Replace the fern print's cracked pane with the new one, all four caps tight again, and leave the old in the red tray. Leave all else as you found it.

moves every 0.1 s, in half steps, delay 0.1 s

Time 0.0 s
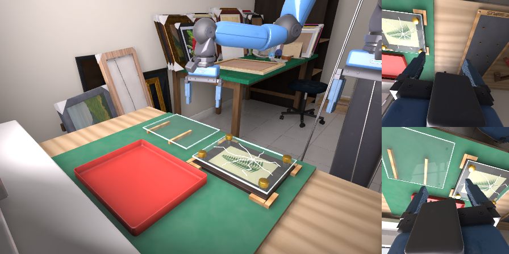C526 R509571437498600499595501468094e583514469 L586552360493600497568503426094e661517391

hold
R502500496497500502500 L502500496497500502500
R503498488493502505491 L503502490495498506491
R506498474487504512500 L504506482490496514500
R508498460480506520492 L509508471485494520492
R514498451474506521500 L512508465480494524500
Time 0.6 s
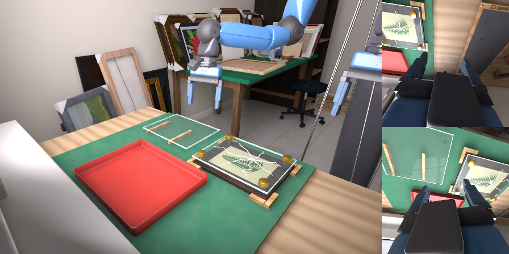C526 R509571433491599491594505466078e586515470 L587553357486599491569504428078e664518392

R514496448472508523493 L510508463478494528493
R512496447470508524500 L511508460479492530500
R513496446470508524493 L511508460479492530493
R513496446469508522500 L509508461479494530500
R512496447469506522492 L509508461479494530492
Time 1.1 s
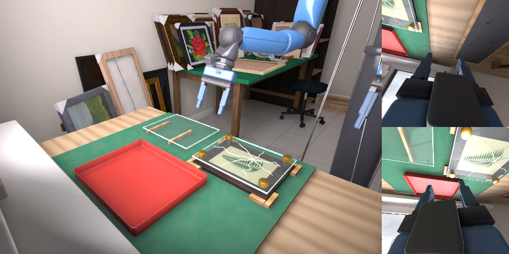C526 R513570418469589467589515456063e600519475 L590555347462588471572509431063e680520398

R512494447467506523500 L511506460479492530500
R514494448467506523493 L512506462479494530493
R514494448468506521500 L512506465479494530500
R512494452470504519500 L512504465482494530500
R509496461474502516500 L509504471486496525500
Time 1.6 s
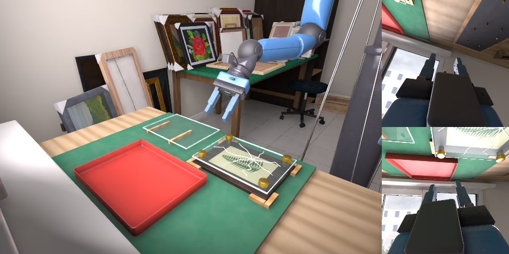C526 R517568403450568446583517446048e611520480 L593557336443567454573516433048e693520406

R509496474484502512500 L506504481489498515500
R505498487492502506500 L503502490494498509500
R501498494497500502497 L502500496498498504497
hold
hold
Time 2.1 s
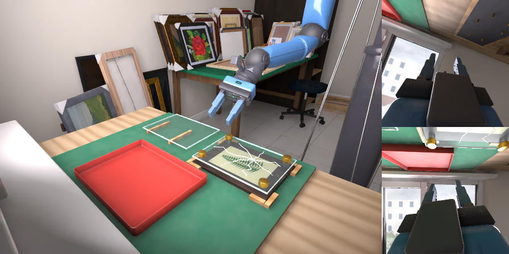C526 R518567398445557439580518443048e613520482 L594557332437557448572520434048e696519409

hold
hold
hold
hold
R500490500
R500480500
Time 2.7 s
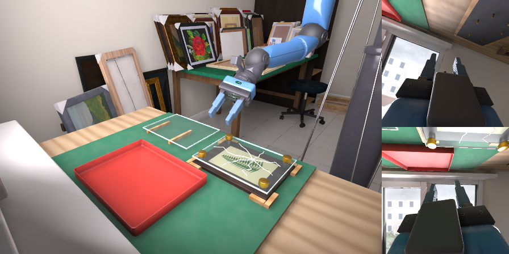C526 R518567398445558439581517443045e613520482 L594557332437557448572520434045e696519409

R500470500
R500464500
R500466500
R500474500
R500486500
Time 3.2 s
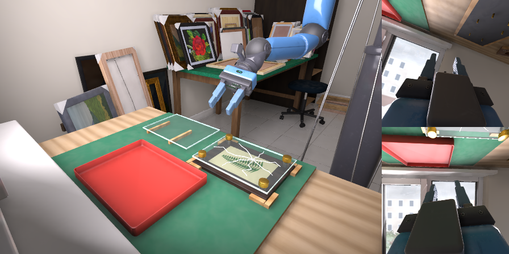C526 R518559398445557439581517443045e614520482 L594557332437557448572520434045e696519409

hold
hold
B500499501
B500494502
B500488505
B501481508
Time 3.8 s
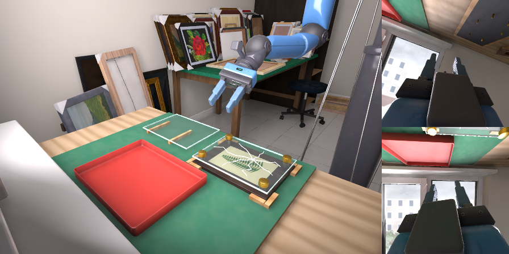C526 R518558398445558439581518444045e613520483 L594557333437557448572520434045e696519410

B501475510
B501469512
B502464515
B502460517
B502455519
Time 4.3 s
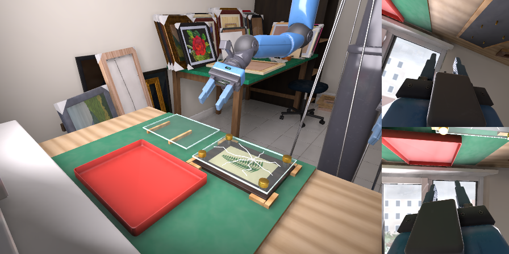C526 R510558403448557437583518447045e602520492 L589557341439557445575520437045e688519422

B502451520
B503448522
B503445523
B503442524
B503441524
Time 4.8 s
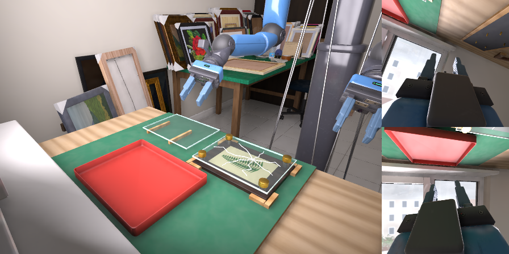C526 R496558411453557433587518454045e580520507 L580557356444557441580520443045e671519445

B503440525
B503440525
B503441524
B503441524
B503444524
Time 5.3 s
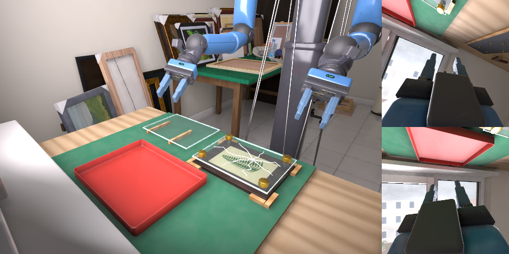C526 R478558420460557429591518462045e553520523 L566557372450557436585520451045e649519470

B503447522
B503450520
B502453519
B502458518
B501463516
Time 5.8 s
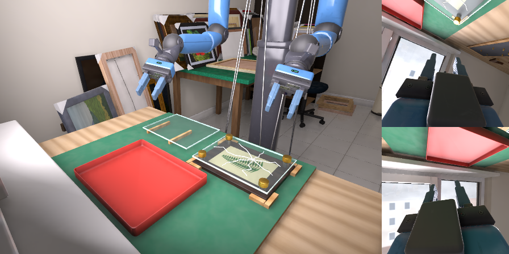C526 R461558425466558426594517470045e527520534 L553557385455557431589520458045e628519489

B501468514
B501473511
B501479508
B501485506
B500492504
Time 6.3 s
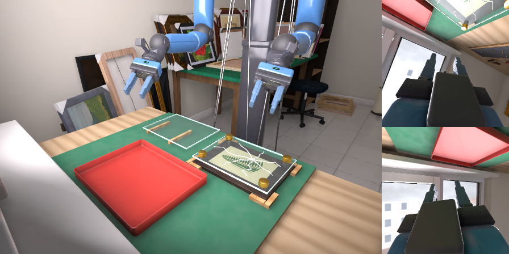C526 R451558428470557424595517475045e512520540 L545557393459557429591520463045e615519500

hold
hold
hold
hold
hold
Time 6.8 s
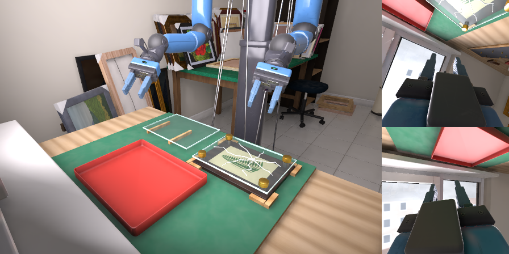C526 R451558428470557424595518476045e510520541 L545557393459557429591520464045e613519501

hold
R498502501 L498502501
R500512500e500512500 L500512500e500512500
R502526499e500528500 L502526499e500528500
R502540499e500538500 L502540499e500538500
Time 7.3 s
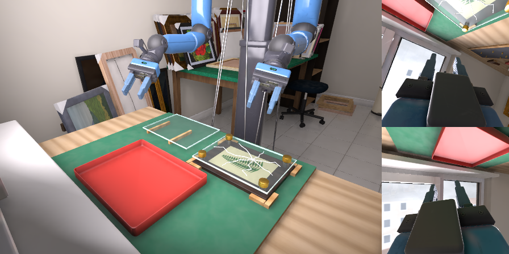C526 R450559428470557424595517476045e510521541 L545559393459557429591520463045e613520501

R500550500e500540500 L500550500e500540500
R500546500e500540500 L500546500e500540500
R500540500e500540500 L500540500e500540500
R500536500e500540500 L500536500e500540500
R501538502e500540500 L501538502e500540500
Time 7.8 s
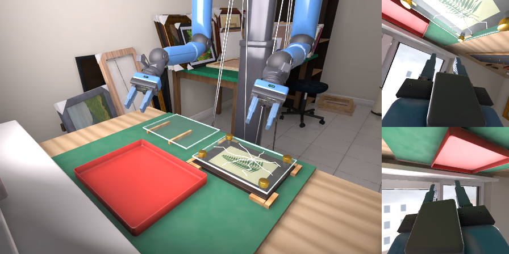C526 R450572428470557424595517476045e510532541 L545571393459557429591520463045e613531501

R500538500e500540500 L500538500e500540500
R500540500e500540500 L500540500e500540500
R500534500e500540500 L500534500e500540500
R500520500e501534502 L500520500e501534502
hold
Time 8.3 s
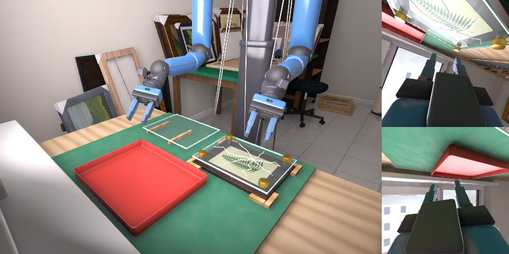C526 R450582428470558424595518476045e510543541 L545582393459557429591520463045e613542501

hold
hold
hold
hold
R513502501506498501500 L499502496503500498500
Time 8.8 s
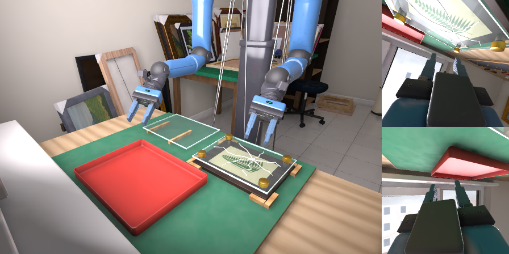C526 R451583428470557424595518476045e510545541 L545582393459557429591520463045e613544501

R530504501513496501500 L500504490509500496500
R555506498520494500500 L500506480516500491500
R576508497527490500500 L499508471523498488500
R589508498533488501500 L499508468528498485500
R596508497537486500500 L500508466530500483500
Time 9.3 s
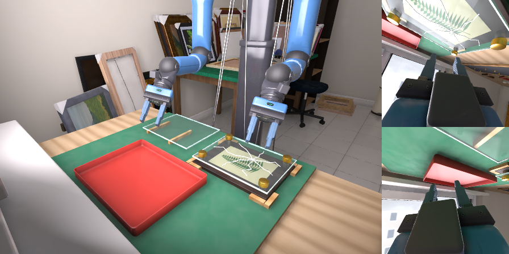C526 R465584428474570434596522485045e510545541 L545584388464570438593518467045e608545495

R599508498536484499500 L500510466530498483500
R601506497535482497500 L500508466530498483500
R602508498536482496500 L501506467530498483500
R600506499535482494497 L501506467530498483497
R600506499535482494497 L501506467530498483500
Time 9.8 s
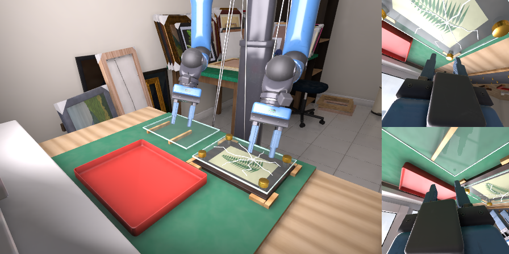C526 R492586427483589458597523508045e510545533 L545586379478589461595512473045e597544474

R602506498536480492500 L501506467530498483500
R602506498535480490500 L501506467530498483500
R600504499535480490500 L501504467528498485500
R596502500532480489500 L502502469526498484500
R586502500527482490500 L503502473524498485500
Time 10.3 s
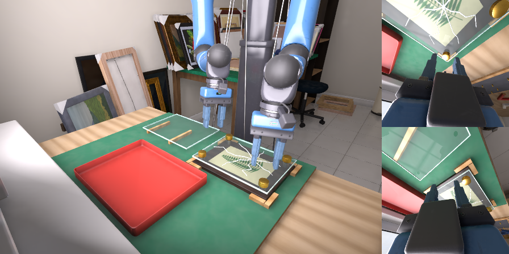C526 R520588427494599486595510531042e513542516 L545588370493599488597504477042e586536451

R564502501521488492500 L500500480519500489500
R540500501513492493500 L499498488513500493500
R518498502507496495500 L499498496
R506498501
hold
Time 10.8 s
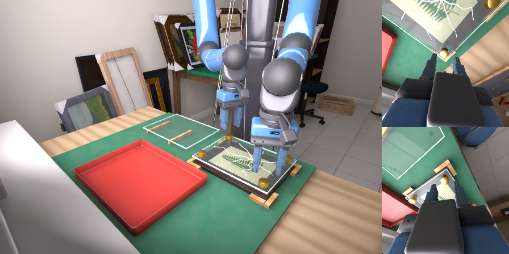C526 R532588427500600500592500539042e518538506 L545588366500600500597500478042e580527437

hold
R499512498 L500510500
R497524500500500500496 L498522501500500500496
R496536501 L496534501
R497542500498500501492 L496540501497500500492
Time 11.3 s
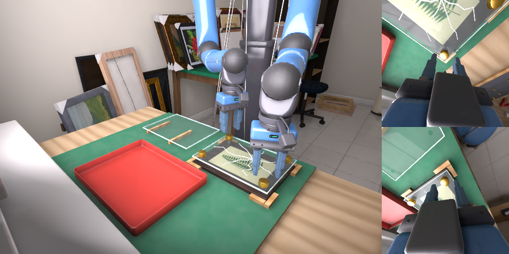C526 R532592427500600500592500539042e518538506 L545592366500600500597500478042e580527437

R498534501 L498534501
R501522502 L501524502500500500500
R500512500 L500512500
R500504500
hold
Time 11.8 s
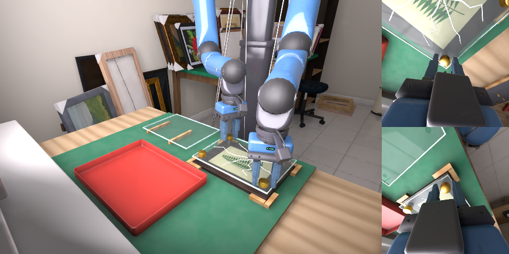C526 R531599427499600500592501539034e517538506 L545599366500600500597500478034e579526437

R500498500499500498466 L500498500500500500466
R500498500
hold
hold
hold
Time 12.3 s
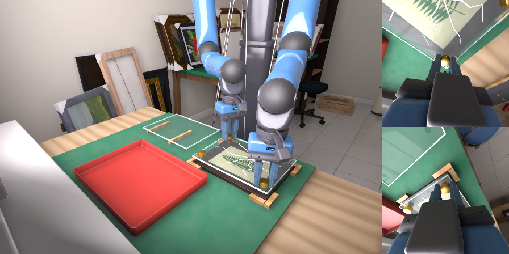C526 R532599427500600499592500539024e517538506 L545599366500600500597500478024e579526437

hold
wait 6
R500500500501456502500 L500496500500456500500
R500500500501414502500 L500496500500414500500
R500500500500400500500 L500496500500400500500
R500500500500398500500 L500496500500398500500
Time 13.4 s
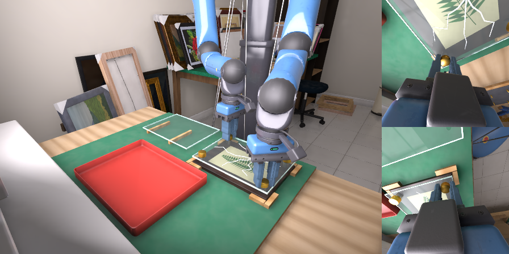C526 R532599427500600500568500573024e517538506 L545599366500600500598500519024e579526437

R500500500500398500500 L500498500498398501500
R500500500500398500500 L500498500498398501500
R500500500500398500500 L500498500500400500500
R500500500500398500500 L500498500500400500500
R500500500500400500500 L500498500498400501500
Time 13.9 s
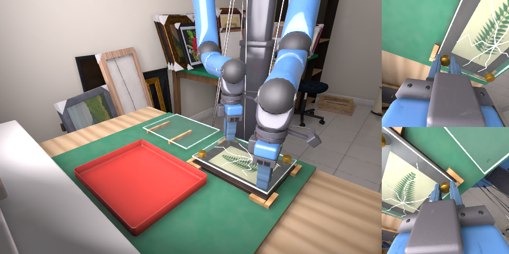C526 R532599427500600500477500597024e517538506 L545599366500600500539500592024e579526437

R500500500500400500500 L500498500498398501500
R500500500500400500500 L501498502500398500500
R500500500500400500500 L501498502500400500500
R500500500500398500500 L500498500498400501500
R500500500500398500500 L500498500498398501500
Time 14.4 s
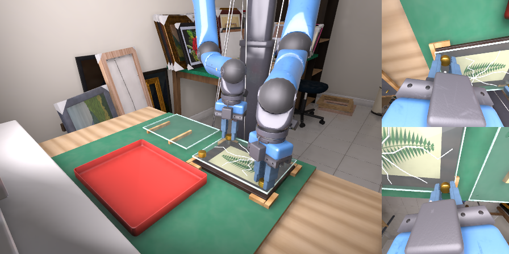C526 R531599427500600500407500536024e517538506 L545599366500600500446500584024e579526437

R500500500500398500500 L500498500500398500500
R500500500500398500500 L500498500500398500500
R500500500500398500500 L500498500500398500500
R500500500500400500500 L500498500500400500500
R500500500500400500500 L500498500500400500500
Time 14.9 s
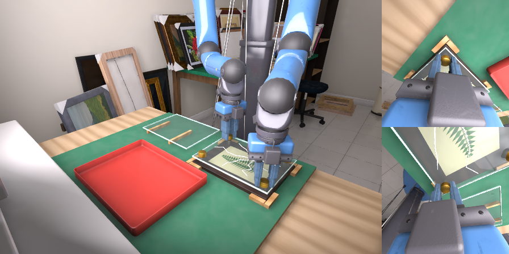C526 R531599427500600500418500443024e517538506 L545599366500600500400500502024e579526437

R500500500500400500500 L500498500498400501500
R500500500500398500500 L500498500498398501500
R500500500500398500500 L500498500500398500500
R500500500500400500500 L500498500500398500500
R500500500500398500500 L500498500498398501500
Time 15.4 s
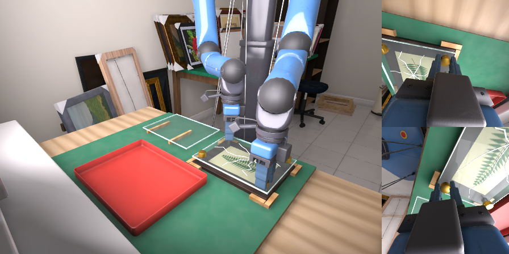C526 R531599427500600500501500400024e517538506 L545599366500600500442500419024e579526437

R500500500500398500500 L500498500498400501500
R500500500500398500500 L500498500498400501500
R500500500500400500500 L500498500498400501500
R500500500500400500500 L500498500498398501500
R500500500500398500500 L500498500498398501500
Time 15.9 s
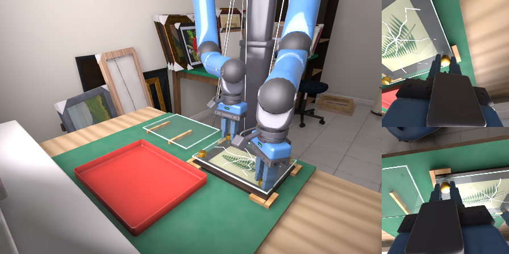C526 R531599427500600500583500444024e517538506 L545599366500600500534500406024e579526436

R500500500500406500510 L500498500500406500510
R500500500500442500507 L500498500500442500507
hold
hold
R501500502500500500500 L500498500500500500500
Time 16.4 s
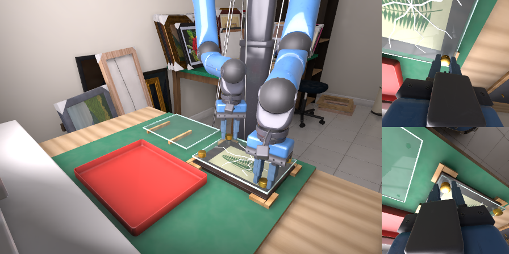C526 R531599427500600500600500496031e517538506 L545598366500600500578500438030e579526437

R501500502 L501500502
R500500500500508500500 L501500502500508500500
R500500500500546500500 L501500502500546500500
R500500500500588500500 L500500500500586500500
R500500500500606500500 L500500500500604500500
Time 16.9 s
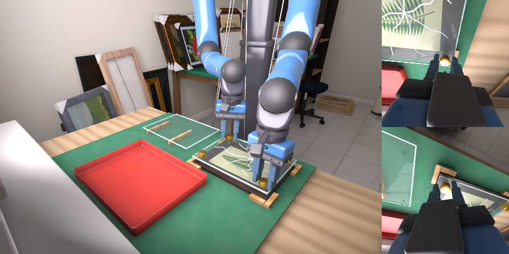C526 R532599427500600500596500472031e517538506 L545598366500600500561500421031e579526437

R500498500500608500500 L500500500500608500500
R500498500500608500500 L500500500500610500500
R500500503500608500500 L500498500500610500500
R500500503500608500500 L500498500500608500500
R500500500500608500500 L501500502500608500500
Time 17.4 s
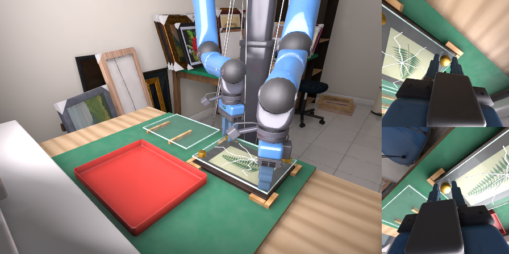C526 R531599428500600500525500403031e517538506 L545598366500600500462500407031e579526436

R502498499500608500500 L501500502500608500500
R500498500500608500500 L500500500500608500500
R500500500500610500500 L500498500500608500500
R500500500500610500500 L500498500500608500500
R500498500500608500500 L500500500500608500500
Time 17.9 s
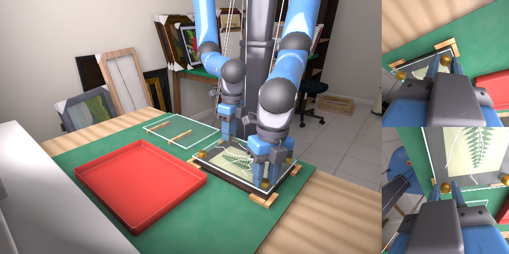C526 R531599427500600500428500430031e517538506 L545598366500600500401500485031e579526437

R500500500500608500500 L500500500500610500500
R500500500500608500500 L500500500499610498500
R501500502500608500500 L500498500499608498500
R501498502499608498500 L500498503500608500500
R500498500499608498500 L501500502500608500500
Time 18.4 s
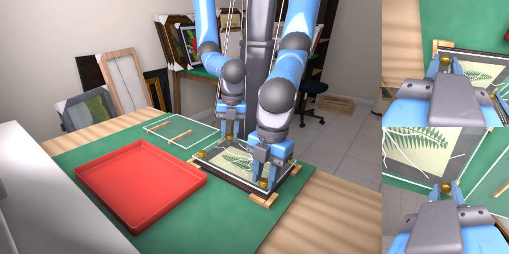C526 R532599427500600500403500526031e517538506 L545598366500600499438500578031e579526437

R500500500500608500500 L500500500500608500500
R500500500500608500500 L500498500500608500500
R500500500500610500500 L500498500499608498500
R498500501500610500500 L500500500499608498500
R498498501499608498500 L500500500500610500500
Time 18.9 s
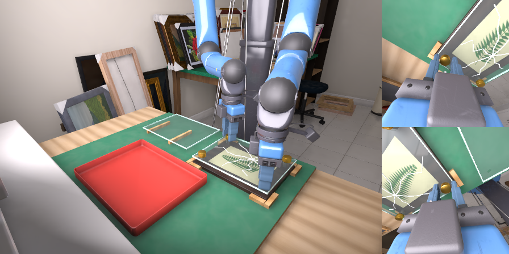C526 R532599427500600500475500597031e517538506 L545598366500600499536501593031e580526437

R500498500499600498500 L500500500500600500500
R500500500500562500500 L500500500500562500500
R500500500500522500500 L500498500500522500500
hold
R501500502500498500469 L501500502500500500469
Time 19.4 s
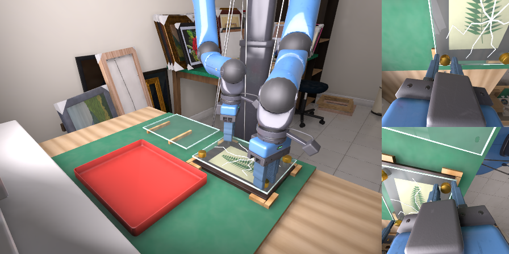C526 R531599427500600500533500594031e517538506 L545598366500600500582500557031e579526437

R501498502
R500498500500500500500 L498498501
R500498500
L500498500
hold
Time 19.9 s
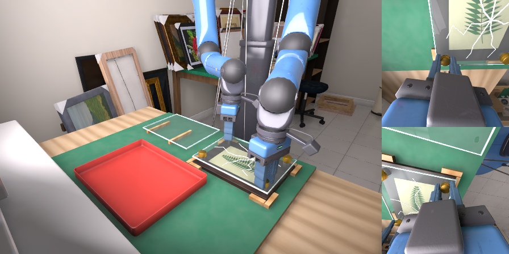C526 R531599427500600500533500595024e517538506 L545598366500600500582500557024e580526437

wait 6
R500498500500454500500 L500498500500452500500
R500498500500408500500 L500498500500406500500
R500498500500392500500 L500498500500392500500
R500498500500392500500 L500498500500392500500
R500498500500392500500 L500498500500392500500
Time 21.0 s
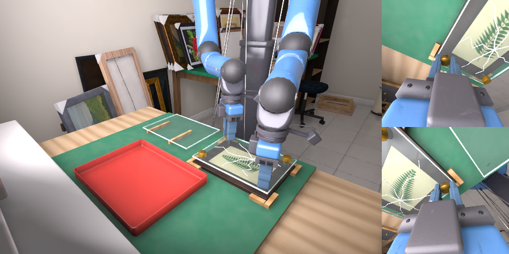C526 R531599427500600500468500595024e517538506 L545598366500600500529500596024e579526437

R500498500500392500500 L500498500500392500500
R500498500500392500500 L500498500500392500500
R500498500500390500500 L500498500500392500500
R500498500500390500500 L500498500500392500500
R500498500500392500500 L500498500498392501500
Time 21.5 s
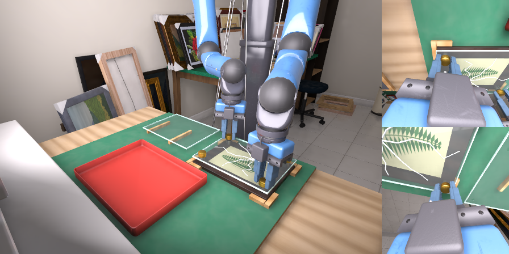C526 R531599427500600500402500519024e517538506 L545598366500600500432500574024e579526437

R500498500500392500500 L500498500498392501500
R500498500500392500500 L500498500500392500500
R500498500500392500500 L500498500500390500500
R500498500500392500500 L500498500498390501500
R500498500500392500500 L500498500498392501500
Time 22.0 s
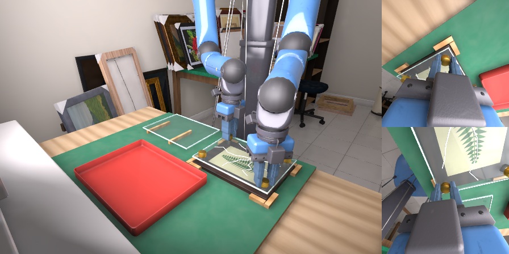C526 R531599427500600500433500425024e517538506 L545598366500600500402500479024e579526437

R500498500500390500500 L500498500500392500500
R500498500500390500500 L500498500498392501500
R502498499500392500500 L500498500498392501500
R502498499500392500500 L500498500498390501500
R500498500500392500500 L500500500498392501500
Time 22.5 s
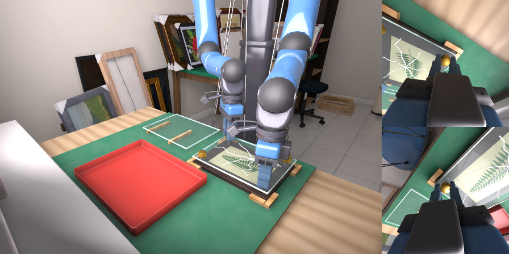C526 R531599427500600500531500405024e517538506 L545598366501600500469500405024e579526437

R500498500500392500500 L500500500498392501500
R500498500500392500500 L500500500498392501500
R502498499500392500500 L500500500498392501500
R502498499500398500510 L500500500498398501510
R502498499500436500508 L500500500498436501508
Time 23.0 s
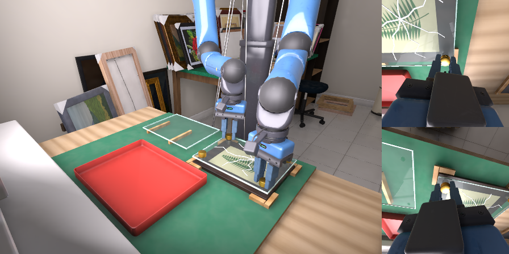C526 R531599427500600500598500478024e517538506 L545598366500600500566500425024e579526437

hold
L500500500500498500500
hold
R500500503500500500500
R500500503500508500500 L501498502500508500500
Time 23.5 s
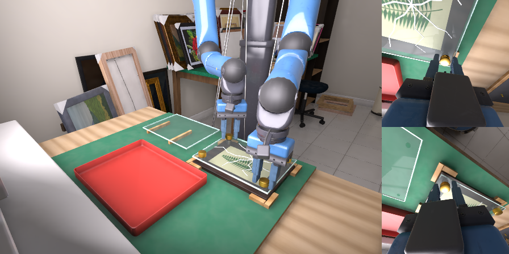C526 R532598427500600500600500496032e517538506 L545598366500600500579500438032e579526437

R500500503500546500500 L501498502500546500500
R500500500500588500500 L500500500500588500500
R500500500500606500500 L500500500500604500500
R500500500500608500500 L500498500500608500500
R500500500500608500500 L500500500500610500500
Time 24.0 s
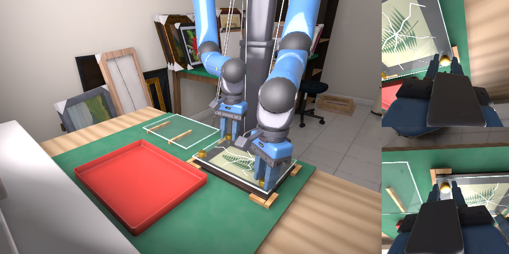C526 R532598427500600500576500436032e517538506 L545598366500600500524500403032e579526437

R500500500500608500500 L500500500500608500500
R501498502500608500500 L500498500500608500500
R501498502500608500500 L500498500500608500500
R500500500500608500500 L498500501500608500500
R500500500500608500500 L500500503500608500500
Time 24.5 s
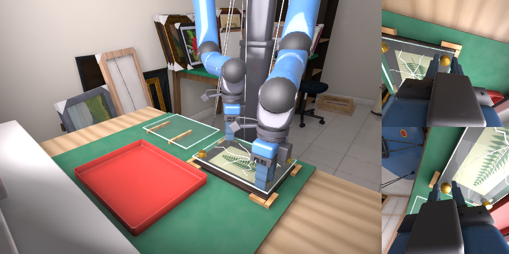C526 R532598427500600500483500401032e517538506 L545598366500600500428500430032e579526437

R500500500500608500500 L501500502500608500500
R500500500500608500500 L500498500500608500500
R500498500500610500500 L500498500500610500500
R500498500500610500500 L500500500499610498500
R500500500499608498500 L500500500499608498500
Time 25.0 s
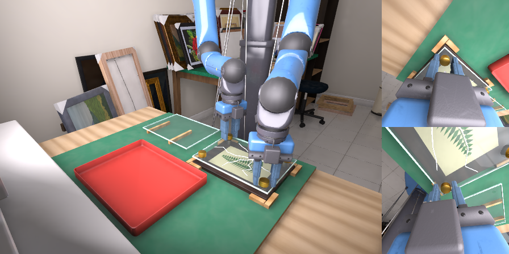C526 R532598427500600500406500465032e517538506 L545598366500600500404500527032e579526437

R500500500499608498500 L500498500500608500500
R500500503500608500500 L500498500500608500500
R501498502500608500500 L500500500500608500500
R500500500500608500500 L500500500500608500500
R500500500500608500500 L500498500499608498500
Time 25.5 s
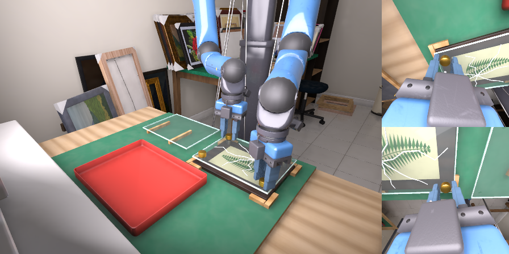C526 R532598427500600500422500563032e517538506 L545598366500600500475500597032e580526437

R500500500500608500500 L501500502499608498500
R500498500500608500500 L501500502500608500500
R500498500500608500500 L500498500500608500500
R500500500499600498500 L500498500500600500500
R500500500499562498500 L500500500500562500500
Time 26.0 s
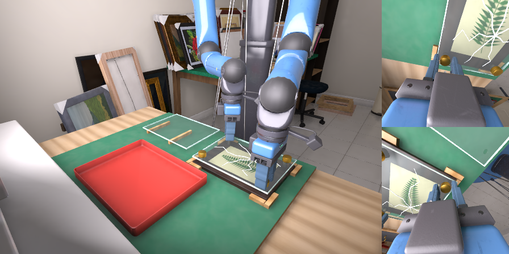C526 R532598427500600500514500599032e517538506 L545598366500600500570501571032e580526437

R501500502500522500500 L500500500500522500500
hold
R500498500500500500468 L500498500500500500469
hold
hold
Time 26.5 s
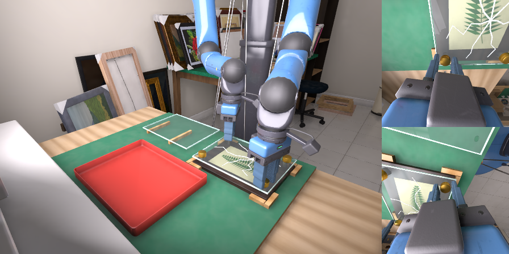C526 R532598427500600500533500594032e517538506 L545598366500600500582500557032e580526437

hold
hold
hold
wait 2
R500498500500452500500 L500498500500452500500
R500498500500406500500 L500498500500406500500
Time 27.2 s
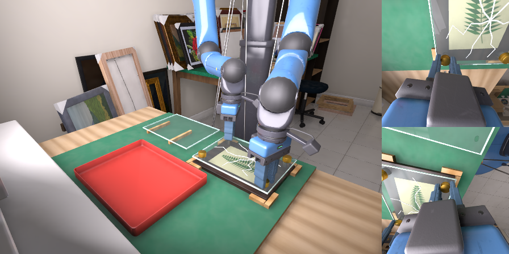C526 R532598427500600500528500596024e517538506 L545598366500600500579500561024e580526437

R500498500500394500500 L500498500500394500500
R500498500500392500500 L500498500500392500500
R500498500500392500500 L498498501500392500500
R500500500500392500500 L498500501500392500500
R500500500500392500500 L500500500500392500500
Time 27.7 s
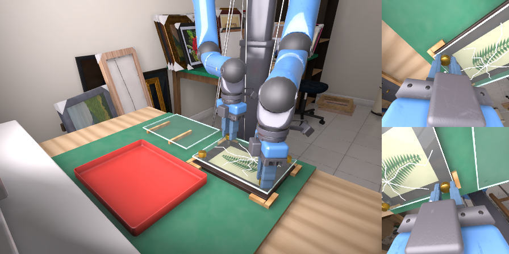C526 R532598427500600500432500574024e517538506 L545598366500600500489500599024e580526437

R500500500500390500500 L500500500500390500500
R502500499498392501500 L500500500500392500500
R502500499498392501500 L500500500500392500500
R502500499500390500500 L500500500500392500500
R502500499500392500500 L500500500500392500500
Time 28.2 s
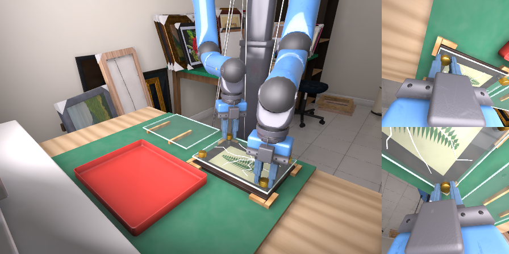C526 R531598428500600500402500478024e517538506 L545598366500600500408500540024e579526437

R502500499500392500500 L500500500498392501500
R502500499500390500500 L500500500498390501500
R502500499500392500500 L500500500500390500500
R502500499500392500500 L500500500500392500500
R503500500500392500500 L500500500498392501500
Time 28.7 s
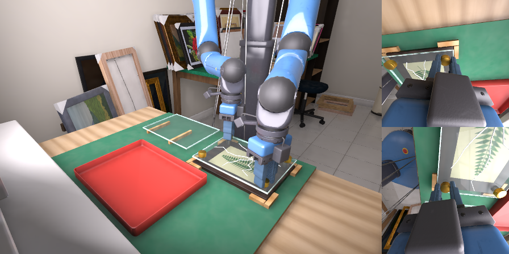C526 R531598427500600500469500405024e517538506 L545598366500600500419500441024e579526437

R503500500500392500500 L500500500498392501500
R503500500500392500500 L500500500498392501500
R503500500500390500500 L500500500498392501500
R503500500500390500500 L500500500498392501500
R503500500500392500500 L500500500498390501500
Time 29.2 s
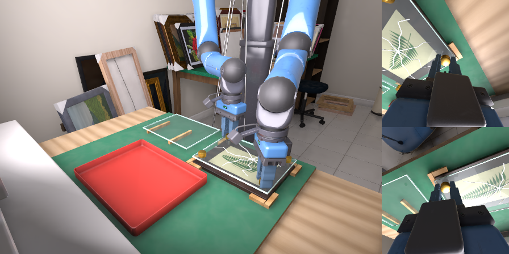C526 R531598427500600500567500426024e517538506 L545598366500600500510500401024e579526437

R503500500500392500500 L500500500498392501500
R501500502500398500510 L500500500498400501510
R501500502500438500507 L500500500500438500507
R501500502500478500500 L500500500500478500500
hold
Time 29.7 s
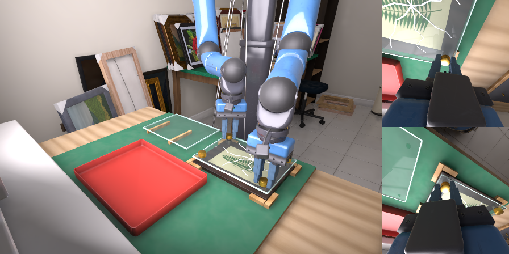C526 R531598427500600500600500496024e517538506 L545598366500600500578500438025e579526436

R501500502
hold
R500500500500508500500 L501500502500508500500
R500500500500548500500 L501500502500546500500
R500498500500588500500 L500500500500588500500
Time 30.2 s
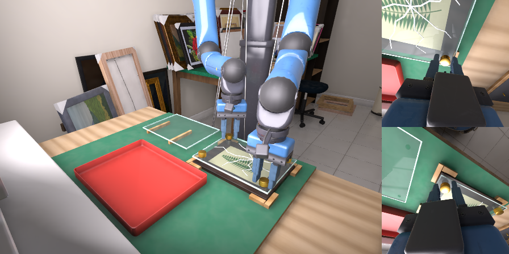C526 R532598427500600500599500489031e517538506 L545598366500600500574500433031e579526437

R500498500500606500500 L500498500500606500500
R500500500500608500500 L500498500500608500500
R500500500500608500500 L500500500500608500500
R500500500500608500500 L500500500500608500500
R500500500500610500500 L500498500500608500500
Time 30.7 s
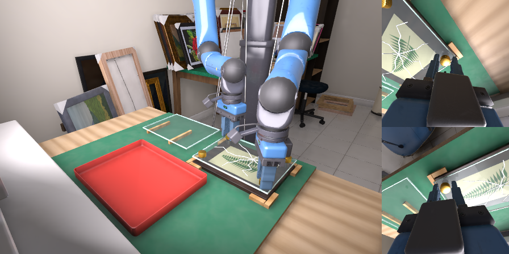C526 R532598427500600500544500410031e517538506 L545598366500600500483500401031e579526437

R501500502500610500500 L500498500500610500500
R501498502500608500500 L500500500500610500500
R498498501500608500500 L501500502500608500500
R498500501500608500500 L500500500500608500500
R500500500500608500500 L500500500500608500500
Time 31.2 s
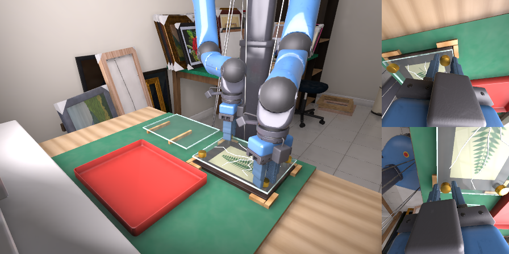C526 R532598427500600500445500417031e517538506 L545598366500600500406500465031e579526437

R500500500500608500500 L500498500500608500500
R500500500500608500500 L501498502500608500500
R500500500500608500500 L500500500499608498500
R500498500500608500500 L500500500499608498500
R500498500500610500500 L498498501500610500500
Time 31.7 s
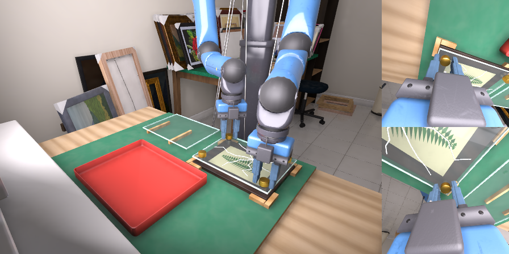C526 R532598427500600500400500506031e517538506 L545598366500600499423500564031e579526437

R500500500499608498500 L500498500500608500500
R501500502499608498500 L500500500500608500500
R501500502500608500500 L501500502500608500500
R500498500500608500500 L501500502499608498500
R500498500500608500500 L500500500499608498500
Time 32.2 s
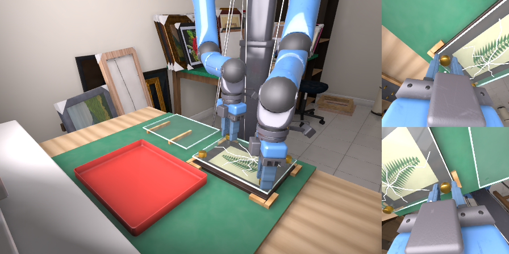C526 R532598427500600500454500589031e517538506 L545598366500600500516500599031e580526437

R500500500500610500500 L500498500500610500500
R500500500500600500500 L500498500500600500500
R500500500500562500500 L500500500500562500500
hold
hold
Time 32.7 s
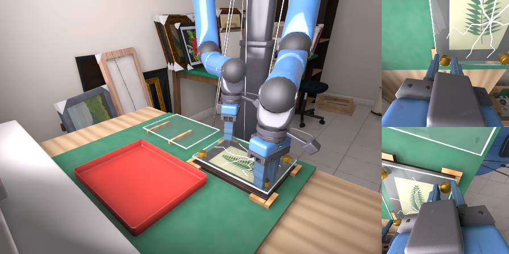C526 R532598427500600500532500595031e517538506 L545598366500600500582500557031e580526437

R501498502500500500469 L500500500500500500469
L500498500
R500498500
hold
hold
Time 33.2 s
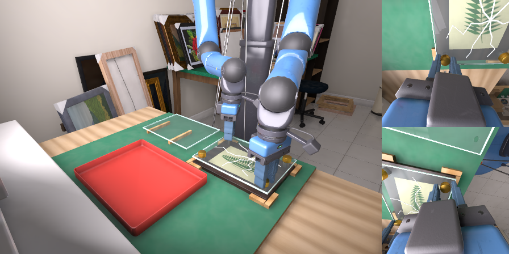C526 R532598427500600500533500595031e517538506 L545598366500600500582500557024e580526437

hold
hold
hold
hold
hold
R500500500500454500500 L501500502500454500500
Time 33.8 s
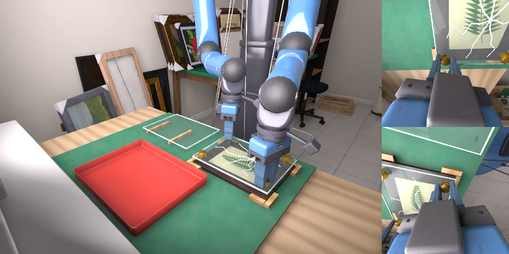C526 R532598427500600500533500595024e517538506 L545598366500600500582500557024e580526437

R500500500500408500500 L501500502500406500500
R500500500500394500500 L498500501500392500500
R500500500500392500500 L498500501500392500500
R500500500500390500500 L498500501500392500500
R500500500500392500500 L500500500500392500500
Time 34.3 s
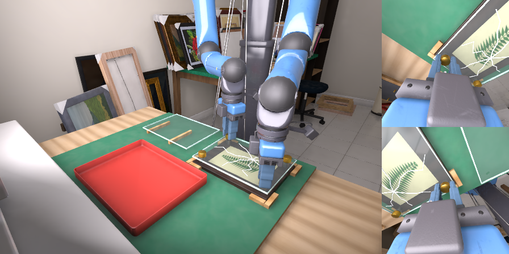C526 R532598427500600500449500586024e517538506 L545598366500600500509500600024e579526437

R500500500500392500500 L500500500500392500500
R500500500500390500500 L500500500500392500500
R500500500500390500500 L500500500498392501500
R502500499500392500500 L500500500498392501500
R502500499500392500500 L500500500500390500500
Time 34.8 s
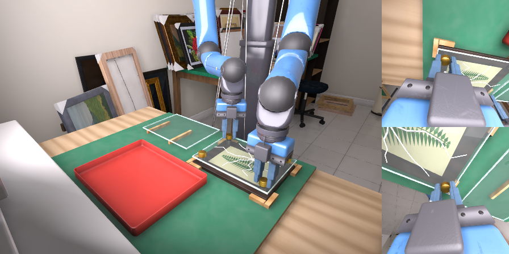C526 R531598427500600500400500499024e517538506 L545598366500600500419500559024e579526437

R502500499500392500500 L500500500500390500500
R502500499500392500500 L500500500498392501500
R502500499500390500500 L500500500498392501500
R502500499500390500500 L500500500500392500500
R502500499500392500500 L500500500501392502500
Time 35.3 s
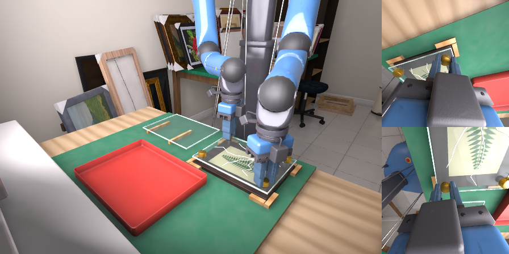C526 R531598427500600500451500413024e517538506 L545598366500600499409500459024e579526437

R503500500500392500500 L500500500498390501500
R503500500500392500500 L500500500500390500500
R503500500500392500500 L500500500498392501500
R503500500500390500500 L500500500498392501500
R503500500500390500500 L500500500500392503500
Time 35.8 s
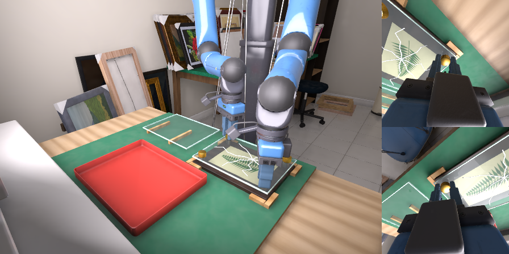C526 R531598427500600500550500413024e517538506 L545598366501600500490500401024e579526437

R503500500500392500500 L501500502498392501500
R501502502500392500500 L501500502500392500500
R501502502500400500510 L501500502500400500510
R501502502500438500508 L501500502500438500507
R501502502500478500500 L501500502500478500500
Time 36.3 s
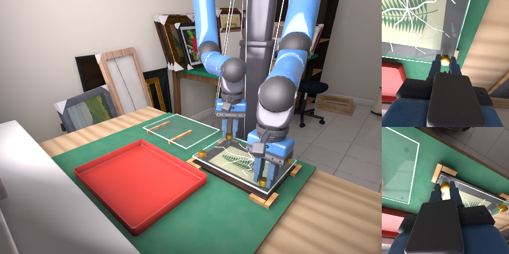C526 R531598427500600500600500492025e517538506 L545598366500600499576500435024e579526437

hold
R500498500500508500500 L500500500500508500500
R500498500500546500500 L500500500500546500500
R500500500500588500500 L500498500500588500500
R500500500500606500500 L500498500500606500500
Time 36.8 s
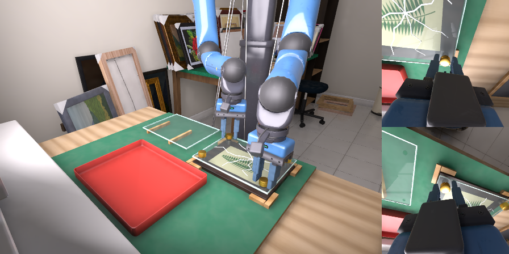C526 R532598427500600500596500472032e517538506 L545598366500600500561500421031e580526437

R500500500500608500500 L500500500500608500500
R500498500498608501500 L500500500500608500500
R501498502500608500500 L500498500500608500500
R501500502500608500500 L500498500500608500500
R500500500500610500500 L500500500500610500500
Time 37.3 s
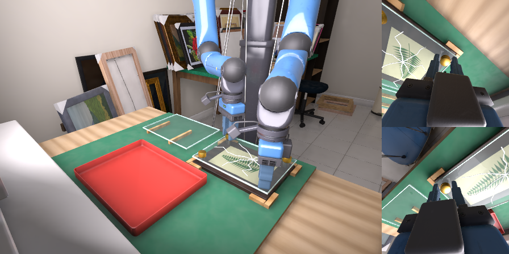C526 R532598427500600500525500403032e517538506 L545598366500600500463500407031e580526437

R500500500500608500500 L500500500499608498500
R500500500500608500500 L500500500499608498500
R500500500500608500500 L500500500502608499500
R500498500500608500500 L500498500502608499500
R500498500500608500500 L500498500500608500500
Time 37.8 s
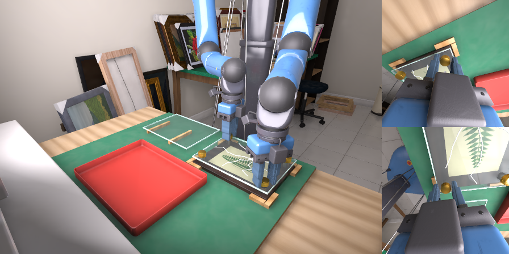C526 R532598427500600500429500430032e517538506 L545598366500600500401500485031e579526437

R500500500500610500500 L501500502500608500500
R500500500500608500500 L501500502500608500500
R500498500499608498500 L500500500500610500500
R500498503499608498500 L500500500500608500500
R500500503500608500500 L500498500500608500500
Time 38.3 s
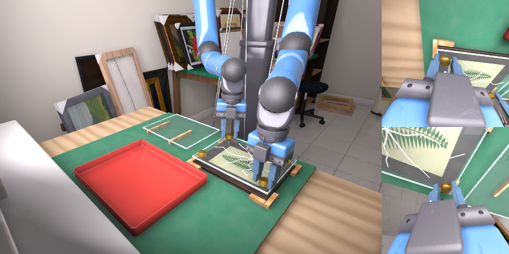C526 R532598427500600499404500527032e517538506 L545598366500600500438500578031e579526437

R500500500500608500500 L500498500499608498500
R502500499500610500500 L500498500499610498500
R500500500500608500500 L500500503500608500500
R500500500500608500500 L501500502500608500500
R500500500499608498500 L500500500500608500500
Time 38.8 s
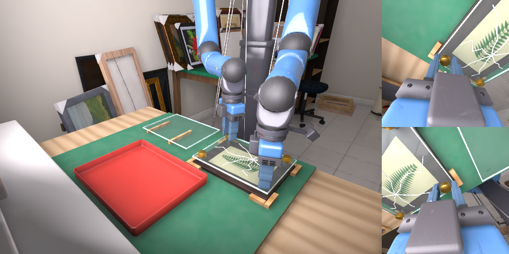C526 R532598427500600500474500597032e517538506 L545598366500600500536500593031e579526437

R500498500499602498500 L500500500500602500500
R498498501500562500500 L500498500500562500500
R500500500500520500500 L500498500500520500500
R501500502500504500500
R501500502500500500469 L500500500500500500469
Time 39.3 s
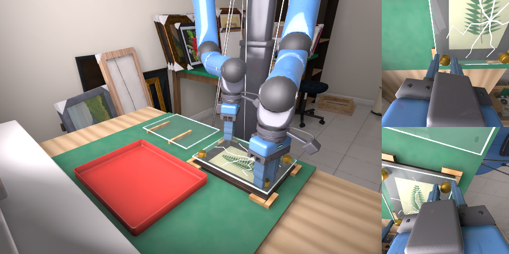C526 R532598427500600500533500595032e517538506 L545598366500600500582500557031e580526437

R500498500
hold
hold
hold
hold
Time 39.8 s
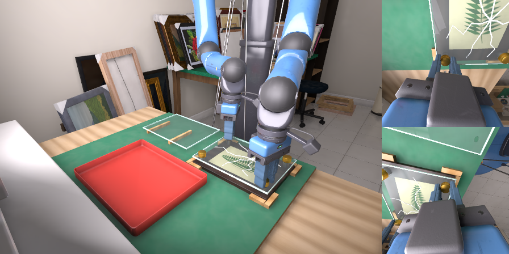C526 R532598427500600500532500595024e517538506 L545598366500600500582500557024e579526437

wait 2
R500498500500454500500 L501498502500454500500
R500498500500408500500 L501498502500408500500
R500498500500392500500 L500498500500392500500
R500498500500392500500 L498498501500392500500
R500498500500392500500 L498498501500392500500
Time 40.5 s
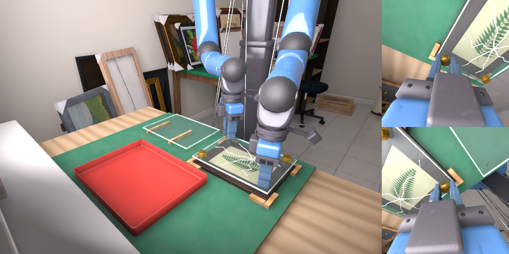C526 R532598427500600500467500594024e517538506 L545598366500600500529500596024e580526437

R500498500500392500500 L500498500500392500500
R500500500500392500500 L500498500500392500500
R500500500500392500500 L500498500500392500500
R500500500498392501500 L500498500500392500500
R500500500498392501500 L500498500500392500500
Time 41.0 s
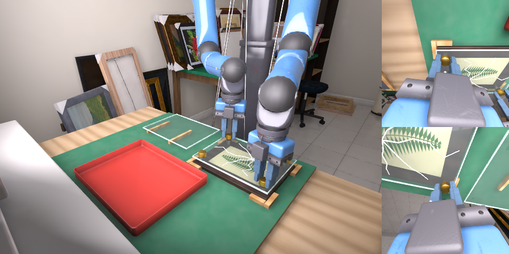C526 R532598427500600500402500520024e517538506 L545598366500600500433500574024e579526437

R502500499500390500500 L500498500498390501500
R502500499500390500500 L500498500498390501500
R502500499500392500500 L500498500500392500500
R502500499500392500500 L500498500500392500500
R502500499498392501500 L500498500500392500500
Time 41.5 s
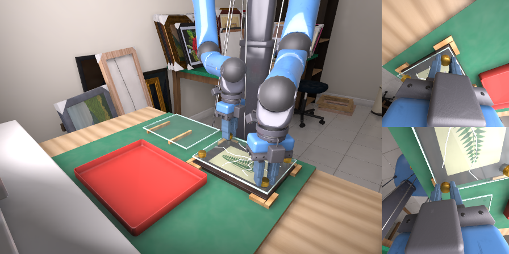C526 R531598427500600500433500425024e517538506 L545598366500600500402500479024e579526437

R502500499500390500500 L500498500500392500500
R502500499500390500500 L500498500498390501500
R503500500499392498500 L500498500498390501500
R503500500500392500500 L500498500498392501500
R503500500500392500500 L500500500498392501500
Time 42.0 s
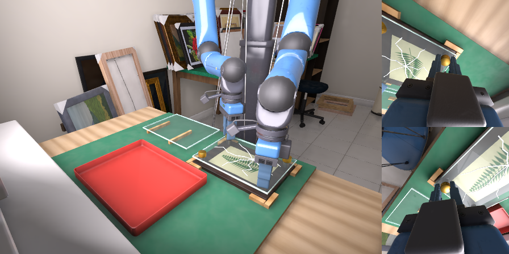C526 R531598427500600500531500405024e517538506 L545598366501600500469500405024e579526437

R503500500499390498500 L500500500498390501500
R501500502500390500500 L500500500498392501500
R501500502500392500500 L501500502498392501500
R501498502500400500500 L501498502500398500500
R501492502500438500500 L501490502500438500500
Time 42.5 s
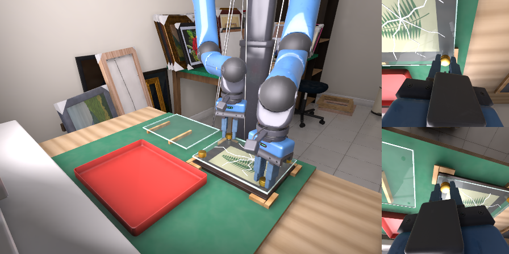C526 R532598427500600500598500478024e517538506 L545598366500600499566500425024e580526437

R501486502500478500500 L501484502500480500500
R501488502 L501488502
R500494500 L500494500
hold
hold
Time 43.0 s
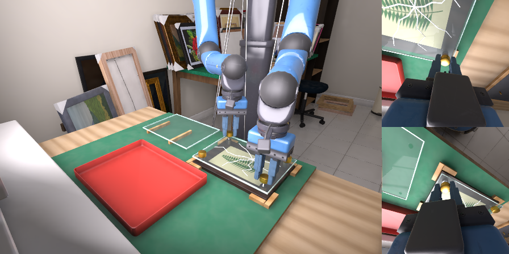C526 R532596427500600500600500497024e517538506 L545595366500600500579500438024e580526437

hold
hold
R492496503500510500500 L504496499500508500500
R481494504500526500500 L508496497500518500500
R460496506500548500500 L514496495500534500500
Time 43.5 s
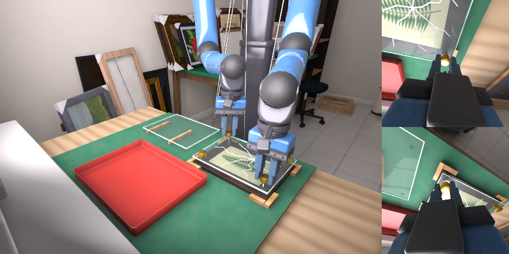C526 R530595428500600500600500490024e517538506 L546595366500600500576500434024e580526437

R441496510500570500500 L519496492500550500500
R429498514500586500500 L523498491500562500500
R424500515500594500500 L525498490500568500500
R422500514500596500500 L526498489500570500500
R422500514500596500500 L528498487500572500500
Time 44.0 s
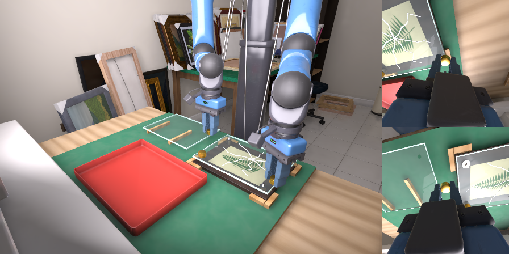C526 R512595430500600500566500425024e512540510 L551595363500600500531500405024e582527437

R422500514501596502500 L526500489499572498500
R422498514501598502500 L526500489499570498500
R422498514500598500500 L527500490500570500500
R422500514500596500500 L527498490500572500500
R422500514501596502500 L527500490500572500500
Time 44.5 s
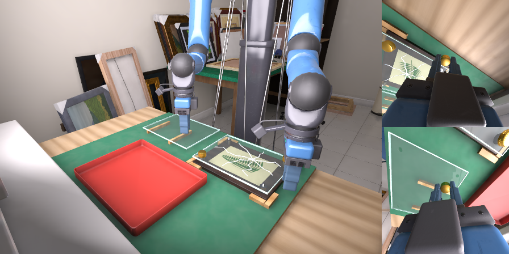C526 R490595434501600500478500402024e506541513 L559595360500600499464499407024e585526435

R422500514501598502500 L526500489500570500500
R422500514500598500500 L526498489502570499500
R422500514500596500500 L526500489500570497500
R422500514501596502500 L527500490500570500500
R422500514501596502500 L527500490500572500500
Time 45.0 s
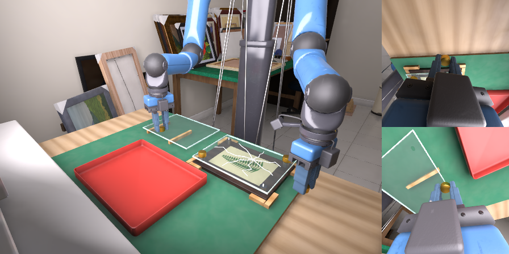C526 R468595438501600500409501460024e499540512 L566595357500600500413500451024e588526433

R423500513498596501500 L526502489500572500500
R429504511498596501500 L523508491500572500500
R445520510500596500500 L519524492500576500500
R461534508500592500500 L513544493499578498500
R481542504500574500500 L508554497499568498500
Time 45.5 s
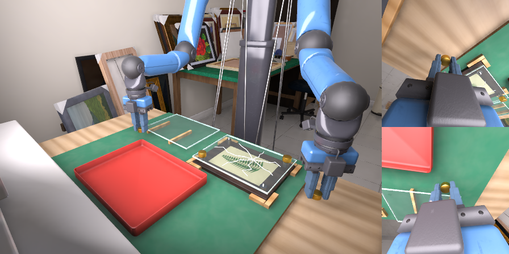C526 R450599441500600500413500549024e492538510 L572599354500600500402500520024e591524431

R493540500500554500500 L503552500500552500500
R500528500500530500500 L500534500498530501500
R501514502500510500514 L500516500498512501514
R501504502498502501500 L501506502
hold
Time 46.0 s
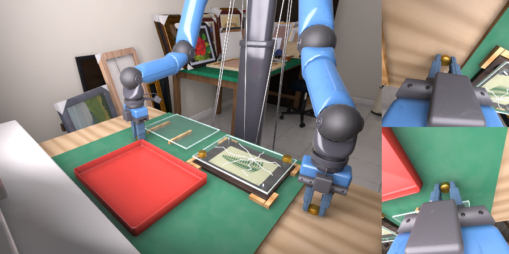C526 R448607442500600500435500576024e490537509 L573609354500600500414500551024e590520426

R501500502500500500500 L500498500
hold
hold
hold
hold
R500486500 L501484502
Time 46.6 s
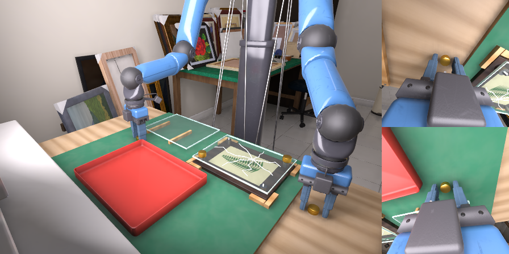C526 R448607442500600500435500576038e490537509 L573609354500600499414500551038e590520426

R502470499 L501464502500502500500
R508454494500506500500 L499444506500508500500
R519446489500516500500 L499434513500520500500
R539456475500536500500 L497446527502548499500
R560472460502554499500 L496466540502574499500
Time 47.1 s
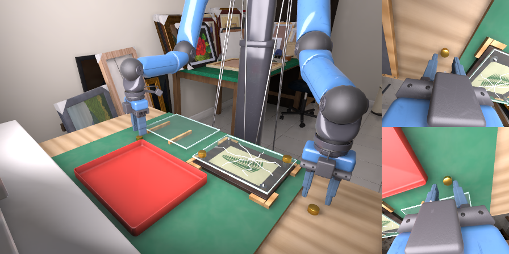C526 R450598440500600499439500580038e491537509 L573598355500600499418500557038e591526432

R573482448502566499500 L496482550500592500500
R581490442500574500503 L495492555500602500503
R583494441500578500500 L495494555502604499500
R583492441499578498500 L495494555502604499500
R584492442499578498500 L495494558502604499500
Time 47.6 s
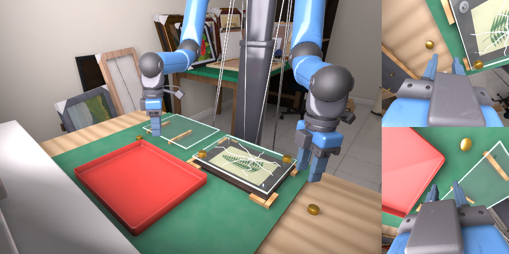C526 R470593426500600500499500600040e497535501 L572593368500600499490501600041e593535446

R584492442500578500500 L495494558500604500500
R583492441500578500500 L495494555500604500500
R583492441497576500500 L497494554502604499500
R580492443497574500500 L496494552502600499500
R573494448499568498500 L496496550500592500500
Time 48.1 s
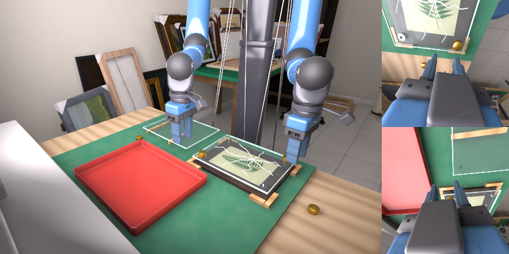C526 R494591410500600500567500575041e504528489 L570591384500600500579500562041e595541460

R555494460500552500500 L497496537500570500500
R537496476500534500500 L497496524500546500500
R516498488499516498500 L498498511500522500500
L500500503
hold
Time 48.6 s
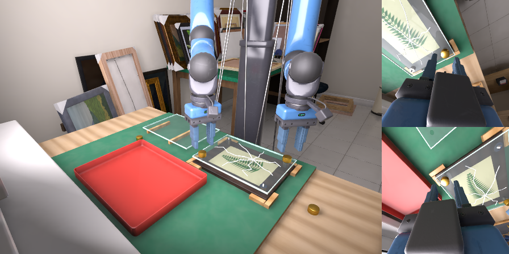C526 R507590400500600500591500541041e509521480 L570590393500600499600500509041e597543467

hold
R500508500 L500508500
R500518500500500500497 L500518500502500499497
R500528500 L501530502503500500500
R498534501 L500536500
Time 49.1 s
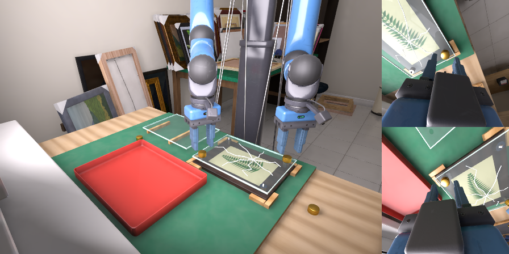C526 R507592400500600500591500541041e509521479 L570592393500600500600500509041e597543467

R498530501 L500530500
R500520500498500501496 L500518500500500500494
R500508500 L501510502
R501500502500500500500
hold
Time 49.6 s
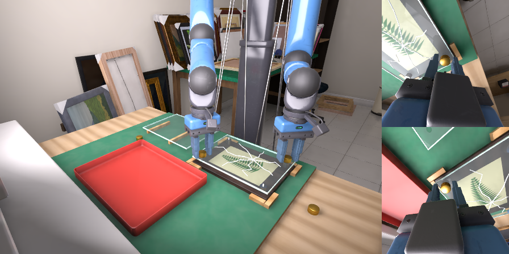C526 R507599400500600500591500540034e509519478 L570599393500600501600500509034e597543467

R500500500500500500466 L500498500498500501466
hold
hold
hold
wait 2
R499500498500456500500 L500498500500456500500
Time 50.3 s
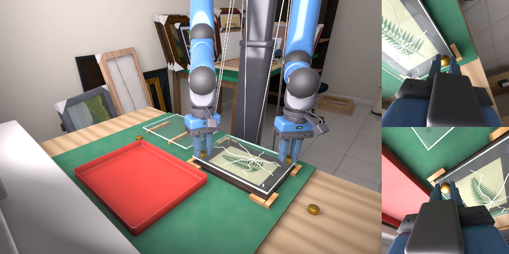C526 R507599401500600500591500540024e509519478 L570599393499600500600501509024e597543468

R499500498500412500500 L500498500502410499500
R500500500500396500500 L500498500502396499500
R500500500500394500500 L500498500500396497500
R500500500500396500500 L500498500500396497500
R500500500500396500500 L500500500500396500500
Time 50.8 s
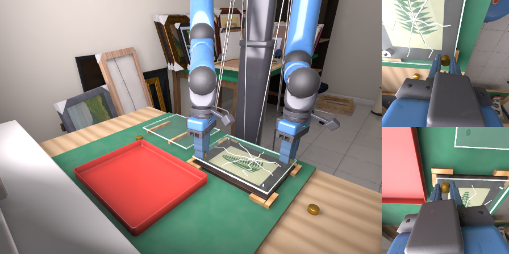C526 R507599400500600500541500591024e509519478 L570599393500600500568500574024e597543468

R500500500500396500500 L500500500500396500500
R500500500500396500500 L500500500500396500500
R500500500500394500500 L500500500500394500500
R500500500500396500500 L500500500500396500500
R501500502500396500500 L500500500500396500500
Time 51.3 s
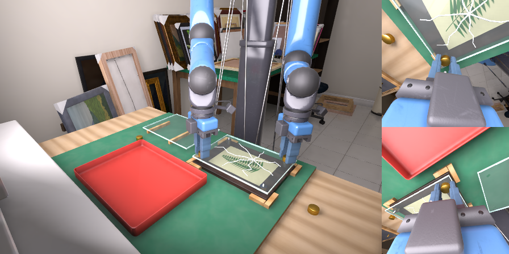C526 R507599400500600500445500583024e509519477 L570599393500600500474500597024e597543468

R501500502500396500500 L500500500500396500500
R501500502500394500500 L500500500500394500500
R500500503500394500500 L502500499500394500500
R498500501500396500500 L502500499500396500500
R498500501500396500500 L502500499500396500500
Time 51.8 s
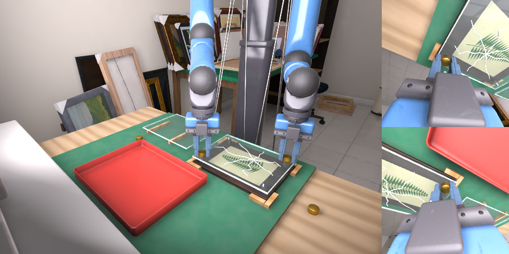C526 R507599400500600500400500498024e509519478 L570599393500600500405500530024e597543468

R498500501500396500500 L502500499500396500500
R498500501501396502500 L502500499500396500500
R498500501501396502500 L502500499500394500500
R498500501500396500500 L502500499500396500500
R498500501500396500500 L502500499500396500500
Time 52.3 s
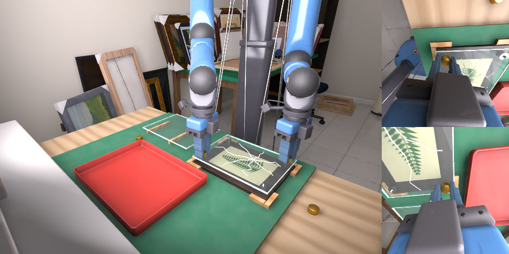C526 R507599400500600500447500415024e509519477 L570599393500600500423500436024e597543468

R498500501500396500500 L502500499500396500500
R497500500498396501500 L502500499500396500500
R497500500498396501500 L502500499500396500500
R497500500498396501500 L502500499500394500500
R497500500498396501500 L502500499500396500500
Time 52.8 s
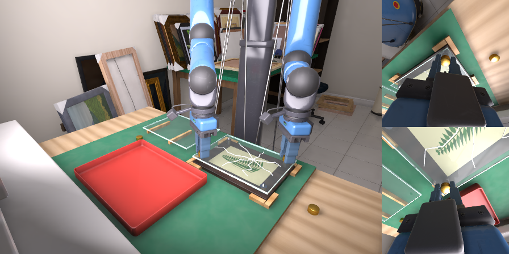C526 R507599400500600500544500410024e509519478 L570599393500600500513500401024e597543468

R497500500498394501500 L502500499500396500500
R497502500500402500510 L502500499500402500510
R499502498500440500507 L500500500500440500508
L500500500500480500500
R499502498498498501500
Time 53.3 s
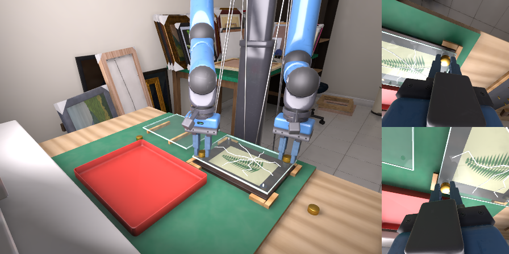C526 R507599401500600500597500474024e509519477 L570599393500600500583500445024e597543468

hold
hold
R500498500500508500500 L501500502500508500500
R500498500500546500500 L501500502500546500500
R500498500500588500500 L500500500500588500500
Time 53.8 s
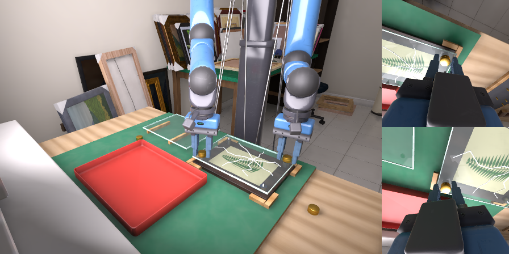C526 R507599400500600500596500473031e509519478 L570599393500600500583500444032e597543468

R500498500500606500500 L500500500500604500500
R500500500500608500500 L500498500500608500500
R500500500500608500500 L500498500500610500500
R501500502500608500500 L500500500500608500500
R501498502500610500500 L500500500500608500500
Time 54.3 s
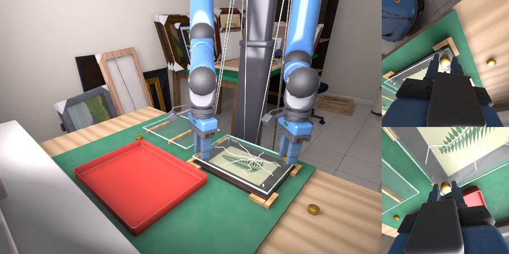C526 R507599400500600500534500406031e509519477 L570599392500600500502500400032e597543468

R500500500500608500500 L500500500500608500500
R500500500500608500500 L500498500500608500500
R500498500500608500500 L501500502500608500500
R500498500500608500500 L501500502500608500500
R500500500500608500500 L500500500502608499500
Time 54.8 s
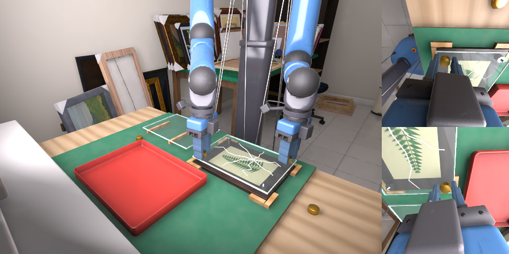C526 R507599400500600500436500423031e509519477 L570599392500600500415500447032e597543468

R501500502500608500500 L500498500502608499500
R500500500500608500500 L500498500500610500500
R498500501500608500500 L500500500500608500500
R498498501500610500500 L500500500500608500500
R501500502500608500500 L500498500501608502500
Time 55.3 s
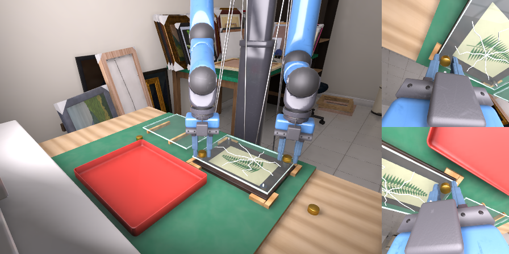C526 R507599400500600500401500516031e509519477 L570599393500600500412500547032e597543467

R500500500500608500500 L500498500501608502500
R500498500500608500500 L500500500500608500500
R500498500500608500500 L500500500498610501500
R501500502500608500500 L500500500498610501500
R500500500498608501500 L501500502500608500500
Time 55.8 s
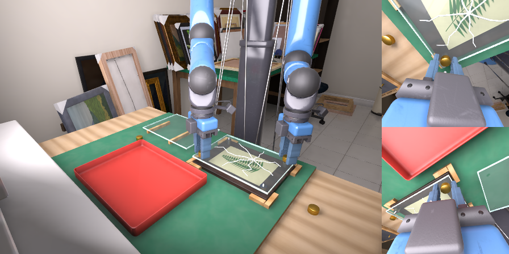C526 R507599400500600500465500594031e509519477 L570599392500600501497499600032e597543467

R500500500498608501500 L500500503500608500500
R500500500500602500500 L500498500500600500500
R500500500500562500500 L500498500500562500500
R500498500500520500500
hold
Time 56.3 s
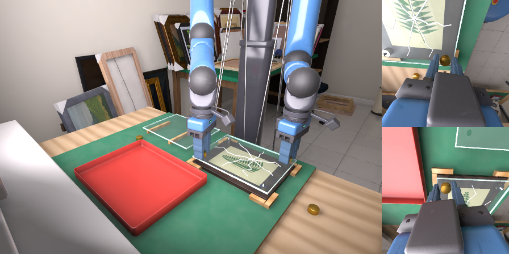C526 R507599400500600500550500586031e509519477 L570599393500600501575500566032e597543467

R500500500500500500469 L500500500500500500469
R500500500
R500498500 L500498500
hold
R501498502
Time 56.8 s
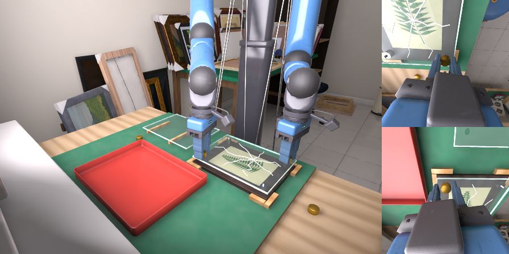C526 R507599400500600500552500586030e509519477 L570599393500600501576500565024e597543467

R500498500
hold
hold
R500498500500454500500 L500498500500454500500
R500498500500408500500 L500498500500406500500
R500498500500392500500 L500498500499392498500
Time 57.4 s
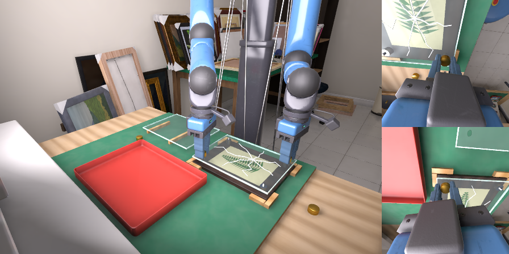C526 R507599400500600500539500592024e509519477 L570599393500600501566500575024e597543467

R500498500500392500500 L500498500499392498500
R500498500500392500500 L500498500500392500500
R500498500500392500500 L500498500500392500500
R501498502500392500500 L500498500500392500500
R501498502500392500500 L500498500500392500500
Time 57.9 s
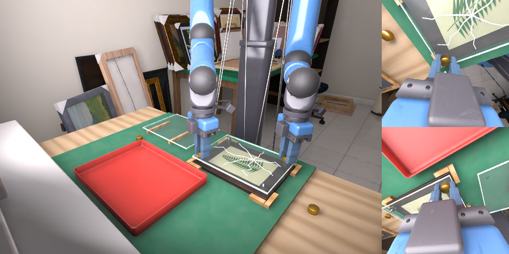C526 R507599400499600500441500580024e509519478 L570599393500600500469500595024e597543468

R500498500500390500500 L500498500500392500500
R500498500502390499500 L500498500500392500500
R500498500500392500500 L500498500500390500500
R498498501500392500500 L500498500500390500500
R498498501500392500500 L500498500502392499500
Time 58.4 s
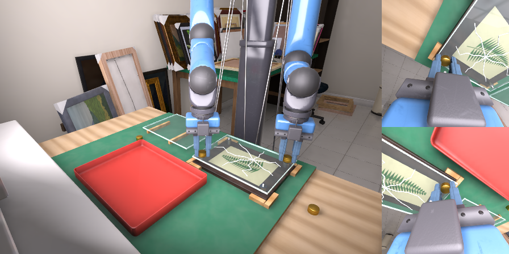C526 R507599400500600500401500489024e509519478 L570599393500600500402500521024e597543468

R498498501500392500500 L500498500502392499500
R498498501501392502500 L503498500499392498500
R498500501501390502500 L503498500499392498500
R498500501500390500500 L503498500502390499500
R498500501500392500500 L503498500502390499500
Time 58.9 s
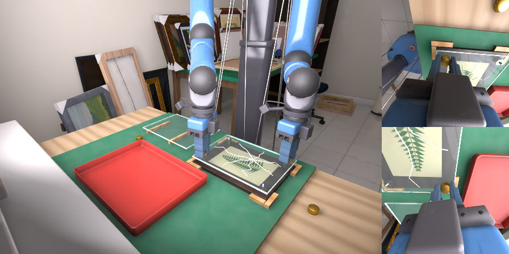C526 R507599400500600500460500408024e509519478 L569599392500600500432500426024e597543468

R498500501500392500500 L503498500500392497500
R498500501500392500500 L503498500500392497500
R498500501498392501500 L501498502502392499500
R498500501498392501500 L501498502502392499500
R498500501500392500500 L501498502502392499500
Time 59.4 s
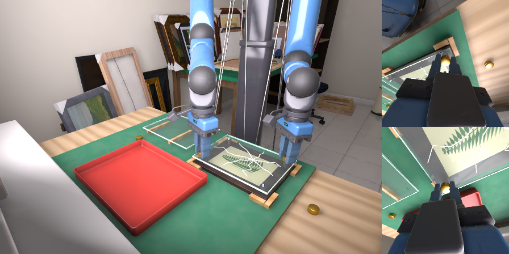C526 R507599400500600500559500419024e509519478 L569599392500600500530500405024e597543468

R500500500500400500510 L501498502502398499510
R499500498500438500508 L501498502502438499507
R500500500500478500500 L501498502502480499500
hold
R500500500 L500500500500500500500
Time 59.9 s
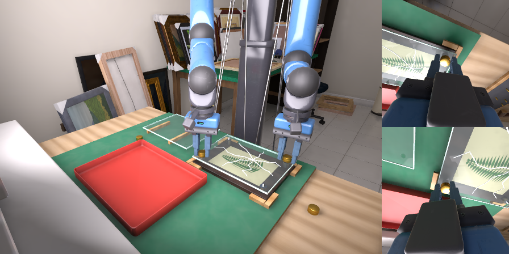C526 R507598400500600500597500476024e509519478 L570599392500600500584500446034e597543467

hold
R500498500498508501500 L501500502500508500500
R500498500498546501500 L501498502500546500500
R501500502500588500500 L501498502500588500500
R500500500500606500500 L500500500500606500500
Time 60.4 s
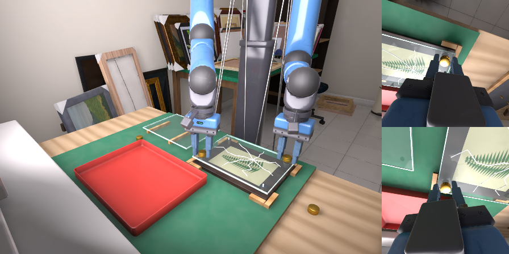C526 R507598400500600500592500461032e509520478 L570599392500600500575500434031e597543468

R500500500500608500500 L500500500500608500500
R500498500500608500500 L500500500501608502500
R500498500500608500500 L500500500501608502500
R500500500500608500500 L500498500500608500500
R500500500500608500500 L500498500500608500500
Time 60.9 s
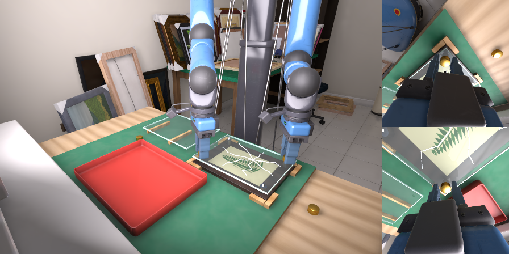C526 R507598400500600500514500401032e509519478 L570599392500600501482500402031e597543467

R500500500500610500500 L498500501500610500500
R501500502500610500500 L500500500500610500500
R501498502500608500500 L500500500500608500500
R500498500500608500500 L500498500500608500500
R500500500500608500500 L501498502500608500500
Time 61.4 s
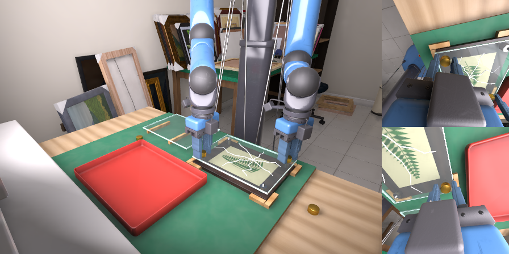C526 R507599400500600500421500438032e509519478 L570599392500600500406500466031e597543467

R498500501500608500500 L501500502500608500500
R498500501500608500500 L500500500500608500500
R500500500500608500500 L500500500500608500500
R500498500497610500500 L500500500500610500500
R501498502498610501500 L500500500500610500500
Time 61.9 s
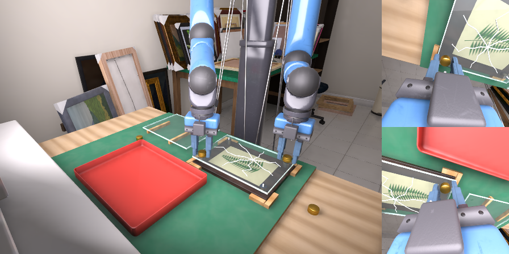C526 R507599400500600501407500536032e509519477 L570599392500600500423500564031e597543468

R501500502500608500500 L500498500500608500500
R502498499499608498500 L500498500500608500500
R500500500499608498500 L500500500500608500500
R500500500500608500500 L500500500500608500500
R500500500500608500500 L500498500500608500500
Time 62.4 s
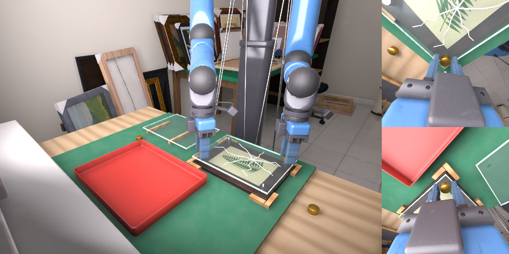C526 R507599400500600500485500599032e509519478 L570599392500600500517500599031e597543468

R500498500500600500500 L501498502500600500500
R500498500500562500500 L501500502500562500500
R500500500500522500500 L500500500500522500500
hold
R500500500500500500468 L498500501500500500469
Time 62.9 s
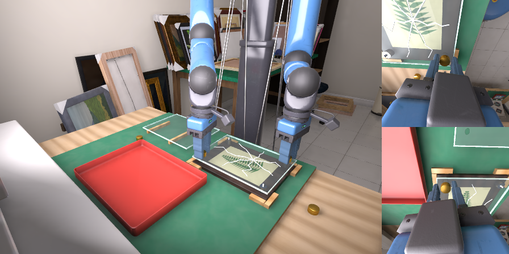C526 R507599400500600500552500585032e509519478 L570599392500600500576500565031e597543467

R500498500
L501498502
hold
hold
R500498500
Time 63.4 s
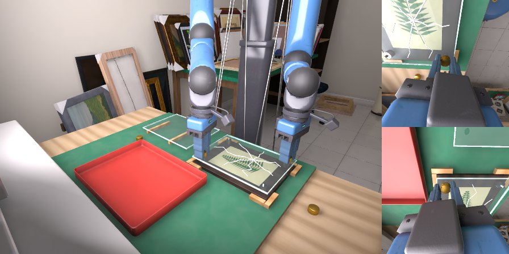C526 R507599400500600500552500585025e509519478 L570599393500600500576500564024e597543468

hold
hold
R500498500500452500500 L500498500500452500500
R500498500500406500500 L500498500500406500500
R500498500500392500500 L500498500500392500500
R500498500500392500500 L502498499500392500500
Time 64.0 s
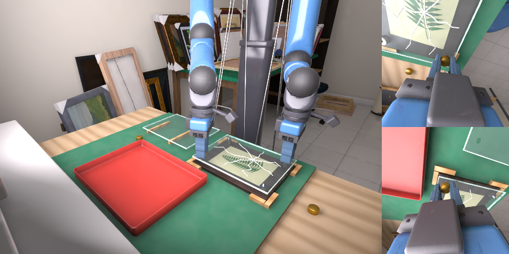C526 R507599400500600500519500598024e509519478 L570599393500600500549500587023e597543468

R500498500500392500500 L502498499500392500500
R500498500500392500500 L502498499500392500500
R501498502500392500500 L502498499500392500500
R501498502500392500500 L502498499500392500500
R500498500500390500500 L501498502500390500500
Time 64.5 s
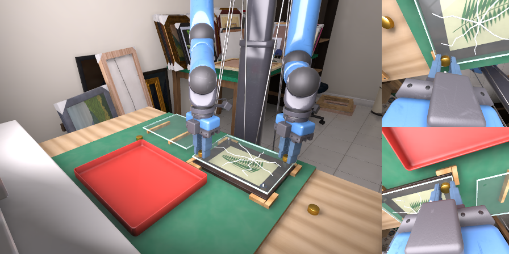C526 R507598400500600500425500566024e509519478 L570599393500600500450500587024e597543468

R500498500500392500500 L501498502502390499500
R498498501500392500500 L501498502502392499500
R498498501500392500500 L500498500500392500500
R498498501500392500500 L500498500500392500500
R498498501500390500500 L501498502500392500500
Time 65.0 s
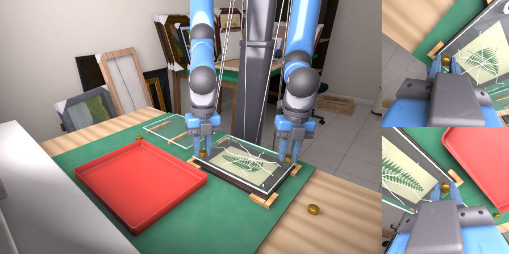C526 R507598400500600500405500469024e509520478 L570599392500600500400500500024e597543468

R498498501500392500500 L501498502500392500500
R498498501500392500500 L500498500502390499500
R498498501501392502500 L500498500502392499500
R498498501501392502500 L500498500500392500500
R498498501500392500500 L501498502499392498500
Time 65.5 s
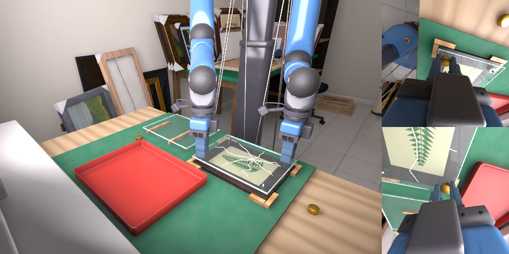C526 R507598400500600500479500402024e509519478 L570599392500600500449500414023e597543467

R498498501500392500500 L501498502500392497500
R498500501500390500500 L501498502502390499500
R498500501500392500500 L500498500500392500500
R498500501500392500500 L500498500500392500500
R499500498500398500510 L500498500500398500510
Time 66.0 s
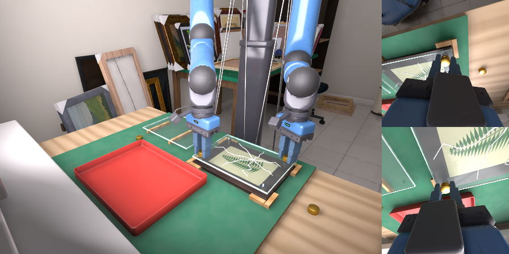C526 R507598400500600500574500433024e509519478 L570598393500600500549500413023e597543468

R499500498500438500507 L500498500500438500508
R500500500498478501500 L500498500500478500500
hold
hold
L501500502
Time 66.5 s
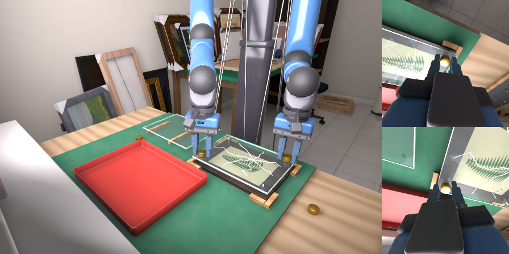C526 R507598400500600500597500476033e509520478 L570598392500600500584500446032e597543468

R500498500500508500500 L501500502500508500500
R500498500500548500500 L500500500500548500500
R500500500500588500500 L500500500500588500500
R500500500500604500500 L500500500500604500500
R500498500500608500500 L500500500500608500500
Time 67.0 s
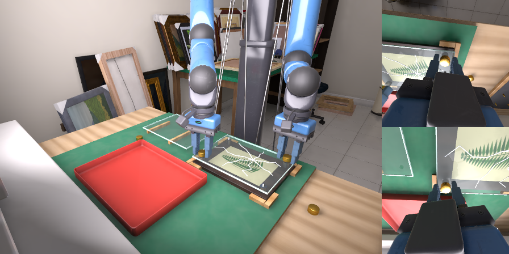C526 R507598400500600500583500444031e509519478 L570598392500600500561500420031e597543468

R500498500500610500500 L500498500500610500500
R500500500500608500500 L501498502500610500500
R501500502500608500500 L500500500500608500500
R501500502500608500500 L500500500500608500500
R500500500500608500500 L500498500500608500500
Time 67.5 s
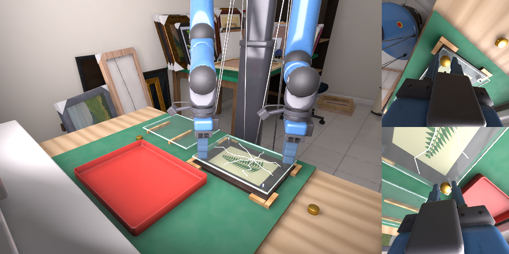C526 R507598400500600500493500400031e509519478 L570598392500600500462500408031e597543468

R500498500500608500500 L501500502500608500500
R498498501500608500500 L500500500500608500500
R500500503500608500500 L500500500500608500500
R500500500500610500500 L498498501500608500500
R500500500500608500500 L500498503500608500500
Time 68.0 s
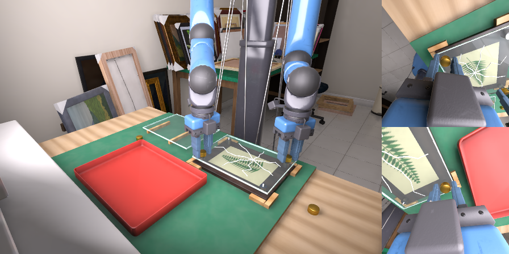C526 R507598400500600500410500456031e509519478 L570598392500600500401500487031e597543468

R500498500499608498500 L500500500500608500500
R501500502500608500500 L500500500500608500500
R500500500500608500500 L500498500500608500500
R500498500498610501500 L500500500500610500500
R500500500500608500500 L500500500500608500500
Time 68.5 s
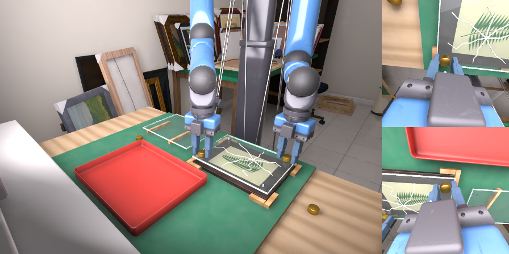C526 R507598400500600500416500555031e509519478 L570598393500600500438500579031e597543468

R500500500500608500500 L500498500500608500500
R500498500500610500500 L500498500500610500500
R501500502500610500500 L500500500500610500500
R500500500500608500500 L501500502500608500500
R500500500498600501500 L500500500500600500500
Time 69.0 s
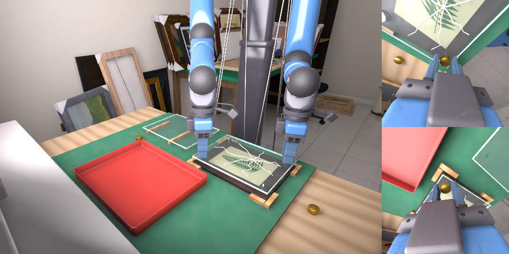C526 R507598400500600500506500600031e509519477 L570598392500600501537499593031e597543467

R500498500498562501500 L500500500500562500500
R501500502500520500500
L501498502498502501500
R500498500500500500469 L500498500498500501469
L500498500500500500500
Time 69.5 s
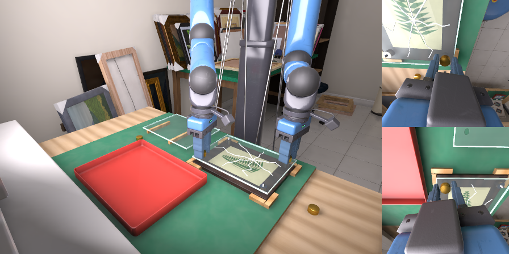C526 R507598400500600500552500586031e509519478 L570598393500600500576500565031e597543468

hold
hold
hold
hold
hold
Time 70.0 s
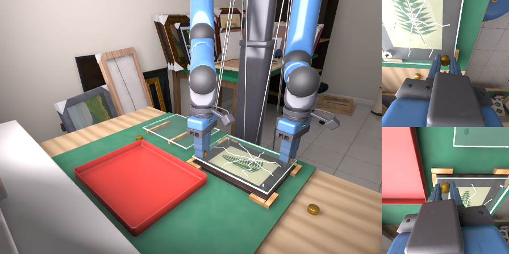C526 R507598400500600500552500585024e509519478 L570598392500600500576500565024e597543468

hold
R500498500500454500500 L500500500500454500500
R500498500500406500500 L500500500500408500500
R500498500500392500500 L500500500500392500500
R500498500500392500500 L500500500500392500500
R500498500500392500500 L500500500500392500500
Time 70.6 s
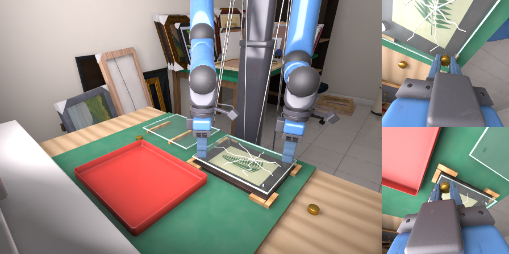C526 R507598400499600500498500600024e509519478 L570598393500600500530500595024e597543468

R500498500500392500500 L500500500500392500500
R500498500500392500500 L500500500500392500500
R500500500500392500500 L500500500500390500500
R500500500500392500500 L500500500500392500500
R498500501500392500500 L500500500502392499500
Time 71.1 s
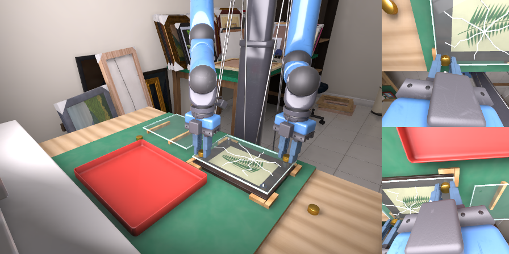C526 R507598400500600499413500549024e509519478 L570598393500600500433500574024e597543468

R498500501501392502500 L500500500502392499500
R498500501501392502500 L502500499500392500500
R498500501500392500500 L502500499500392500500
R498500501501390502500 L502500499500390500500
R498500501501390502500 L502500499500390500500
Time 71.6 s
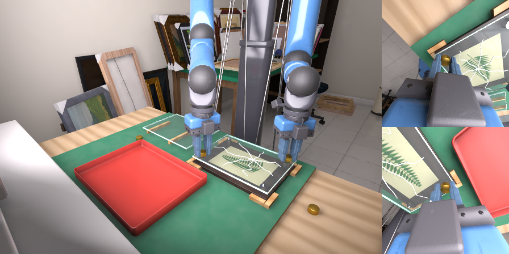C526 R507598400500600499413500450024e509519478 L570598393500600500402500480024e597543467

R498500501501392502500 L502500499500392500500
R498500501501392502500 L502500499500392500500
R498500501500392500500 L502500499502392499500
R498500501500392500500 L502500499502392499500
R498500501500392503500 L502500499499390498500
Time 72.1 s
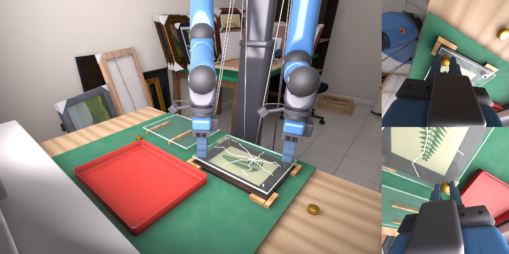C526 R507598400500600500500500400024e509519478 L569598393499600500468500405024e597543467

R498500501498392501500 L503500500500390497500
R498500501500390500500 L503500500502392499500
R498500501500390500500 L503500500500392500500
R498500501500400500510 L503500500500398500510
R498500501500438500508 L503500500502438499507
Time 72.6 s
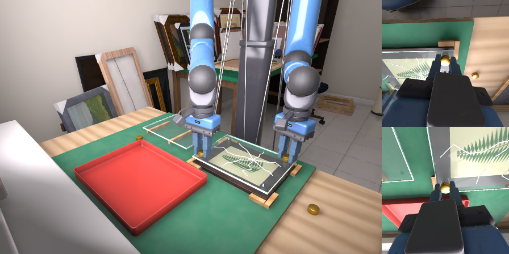C526 R507598400500600500587500450024e509519478 L569598392500600500566500425024e597543468

L501500502502480499500
hold
R500500500 L500500500500500500500
L500500500
R500498500500508500500 L500500500500508500500
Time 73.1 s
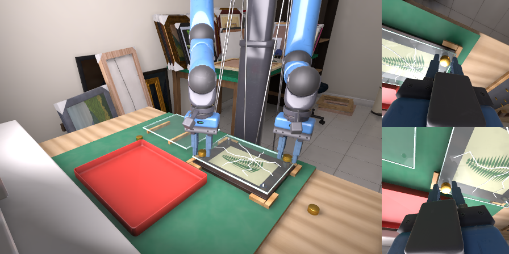C526 R507598400500600500597500475032e509519478 L570598393500600500584500446031e597543467

R500500500500546500500 L500500500500546500500
R500500500500588500500 L500498500500588500500
R500498500500604500500 L500498500500606500500
R500498500500608500500 L500500500500608500500
R501500502500610500500 L500500500500608500500
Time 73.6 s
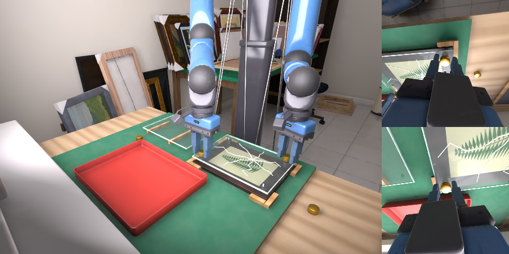C526 R507598400500600500570500428032e509519478 L570598392500600500543500410031e597543467

R501500502500608500500 L501500502500608500500
R500500500500608500500 L501498502501608502500
R500500500500608500500 L500498500501608502500
R500500500500608500500 L500500500500608500500
R500500500500608500500 L500500500500608500500
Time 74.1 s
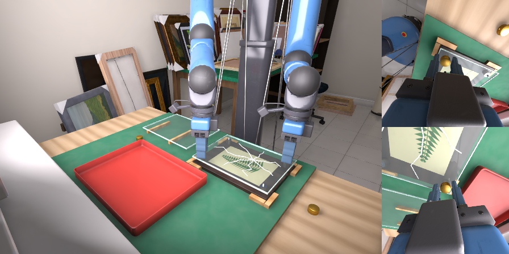C526 R507598400500600500472500404032e509520478 L570598392500600501444500417031e597543467

R500498500500608500500 L500500500500610500500
R500498500500608500500 L500500500500610500500
R501500502500608500500 L500500503500608500500
R501500502500610500500 L500498500500608500500
R500498500500610500500 L500498500501608502500
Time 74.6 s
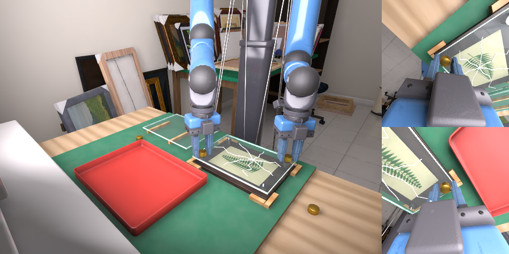C526 R507598400500600500403499475032e509520478 L570598393500600500400500507031e597543468

R500498500500608500500 L500500500501608502500
R500500500499608498500 L500500500500608500500
R500500500499608498500 L500500500500608500500
R500500500500608500500 L500498500500608500500
R500498500500608500500 L500498500498608501500
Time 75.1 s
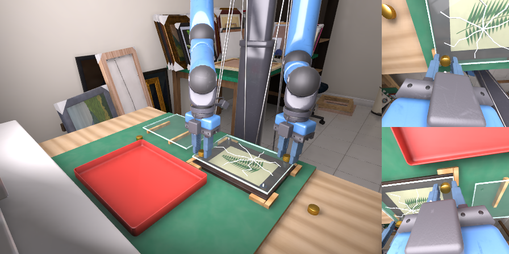C526 R507598400500600500430500571032e509519478 L570598392500600501456499590031e597543467

R500498500500608500500 L500500500498608501500
R501500502500608500500 L501500502500608500500
R500500500500608500500 L501500502500610500500
R500500500500608500500 L500500500500610500500
R500498500500608500500 L500500500500608500500
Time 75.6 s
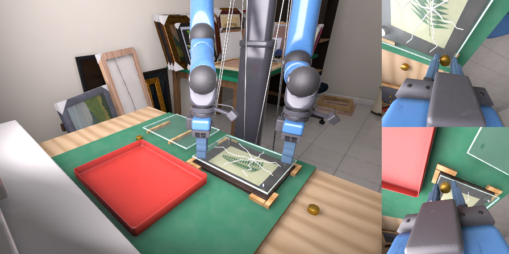C526 R507598400500600500526500597032e509519478 L570598393500600500556500583031e597543467

R500500503500600500500 L500498500500600500500
R498500501498562501500 L500498500500562500500
R500500500498522501500
hold
R500498500500500500469 L500500500500500500469
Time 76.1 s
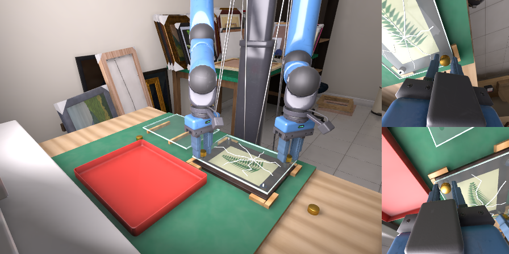C526 R507598400500600500582500557032e509519478 L570598392500600501596500528031e597543467

hold
R500498500 L500498500
hold
hold
hold
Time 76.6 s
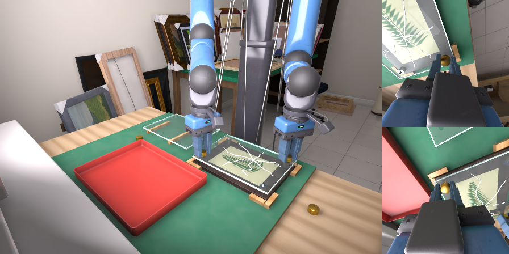C526 R507598400500600500582500557024e509519478 L570598392500600501596500528024e597543467

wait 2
R500498500500452500500 L501498502500454500500
R500498500500406500500 L501498502500408500500
R500498500500394500500 L501498502500392500500
R500498500500392500500 L500498500500390500500
R500498500500392500500 L498498501500392500500
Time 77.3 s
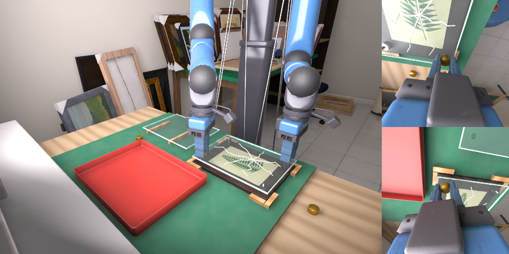C526 R507598400500600500530500595024e509520478 L570598392500600501558500581023e597543467

R500498500500392500500 L500498500499392498500
R500498500500390500500 L500498500500392500500
R501500502500390500500 L500498500500392500500
R501500502500392500500 L500498500500390500500
R501500502501392502500 L500498500500390500500
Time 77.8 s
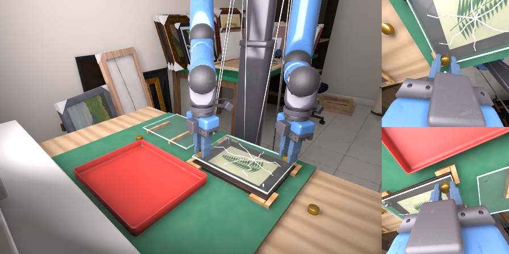C526 R507598400500600500432500574024e509520478 L570598393500600500459500591023e597543468

R501500502501392502500 L500498500500392500500
R500500503500392500500 L499498498500392500500
R498500501500390500500 L499500498502392499500
R498500501501390502500 L500500500502392499500
R498500501501392502500 L502500499500390500500
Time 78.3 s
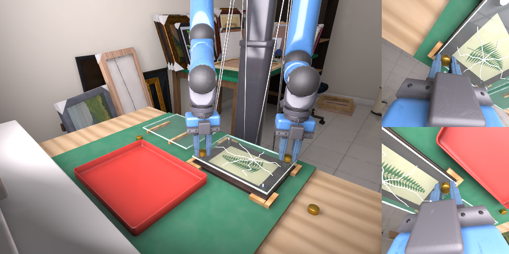C526 R507598400500600500402500478024e509520478 L570598393500600501401500511023e597543467

R498500501501392502500 L502500499499392498500
R498500501501392502500 L502500499500392497500
R498500501500392500500 L503500500500392500500
R498500501500392500500 L503500500500390500500
R498500501500392503500 L503500500502390499500
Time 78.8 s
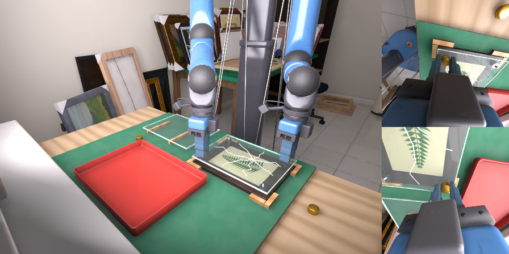C526 R507598400501600500469500405024e509519478 L569598393499600500440500420023e597543468

R498500501500390503500 L503500500502392499500
R498500501500392500500 L503500500502392499500
R498500501500392500500 L503500500502390499500
R499500498498392501500 L504500502502392499500
R500500500498390501500 L501500502502392499500
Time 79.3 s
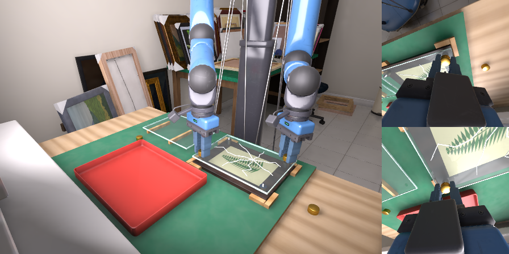C526 R507598401500600500567500425024e509519478 L569598392499600500540501408023e597543467

R500498500500398500500 L501498502500398497500
R500492500500438500500 L502492503499438498500
R500484500500480500500 L502484503500480500500
R500486500
L500494500
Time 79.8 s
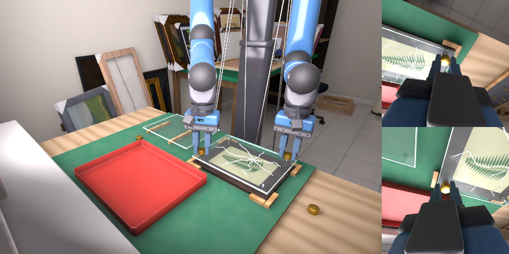C526 R507596400500600500597500475024e509520479 L570596393500600500584500446023e597543468

hold
hold
hold
hold
R492496506500510500500 L502498499500508500500
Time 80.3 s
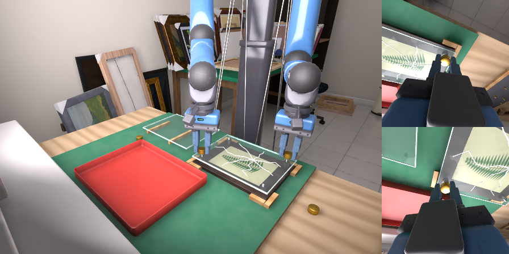C526 R507596400500600500597500475024e509520479 L570596392500600500584500446023e597543467

R481494511500526500500 L505496494500518500500
R461496518500550500500 L509494489500536500500
R443496526500572500500 L513496483500554500500
R433498533500588500500 L516498481500566500500
R427500535500596500500 L519498479500572500500
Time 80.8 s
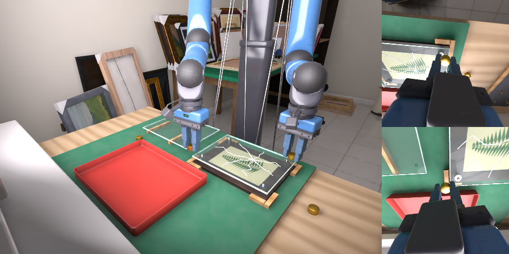C526 R497595405500600500576500435024e506524483 L572595389500600501561500421023e597542465

R424500538500598500500 L519498479500574500500
R425500539500598500500 L518500477500574500500
R425500536501598502500 L520500476498574501500
R425500536501598502500 L518500477498576501500
R424500538500598500500 L518498477500576500500
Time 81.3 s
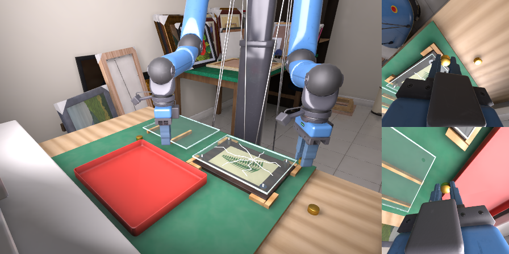C526 R476595415500600500492500400024e498529492 L577595383500600500495500400023e597541461

R425500536500598500500 L519498479500574500500
R425498536500600500500 L519500479500574500500
R425500536500600500500 L518500477499574498500
R424500538500598500500 L518498477499574498500
R425500536500598500500 L519500479500574500500
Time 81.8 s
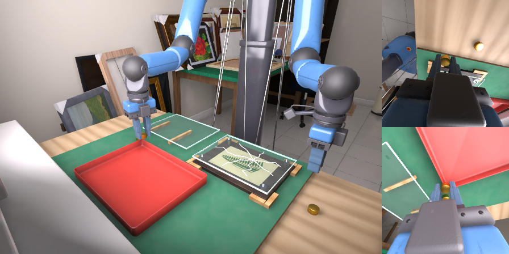C526 R454595425500600499414500449024e490531497 L583595377500600500430500428023e598539456

R427502535500598500500 L519502479500574500500
R431506535500596500500 L518508480500574500500
R444518528500588500500 L514524482500572500500
R461532518500578500500 L511542487500566500500
R480540510501560502500 L505554494500552500500
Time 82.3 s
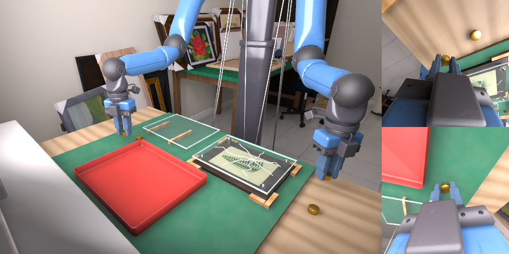C526 R436598434500600500406500535024e482530500 L587600371500600501401500490023e599537450

R493542505501540502500 L502554499498538501500
R500530500500520500500 L500538500498522501500
R500514500500508500514 L501518502500508500515
R500504500
hold
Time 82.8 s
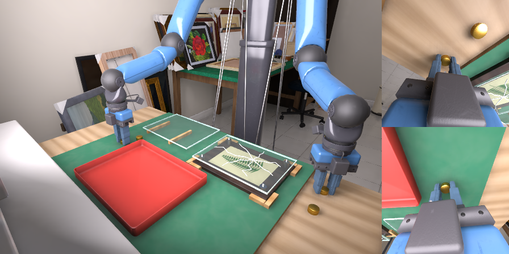C526 R435607435500600500419500559024e480528498 L588610371500600501401500515023e599536448

hold
hold
hold
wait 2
R501488502 L498486501
R503476500498500501500 L498468501
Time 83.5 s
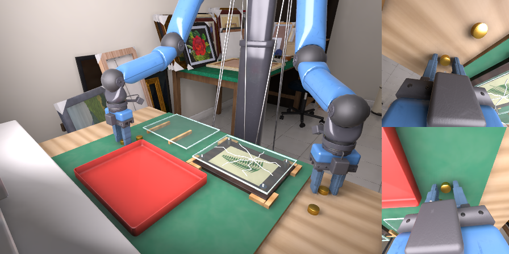C526 R435607435500600500419500559038e480528498 L588610371500600501401500515038e599537449

R510462497497500502500 L497450500497502502500
R524452495495500503494 L493440500493506505494
R546456492490502510500 L486444500490510510500
R567464487485504513489 L480456500485516513489
R583470485482504516500 L476466497480518514500
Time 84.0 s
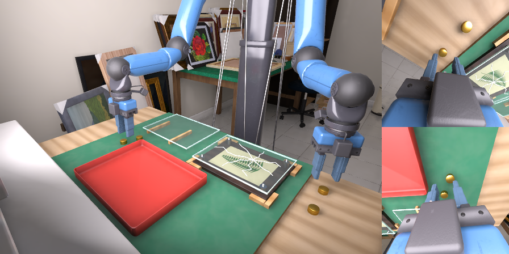C526 R440596434496600495420499559032e486533503 L586597371496600496402497519038e599538453

R590472482478504518495 L472474498479520515483
R594474480478504518500 L470474499477522516500
R592474481478504518495 L472474498476520515495
R592474481478504518500 L472474498476518515500
R594474480478504518495 L470472499473520514495
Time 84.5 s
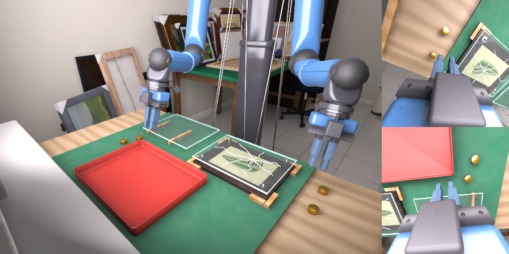C526 R465588429479595477422498563017e503542518 L578589370480595477408490539016e601542462

R592474481478502518500 L470472499472520513500
R592472481478502518496 L470472499472518513497
R592472481477504516500 L472472498472518513500
R590472482479504515494 L472472498473518510493
R586474483479502515500 L473472500473516510500
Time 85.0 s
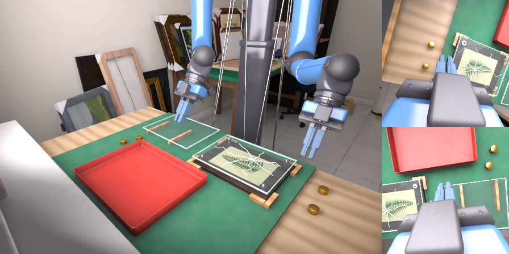C526 R491581424462583459425498566006e511544526 L570581370463583459419492558007e602544472

R580476485480502514500 L476474500474514509500
R559482490485502510500 L483480500482510506500
R537488493492500506500 L487488499488506504500
R516494496
hold
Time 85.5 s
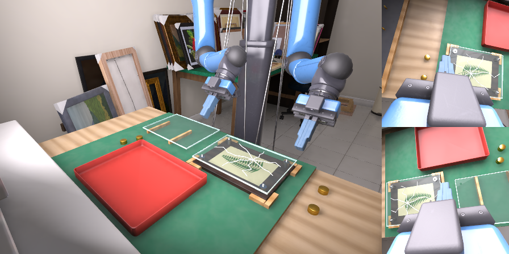C526 R509575420452571448427500568000e515544527 L564575370453572448426500567000e603545478

R500500500500500500500
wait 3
R500500500
hold
hold
R500500500 L498502501
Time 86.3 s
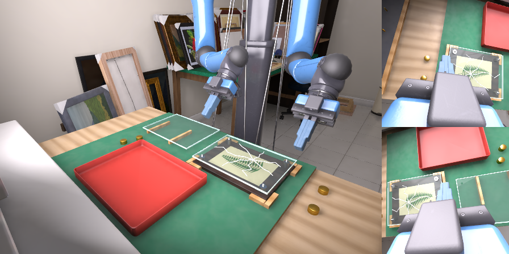C526 R510575420452571448426500568000e515544526 L564575370453571448426500567000e603545479

R500510500e500510500 L500510503e501510502
R500526500e498526501 L501524502e501526502
R500540500e500538503 L500540500e500538500
R500548500e500542503 L499548498e500542500
R500548500e500542503 L500548500e501542502
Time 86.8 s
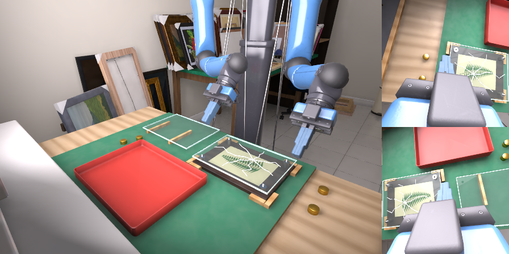C526 R510582420452571448426500568000e515549526 L564582370453571448426500567000e603550479

R500544500e500542503 L500544500e501542502
R500532500e500540500 L500532500e500540500
R500514500e500530500 L500514500e499530498
hold
hold
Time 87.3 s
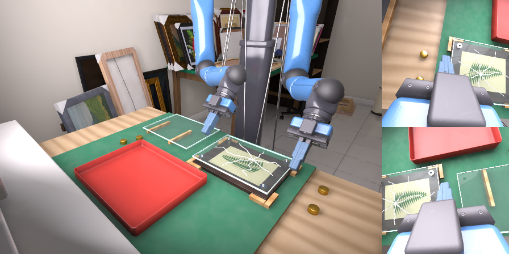C526 R510590420452571448426500568000e515560526 L564591370453571448426500567000e603561479

hold
hold
R503514498 L498512504
R507526495 L495524506498502501500
R507530495 L493530505
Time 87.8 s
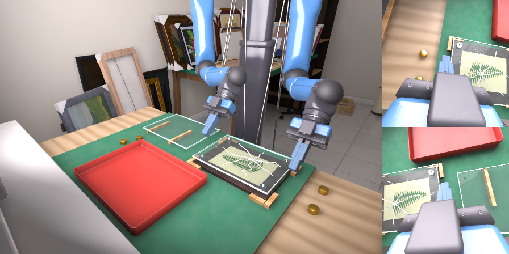C526 R510593419452571448427500568000e516560526 L563593370452571448426500568000e603561479

R503530498 L495530503
R503522498 L498520504
R503512498 L496512505
R507504495 L495504506
R509500491 L493500507
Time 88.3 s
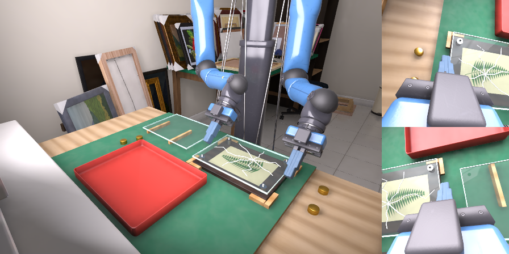C526 R511598418452571448427500568000e516560525 L562598372452570448427500568000e603561481

R507500493 L493500507
R505500497 L495500506
R505500497
L493500505
hold
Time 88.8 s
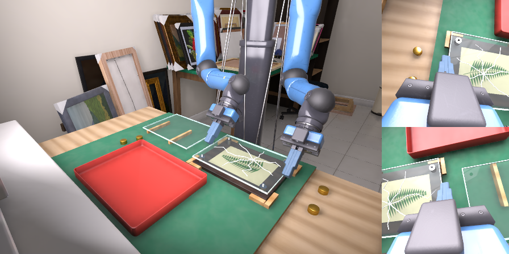C526 R512598418451571449427499568000e517559524 L561598372453570447426501567000e603561482

hold
R507496495 L493498505
R505492497 L493492505
R504482495 L493484505
R498474494 L489476505
R484470492496498498500 L474474501
R469470488 L456476497
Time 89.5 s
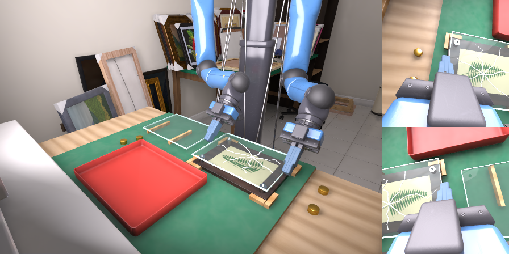C526 R511596417451571449427498568000e517559524 L561595372453571447426501567000e603561482

R448478486 L437482494
R430486481 L420488491
R419492479 L409494489
R415494477 L403496488
R413494479 L401498489
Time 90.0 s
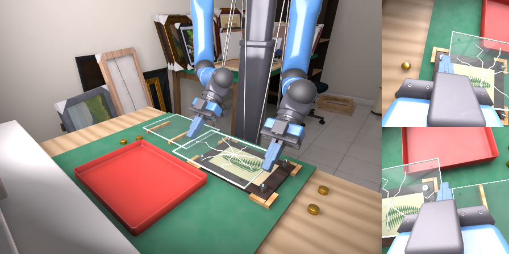C526 R495592414451571449427499568000e513559523 L544591369453571447426501567000e599560474

R413494479 L401498489
R413494479 L401498489
R413494479 L401496489
R412496480 L401496489
R412496480 L401496489
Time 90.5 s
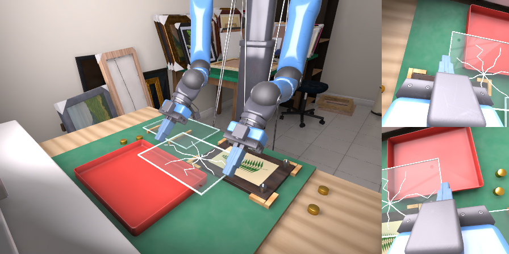C526 R469591409451571449427499568000e508558519 L518591364453571447426501567000e589556463

R413494479 L401496489
R414494480 L401496489
R420498481 L407500490
R427500481 L417502493
R444504484 L433504496
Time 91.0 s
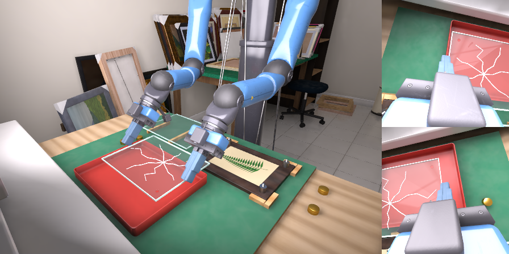C526 R444592405451571449427499568000e500555510 L493591359453571447426501567000e573548451

R463506490 L450506499
R483506493 L471506504
R497502492 L486504505
R504500495
hold
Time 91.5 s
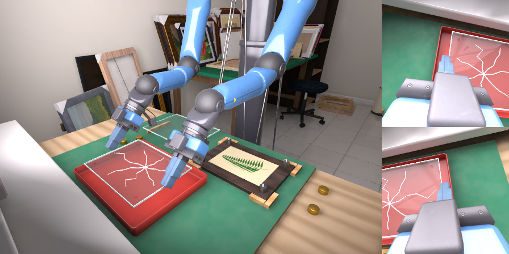C526 R434594403451571449427499568000e495553506 L483594358453571447426501568000e565542447

hold
R508502494 L495504503
R511508492 L498512501
R510520490 L500522503
R509528491 L500530503
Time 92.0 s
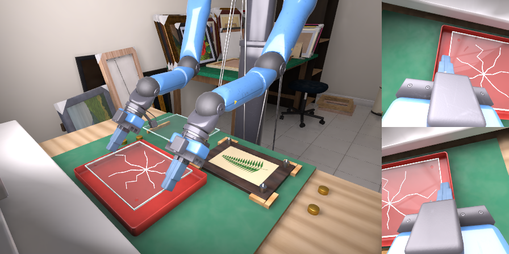C526 R435596403451571449427499568000e495553506 L484596357453571447426501568000e565541446

R510530493 L497532502
R508528494 L495528503
R507520495 L495518506
R507510495 L495510506
hold
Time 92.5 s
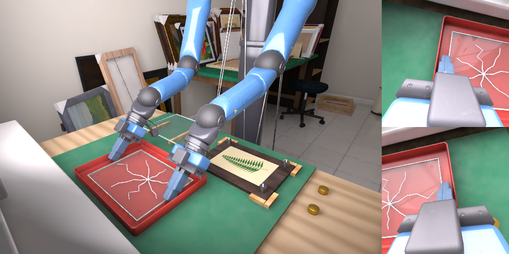C526 R435604402451571449427499568000e495552505 L484604357453571447426501568000e564540445

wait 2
R505500497 L495498503
R503500498 L497498502
R500500500 L498498501
R500496503 L500494500
R498486504 L502482499
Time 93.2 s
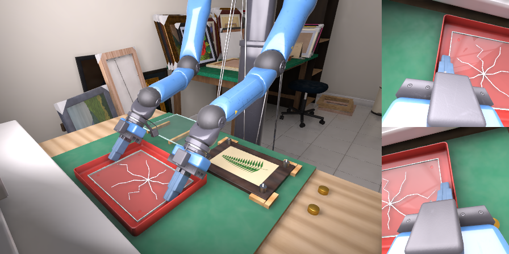C526 R435604402452570448427500568000e495552505 L484604357452571448426501568000e564539444

R497472502 L503470498
R500460503 L502462499
R501456502 L500456500
R500464500 L500464500
R500476500 L500476500
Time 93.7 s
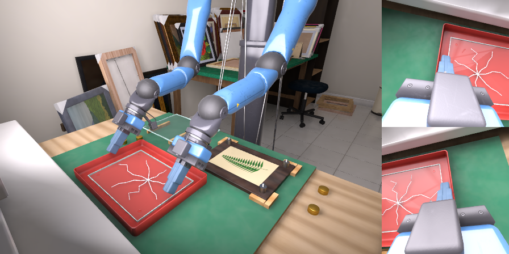C526 R435596403452570448426500568000e495553507 L485596357452570448427500568000e566541446

R500488500 L500488500
hold
hold
hold
R500494500 L500494500
R500482500e499482498 L500482500e500482500
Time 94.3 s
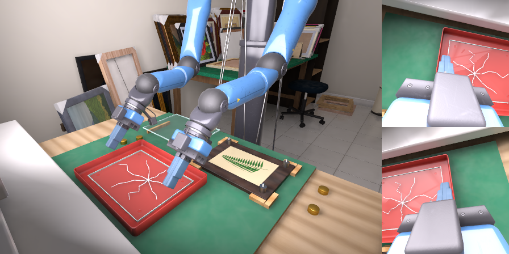C526 R435593403452570448426500568000e495553507 L485593357452571448427500568000e566542446

R500466500e499464498 L500466500e500464500
R500452500e499456498 L500452500e500456500
R501450502e500458500 L501448502e501460502
R501452502e500460500 L501452502e501460502
R500460500e500460500 L500462500e500460500
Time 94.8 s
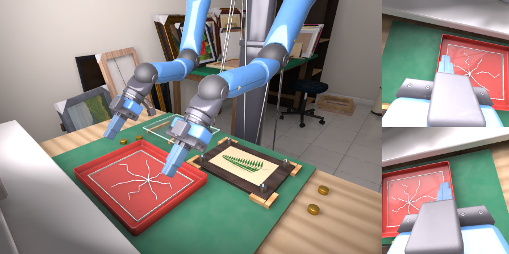C526 R435583403452570448426500568000e495544506 L485583357452570448427500568000e566533446

R500474500e500460500 L500476500e499458498
L500490500
hold
hold
hold
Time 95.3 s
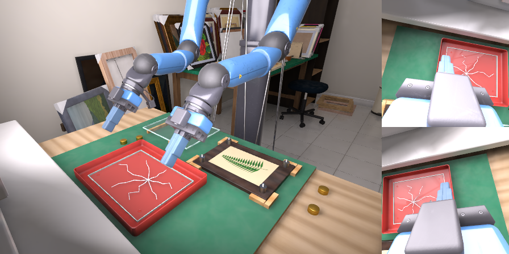C526 R435578403452570448426500568000e495537507 L485577357452571448427500568000e566526446

hold
R505500514 L505500514
R511504532 L512504531
R521510556 L521508554498500501500
R529512578498500501500 L529512575
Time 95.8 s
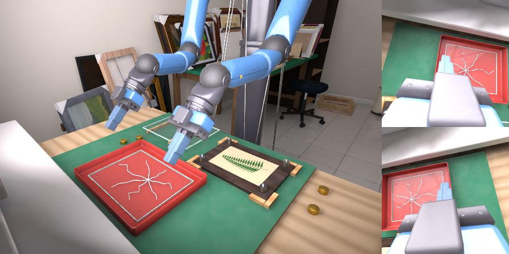C526 R436578407452570448426500568000e497538510 L486578361452570448427500568000e568528449

R534514589 L534514589498500501500
R535514593497500502500 L536516595498500504500
R536518595 L538518594
R536518595500502503500 L536518592498500501500
R535518593 L536518592498500501500
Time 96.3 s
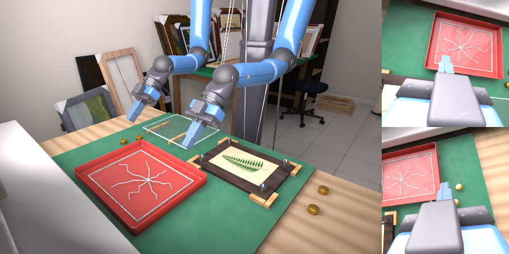C526 R446583433451569446426501568000e507545534 L496582386451569447427500568000e583541469

R535518593498500501500 L536520592498500501500
R535518593 L535518593498500501500
R536518595498500501500 L536518595498500501500
R536516595498500504500 L536518592497500502500
R535516593 L535518590
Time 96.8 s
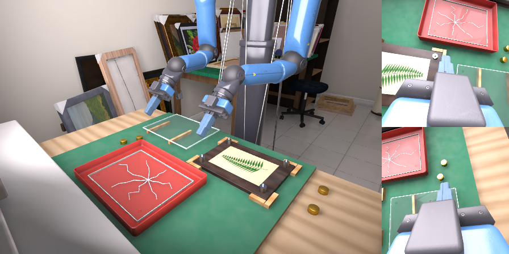C526 R456588459450567446427500568000e520543560 L506587412450567445426500568000e601545486

R534518589498500501500 L534518589500500503500
R530516579 L530516579
R521512561498502501500 L523512560
R512506538 L514508537
R507504517 L506506515
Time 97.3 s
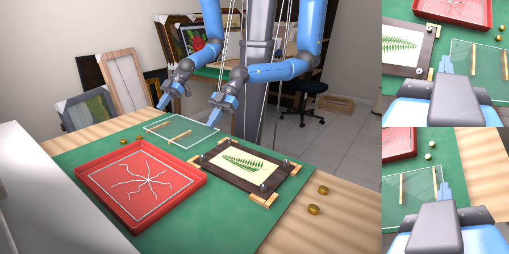C526 R464591480449566445427500568000e533535579 L514591433449566445426500568000e618544493

hold
L500500500
L500500500498500501500
hold
hold
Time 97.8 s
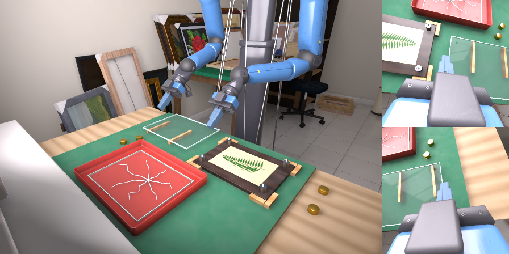C526 R464592481449566445427500568000e534533580 L515592434449565444426500568000e620544493

R491514494 L493512493
R481528487501498502500 L487528485502502499500
R480538485 L486538483
R483542487 L487540485
R491530491 L491528491
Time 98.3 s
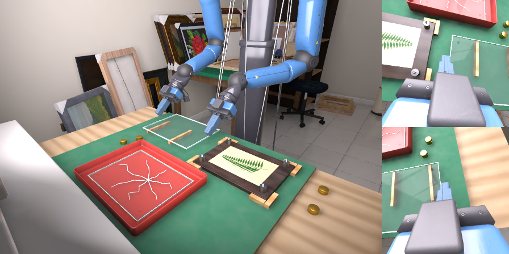C526 R461599479449566445426499568000e533536576 L512599431449566445427500568000e616544492

R499514496 L497514500
R508506497 L497506507
R511500495 L493502510
R510498493 L491498509
R505500494 L493500505
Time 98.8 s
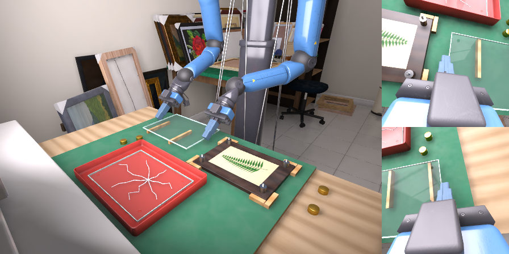C526 R461602477449566445426499568000e531537574 L511602432449566445427500568000e614545491

L493500505
hold
hold
R504496495 L493496505
R504492495 L493490505
R504480495 L492478503
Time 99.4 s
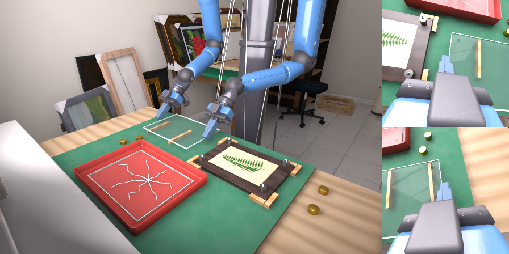C526 R461602477448566446427498568000e530537575 L511602432450566444426501568000e613545491

R505468494 L494468502
R512462486 L500462497
R521460478 L509458489
R532464462 L520464473
R543474447496498498500 L533474457
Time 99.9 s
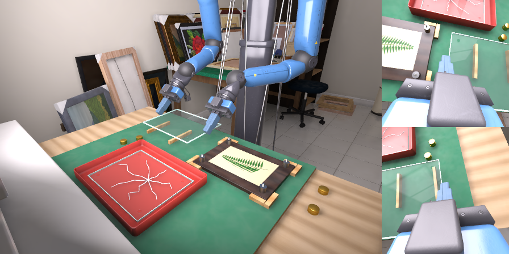C526 R463594475448566446427498568000e528537577 L512594430450566444426501568000e615545492

R555486433 L545484443
R566494423 L554492434
R568496419 L558496429
R569496418 L558496429
R569496418 L559496431
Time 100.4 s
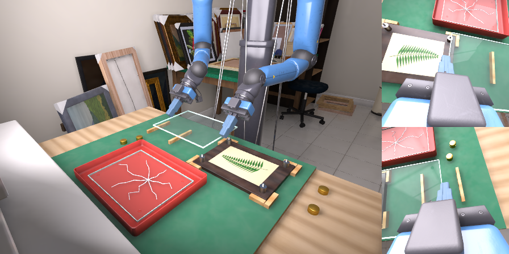C526 R477591459448566446427498568000e512541570 L526591413449566445427501568000e616544498

R569496418 L560498430
R571496420 L559498428
R571496420 L559498428
R571496420 L559498431
R571498420 L560500432
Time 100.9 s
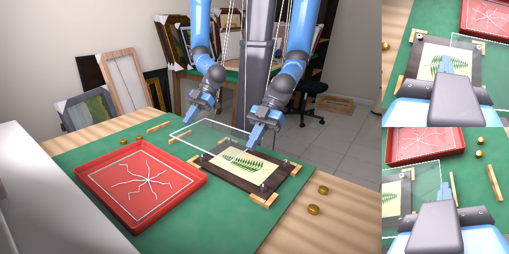C526 R494591439447565446427498568000e509545549 L543591393449566445427500568000e609545497

R567498422 L557502435
R562500429 L551504441
R552504443 L541506454
R539506458 L527510469
R524506475 L514510485
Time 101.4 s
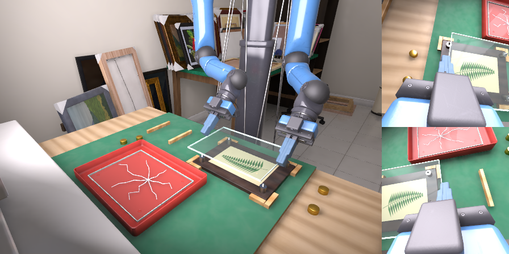C526 R510592421447565446427498568000e515544528 L559592375449566445427500568000e604545486

R512504486 L503508498
R507500493
L496502505
hold
hold
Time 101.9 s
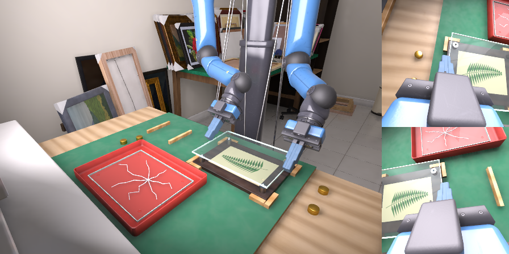C526 R512594418448566446427499568000e517544525 L561593372449566444427501568000e603545483

R507498493 L497502507501500502500
R507500493499496498500 L497504507
R507504493 L497508507501500502500
R505508494 L497512507
R505510494 L497516507
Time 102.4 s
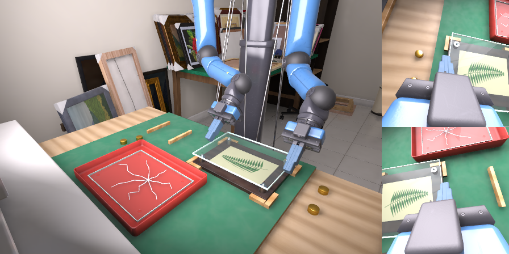C526 R513596418448566445426498568000e517543524 L561595372450566443426501567000e603545484

R505510494 L496516505
R505508494 L496512505
R505502494496498498500 L495506506
R505500494 L496504508
hold
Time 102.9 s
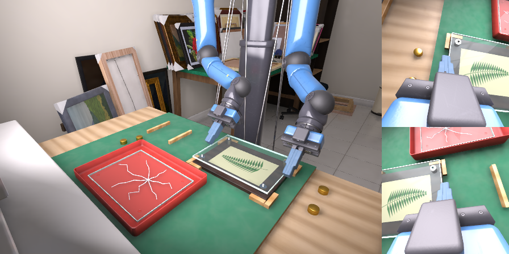C526 R513598418448565445426499567000e517543524 L562598372450566443426501567000e603545483

hold
L495502506
hold
R502500496 L496502505
R502500499 L500502503
R498500501 L502500499
R493496505 L505494497503500500500
R489486505502498499500 L505484494504498502500
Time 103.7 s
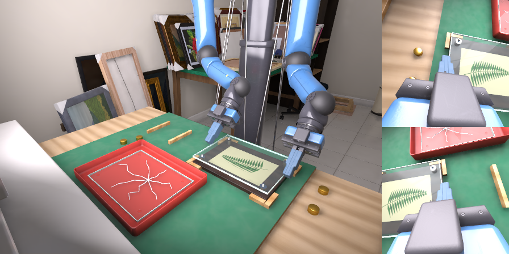C526 R512598418449565444426499567000e517544525 L562598372450566444426501567000e603545483

R486476508507494500510 L505476494508494501510
R466476514520484503508 L506476488522482504508
R442482522532476504512 L507480483536470509512
R421494527541466502500 L511492477546458509500
R411504530548458502509 L513504473555448508519
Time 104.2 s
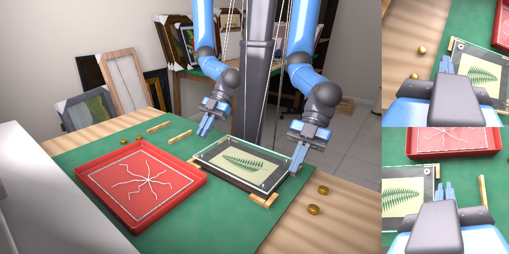C526 R504593421454573449419489557010e514544529 L564593369454573449418487556000e603545478

R407508535550454501500 L513508473555442505500
R407506535548452498518 L515508472553438502520
R405506536545448497500 L516506474549436499500
R407504535543446494507 L516504474546434496507
R408504536540446491500 L514504475541432492500
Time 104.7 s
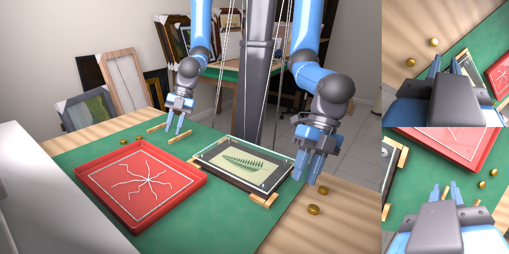C526 R478595430474592470404475508026e508544527 L568595362474592470405470492026e598540458

R408504536538446488506 L514502475539430489507
R411504534534446486500 L514502475534432486500
R419502531528448485503 L514502478528438485500
R439500524521462488500 L511502485521452488500
R460498516514476492500 L507498490513470491500
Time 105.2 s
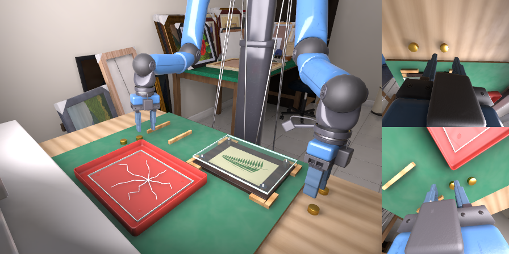C526 R454596440496600494412494453042e495539513 L572596355495600495429493429040e592528436

R483498510508488497500 L505498497505486494500
L500498500502496499503
L500498503500500500500
L500498500
hold
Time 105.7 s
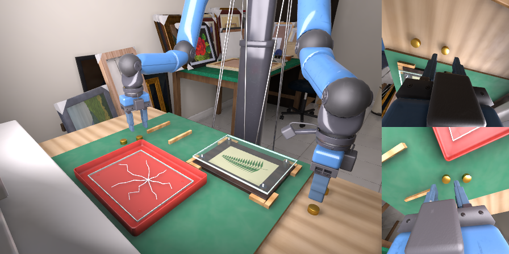C526 R448596442500600501418500443042e491537510 L573596354500600501440501420040e591524430

L500500500500500500503
L500500500500500500503
L500500500500500500503
hold
hold
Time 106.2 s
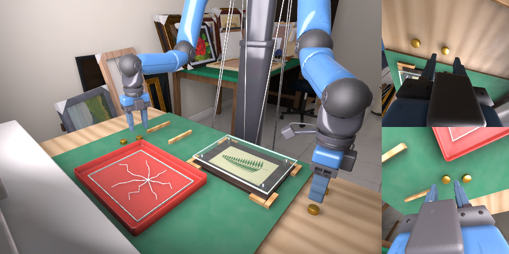C526 R448596442500600500418500443042e491537510 L573596354501600501440501420043e590524430

R500500500
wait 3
R500504500 L501508502
R499512498 L501518502498500501500
R499520498 L503530500
R499528498499500498495 L503540500498500501495
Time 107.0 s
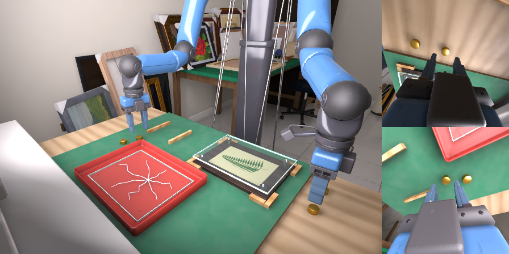C526 R448597442500600501418500443042e491537509 L573598354500600500440500420043e591524430

R499532498 L500542500
R499532498498500501492 L500538500500500500491
R500526500 L500528500
R501518502 L500518500
L500508500
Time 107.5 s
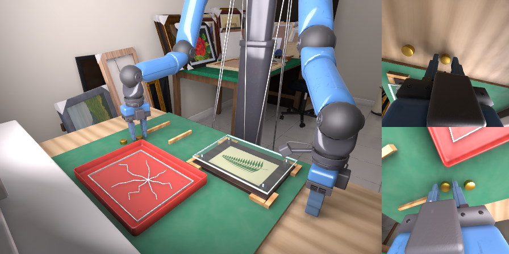C526 R448606441500600500418500443034e490537509 L573609354500600500440500420034e590520426

R500502500
hold
R500500500500500500466 L500500500500500500466
R500498500
hold
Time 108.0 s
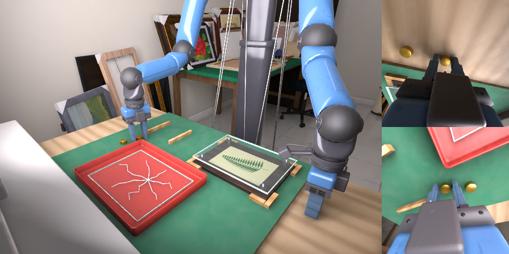C526 R448607441500600500418500443034e490537509 L573610354500600500440500420034e590519426

hold
hold
hold
hold
hold
R501488502500490500500 L500484500500492500500
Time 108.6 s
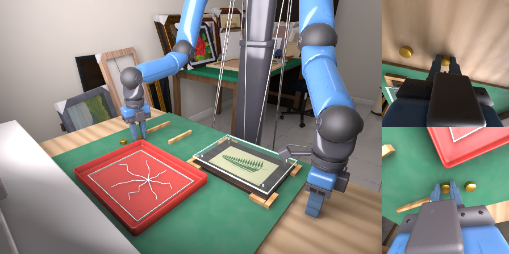C526 R448607441500600500418500443024e490537509 L573610354500600500440500420024e590519425

R501474502500480500500 L500464500500480500500
R507456500500464500500 L498446504500466500500
R520446498500448500500 L493434505500454500500
R547454493500436500500 L486444508501450502500
R572470488502428499500 L477464512501452502500
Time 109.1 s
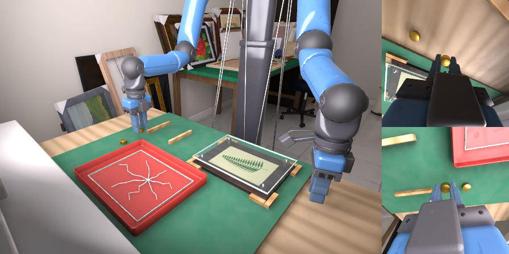C526 R451597441500600499441499419024e492537510 L572597354500600499466499406024e591524431

R590484485502424499500 L470482514500454500500
R600492482500422500500 L468492513500456500500
R603494483500422500500 L464494516500456500500
R603492483499422498500 L464492516500456500500
R604494484499420498500 L464492516501456502500
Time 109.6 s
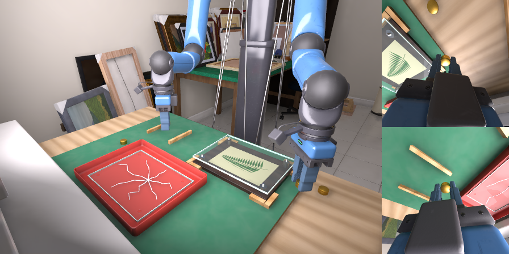C526 R478593437499600500511500401024e501540513 L563593358500600499510499400024e588526434

R603494483500422500500 L464494516501456502500
R605494481500422500500 L464494516500456500500
R605494481500422497500 L466492514500456500500
R603492483500422497500 L466492514500456500500
R603492483500422500500 L466494514500456500500
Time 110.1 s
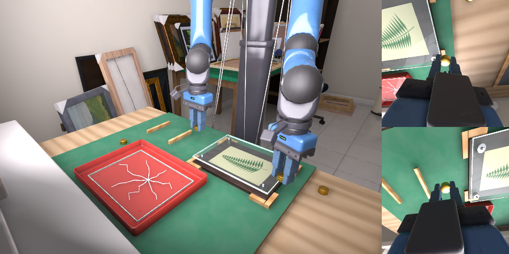C526 R507592432500600500577500436024e509540512 L553591362500600500550500413024e584527436

R599494483500424500500 L466494514500458500500
R590494485499432498500 L470494514501460502500
R568494488499450498500 L478494511501470502500
R543496494500468500500 L485496506500482500500
R519498496499484498500 L492498503
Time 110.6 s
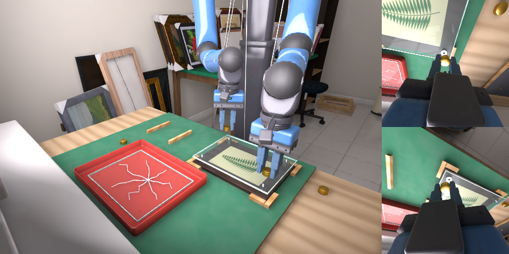C526 R530590428499600500600500492024e517538507 L546590366499600500577500436024e580527438

L498498501500498500500
R500500500
hold
R500500500 L500500500
R500508500501500502500 L500508500
R500518500 L499518498
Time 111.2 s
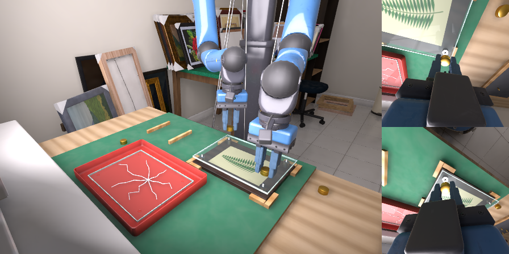C526 R532590427500600499600500496024e517538506 L545590366499600500578500438024e580527438

R500528500 L499528498
R498532501 L499532498499500498500
R498524501 L497526500
R500514500500508500500 L498514501500508500500
R500506500500546500500 L501504502500546500500
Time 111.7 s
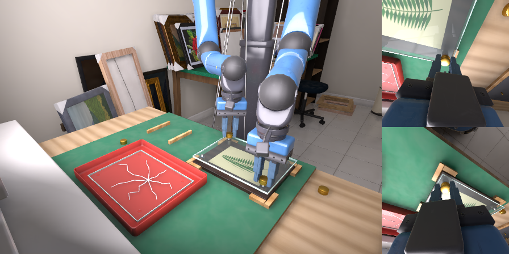C526 R531597427500600500600500496024e517538506 L544597365500600500578500438024e579525436

R500502500500588500500 L500500500500588500500
R500502500500606500500 L500500500500604500500
R500502500500608500500 L500500500500608500500
R500502500500608500500 L502500499500608500500
R498502501500610500500 L502500499500608500500
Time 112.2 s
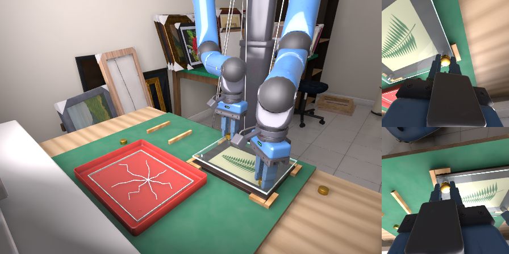C526 R532598427500600500570500428024e517538506 L544598366500600500513500401024e579525436

R498502501501610502500 L502500499500608500500
R498502501501608502500 L500500497500608500500
R498502501500608500500 L500500497499608498500
R498502501500608500500 L500500497499608498500
R498502501501610502500 L500500497500610500500
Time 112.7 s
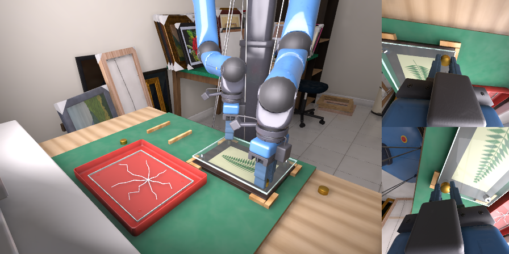C526 R532598427500600500473500404024e517538506 L545598366500600500421500438024e579525436

R498502501501608502500 L500500497500608500500
R500502503501608502500 L500498497500608500500
R500502503500610500500 L500498497500610500500
R500502503500610500500 L500498497499608498500
R500502503501608502500 L499498496499608498500
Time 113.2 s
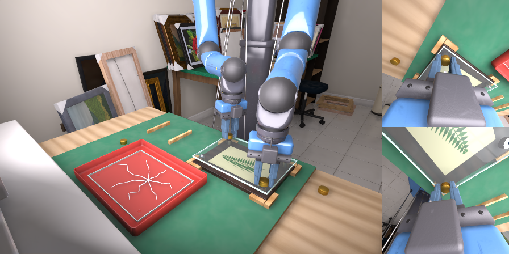C526 R532598427500600500403500475024e517538506 L545598366500600500407500538024e579525436

R500502503501608502500 L498498497500608500500
R500502503500608500500 L498498497498610501500
R501500502500608500500 L498498497498610501500
R501500502501608502500 L499498498500608500500
R501500502500610500500 L499498498500608500500
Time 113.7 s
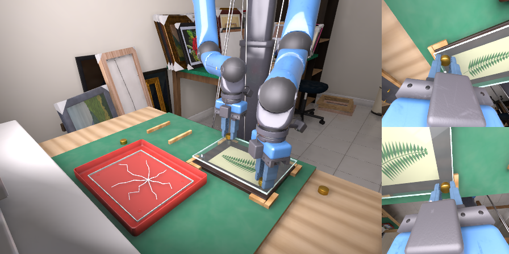C526 R531598427500600500429500571024e517538506 L545598366500600500486500599024e579525436

R501500502500610500500 L499498498500608500500
R501500502500608500500 L499498498500608500500
R501500502500608500500 L497498500500608500500
R501500502500608500500 L497498500500610500500
R501500502500608500500 L497498500500610500500
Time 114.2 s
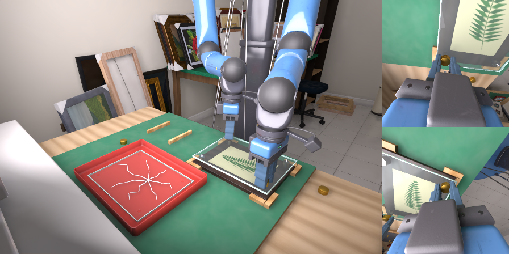C526 R531598427500600500526500597024e517538506 L545598365501600500578500563024e579525436

R501500502500608500500 L499498498500608500500
R501500502500600500500 L500498500500600500500
R500496500500562500500 L500494500500562500500
R500494500500522500500 L500492500500522500500
L500490500
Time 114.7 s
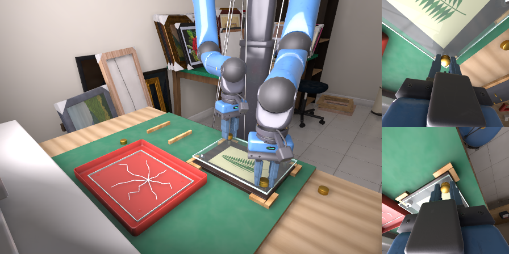C526 R531598427500600500591500541024e517538506 L545598365500600500598500479024e579525437

R501494502
hold
hold
hold
R500490500 L500498500
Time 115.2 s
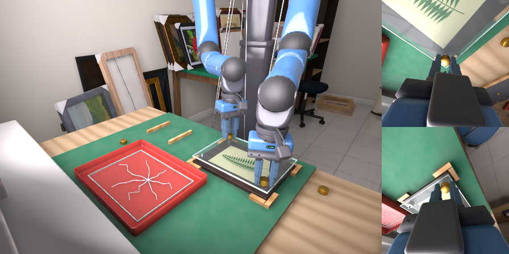C526 R532597427500600500592500539024e517538506 L545597365500600500597500477024e579526437

R500484500 L500502500
R500486500
hold
hold
R500500503
R500506503
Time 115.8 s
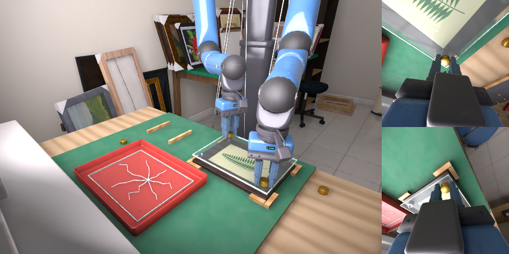C526 R532596427500600501592500539024e517538506 L545598365500600500597500477024e579525436

R501508502
R501508502
hold
hold
hold
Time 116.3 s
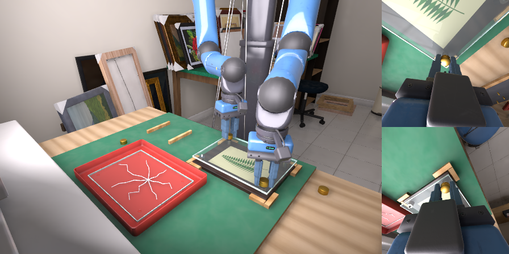C526 R532598427500600500592500539024e517538506 L545598365500600499597500477024e579525437

R500500500502500499510 L500498500500500500510
R500500500502500499507 L500498500500500500508
hold
R500500500500500500500
hold
hold
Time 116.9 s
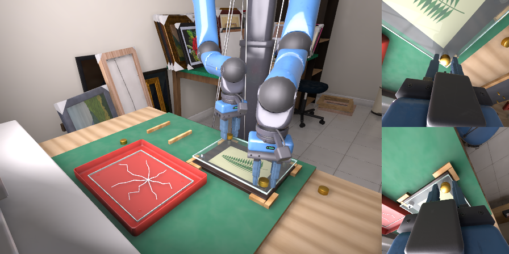C526 R532598427500600500592500539034e517538506 L545598365500600499597500477032e579525436

R501498502500492500500 L500500503502492499500
R501498502500454500500 L500500503500454500500
R500500500500412500500 L500498500500412500500
R498500501500396500500 L500498500500396500500
R500500500500392500500 L500500500500392500500
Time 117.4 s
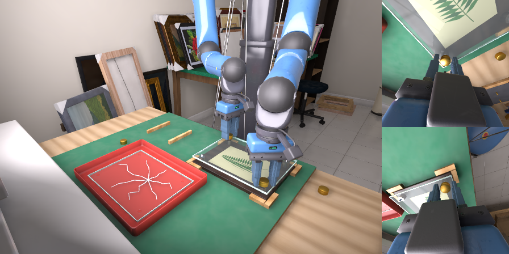C526 R532598427500600500573500568031e517538506 L545598365500600500599500512032e579525436

R500500500502390499500 L500500500500392500500
R500498500502392499500 L500498500498392501500
R500498500500392500500 L500498500498390501500
R501500502500392500500 L501500502500392500500
R501500502500392500500 L500500500500392500500
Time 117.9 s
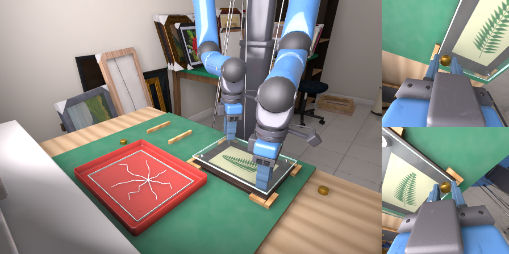C526 R531598427500600501478499598031e517538506 L545598365500600499540500592032e579525436

R500500500500392500500 L500500500500392500500
R500498500500390500500 L500498500500392500500
R500498500502390499500 L500498500500390500500
R500500500502392499500 L500500500500392500500
R500500500500392500500 L501500502500392500500
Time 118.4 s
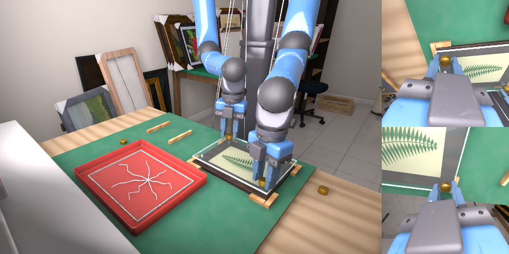C526 R532598427500600501404500530031e517538506 L545598365501600500441501581032e579525436

R498500501500392500500 L500498500498392501500
R498500501500392500500 L500498500498392501500
R500498500500392500500 L500500500500392500500
R501498502500392500500 L501500502501392502500
R500500500502392499500 L500500500500392500500
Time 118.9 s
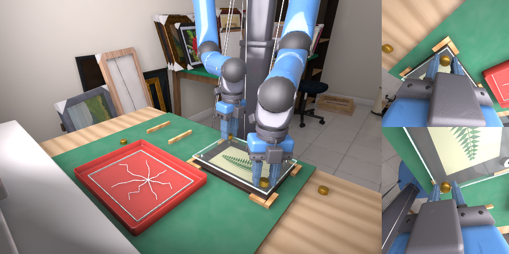C526 R531598427500600500426500433031e517538506 L545598365501600500401501490032e579525436

R500500500502392499500 L500500500500390500500
R500498500500392500500 L498498501500390500500
R501500502500392500500 L500498500500392500500
R501500502500392500500 L500498500498392501500
R500498500499390498500 L500500500498392501500
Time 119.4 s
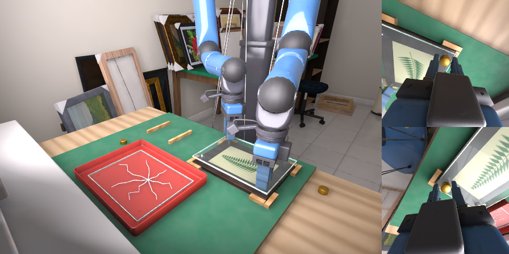C526 R532598427499600501521501402031e517538506 L545598365500600500459501409032e579525436

R500498500499392498500 L500500500500392500500
R500500500500392500500 L500498500500392500500
R500500500500392500500 L500498500500392500500
R500500500500398500500 L501500502500398500500
R500500500500438500500 L501500502500438500500
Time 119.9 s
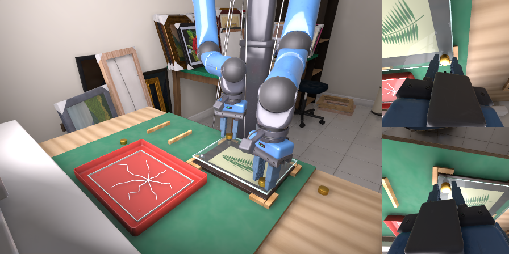C526 R532598427500600500595500469031e517538506 L545598365500600500558500418032e579525436

R500500500500478500500 L498500501500480500500
R500498500
R500498500500502500469 L500498500500500500469
hold
hold
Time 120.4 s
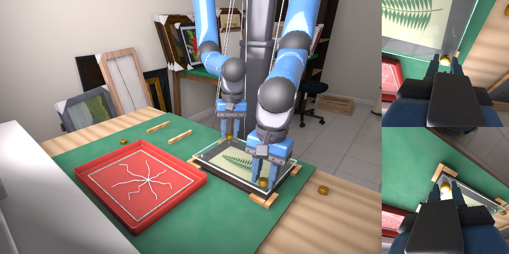C526 R532598427500600500600500496031e517538506 L544598365500600500578500438032e579525436

hold
hold
hold
hold
hold
R500500500500546500500 L500500500500546500500
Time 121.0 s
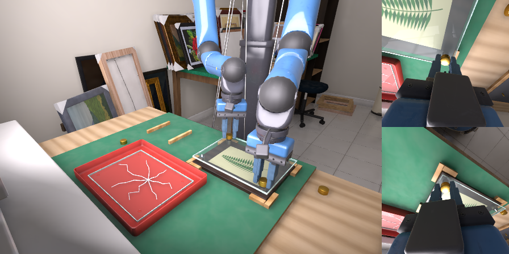C526 R532598427500600500600500496024e517538506 L544598365500600500578500437024e579525436

R500500500500592500500 L500500500500592500500
R500500500500606500500 L500500500500608500500
R500500500500608500500 L502500499500608500500
R500500500500610500500 L502500499500608500500
R500500500500610500500 L502500499500610500500
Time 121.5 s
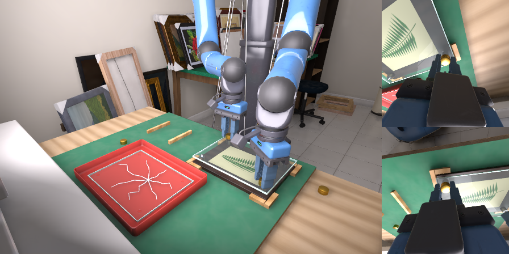C526 R532598427500600500570500428024e517538506 L544598366500600500513500401024e579525436

R498500501501608502500 L502500499500610500500
R498500501501608502500 L502500499500608500500
R498500501501610502500 L500500497500608500500
R500500503501608502500 L500500497500608500500
R500500503501608502500 L500500497500608500500
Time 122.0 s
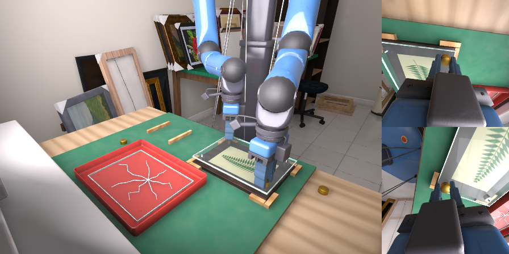C526 R532598427500600500472500404024e517538506 L545598366500600500421500439024e579525436

R500500503501608502500 L500500497500608500500
R501500502501608502500 L499500496500608500500
R501500502501608502500 L499500496498610501500
R500500503500608500500 L499500496498608501500
R500500503500610500500 L498500497498608501500
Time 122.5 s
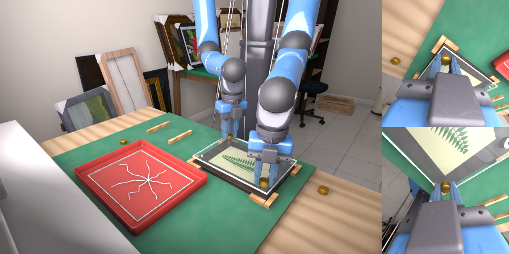C526 R532598427500600500403500475024e517538506 L545598366500600501407500537024e579525436

R500500503501608502500 L498500497498608501500
R501500502501608502500 L498500497498610501500
R501500502501608502500 L498500497498608501500
R501500502501608502500 L496500498500608500500
R501500502501608502500 L496500498500608500500
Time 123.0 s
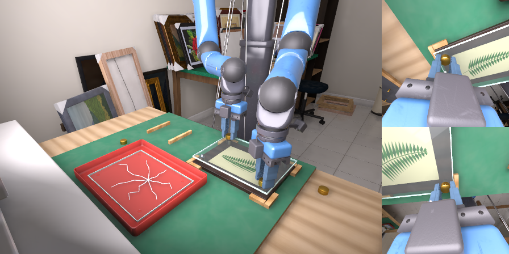C526 R532598427500600500430500571024e517538506 L545598366501600500485500599024e579525436

R501498502500610500500 L496500498500610503500
R501498502500610500500 L497500500501610502500
R501498502502600499510 L497500500500602500510
R501498502500562500507 L497500500500562500507
L497498500500520500500
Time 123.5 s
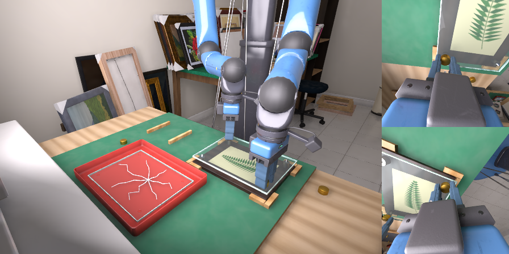C526 R532598427500600500524500597024e517538506 L545598365501600500577500564024e579525436

L498498501
R500500500500492500500 L498500501500492500500
R500500500500454500500 L501500502500454500500
R500500500502412499500 L500498500498412501500
R500498500502394499500 L500500500498394501500
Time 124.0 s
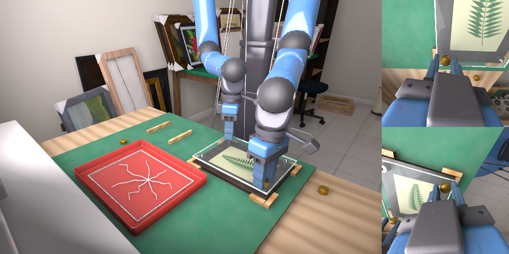C526 R532598427500600500518500598031e517538506 L544598365501600500573500568031e579525436

R500498500500392500500 L500500500500392500500
R500500500500392500500 L500500500500392500500
R498500501500392500500 L500498500500392500500
R500500500500392500500 L501500502500392500500
R500500500500390500500 L500500500500390500500
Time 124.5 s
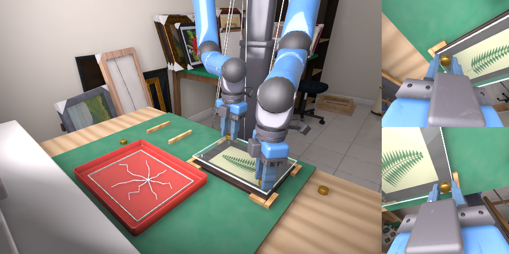C526 R532598427500600500425499566031e517538506 L545598365501600500479500598031e579525436

R500498500502392499500 L500500500500392500500
R500498500502392499500 L500498500498392501500
R500500500500392500500 L500498500498392501500
R501500502500392500500 L501500502500392500500
R501500502500392500500 L501500502500390500500
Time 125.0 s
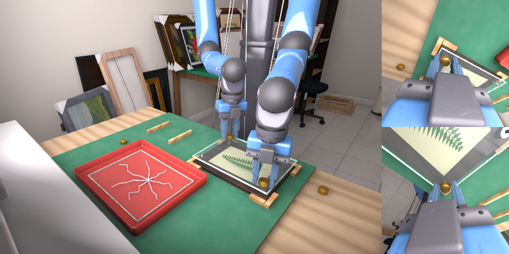C526 R531598427500600501405500469031e517538506 L545598365500600500405501531031e579525436

R500500500500392500500 L500498500500392500500
R500500500500392500500 L500498500500392500500
R500498500502390499500 L500500500498392501500
R500498500502390499500 L500500500498392501500
R500500500499392498500 L500500500500392500500
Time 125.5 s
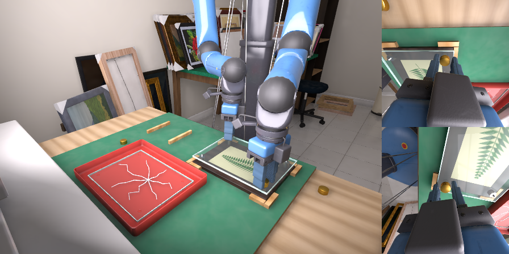C526 R532598427500600501480501402031e517538506 L545598365501600500425500434031e579525436

R500500503499392498500 L500498500500390500500
R498500501500392500500 L498498501498392501500
R500500500500392500500 L498500501498392501500
R500498500500392500500 L500500500500392500500
R500498500500392500500 L500500500500392500500
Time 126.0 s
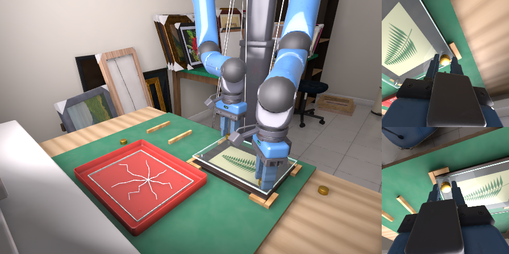C526 R531598427500600501574501433031e517538506 L544598365500600500520500402031e579525436

R500500500500398500500 L501500502500398500500
R501500502500438500500 L501498502500438500500
R501500502500480500500 L500498500500480500500
hold
R500500500500500500469 L500500500500500500469
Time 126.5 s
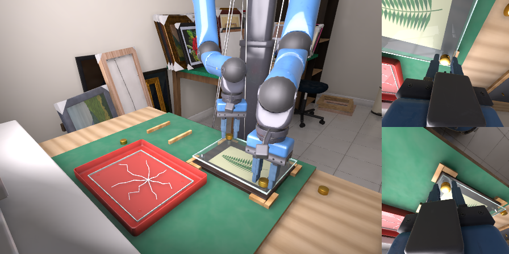C526 R532598427499600501600501496031e517538506 L545598365500600500578500438031e579525436

hold
L500500500
R500500500
hold
hold
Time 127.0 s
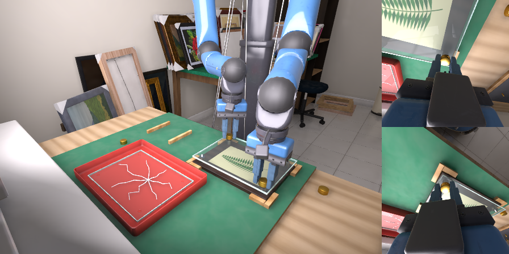C526 R532598427499600501600501496024e517538506 L545598365500600500578500438024e579525436

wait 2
R500500500500546500500 L500500500500546500500
R500500500500594500500 L500500500500592500500
R500500500500608500500 L500500500500608500500
R500500500500608500500 L500500500500608500500
R498500501498608501500 L502500499500608500500
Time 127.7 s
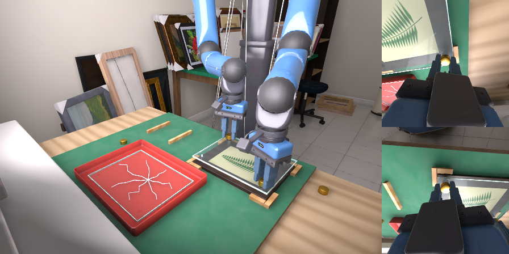C526 R532598427500600501583501444023e517538506 L544598365500600500533500406024e579525436

R498500501498608501500 L502500499500610500500
R498500501500608500500 L502500499500608500500
R498500501500608500500 L500500497500608500500
R498500501500610500500 L500500497500608500500
R498500501501610502500 L500500497500608500500
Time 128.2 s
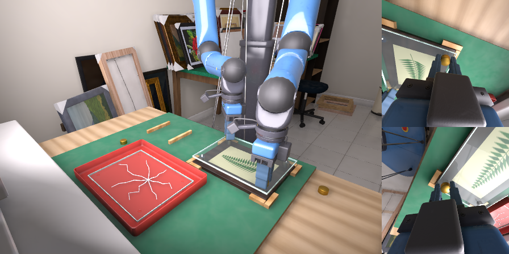C526 R532598427500600500494500400024e517538506 L545598366500600500436500424024e579525436

R498500501501608502500 L500498497500608500500
R498500501500608500500 L500498497500610500500
R500500503500608500500 L500498497500610500500
R500500503501608502500 L499498496500608500500
R500500503501610502500 L499498496500608500500
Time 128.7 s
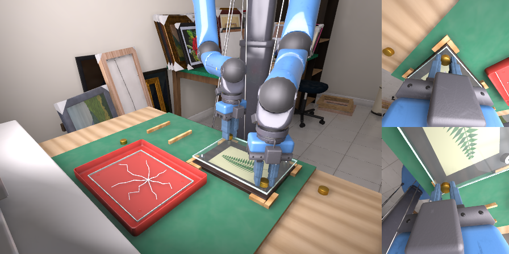C526 R532598427500600500411500455023e517538506 L545598366500600500402500518024e579525436

R500500503501610502500 L498498497498608501500
R500498503501608502500 L498498497498608501500
R500498503501608502500 L498498497498608501500
R500498503501608502500 L498498497498608501500
R500498503501608502500 L498498497500608500500
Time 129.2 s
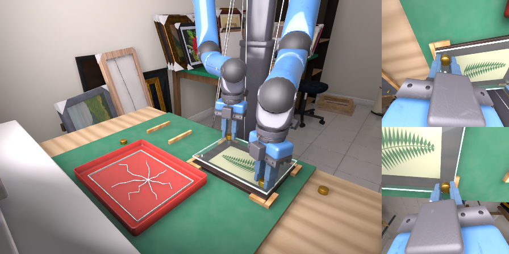C526 R532598427500600500417500555023e517538506 L545598366501600500465500594024e579525436

R500498503501608502500 L497498500501610502500
R501498502501608502500 L497498500501610502500
R501498502501608502500 L497498500500608500500
R501498502500602500510 L497498500500600500510
R500498500500562500508 L497498500500562500507
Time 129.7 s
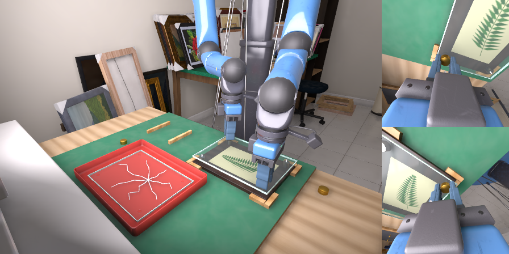C526 R532598427500600500505500600024e517538506 L545598365501600500564500577024e579525436

R500498500500522500500 L497498500500522500500
hold
R501500502500492500500 L501500502500492500500
R500500500500452500500 L501500502500454500500
R500500500502412499500 L500500500500412500500
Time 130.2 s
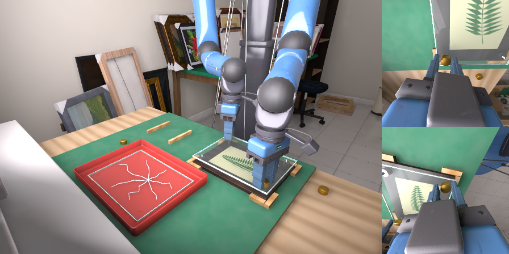C526 R532598427500600500531500595032e517538506 L544598365500600500581500558031e579525436

R500500500502396499500 L500498500500394500500
R500500500500392500500 L500498500500392500500
R498498501500390500500 L500500500500392500500
R500498503500390500500 L500500500498392501500
R500500500500392500500 L500498500498392501500
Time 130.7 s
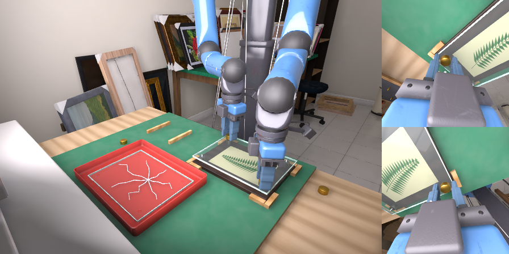C526 R531598427500600501440499580032e517538506 L545598365501600500500500600031e579525436

R500500500500392500500 L501498502500390500500
R500498500500392500500 L501500502500392500500
R500500500502392499500 L500500500500392500500
R500500500502392499500 L500500500500392500500
R500500500500392500500 L500500500500392500500
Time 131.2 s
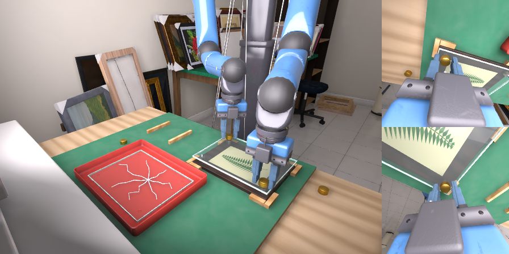C526 R531598427500600501401500489032e517538506 L545598365500600500413501550031e579525436

R501500502500392500500 L500500500500392500500
R501498502500390500500 L500498500498390501500
R500498500500392500500 L500498500498392501500
R500500500500392500500 L498498501500392500500
R500500500500392500500 L500500500500392500500
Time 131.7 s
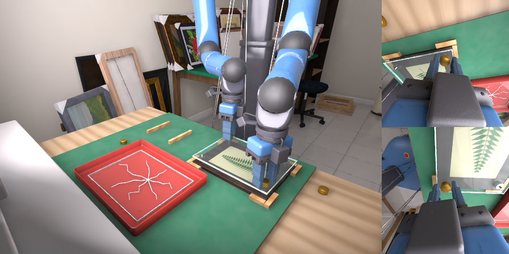C526 R532598427499600501460500409032e517538506 L545598365500600500413500451031e579525436

R500500500502392499500 L500500500500392500500
R500500500502392499500 L501500502498390501500
R500498500499392498500 L500498500498392501500
R501498502499390498500 L500498500500392500500
R501500502500390500500 L500498500500392500500
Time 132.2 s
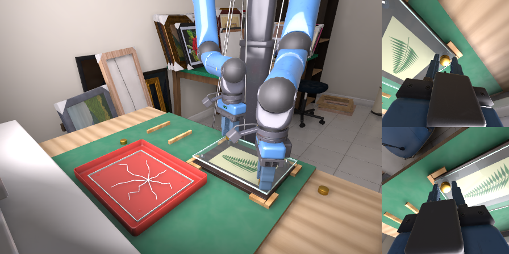C526 R532598427500600501558501419032e517538506 L545598365500600500499500400031e579525436

R500500500500392500500 L500500500500392500500
R500500500500400500500 L500500500500398500500
R500498500500438500500 L500500500500436500500
R500498500500478500500
hold
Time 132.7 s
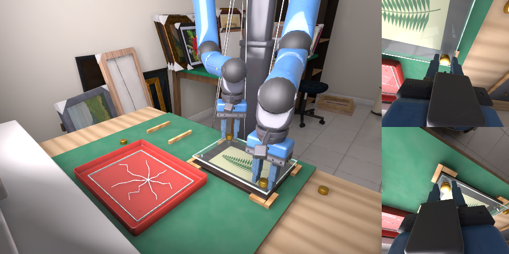C526 R532598427500600501600501495032e517538506 L545598365500600500577500437031e579525436

R500500500500500500469 L500498500500500500469
hold
R500502500 L500500500
hold
hold
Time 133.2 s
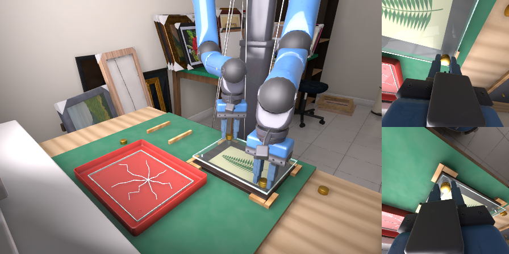C526 R532598427500600501600500497025e517538506 L545598365500600500578500438024e579525436

hold
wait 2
R498500501500548500500 L501502502498546501500
R498500501500594500500 L501502502500594500500
R498500501500608500500 L500502500500608500500
R498500501500608500500 L500502500500608500500
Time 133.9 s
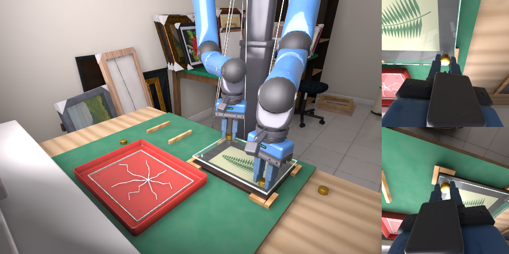C526 R532598427500600501593500462024e517538506 L544598365500600500552500415024e579525436

R498500501500608500500 L502500499500610500500
R498498501498610501500 L502500499500610500500
R498498501500610503500 L502500499500610500500
R500498503500610500500 L502500499500610500500
R500498503500608500500 L500500497500608500500
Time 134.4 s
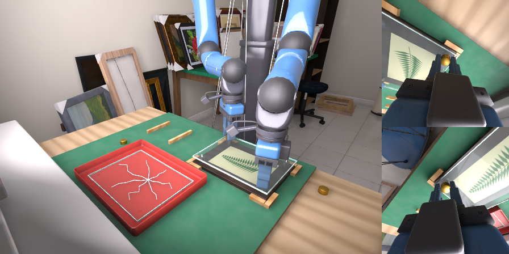C526 R532598427500600500514500401024e517538506 L544598366500600500453500412024e579525436

R500498503501608502500 L500500497500608500500
R500498503501610502500 L500500497500610500500
R500498503501610502500 L500500497500610500500
R500498503500610500500 L499500496498610501500
R500498503500610500500 L499500496498610501500
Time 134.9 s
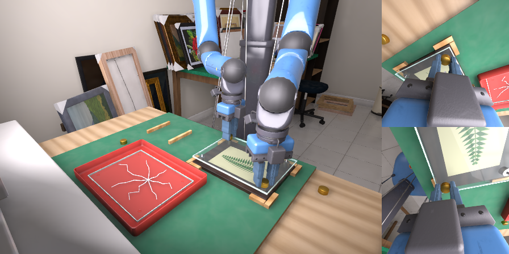C526 R532598427500600500422500438024e517538506 L545598366500600501400500496024e579525436

R500498503501608502500 L499500496498610501500
R500498503501610502500 L498500497498610501500
R500498503501610502500 L498500497498608501500
R500498503501610502500 L498500497498610501500
R500498503501608502500 L496500498498610501500
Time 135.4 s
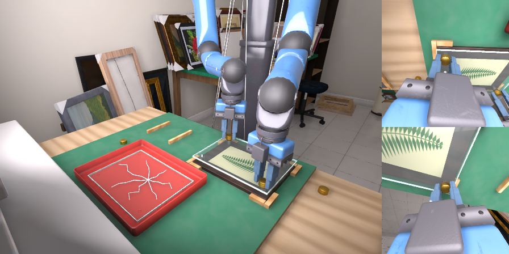C526 R532598427500600500407500537024e517538506 L545598366501600500446500584024e579525436

R500498503501608502500 L496500498498610501500
R500498503500610500500 L496500498501610502500
R501498502500610500500 L497500500501610502500
R501498502500610500500 L497500500498610501500
R501498502500600500510 L497500500498602501510
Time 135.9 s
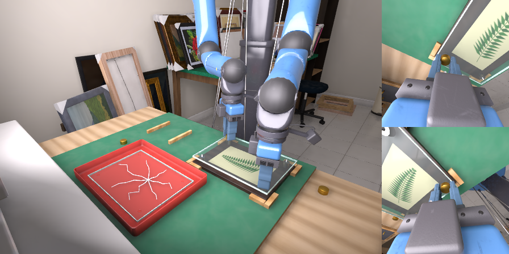C526 R532598427500600500485500599024e517538506 L545598365501600500546499589024e579525436

R501498502500562500507 L497500500500564500507
hold
L498500501498504501500
R498498501500500500500 L498498501
hold
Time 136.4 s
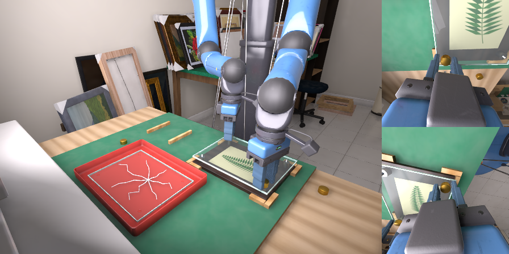C526 R532598427500600500533500594031e517538506 L545598365501600500583500556031e579525436

R500500500500492500500 L500500500500492500500
R500500500500454500500 L500500500500454500500
R500500500500412500500 L500500500500412500500
R500498500502394499500 L500498500500394500500
R500498500502392499500 L501498502500392500500
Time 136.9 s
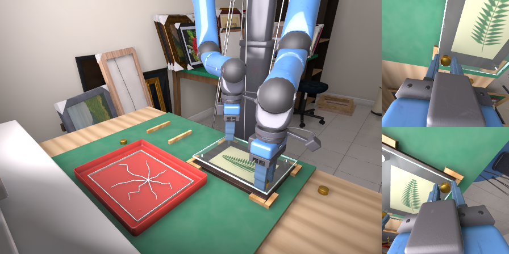C526 R531598427500600500498500600031e517538506 L544598365500600500558500582031e579525436

R500500500500392500500 L500498500500392500500
R500500500500392500500 L500500500500392500500
R500500500500392500500 L500500500498392501500
R500500500500392500500 L500500500498392501500
R501500502500392500500 L501500502500392500500
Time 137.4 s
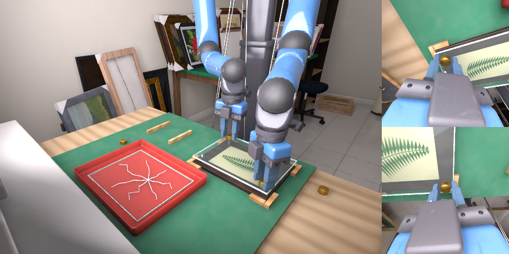C526 R531598427500600500413499549031e517538506 L545598365500600500459501591031e579525436

R501498502502392499500 L501498502500392500500
R500498500502390499500 L500498500500392500500
R500500500500392500500 L500500500500392500500
R500500500500392500500 L500500500500390500500
R500500500500390500500 L500498500498390501500
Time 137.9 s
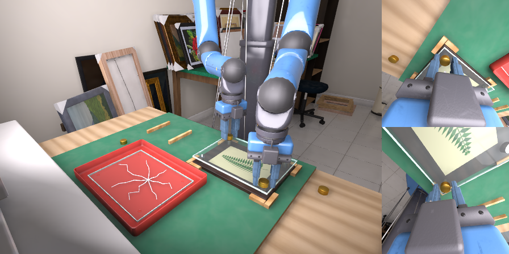C526 R532598427500600501414500450031e517538506 L545598365501600500401501511031e579525436

R500498500500392500500 L500498500498392501500
R501500502500392500500 L500500500500392500500
R500500500502392499500 L500500500500392500500
R498500501502392499500 L500500500498392501500
R500498500499392498500 L498500501498392501500
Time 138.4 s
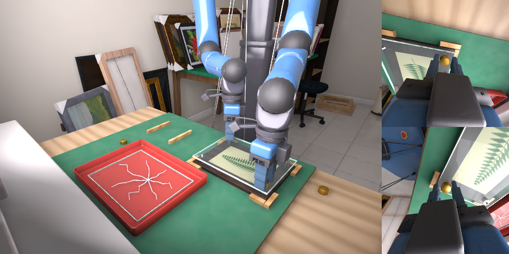C526 R532598427500600501500501400031e517538506 L545598365501600500441500419031e579525436

R501500502499392498500 L498498501500392500500
R500500500500392500500 L501498502500392500500
R500500500500392500500 L501500502500392500500
R500498500500392500500 L500500500500392500500
R500498500500398500500 L499498498498398501500
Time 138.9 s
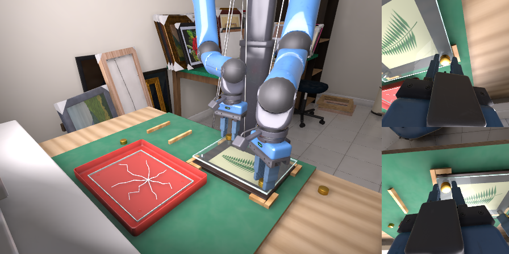C526 R532598427500600501586500450031e517538506 L545598366500600500540500408031e579525436

R500500500500438500500 L500498500498438501500
R500500500500480500500 L501500502500480500500
hold
R500498500500500500469 L500500500500500500469
R500500500
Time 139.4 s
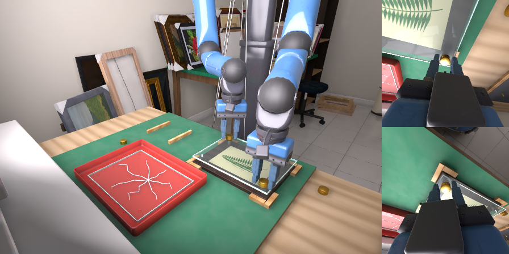C526 R532598427499600501600501496031e517538506 L545598365500600500578500438031e579525436

L500500500
hold
hold
hold
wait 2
R500500503500546500500 L500500500500546500500
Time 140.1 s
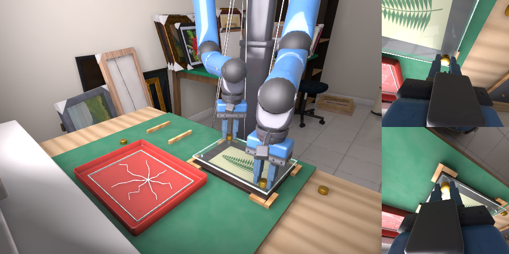C526 R532598427499600501600501496024e517538506 L545598365500600500578500438024e579525436

R500500503500592500500 L500500500500594500500
R500500503500608500500 L500500500500608500500
R500500503500610500500 L500500500500608500500
R500500503500610500500 L502500499500608500500
R500500503500610500500 L502500499500610500500
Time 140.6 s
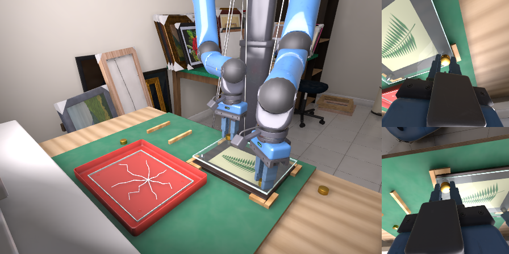C526 R532598427500600500570500428024e517538506 L544598365500600500514500401024e579525436

R500500503500610500500 L502500499500610500500
R500500503500610500500 L502500499500608500500
R500500503500608500500 L500500497500608500500
R500500503500608500500 L500500497500608500500
R500500503501610502500 L500500497499608498500
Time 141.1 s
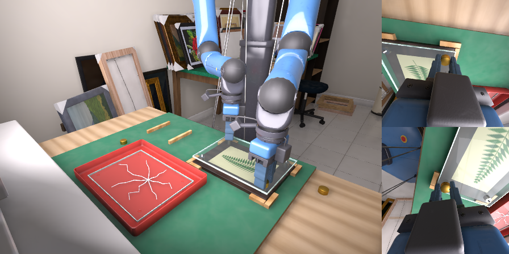C526 R532598427500600500473500404024e517538506 L545598366500600500421500438024e579525436

R500500503501608502500 L500500497499608498500
R500500503500610500500 L500500497500610500500
R500500503500610500500 L499500496500610500500
R500500503501610502500 L498500497500610500500
R500500503501610502500 L498500497498610501500
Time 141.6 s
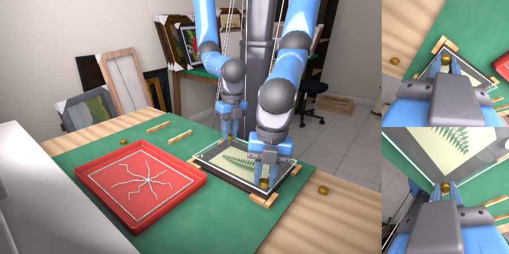C526 R532598427500600500403500474024e517538506 L545598366500600501407500536024e579525436

R501500502500608500500 L498500497498610501500
R501500502500608500500 L498500497498608501500
R500500503500610500500 L498500497498608501500
R498500501500610500500 L496500498500608500500
R498500501501610502500 L497498500500610500500
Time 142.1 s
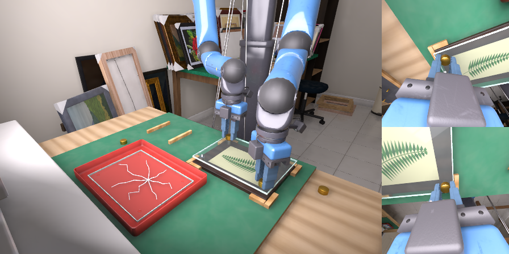C526 R532598427500600500429500570024e517538506 L545599366501600500484500599024e579525436

R498500501501608502500 L497498500501610502500
R500500503500608500500 L497498500501610502500
R501500502500610500500 L497498500500608500500
R498498501500610500500 L497498500500610500500
R498498501500604500500 L499498498500604500500
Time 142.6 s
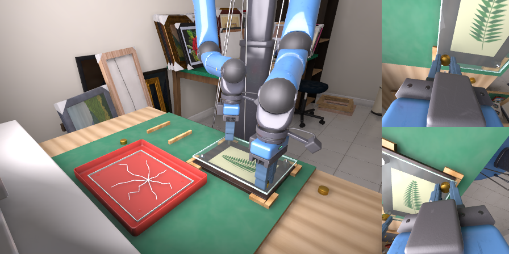C526 R532599427500600500524500597024e517538506 L545599365500600500577500564025e579525436

R500500500500566500500 L499498498500564500500
L499498498500524500500
R500500500500506500500
hold
hold
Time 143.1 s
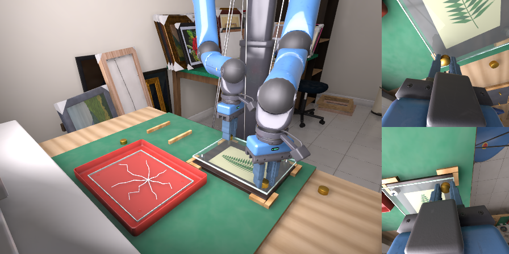C526 R531598427500600500567500575024e517538506 L545599365501600500598499520024e579525436

R500500500500502500519 L497498500498502501518
hold
hold
hold
R500498500500502500500 L500500500
hold
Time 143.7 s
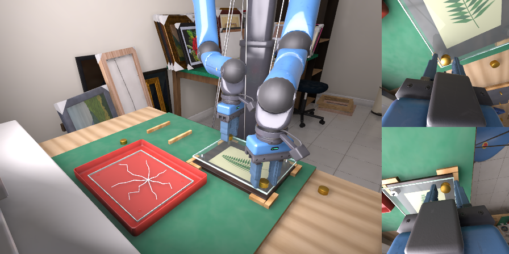C526 R531599427500600500567500574043e517538506 L544598365500600500598500519042e579525436

hold
hold
R497488502500498500500 L503488500500496500500
R490476503500492500500 L506476501500488500500
R470472502500478500500 L514472502500466500500
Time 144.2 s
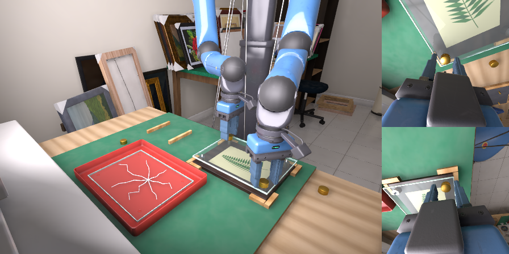C526 R531597427500600500566500575043e517538506 L545597365500600499598500522042e579525436

R446476504500462500500 L523476505500444500500
R424486508500446500500 L533486506500422500500
R410498508500434500500 L541498505500404500500
R404504510501430502500 L543504506500398500500
R403504508501430502500 L543504506500398500500
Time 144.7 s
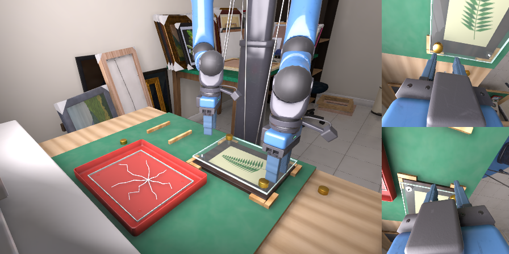C526 R512593429500600500525500597043e512539508 L553593366500600499561500579042e584529440

R404502507500430500500 L542504507500398500500
R404502507500428500500 L543504506500398500500
R404502507500428500500 L543504506500398500500
R404502507501430502500 L543502506500398500500
R404504510501430502500 L542502507500396500500
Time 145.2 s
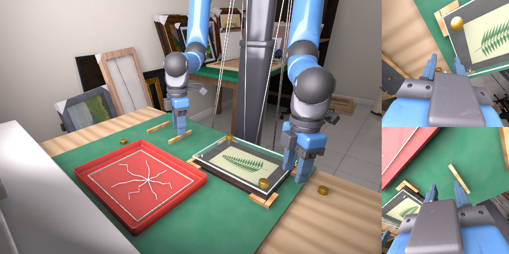C526 R485594431500600500459500591043e504539509 L565594368500600500468501595042e589533444

R404504510500430500500 L542504504500396500500
R403502508500428500500 L543504506500398500500
R404502507500428500500 L543502506500398500500
R404502507498430501500 L542504507500396500500
R405502509500430503500 L541504505500398500500
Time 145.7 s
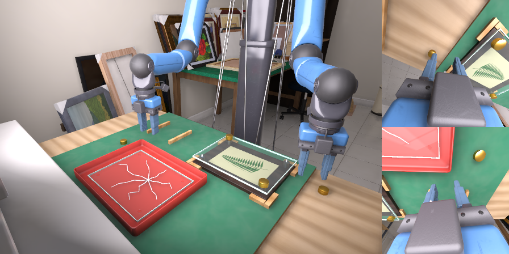C526 R458595433501600501411500545043e494536505 L577595370500600500403500525042e595535447

R408502509501432502500 L541502505500402500500
R414502507500438500500 L538502505500410500500
R437502505500454500500 L530504503500432500500
R461500504500470503500 L518502502500456500500
R481498501500484503500 L508500501500480500500
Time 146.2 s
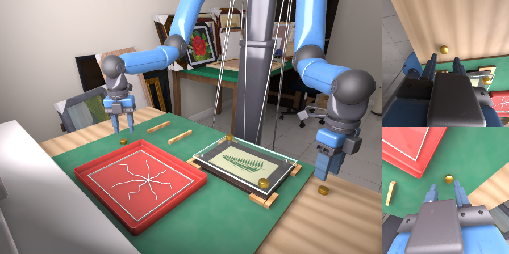C526 R436596435500600501400501492043e482530500 L587596371500600500414500448042e598537450

L503498500500494500500
hold
hold
R500506500 L498508501
R500514500 L500518500
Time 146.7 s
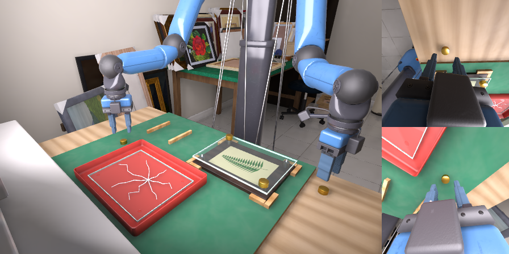C526 R435596435499600500401499488043e481530500 L587596371500600500418500443042e599537450

R500522500499500498500 L500532500
R500530500499500498495 L502540499500500500496
R500534500 L500542500
R502532499500500500492 L500538500498500501492
R502526499 L500530500
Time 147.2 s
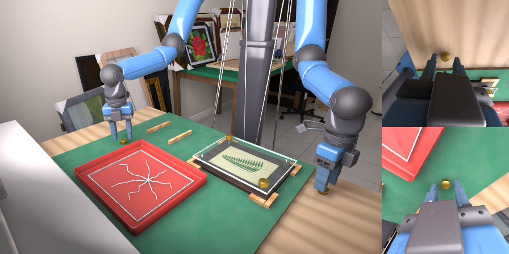C526 R435603435500600500401500488043e480529499 L587606371500600500418500443040e599537449

R500518500 L501520502
hold
hold
R501500502500500500465 L500500500500500500466
L500500500
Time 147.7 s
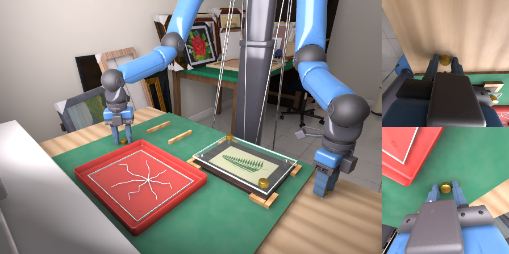C526 R435607435500600500401500488028e480528498 L588610371500600500418500443027e599536449

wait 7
R501502502
hold
hold
R501490502500492500500 L500484500500492500500
R503476500500482500500 L500468500500482500500
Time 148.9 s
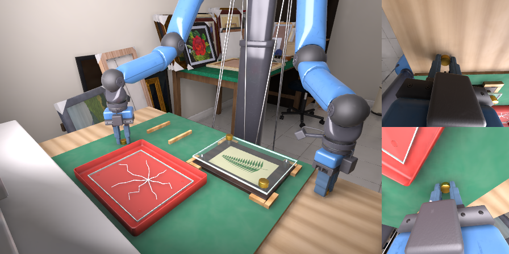C526 R435607435500600500401500487024e480528498 L588609371500600500418500443024e599536449

R505458497500466500500 L500448503500468500500
R514448492500448500500 L496436505500454500500
R536454482500434500500 L491444511500446500500
R559468472500422500500 L487462519500442500500
R576482462500416500500 L482480523500440500500
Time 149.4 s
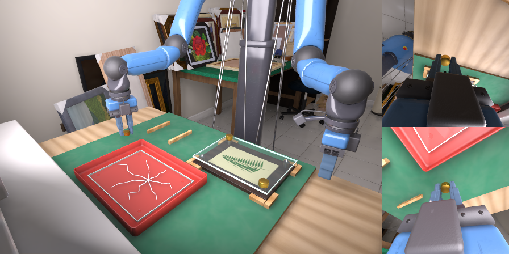C526 R441596432500600500418500443024e483530499 L586595373500600499447499415024e599538451

R587490457499412498500 L479490525500438500500
R592494456499410498500 L477494529503438500500
R590494458500410500500 L478494528501440502500
R589492456500410500500 L478494528500440500500
R591492455499410498500 L477494529500440500500
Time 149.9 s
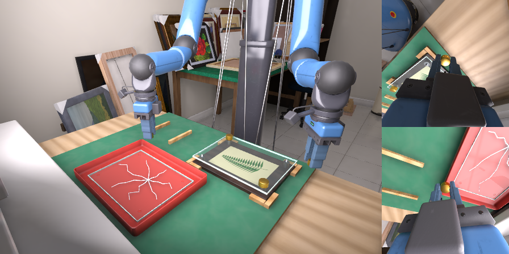C526 R465593420500600500489500401024e493531496 L580593380500600500503500400024e598540457

R592494456499412498500 L478494528500440500500
R592494456500412500500 L478494528500440500500
R589492456500410500500 L478494528500440500500
R587492457499412498500 L478494528500440500500
R586492458499416498500 L480494527500442500500
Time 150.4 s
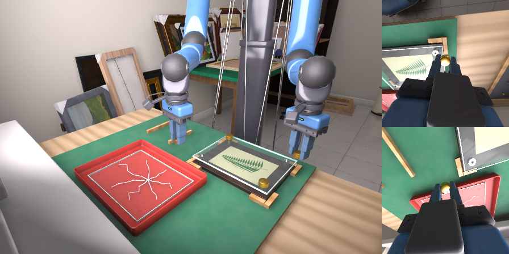C526 R491592408500600501569500427024e502527488 L574591388501600500557499418024e597542463

R578492461499422498500 L480494524501448502500
R557494474500442500500 L486496518501462502500
R536496484500464500500 L491496511500476500500
R517498493499484498500 L495496506500488500500
hold
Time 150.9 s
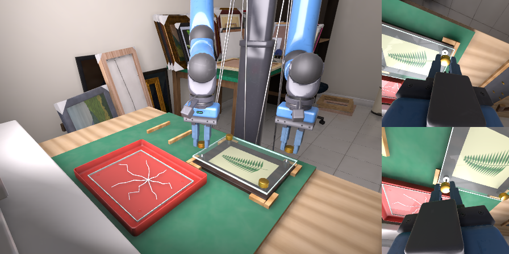C526 R507590400500600501597500474024e509521480 L570590393500600500583500445024e597543467

hold
R498500501500500500500 L500500500
L500502500
R500508500 L500510500
R500518500 L502518499
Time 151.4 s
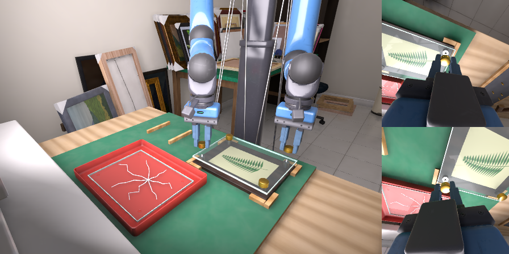C526 R507591400501600500597500475024e509521480 L569591393500600500584500445024e597543467

R498526501498500501500 L500528497
R498530501 L499532498
R500524500 L500524500
R500514500500508500500 L500514500498506501500
R500506500501546502500 L500506500498546501500
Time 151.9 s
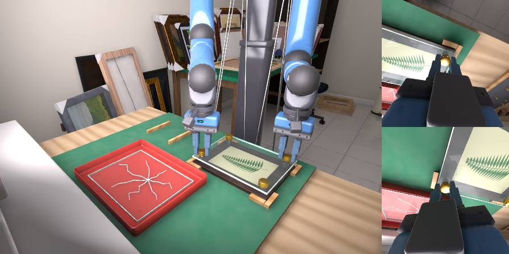C526 R507598400500600500597500474024e509520478 L569598392500600500583500445024e597543467

R498502501500588500500 L502504499500588500500
R498502501500606500500 L502504499499606498500
R498502501500608500500 L502504499499608498500
R498502501500608500500 L502504499500610500500
R498502501500608500500 L502504499500610500500
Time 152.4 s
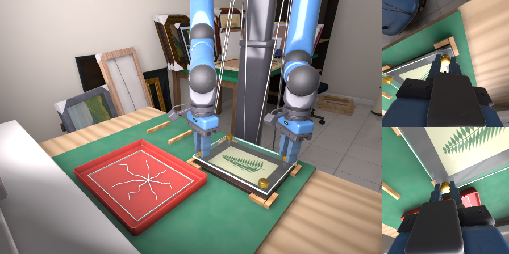C526 R507598400500600499543500410024e509519478 L569598392500600500513500401024e597543467

R498502501500608500500 L502504499499610498500
R498502501500608500500 L502504499499610498500
R498502501500608500500 L502504499499608498500
R500502500500608500500 L502504499499610498500
R500502500500608500500 L502502499500610500500
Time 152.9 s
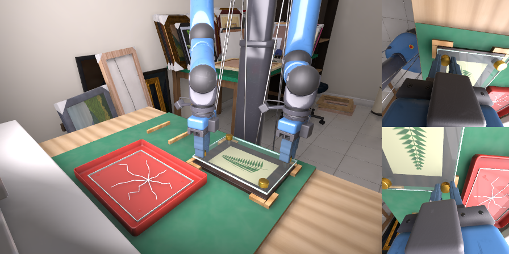C526 R507598400499600500444500417024e509519478 L569598392500600500421500439024e597543467

R498502501500608500500 L502502499500610500500
R498502501500608500500 L502502499499610498500
R498502501500608500500 L500502497500608500500
R498502501500610500500 L500502497500608500500
R498502501500610500500 L500502497497610500500
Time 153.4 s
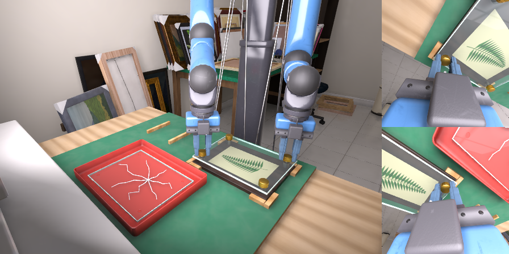C526 R507598400500600500400500506024e509519478 L569598392500600500407500538024e597543467

R498502501500608500500 L500502497497610500500
R498502501498608501500 L500502497500610500500
R498500501498608501500 L499502498499608498500
R498500501500608500500 L499502498499608498500
R498500501500608500500 L500502500500610500500
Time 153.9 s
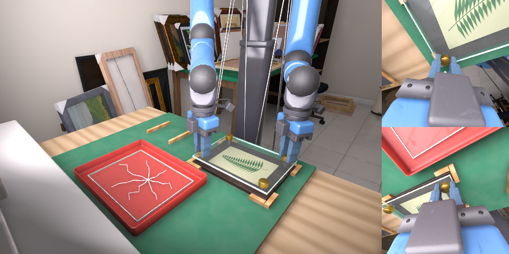C526 R507598400499600500455500589024e509519478 L570598392500600500486500599024e597543467

R498500501500610500500 L500502500498610501500
R498500501500610500500 L500502500500610500500
R498500501500608500500 L500502500500610500500
R498500501500608500500 L500502500498610501500
R498500501500610500500 L500502500500610500500
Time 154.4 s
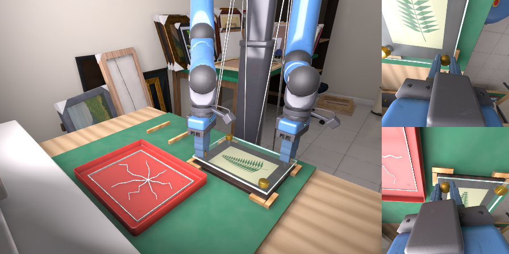C526 R507598400500600500555500584024e509519478 L570598392500600500578500562024e597543467

R498500501498610501500 L500502500500610500500
R498500501498600501500 L500502500498602501500
R498496501500562500500 L500498500498562501500
R498494501500522500500 L500494500500522500500
hold
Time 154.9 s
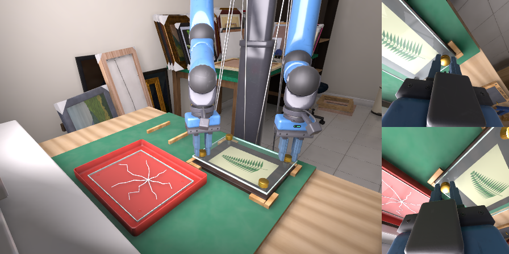C526 R507598400500600500598500519024e509519478 L569598392500600500599500487024e597543467

hold
R497496500 L500498500
R497498500498498501510 L500500500498500501510
R497500500500498500508 L500500500500500500507
hold
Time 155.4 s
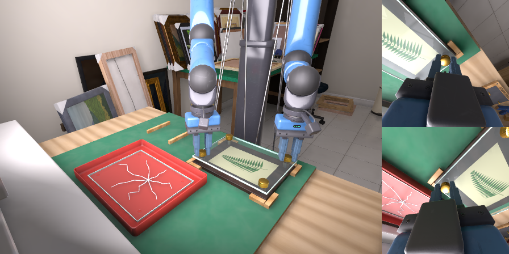C526 R507598401500600500598500519024e509520478 L569598392500600500599500486024e597543468

L500502500500500500500
R500500500500492500500 L501502502500492500500
R503498500500454500500 L501500502500454500500
R503498500500412500500 L500498500500412500500
R500498500500394500500 L500498500500394500500
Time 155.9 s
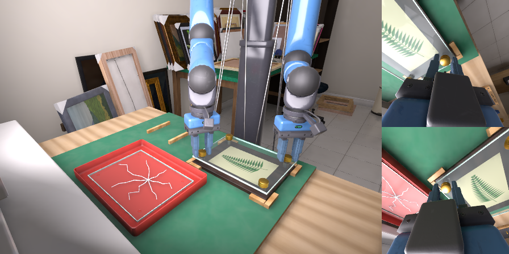C526 R507598400500600500591500542032e509519478 L569598392500600500599500511031e597543467

R500498500500392500500 L500500500500392500500
R500500500500392500500 L500500500500392500500
R500500500500392500500 L501500502500392500500
R500500500500392500500 L501500502500392500500
R500498500500392500500 L500500500500392500500
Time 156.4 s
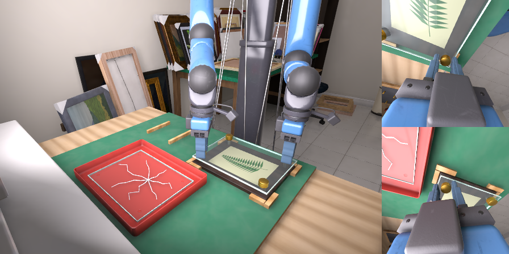C526 R507598400500600500510500600032e509519478 L570598392500600500541500591031e597543467

R500498500500392500500 L498498501500392500500
R500500500500392500500 L498498501500392500500
R501500502500390500500 L500500500500392500500
R501500502500392500500 L500500500500392500500
R500500500500392500500 L500500500500392500500
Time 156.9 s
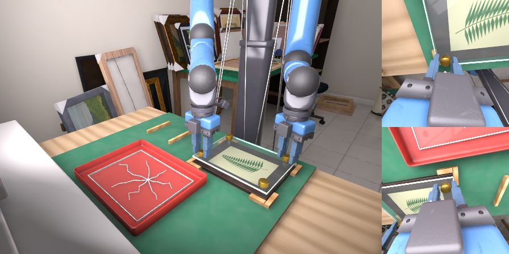C526 R507598400500600500419500558032e509519478 L569598392500600500442500581031e597543467

R498500501501392502500 L500500500500392500500
R500498500501392502500 L500498500500390500500
R500498500500392500500 L500498500498392501500
R500498500500392500500 L500500500498392501500
R501500502500392500500 L501500502501392502500
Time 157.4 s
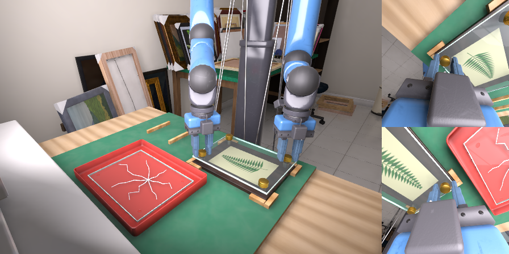C526 R507598400500600500409500460032e509519478 L569598392500600499400500491031e597543467

R500500500500390500500 L501500502501392502500
R500500500500392500500 L500500500500392500500
R500500500501392502500 L500500500500390500500
R500500500501390502500 L500498500500390500500
R500498500500392500500 L500498500500392500500
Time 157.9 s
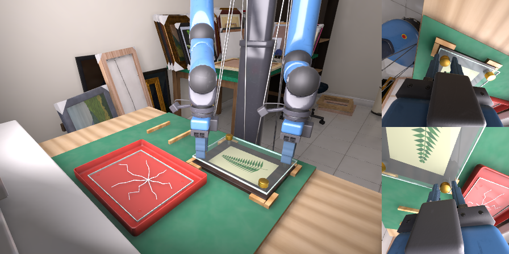C526 R507598400499600500489500401032e509519478 L570598392500600500459500409031e597543467

R500498500500392500500 L500498500500392500500
R500500503500392500500 L501500502500392500500
R500500500500392500500 L500500500498392501500
R500500500500392500500 L500500500498392501500
R500498500500400500500 L500500500500400500500
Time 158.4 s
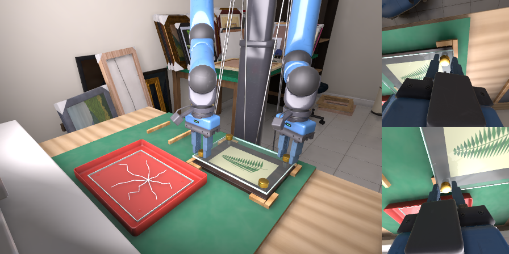C526 R507598400500600500580500440032e509519478 L570598392500600499557500418031e597543467

R501500502500438500500 L500500500500438500500
R500500500500478500500 L498498501500480500500
hold
R500498500500500500469 L500500500500500500469
hold
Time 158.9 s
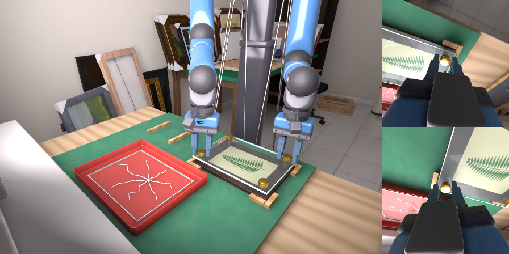C526 R507598400500600500597500475032e509519478 L569598392500600500584500445031e597543467

hold
hold
hold
hold
R498500501500548500500 L501498502500546500500
R498500501500594500500 L501498502500592500500
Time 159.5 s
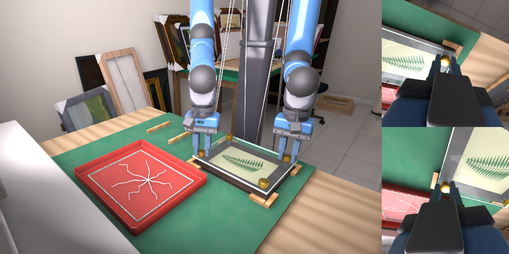C526 R507598400500600500595500470024e509519478 L569598392500600500581500441024e597543467

R498500501500606500500 L503498500500608500500
R500500500500608500500 L503498500500610500500
R500500500500608500500 L502498499499610498500
R500500500500608500500 L502498499499610498500
R500500500500610500500 L502498499500610500500
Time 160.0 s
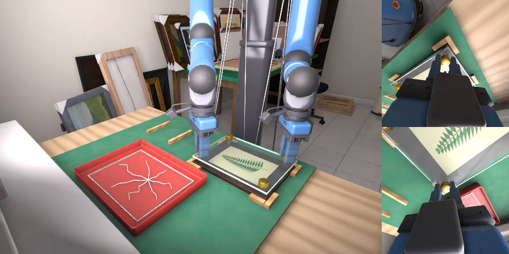C526 R507598401500600500524500403024e509519478 L569598392500600500492500400024e597543468

R500500500498608501500 L502498499500608500500
R500500500498608501500 L502498499499608498500
R500500500500608500500 L502498499499610498500
R499500498500610500500 L502498499500610500500
R499500498498610501500 L502498499500610500500
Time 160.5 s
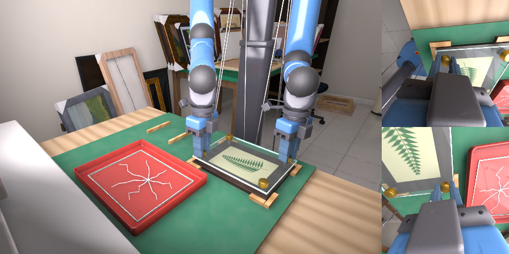C526 R507598401500600501428500430024e509519478 L569598393500600500410500457024e597543468

R499500498498608501500 L500498497499610498500
R499500498498608501500 L500498497499610498500
R499500498498608501500 L500498497498608501500
R499500498498610501500 L500498497498610501500
R499498498498608501500 L500498497499610498500
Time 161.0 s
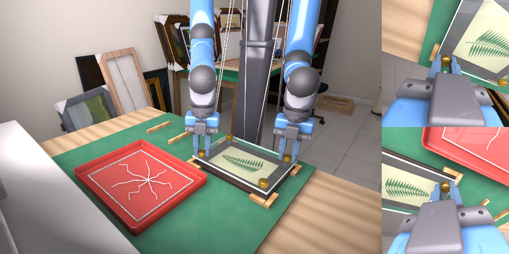C526 R507598401500600500404500527024e509519478 L570598393500600500417500556024e597543468

R498498497498608501500 L500498497499608498500
R498498497498610501500 L499498498498608501500
R498498497498610501500 L499498498498610501500
R497498500500608500500 L499498498499610498500
R497498500500608500500 L499498498499608498500
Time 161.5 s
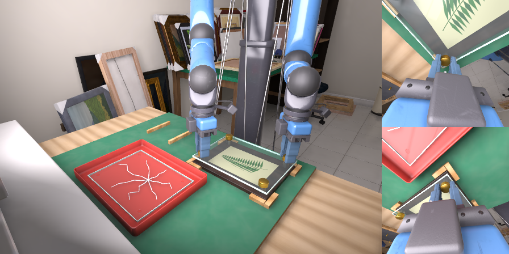C526 R507598401500600500475500597024e509519478 L570598392500600500507500600024e597543467

R497498500500610503500 L500498500498608501500
R497498500500602503510 L500498500498602501510
R497498500500562500507 L500498500500564500507
R497498500500520500500
hold
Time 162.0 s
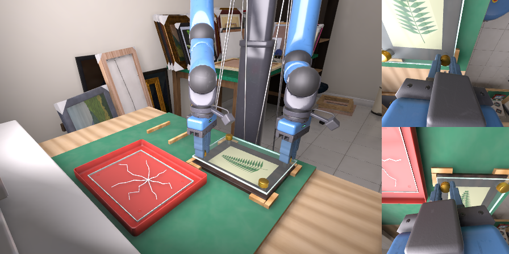C526 R507598400500600500552500585031e509519478 L570598392500600500577500564024e597543467

hold
R501500502500500500500
R501500502500492500500 L500500500500492500500
R501500502500454500500 L500500500500454500500
R500500500500414500500 L500498500500414500500
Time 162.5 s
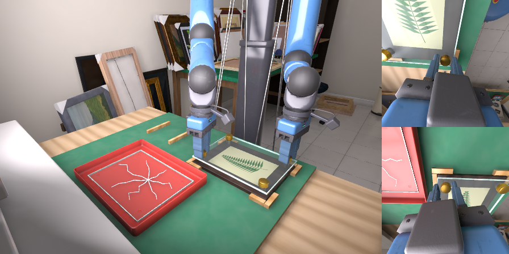C526 R507598400500600500546500589031e509519478 L569598392500600500572500570031e597543467

R500500500500394500500 L500498500500396500500
R500498500500390500500 L500500500500390500500
R500498500500392500500 L501500502500390500500
R500500500500392500500 L501500502500392500500
R500500500500392500500 L500500500500392500500
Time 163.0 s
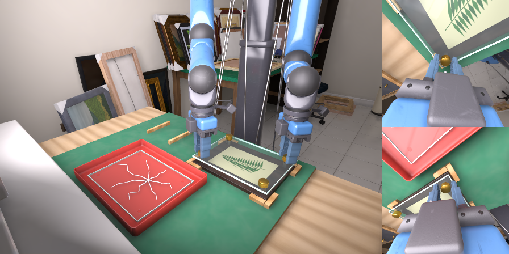C526 R507598400500600500450500586031e509519478 L570598392500600500479500598031e597543467

R500498500500392500500 L500500500500392500500
R500498500501392502500 L500498500500392500500
R501500502501392502500 L498498501500392500500
R501500502500392500500 L500498500500392500500
R500500500500392500500 L500500500500392500500
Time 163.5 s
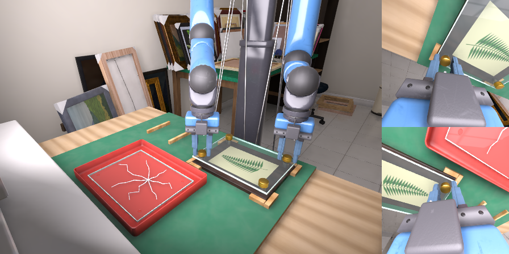C526 R507598400499600500400499500031e509519478 L569598392500600500405500532031e597543467

R500498500500392500500 L500500500498392501500
R500498500500390500500 L500500500498392501500
R498500501500392500500 L501500502501392502500
R498500501501392502500 L501498502501392502500
R500500500501392502500 L500498500500392500500
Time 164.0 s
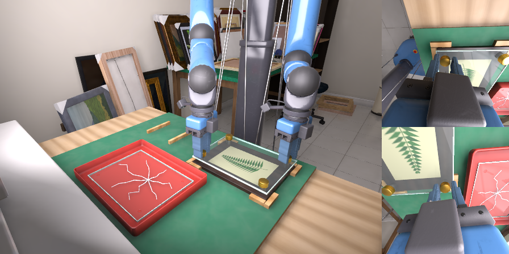C526 R506598400500600500450500414031e509519478 L570598392500600500425500434031e597543467

R502498499500392500500 L500500500500390500500
R500498500500392500500 L500500500500390500500
R500500503500392500500 L500500500500392500500
R501500502500392500500 L498498501500392500500
R500500500500392500500 L498498501498392501500
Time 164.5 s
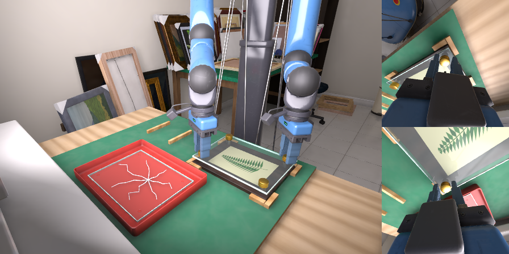C526 R507598401500600500549500413031e509519478 L570598392500600500520500402031e597543467

R500500500500392500500 L500500500498392501500
R500498500500398500500 L501500502500400500500
R500498500500438500500 L501500502500438500500
R500500500500480500500
hold
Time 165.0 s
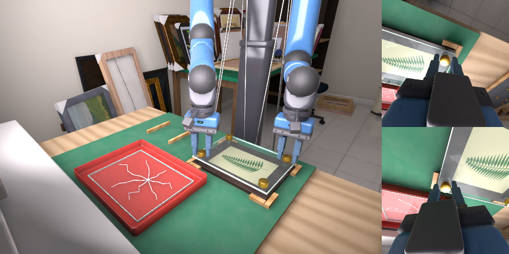C526 R507598400500600500597500474031e509519478 L570598392500600499584500445031e597543468

R500500500500500500469 L500498500500500500469
L500500500
hold
hold
hold
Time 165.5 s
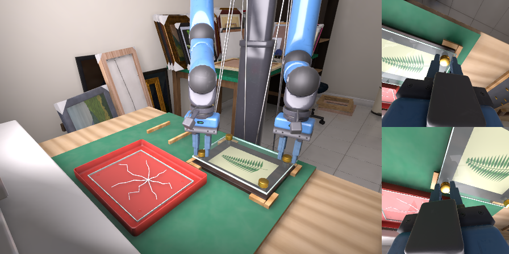C526 R507598400500600500597500475024e509519478 L569598392500600500584500445024e597543468

hold
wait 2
R500500500500546500500 L502500499500546500500
R500500500500592500500 L502500499500592500500
R500500500500606500500 L502500499499608498500
R500500500500608500500 L502500499499610498500
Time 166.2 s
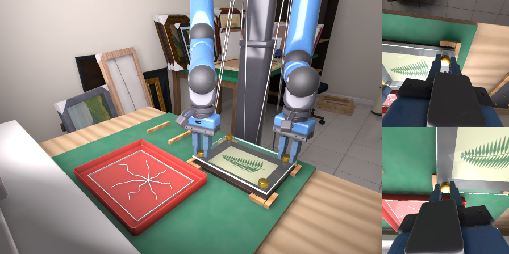C526 R507598400500600500582500443024e509519478 L569598392500600500561500420024e597543468

R500500500500610500500 L502500499500610500500
R500500500500608500500 L502500499499608498500
R500500500500608500500 L502500499499608498500
R500500500500608500500 L502500499499610498500
R500500500500608500500 L502500499500610500500
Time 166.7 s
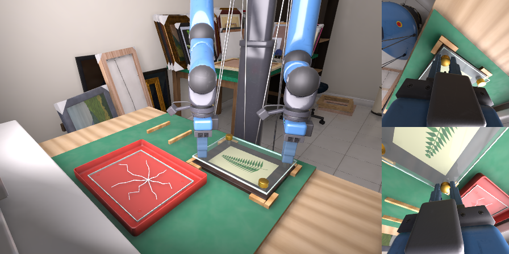C526 R507598401500600500493500400024e509519478 L569598392500600500462500408024e597543468

R500500500500608500500 L502498499500608500500
R500500500500610500500 L502498499499608498500
R499500498500610500500 L502498499499608498500
R499500498500608500500 L502498499499608498500
R499500498498608501500 L502498499500608500500
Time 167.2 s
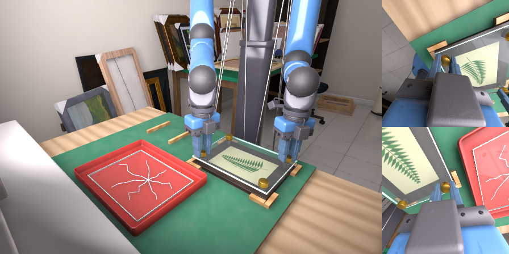C526 R507598401500600500410500456024e509519478 L569598392500600500401500487024e597543468

R499498498498610501500 L502498499500610500500
R499498498500608500500 L502498499499610498500
R499498498500608500500 L502498499499608498500
R499498498498610501500 L502498499500608500500
R499498498498610501500 L502498499500608500500
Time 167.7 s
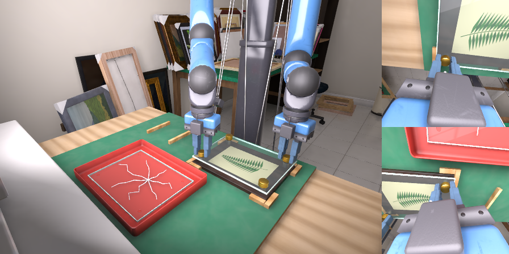C526 R507598401500600500417500555024e509519478 L569598392500600500439500579024e597543468

R499498498498608501500 L502498499499608498500
R499498498500608500500 L502498499499610498500
R497498500500608500500 L502498499498608501500
R497498500498608501500 L502498499498608501500
R497498500498600501510 L502498499499602498510
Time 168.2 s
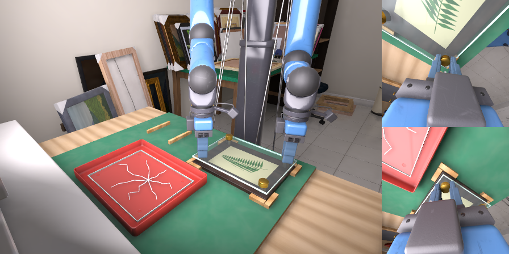C526 R507598401500600500506500600024e509519478 L569598392499600500537500593024e597543467

R497498500500564500507 L502498499499562498507
L502498499497520500500
hold
L502498499500500500500
L500500500500500500500
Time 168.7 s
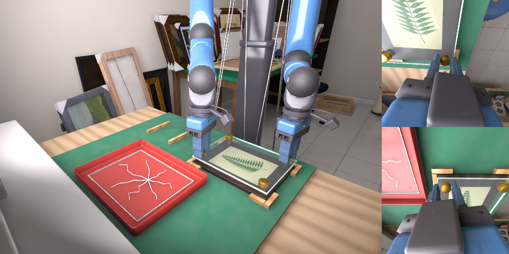C526 R506598400500600500552500585031e509519478 L570598392500600500577500564031e597543468

R501500502501492502500 L498500501500492500500
R501500502501454502500 L498500501500454500500
R502500499500412500500 L500498500500412500500
R500500500500394500500 L500498500500394500500
R500498500500392500500 L500500500500392500500
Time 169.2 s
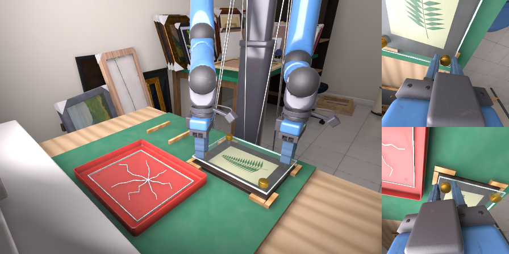C526 R507598400500600500520500598031e509519478 L569598392500600500550500587031e597543467

R501498502500392500500 L500500500500392500500
R500500500500392500500 L500498500500392500500
R500500500500392500500 L501498502500392500500
R500498500500392500500 L501500502500390500500
R500500500500392500500 L500500500500390500500
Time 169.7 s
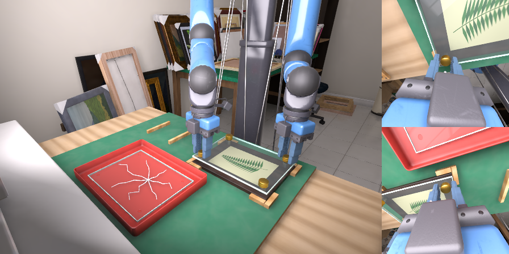C526 R507598400500600500425500567031e509519478 L570598392500600500451500587031e597543467

R500500500501390502500 L500500500500392500500
R500498500501392502500 L500500500500392500500
R500498500502392499500 L500500500498392501500
R500500500502392499500 L500498500498392501500
R501500502500392500500 L500498503501392502500
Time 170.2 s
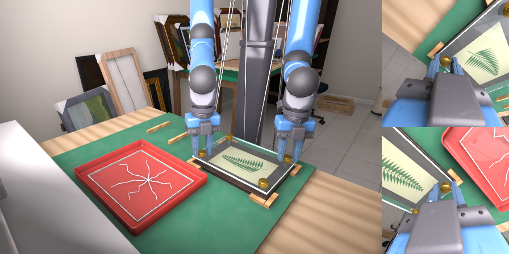C526 R507598400500600500405500469031e509519478 L570598392500600499400500500031e597543468

R500500503500392500500 L500500500501392502500
R498500501500392500500 L500500500500392500500
R500498500500390500500 L500498500500392500500
R500498500500392500500 L500498500500392500500
R500500500500392500500 L500500500500392500500
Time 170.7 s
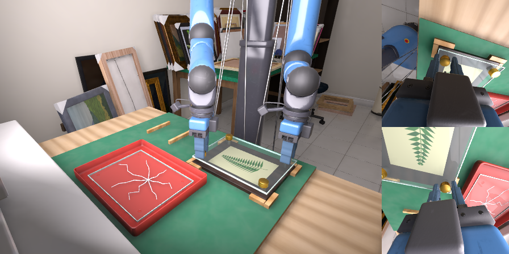C526 R507598400500600500479500402031e509519478 L569598392500600500449500414031e597543467

R500500500500392500500 L500500500500392500500
R501500502500392500500 L500500500498392501500
R501498502500392500500 L500500500498392501500
R500498500500392500500 L501498502500392500500
R500500500500398500500 L501498502500398500500
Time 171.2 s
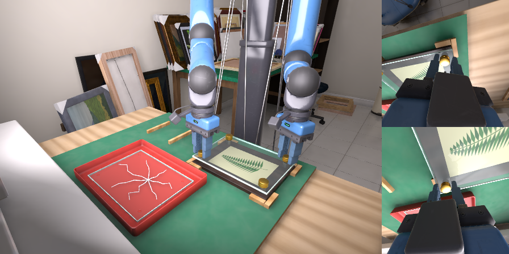C526 R507598401500600500574500432031e509519478 L569598392500600499548500412031e597543468

R500500500500438500500 L500500500500438500500
R500500500500480500500 L500500500500480500500
hold
R500500500500500500469 L498500501500500500469
hold
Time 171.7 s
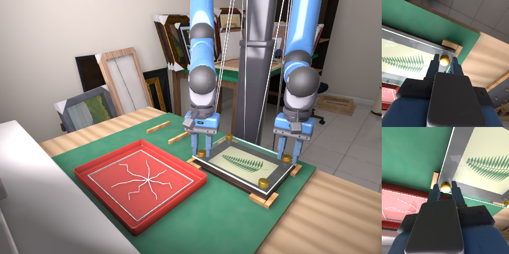C526 R507598400500600500597500475031e509519478 L570598392500600500584500445031e597543468

L500500500
hold
hold
hold
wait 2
R498500501500546500500 L502500499500546500500
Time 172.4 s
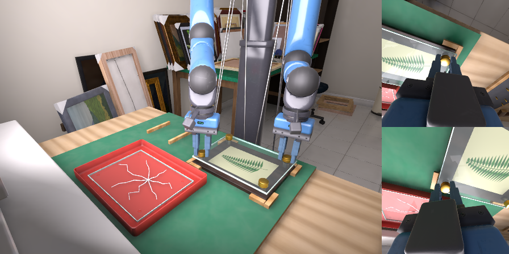C526 R507598400500600500597500475024e509519477 L569598392500600500584500445024e597543467

R498500501498594501500 L502500499500592500500
R500500500498608501500 L502500499500608500500
R500500500500608500500 L502500499500610500500
R500500500500610500500 L502500499500610500500
R500500500500608500500 L502500499500610500500
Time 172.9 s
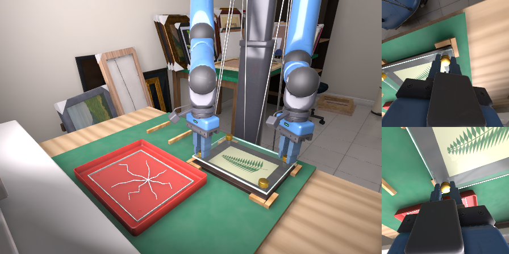C526 R507598400500600500553500415024e509519478 L569598392500600500523500403024e597543467

R500500500500608500500 L502500499500610500500
R500500500500610500500 L502500499500610500500
R500500500498608501500 L502500499499610498500
R500500500498608501500 L502500499499610498500
R500500500498608501500 L502500499500610500500
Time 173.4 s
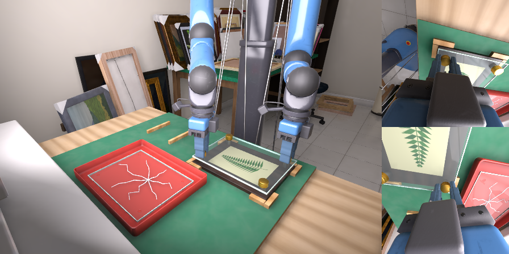C526 R507598401500600500453500412024e509519478 L569599393500600500428500431024e597543468

R499500498498608501500 L502500499500610500500
R499500498498608501500 L502500499499610498500
R499500498498610501500 L500500497499610498500
R499500498498610501500 L500500497500608500500
R499500498498608501500 L500500497500608500500
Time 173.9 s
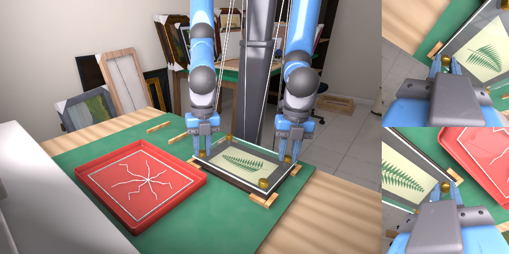C526 R507598401500600501400500496024e509519477 L569599393500600500404500528024e597543468

R499500498498608501500 L500500497499608498500
R499500498498608501500 L500498497499608498500
R499498498498608501500 L500498497500610500500
R499498498500608500500 L500498497500610500500
R497498500500610500500 L500498500497608500500
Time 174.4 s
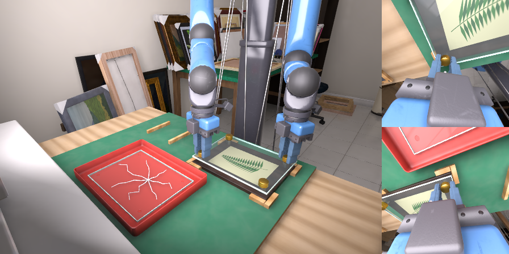C526 R507598401500600500446500584024e509519478 L570599392500600500476500597024e597543467

R497498500500610500500 L500498500498608501500
R497498500501608502500 L500498500500608500500
R497498500501600502510 L500498500499600498510
R497498500500562500507 L500498500499562498507
R497498500500522500500 L500498500500522500500
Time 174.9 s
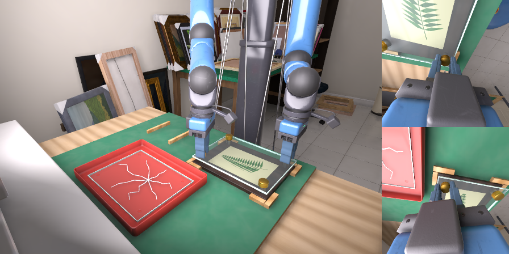C526 R507598400500600500544500590024e509519478 L569599392500600500570500572024e597543467

hold
hold
R501500502
R501500502500492500500 L500500500500492500500
R501500502500454500500 L500500500500454500500
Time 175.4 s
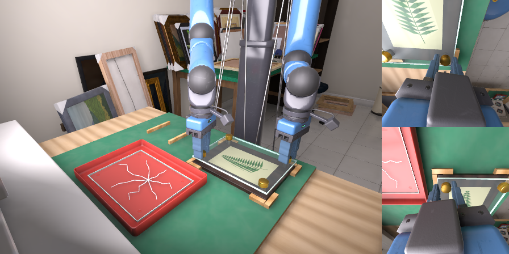C526 R506598400500600500552500585031e509519478 L569598392500600500576500564031e597543467

R500500500500412500500 L500500500500412500500
R500500500500394500500 L500500500500396500500
R500498500500392500500 L501500502500392500500
R501498502500392500500 L501500502500390500500
R501500502500392500500 L500498500500392500500
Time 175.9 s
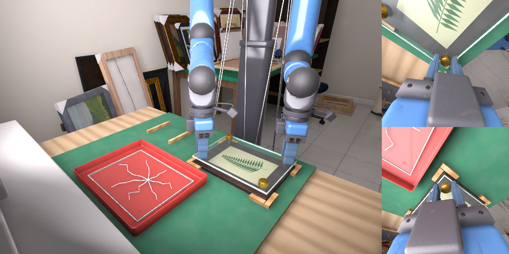C526 R506598400500600500479500598031e509519478 L569599392500600500511500599031e597543467

R500500500500390500500 L500498500500392500500
R500498500500392500500 L500500500500392500500
R500498500500392500500 L500500500500392500500
R500500500500390500500 L500500500500390500500
R500500500500392500500 L500498500500390500500
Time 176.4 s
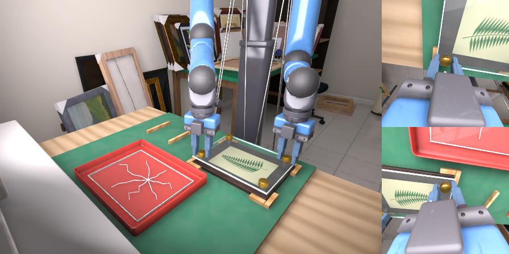C526 R507598401500600500405500531031e509519478 L570599392500600500420500559031e597543467

R500500500500392500500 L500498500500392500500
R500498500500392500500 L500500500498392501500
R500498500500392500500 L501500502498392501500
R500500500501392502500 L501500502501392502500
R500500500500392500500 L500500500501392502500
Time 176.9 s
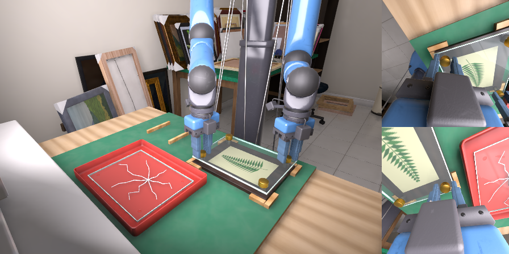C526 R507598400500600500426500433031e509519478 L570599392500600499408500460031e597543468

R501500502500390500500 L500500500500392500500
R500500503500390500500 L498498501500392500500
R500498500500392500500 L498498501500392500500
R500498500500392500500 L500500500500390500500
R500500500500392500500 L500500500500392500500
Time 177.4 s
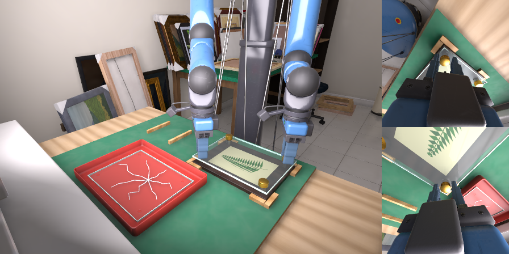C526 R507598400500600500520500402031e509519478 L569598392500600500488500401031e597543467

R500500500500392500500 L500498500498392501500
R500500500500392500500 L500498500498392501500
R501500502500400500500 L501500502500398500500
R501500502500438500500 L501500502500438500500
R500498500500478500500 L500500500500480500500
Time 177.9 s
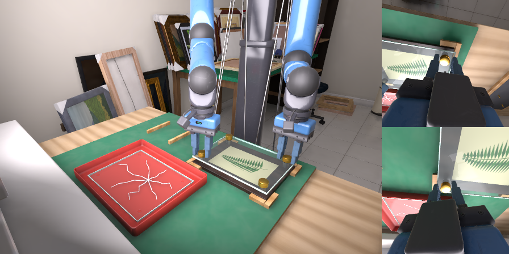C526 R507598400500600500594500466031e509519478 L570598392500600500578500438031e597543468

hold
R500500500500500500469 L500500500500500500469
hold
R500500500
hold
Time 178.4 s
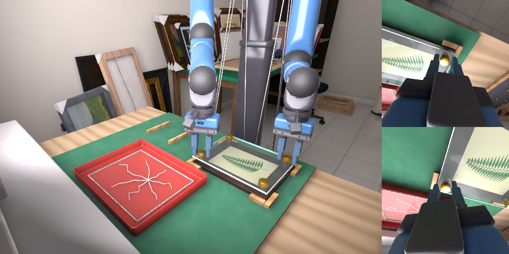C526 R507599400500600500597500475031e509519478 L569599392500600500584500446026e597543468

hold
hold
hold
hold
R498500501500546500500 L501500502500546500500
R498500501500594500500 L501500502500592500500
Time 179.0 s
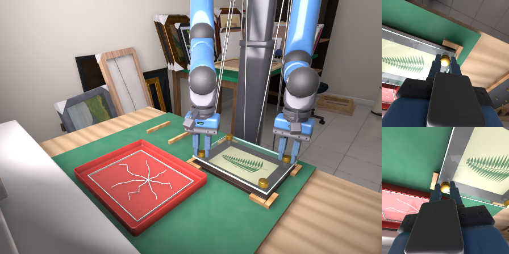C526 R507599400500600500597500475024e509519477 L569599392500600500584500445024e597543468

R498500501500608500500 L501500502500608500500
R500500500498608501500 L503500500500610500500
R500500500498608501500 L502500499499608498500
R500500500500608500500 L502500499499608498500
R500500500500608500500 L502500499499610498500
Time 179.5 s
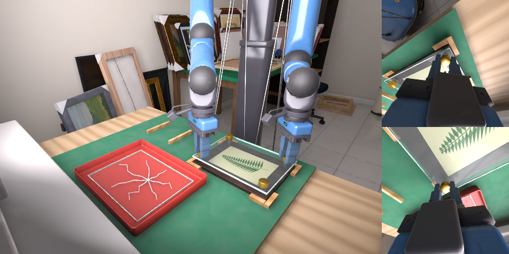C526 R507599400500600500534500406024e509519478 L569599392500600500503500400024e597543468

R500500500500608500500 L502500499499608498500
R500500500500608500500 L502500499499608498500
R500500500498610501500 L502500499500610500500
R499500498498610501500 L502500499500610500500
R499500498500608500500 L502500499499608498500
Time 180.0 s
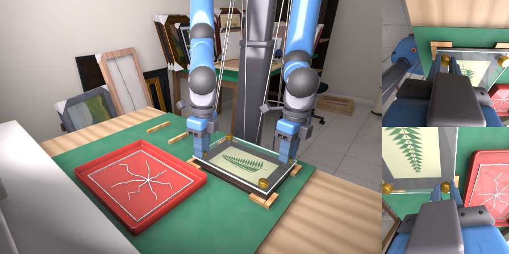C526 R507599401500600500436500423024e509519478 L569599393500600500415500447024e597543468

R499498498500608500500 L502500499499608498500
R499498498498608501500 L500500497500608500500
R499498498498608501500 L500500497500608500500
R499498498498608501500 L500500497500610500500
R499498498500608500500 L500500497498608501500
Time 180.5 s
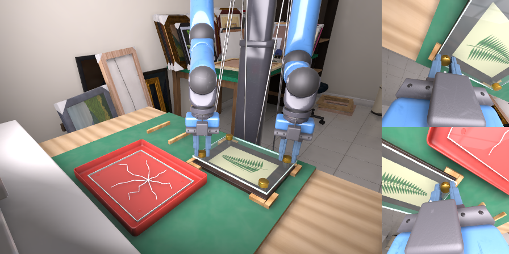C526 R507599401500600500401500516024e509519478 L570599393500600500412500547024e597543467

R499498498500608500500 L500500497498608501500
R499498498498610501500 L499498498499608498500
R499498498498610501500 L499498498499608498500
R497498500500608500500 L499498498498608501500
R497498500500608500500 L499498498498608501500
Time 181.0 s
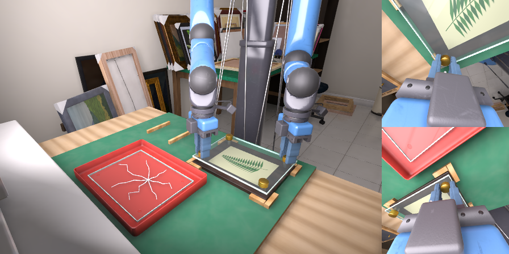C526 R507599401500600500465500594024e509519478 L570599392500600500496500600024e597543467

R497498500498608501500 L500498500500610500500
R497498500498608501500 L500498500499610498500
R497498500500610500500 L500498500497610500500
R499498498500604500500 L498498501500602500500
R500498497498566501500 L498500501500566500500
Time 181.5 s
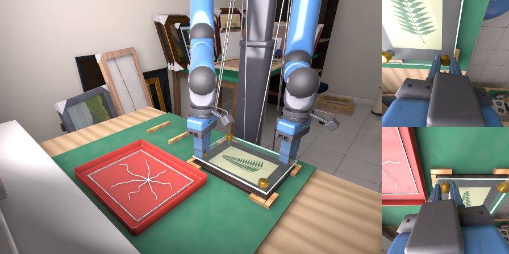C526 R507599401500600501562499579025e509519478 L570599392500600499583500555025e597543468

L500500500
L500500500500504500500
hold
R499498498498502501518 L500500500500502500519
hold
hold
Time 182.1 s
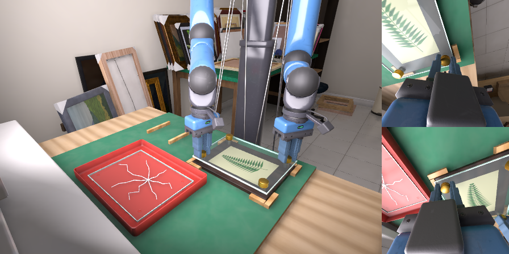C526 R507599401500600500581500559024e509519478 L569599392500600499596500529024e597543468

L500500500500500500500
R500500500500502500500
hold
hold
hold
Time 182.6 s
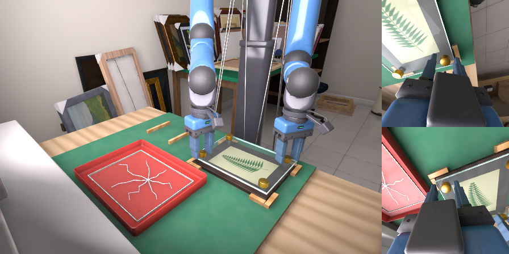C526 R507599400500600500582500558042e509519478 L569599392500600499596500529043e597543468

R500484503 L500484500
R496470505498502501504 L500468500498500501504
R486458515493504505500 L497456502493502505500
R474454529487508507512 L492452506487502507511
R459460546480512510500 L486458508481504511500
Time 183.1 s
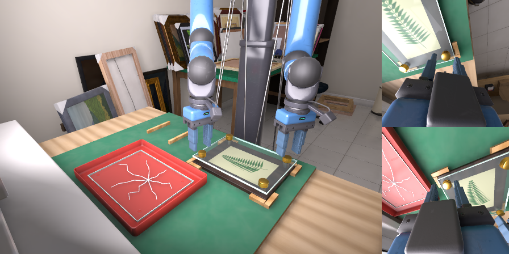C526 R504591402498600496583504556042e509524483 L569592392498600496596503528043e597543469

R447470560473516514517 L481470508474504516515
R441476569469518515500 L481474508470504517500
R438474571468518513508 L480472510467506516508
R436474573466520514500 L480474510467506516500
R435474571465520513508 L480474510467504516507
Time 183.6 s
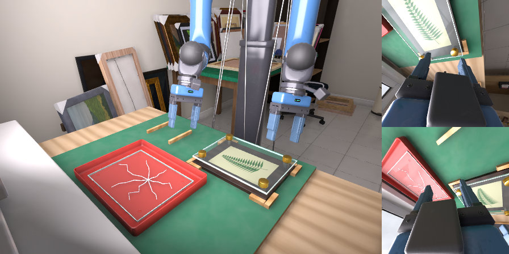C526 R489583420483594470589527537069e508540512 L564583395483594470595523520069e602545483

R434474572464518511500 L480472510467504516500
R435472574464518511507 L480472510466506517508
R435472574463516510500 L480472510466506517500
R435470574460516509507 L481470511467504516507
R438472571461516508500 L483470510467504516500
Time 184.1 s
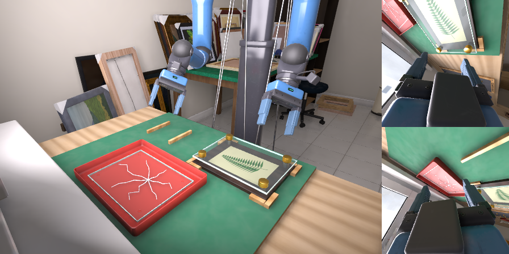C526 R472575440469577444589544510090e512545545 L558575397468576444591542505091e610544500

R441472569464514508503 L483474510469504515503
R454478555470510507500 L486478508475502510500
R468486538481506504500 L491486504483502507500
R481492518490504503500 L494494502491502504500
hold
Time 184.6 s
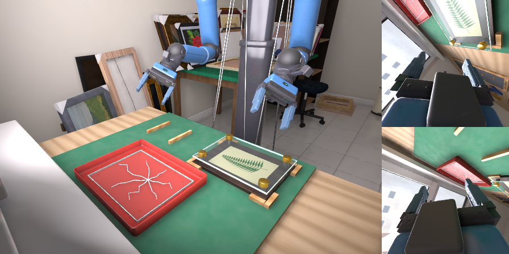C526 R459569454459558429587548489094e524542564 L554569400459558429586551492094e617542510

L500500500
hold
hold
hold
hold
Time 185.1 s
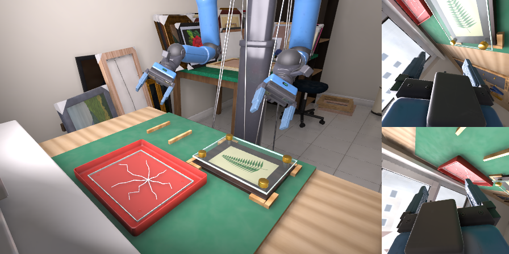C526 R459569454459557429587548488094e525541564 L554569400459557429586551492094e617541511

hold
hold
hold
hold
hold
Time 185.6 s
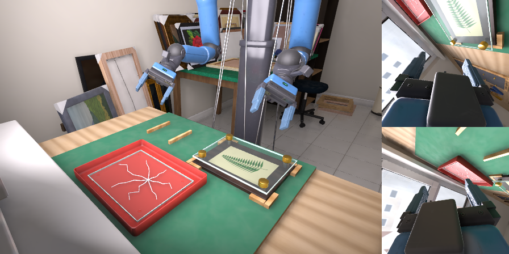C526 R459569454459557429587548488094e525541564 L554569400459557429586551492094e617541511

hold
hold
hold
hold
hold
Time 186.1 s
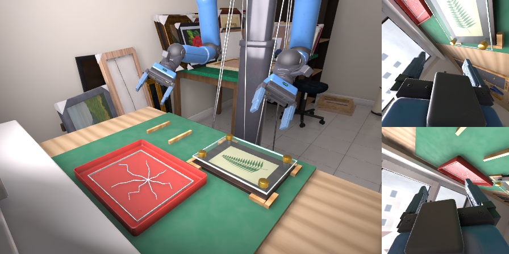C526 R459569454459557429587548488094e525541564 L554569400459557429586551492094e617541511

done
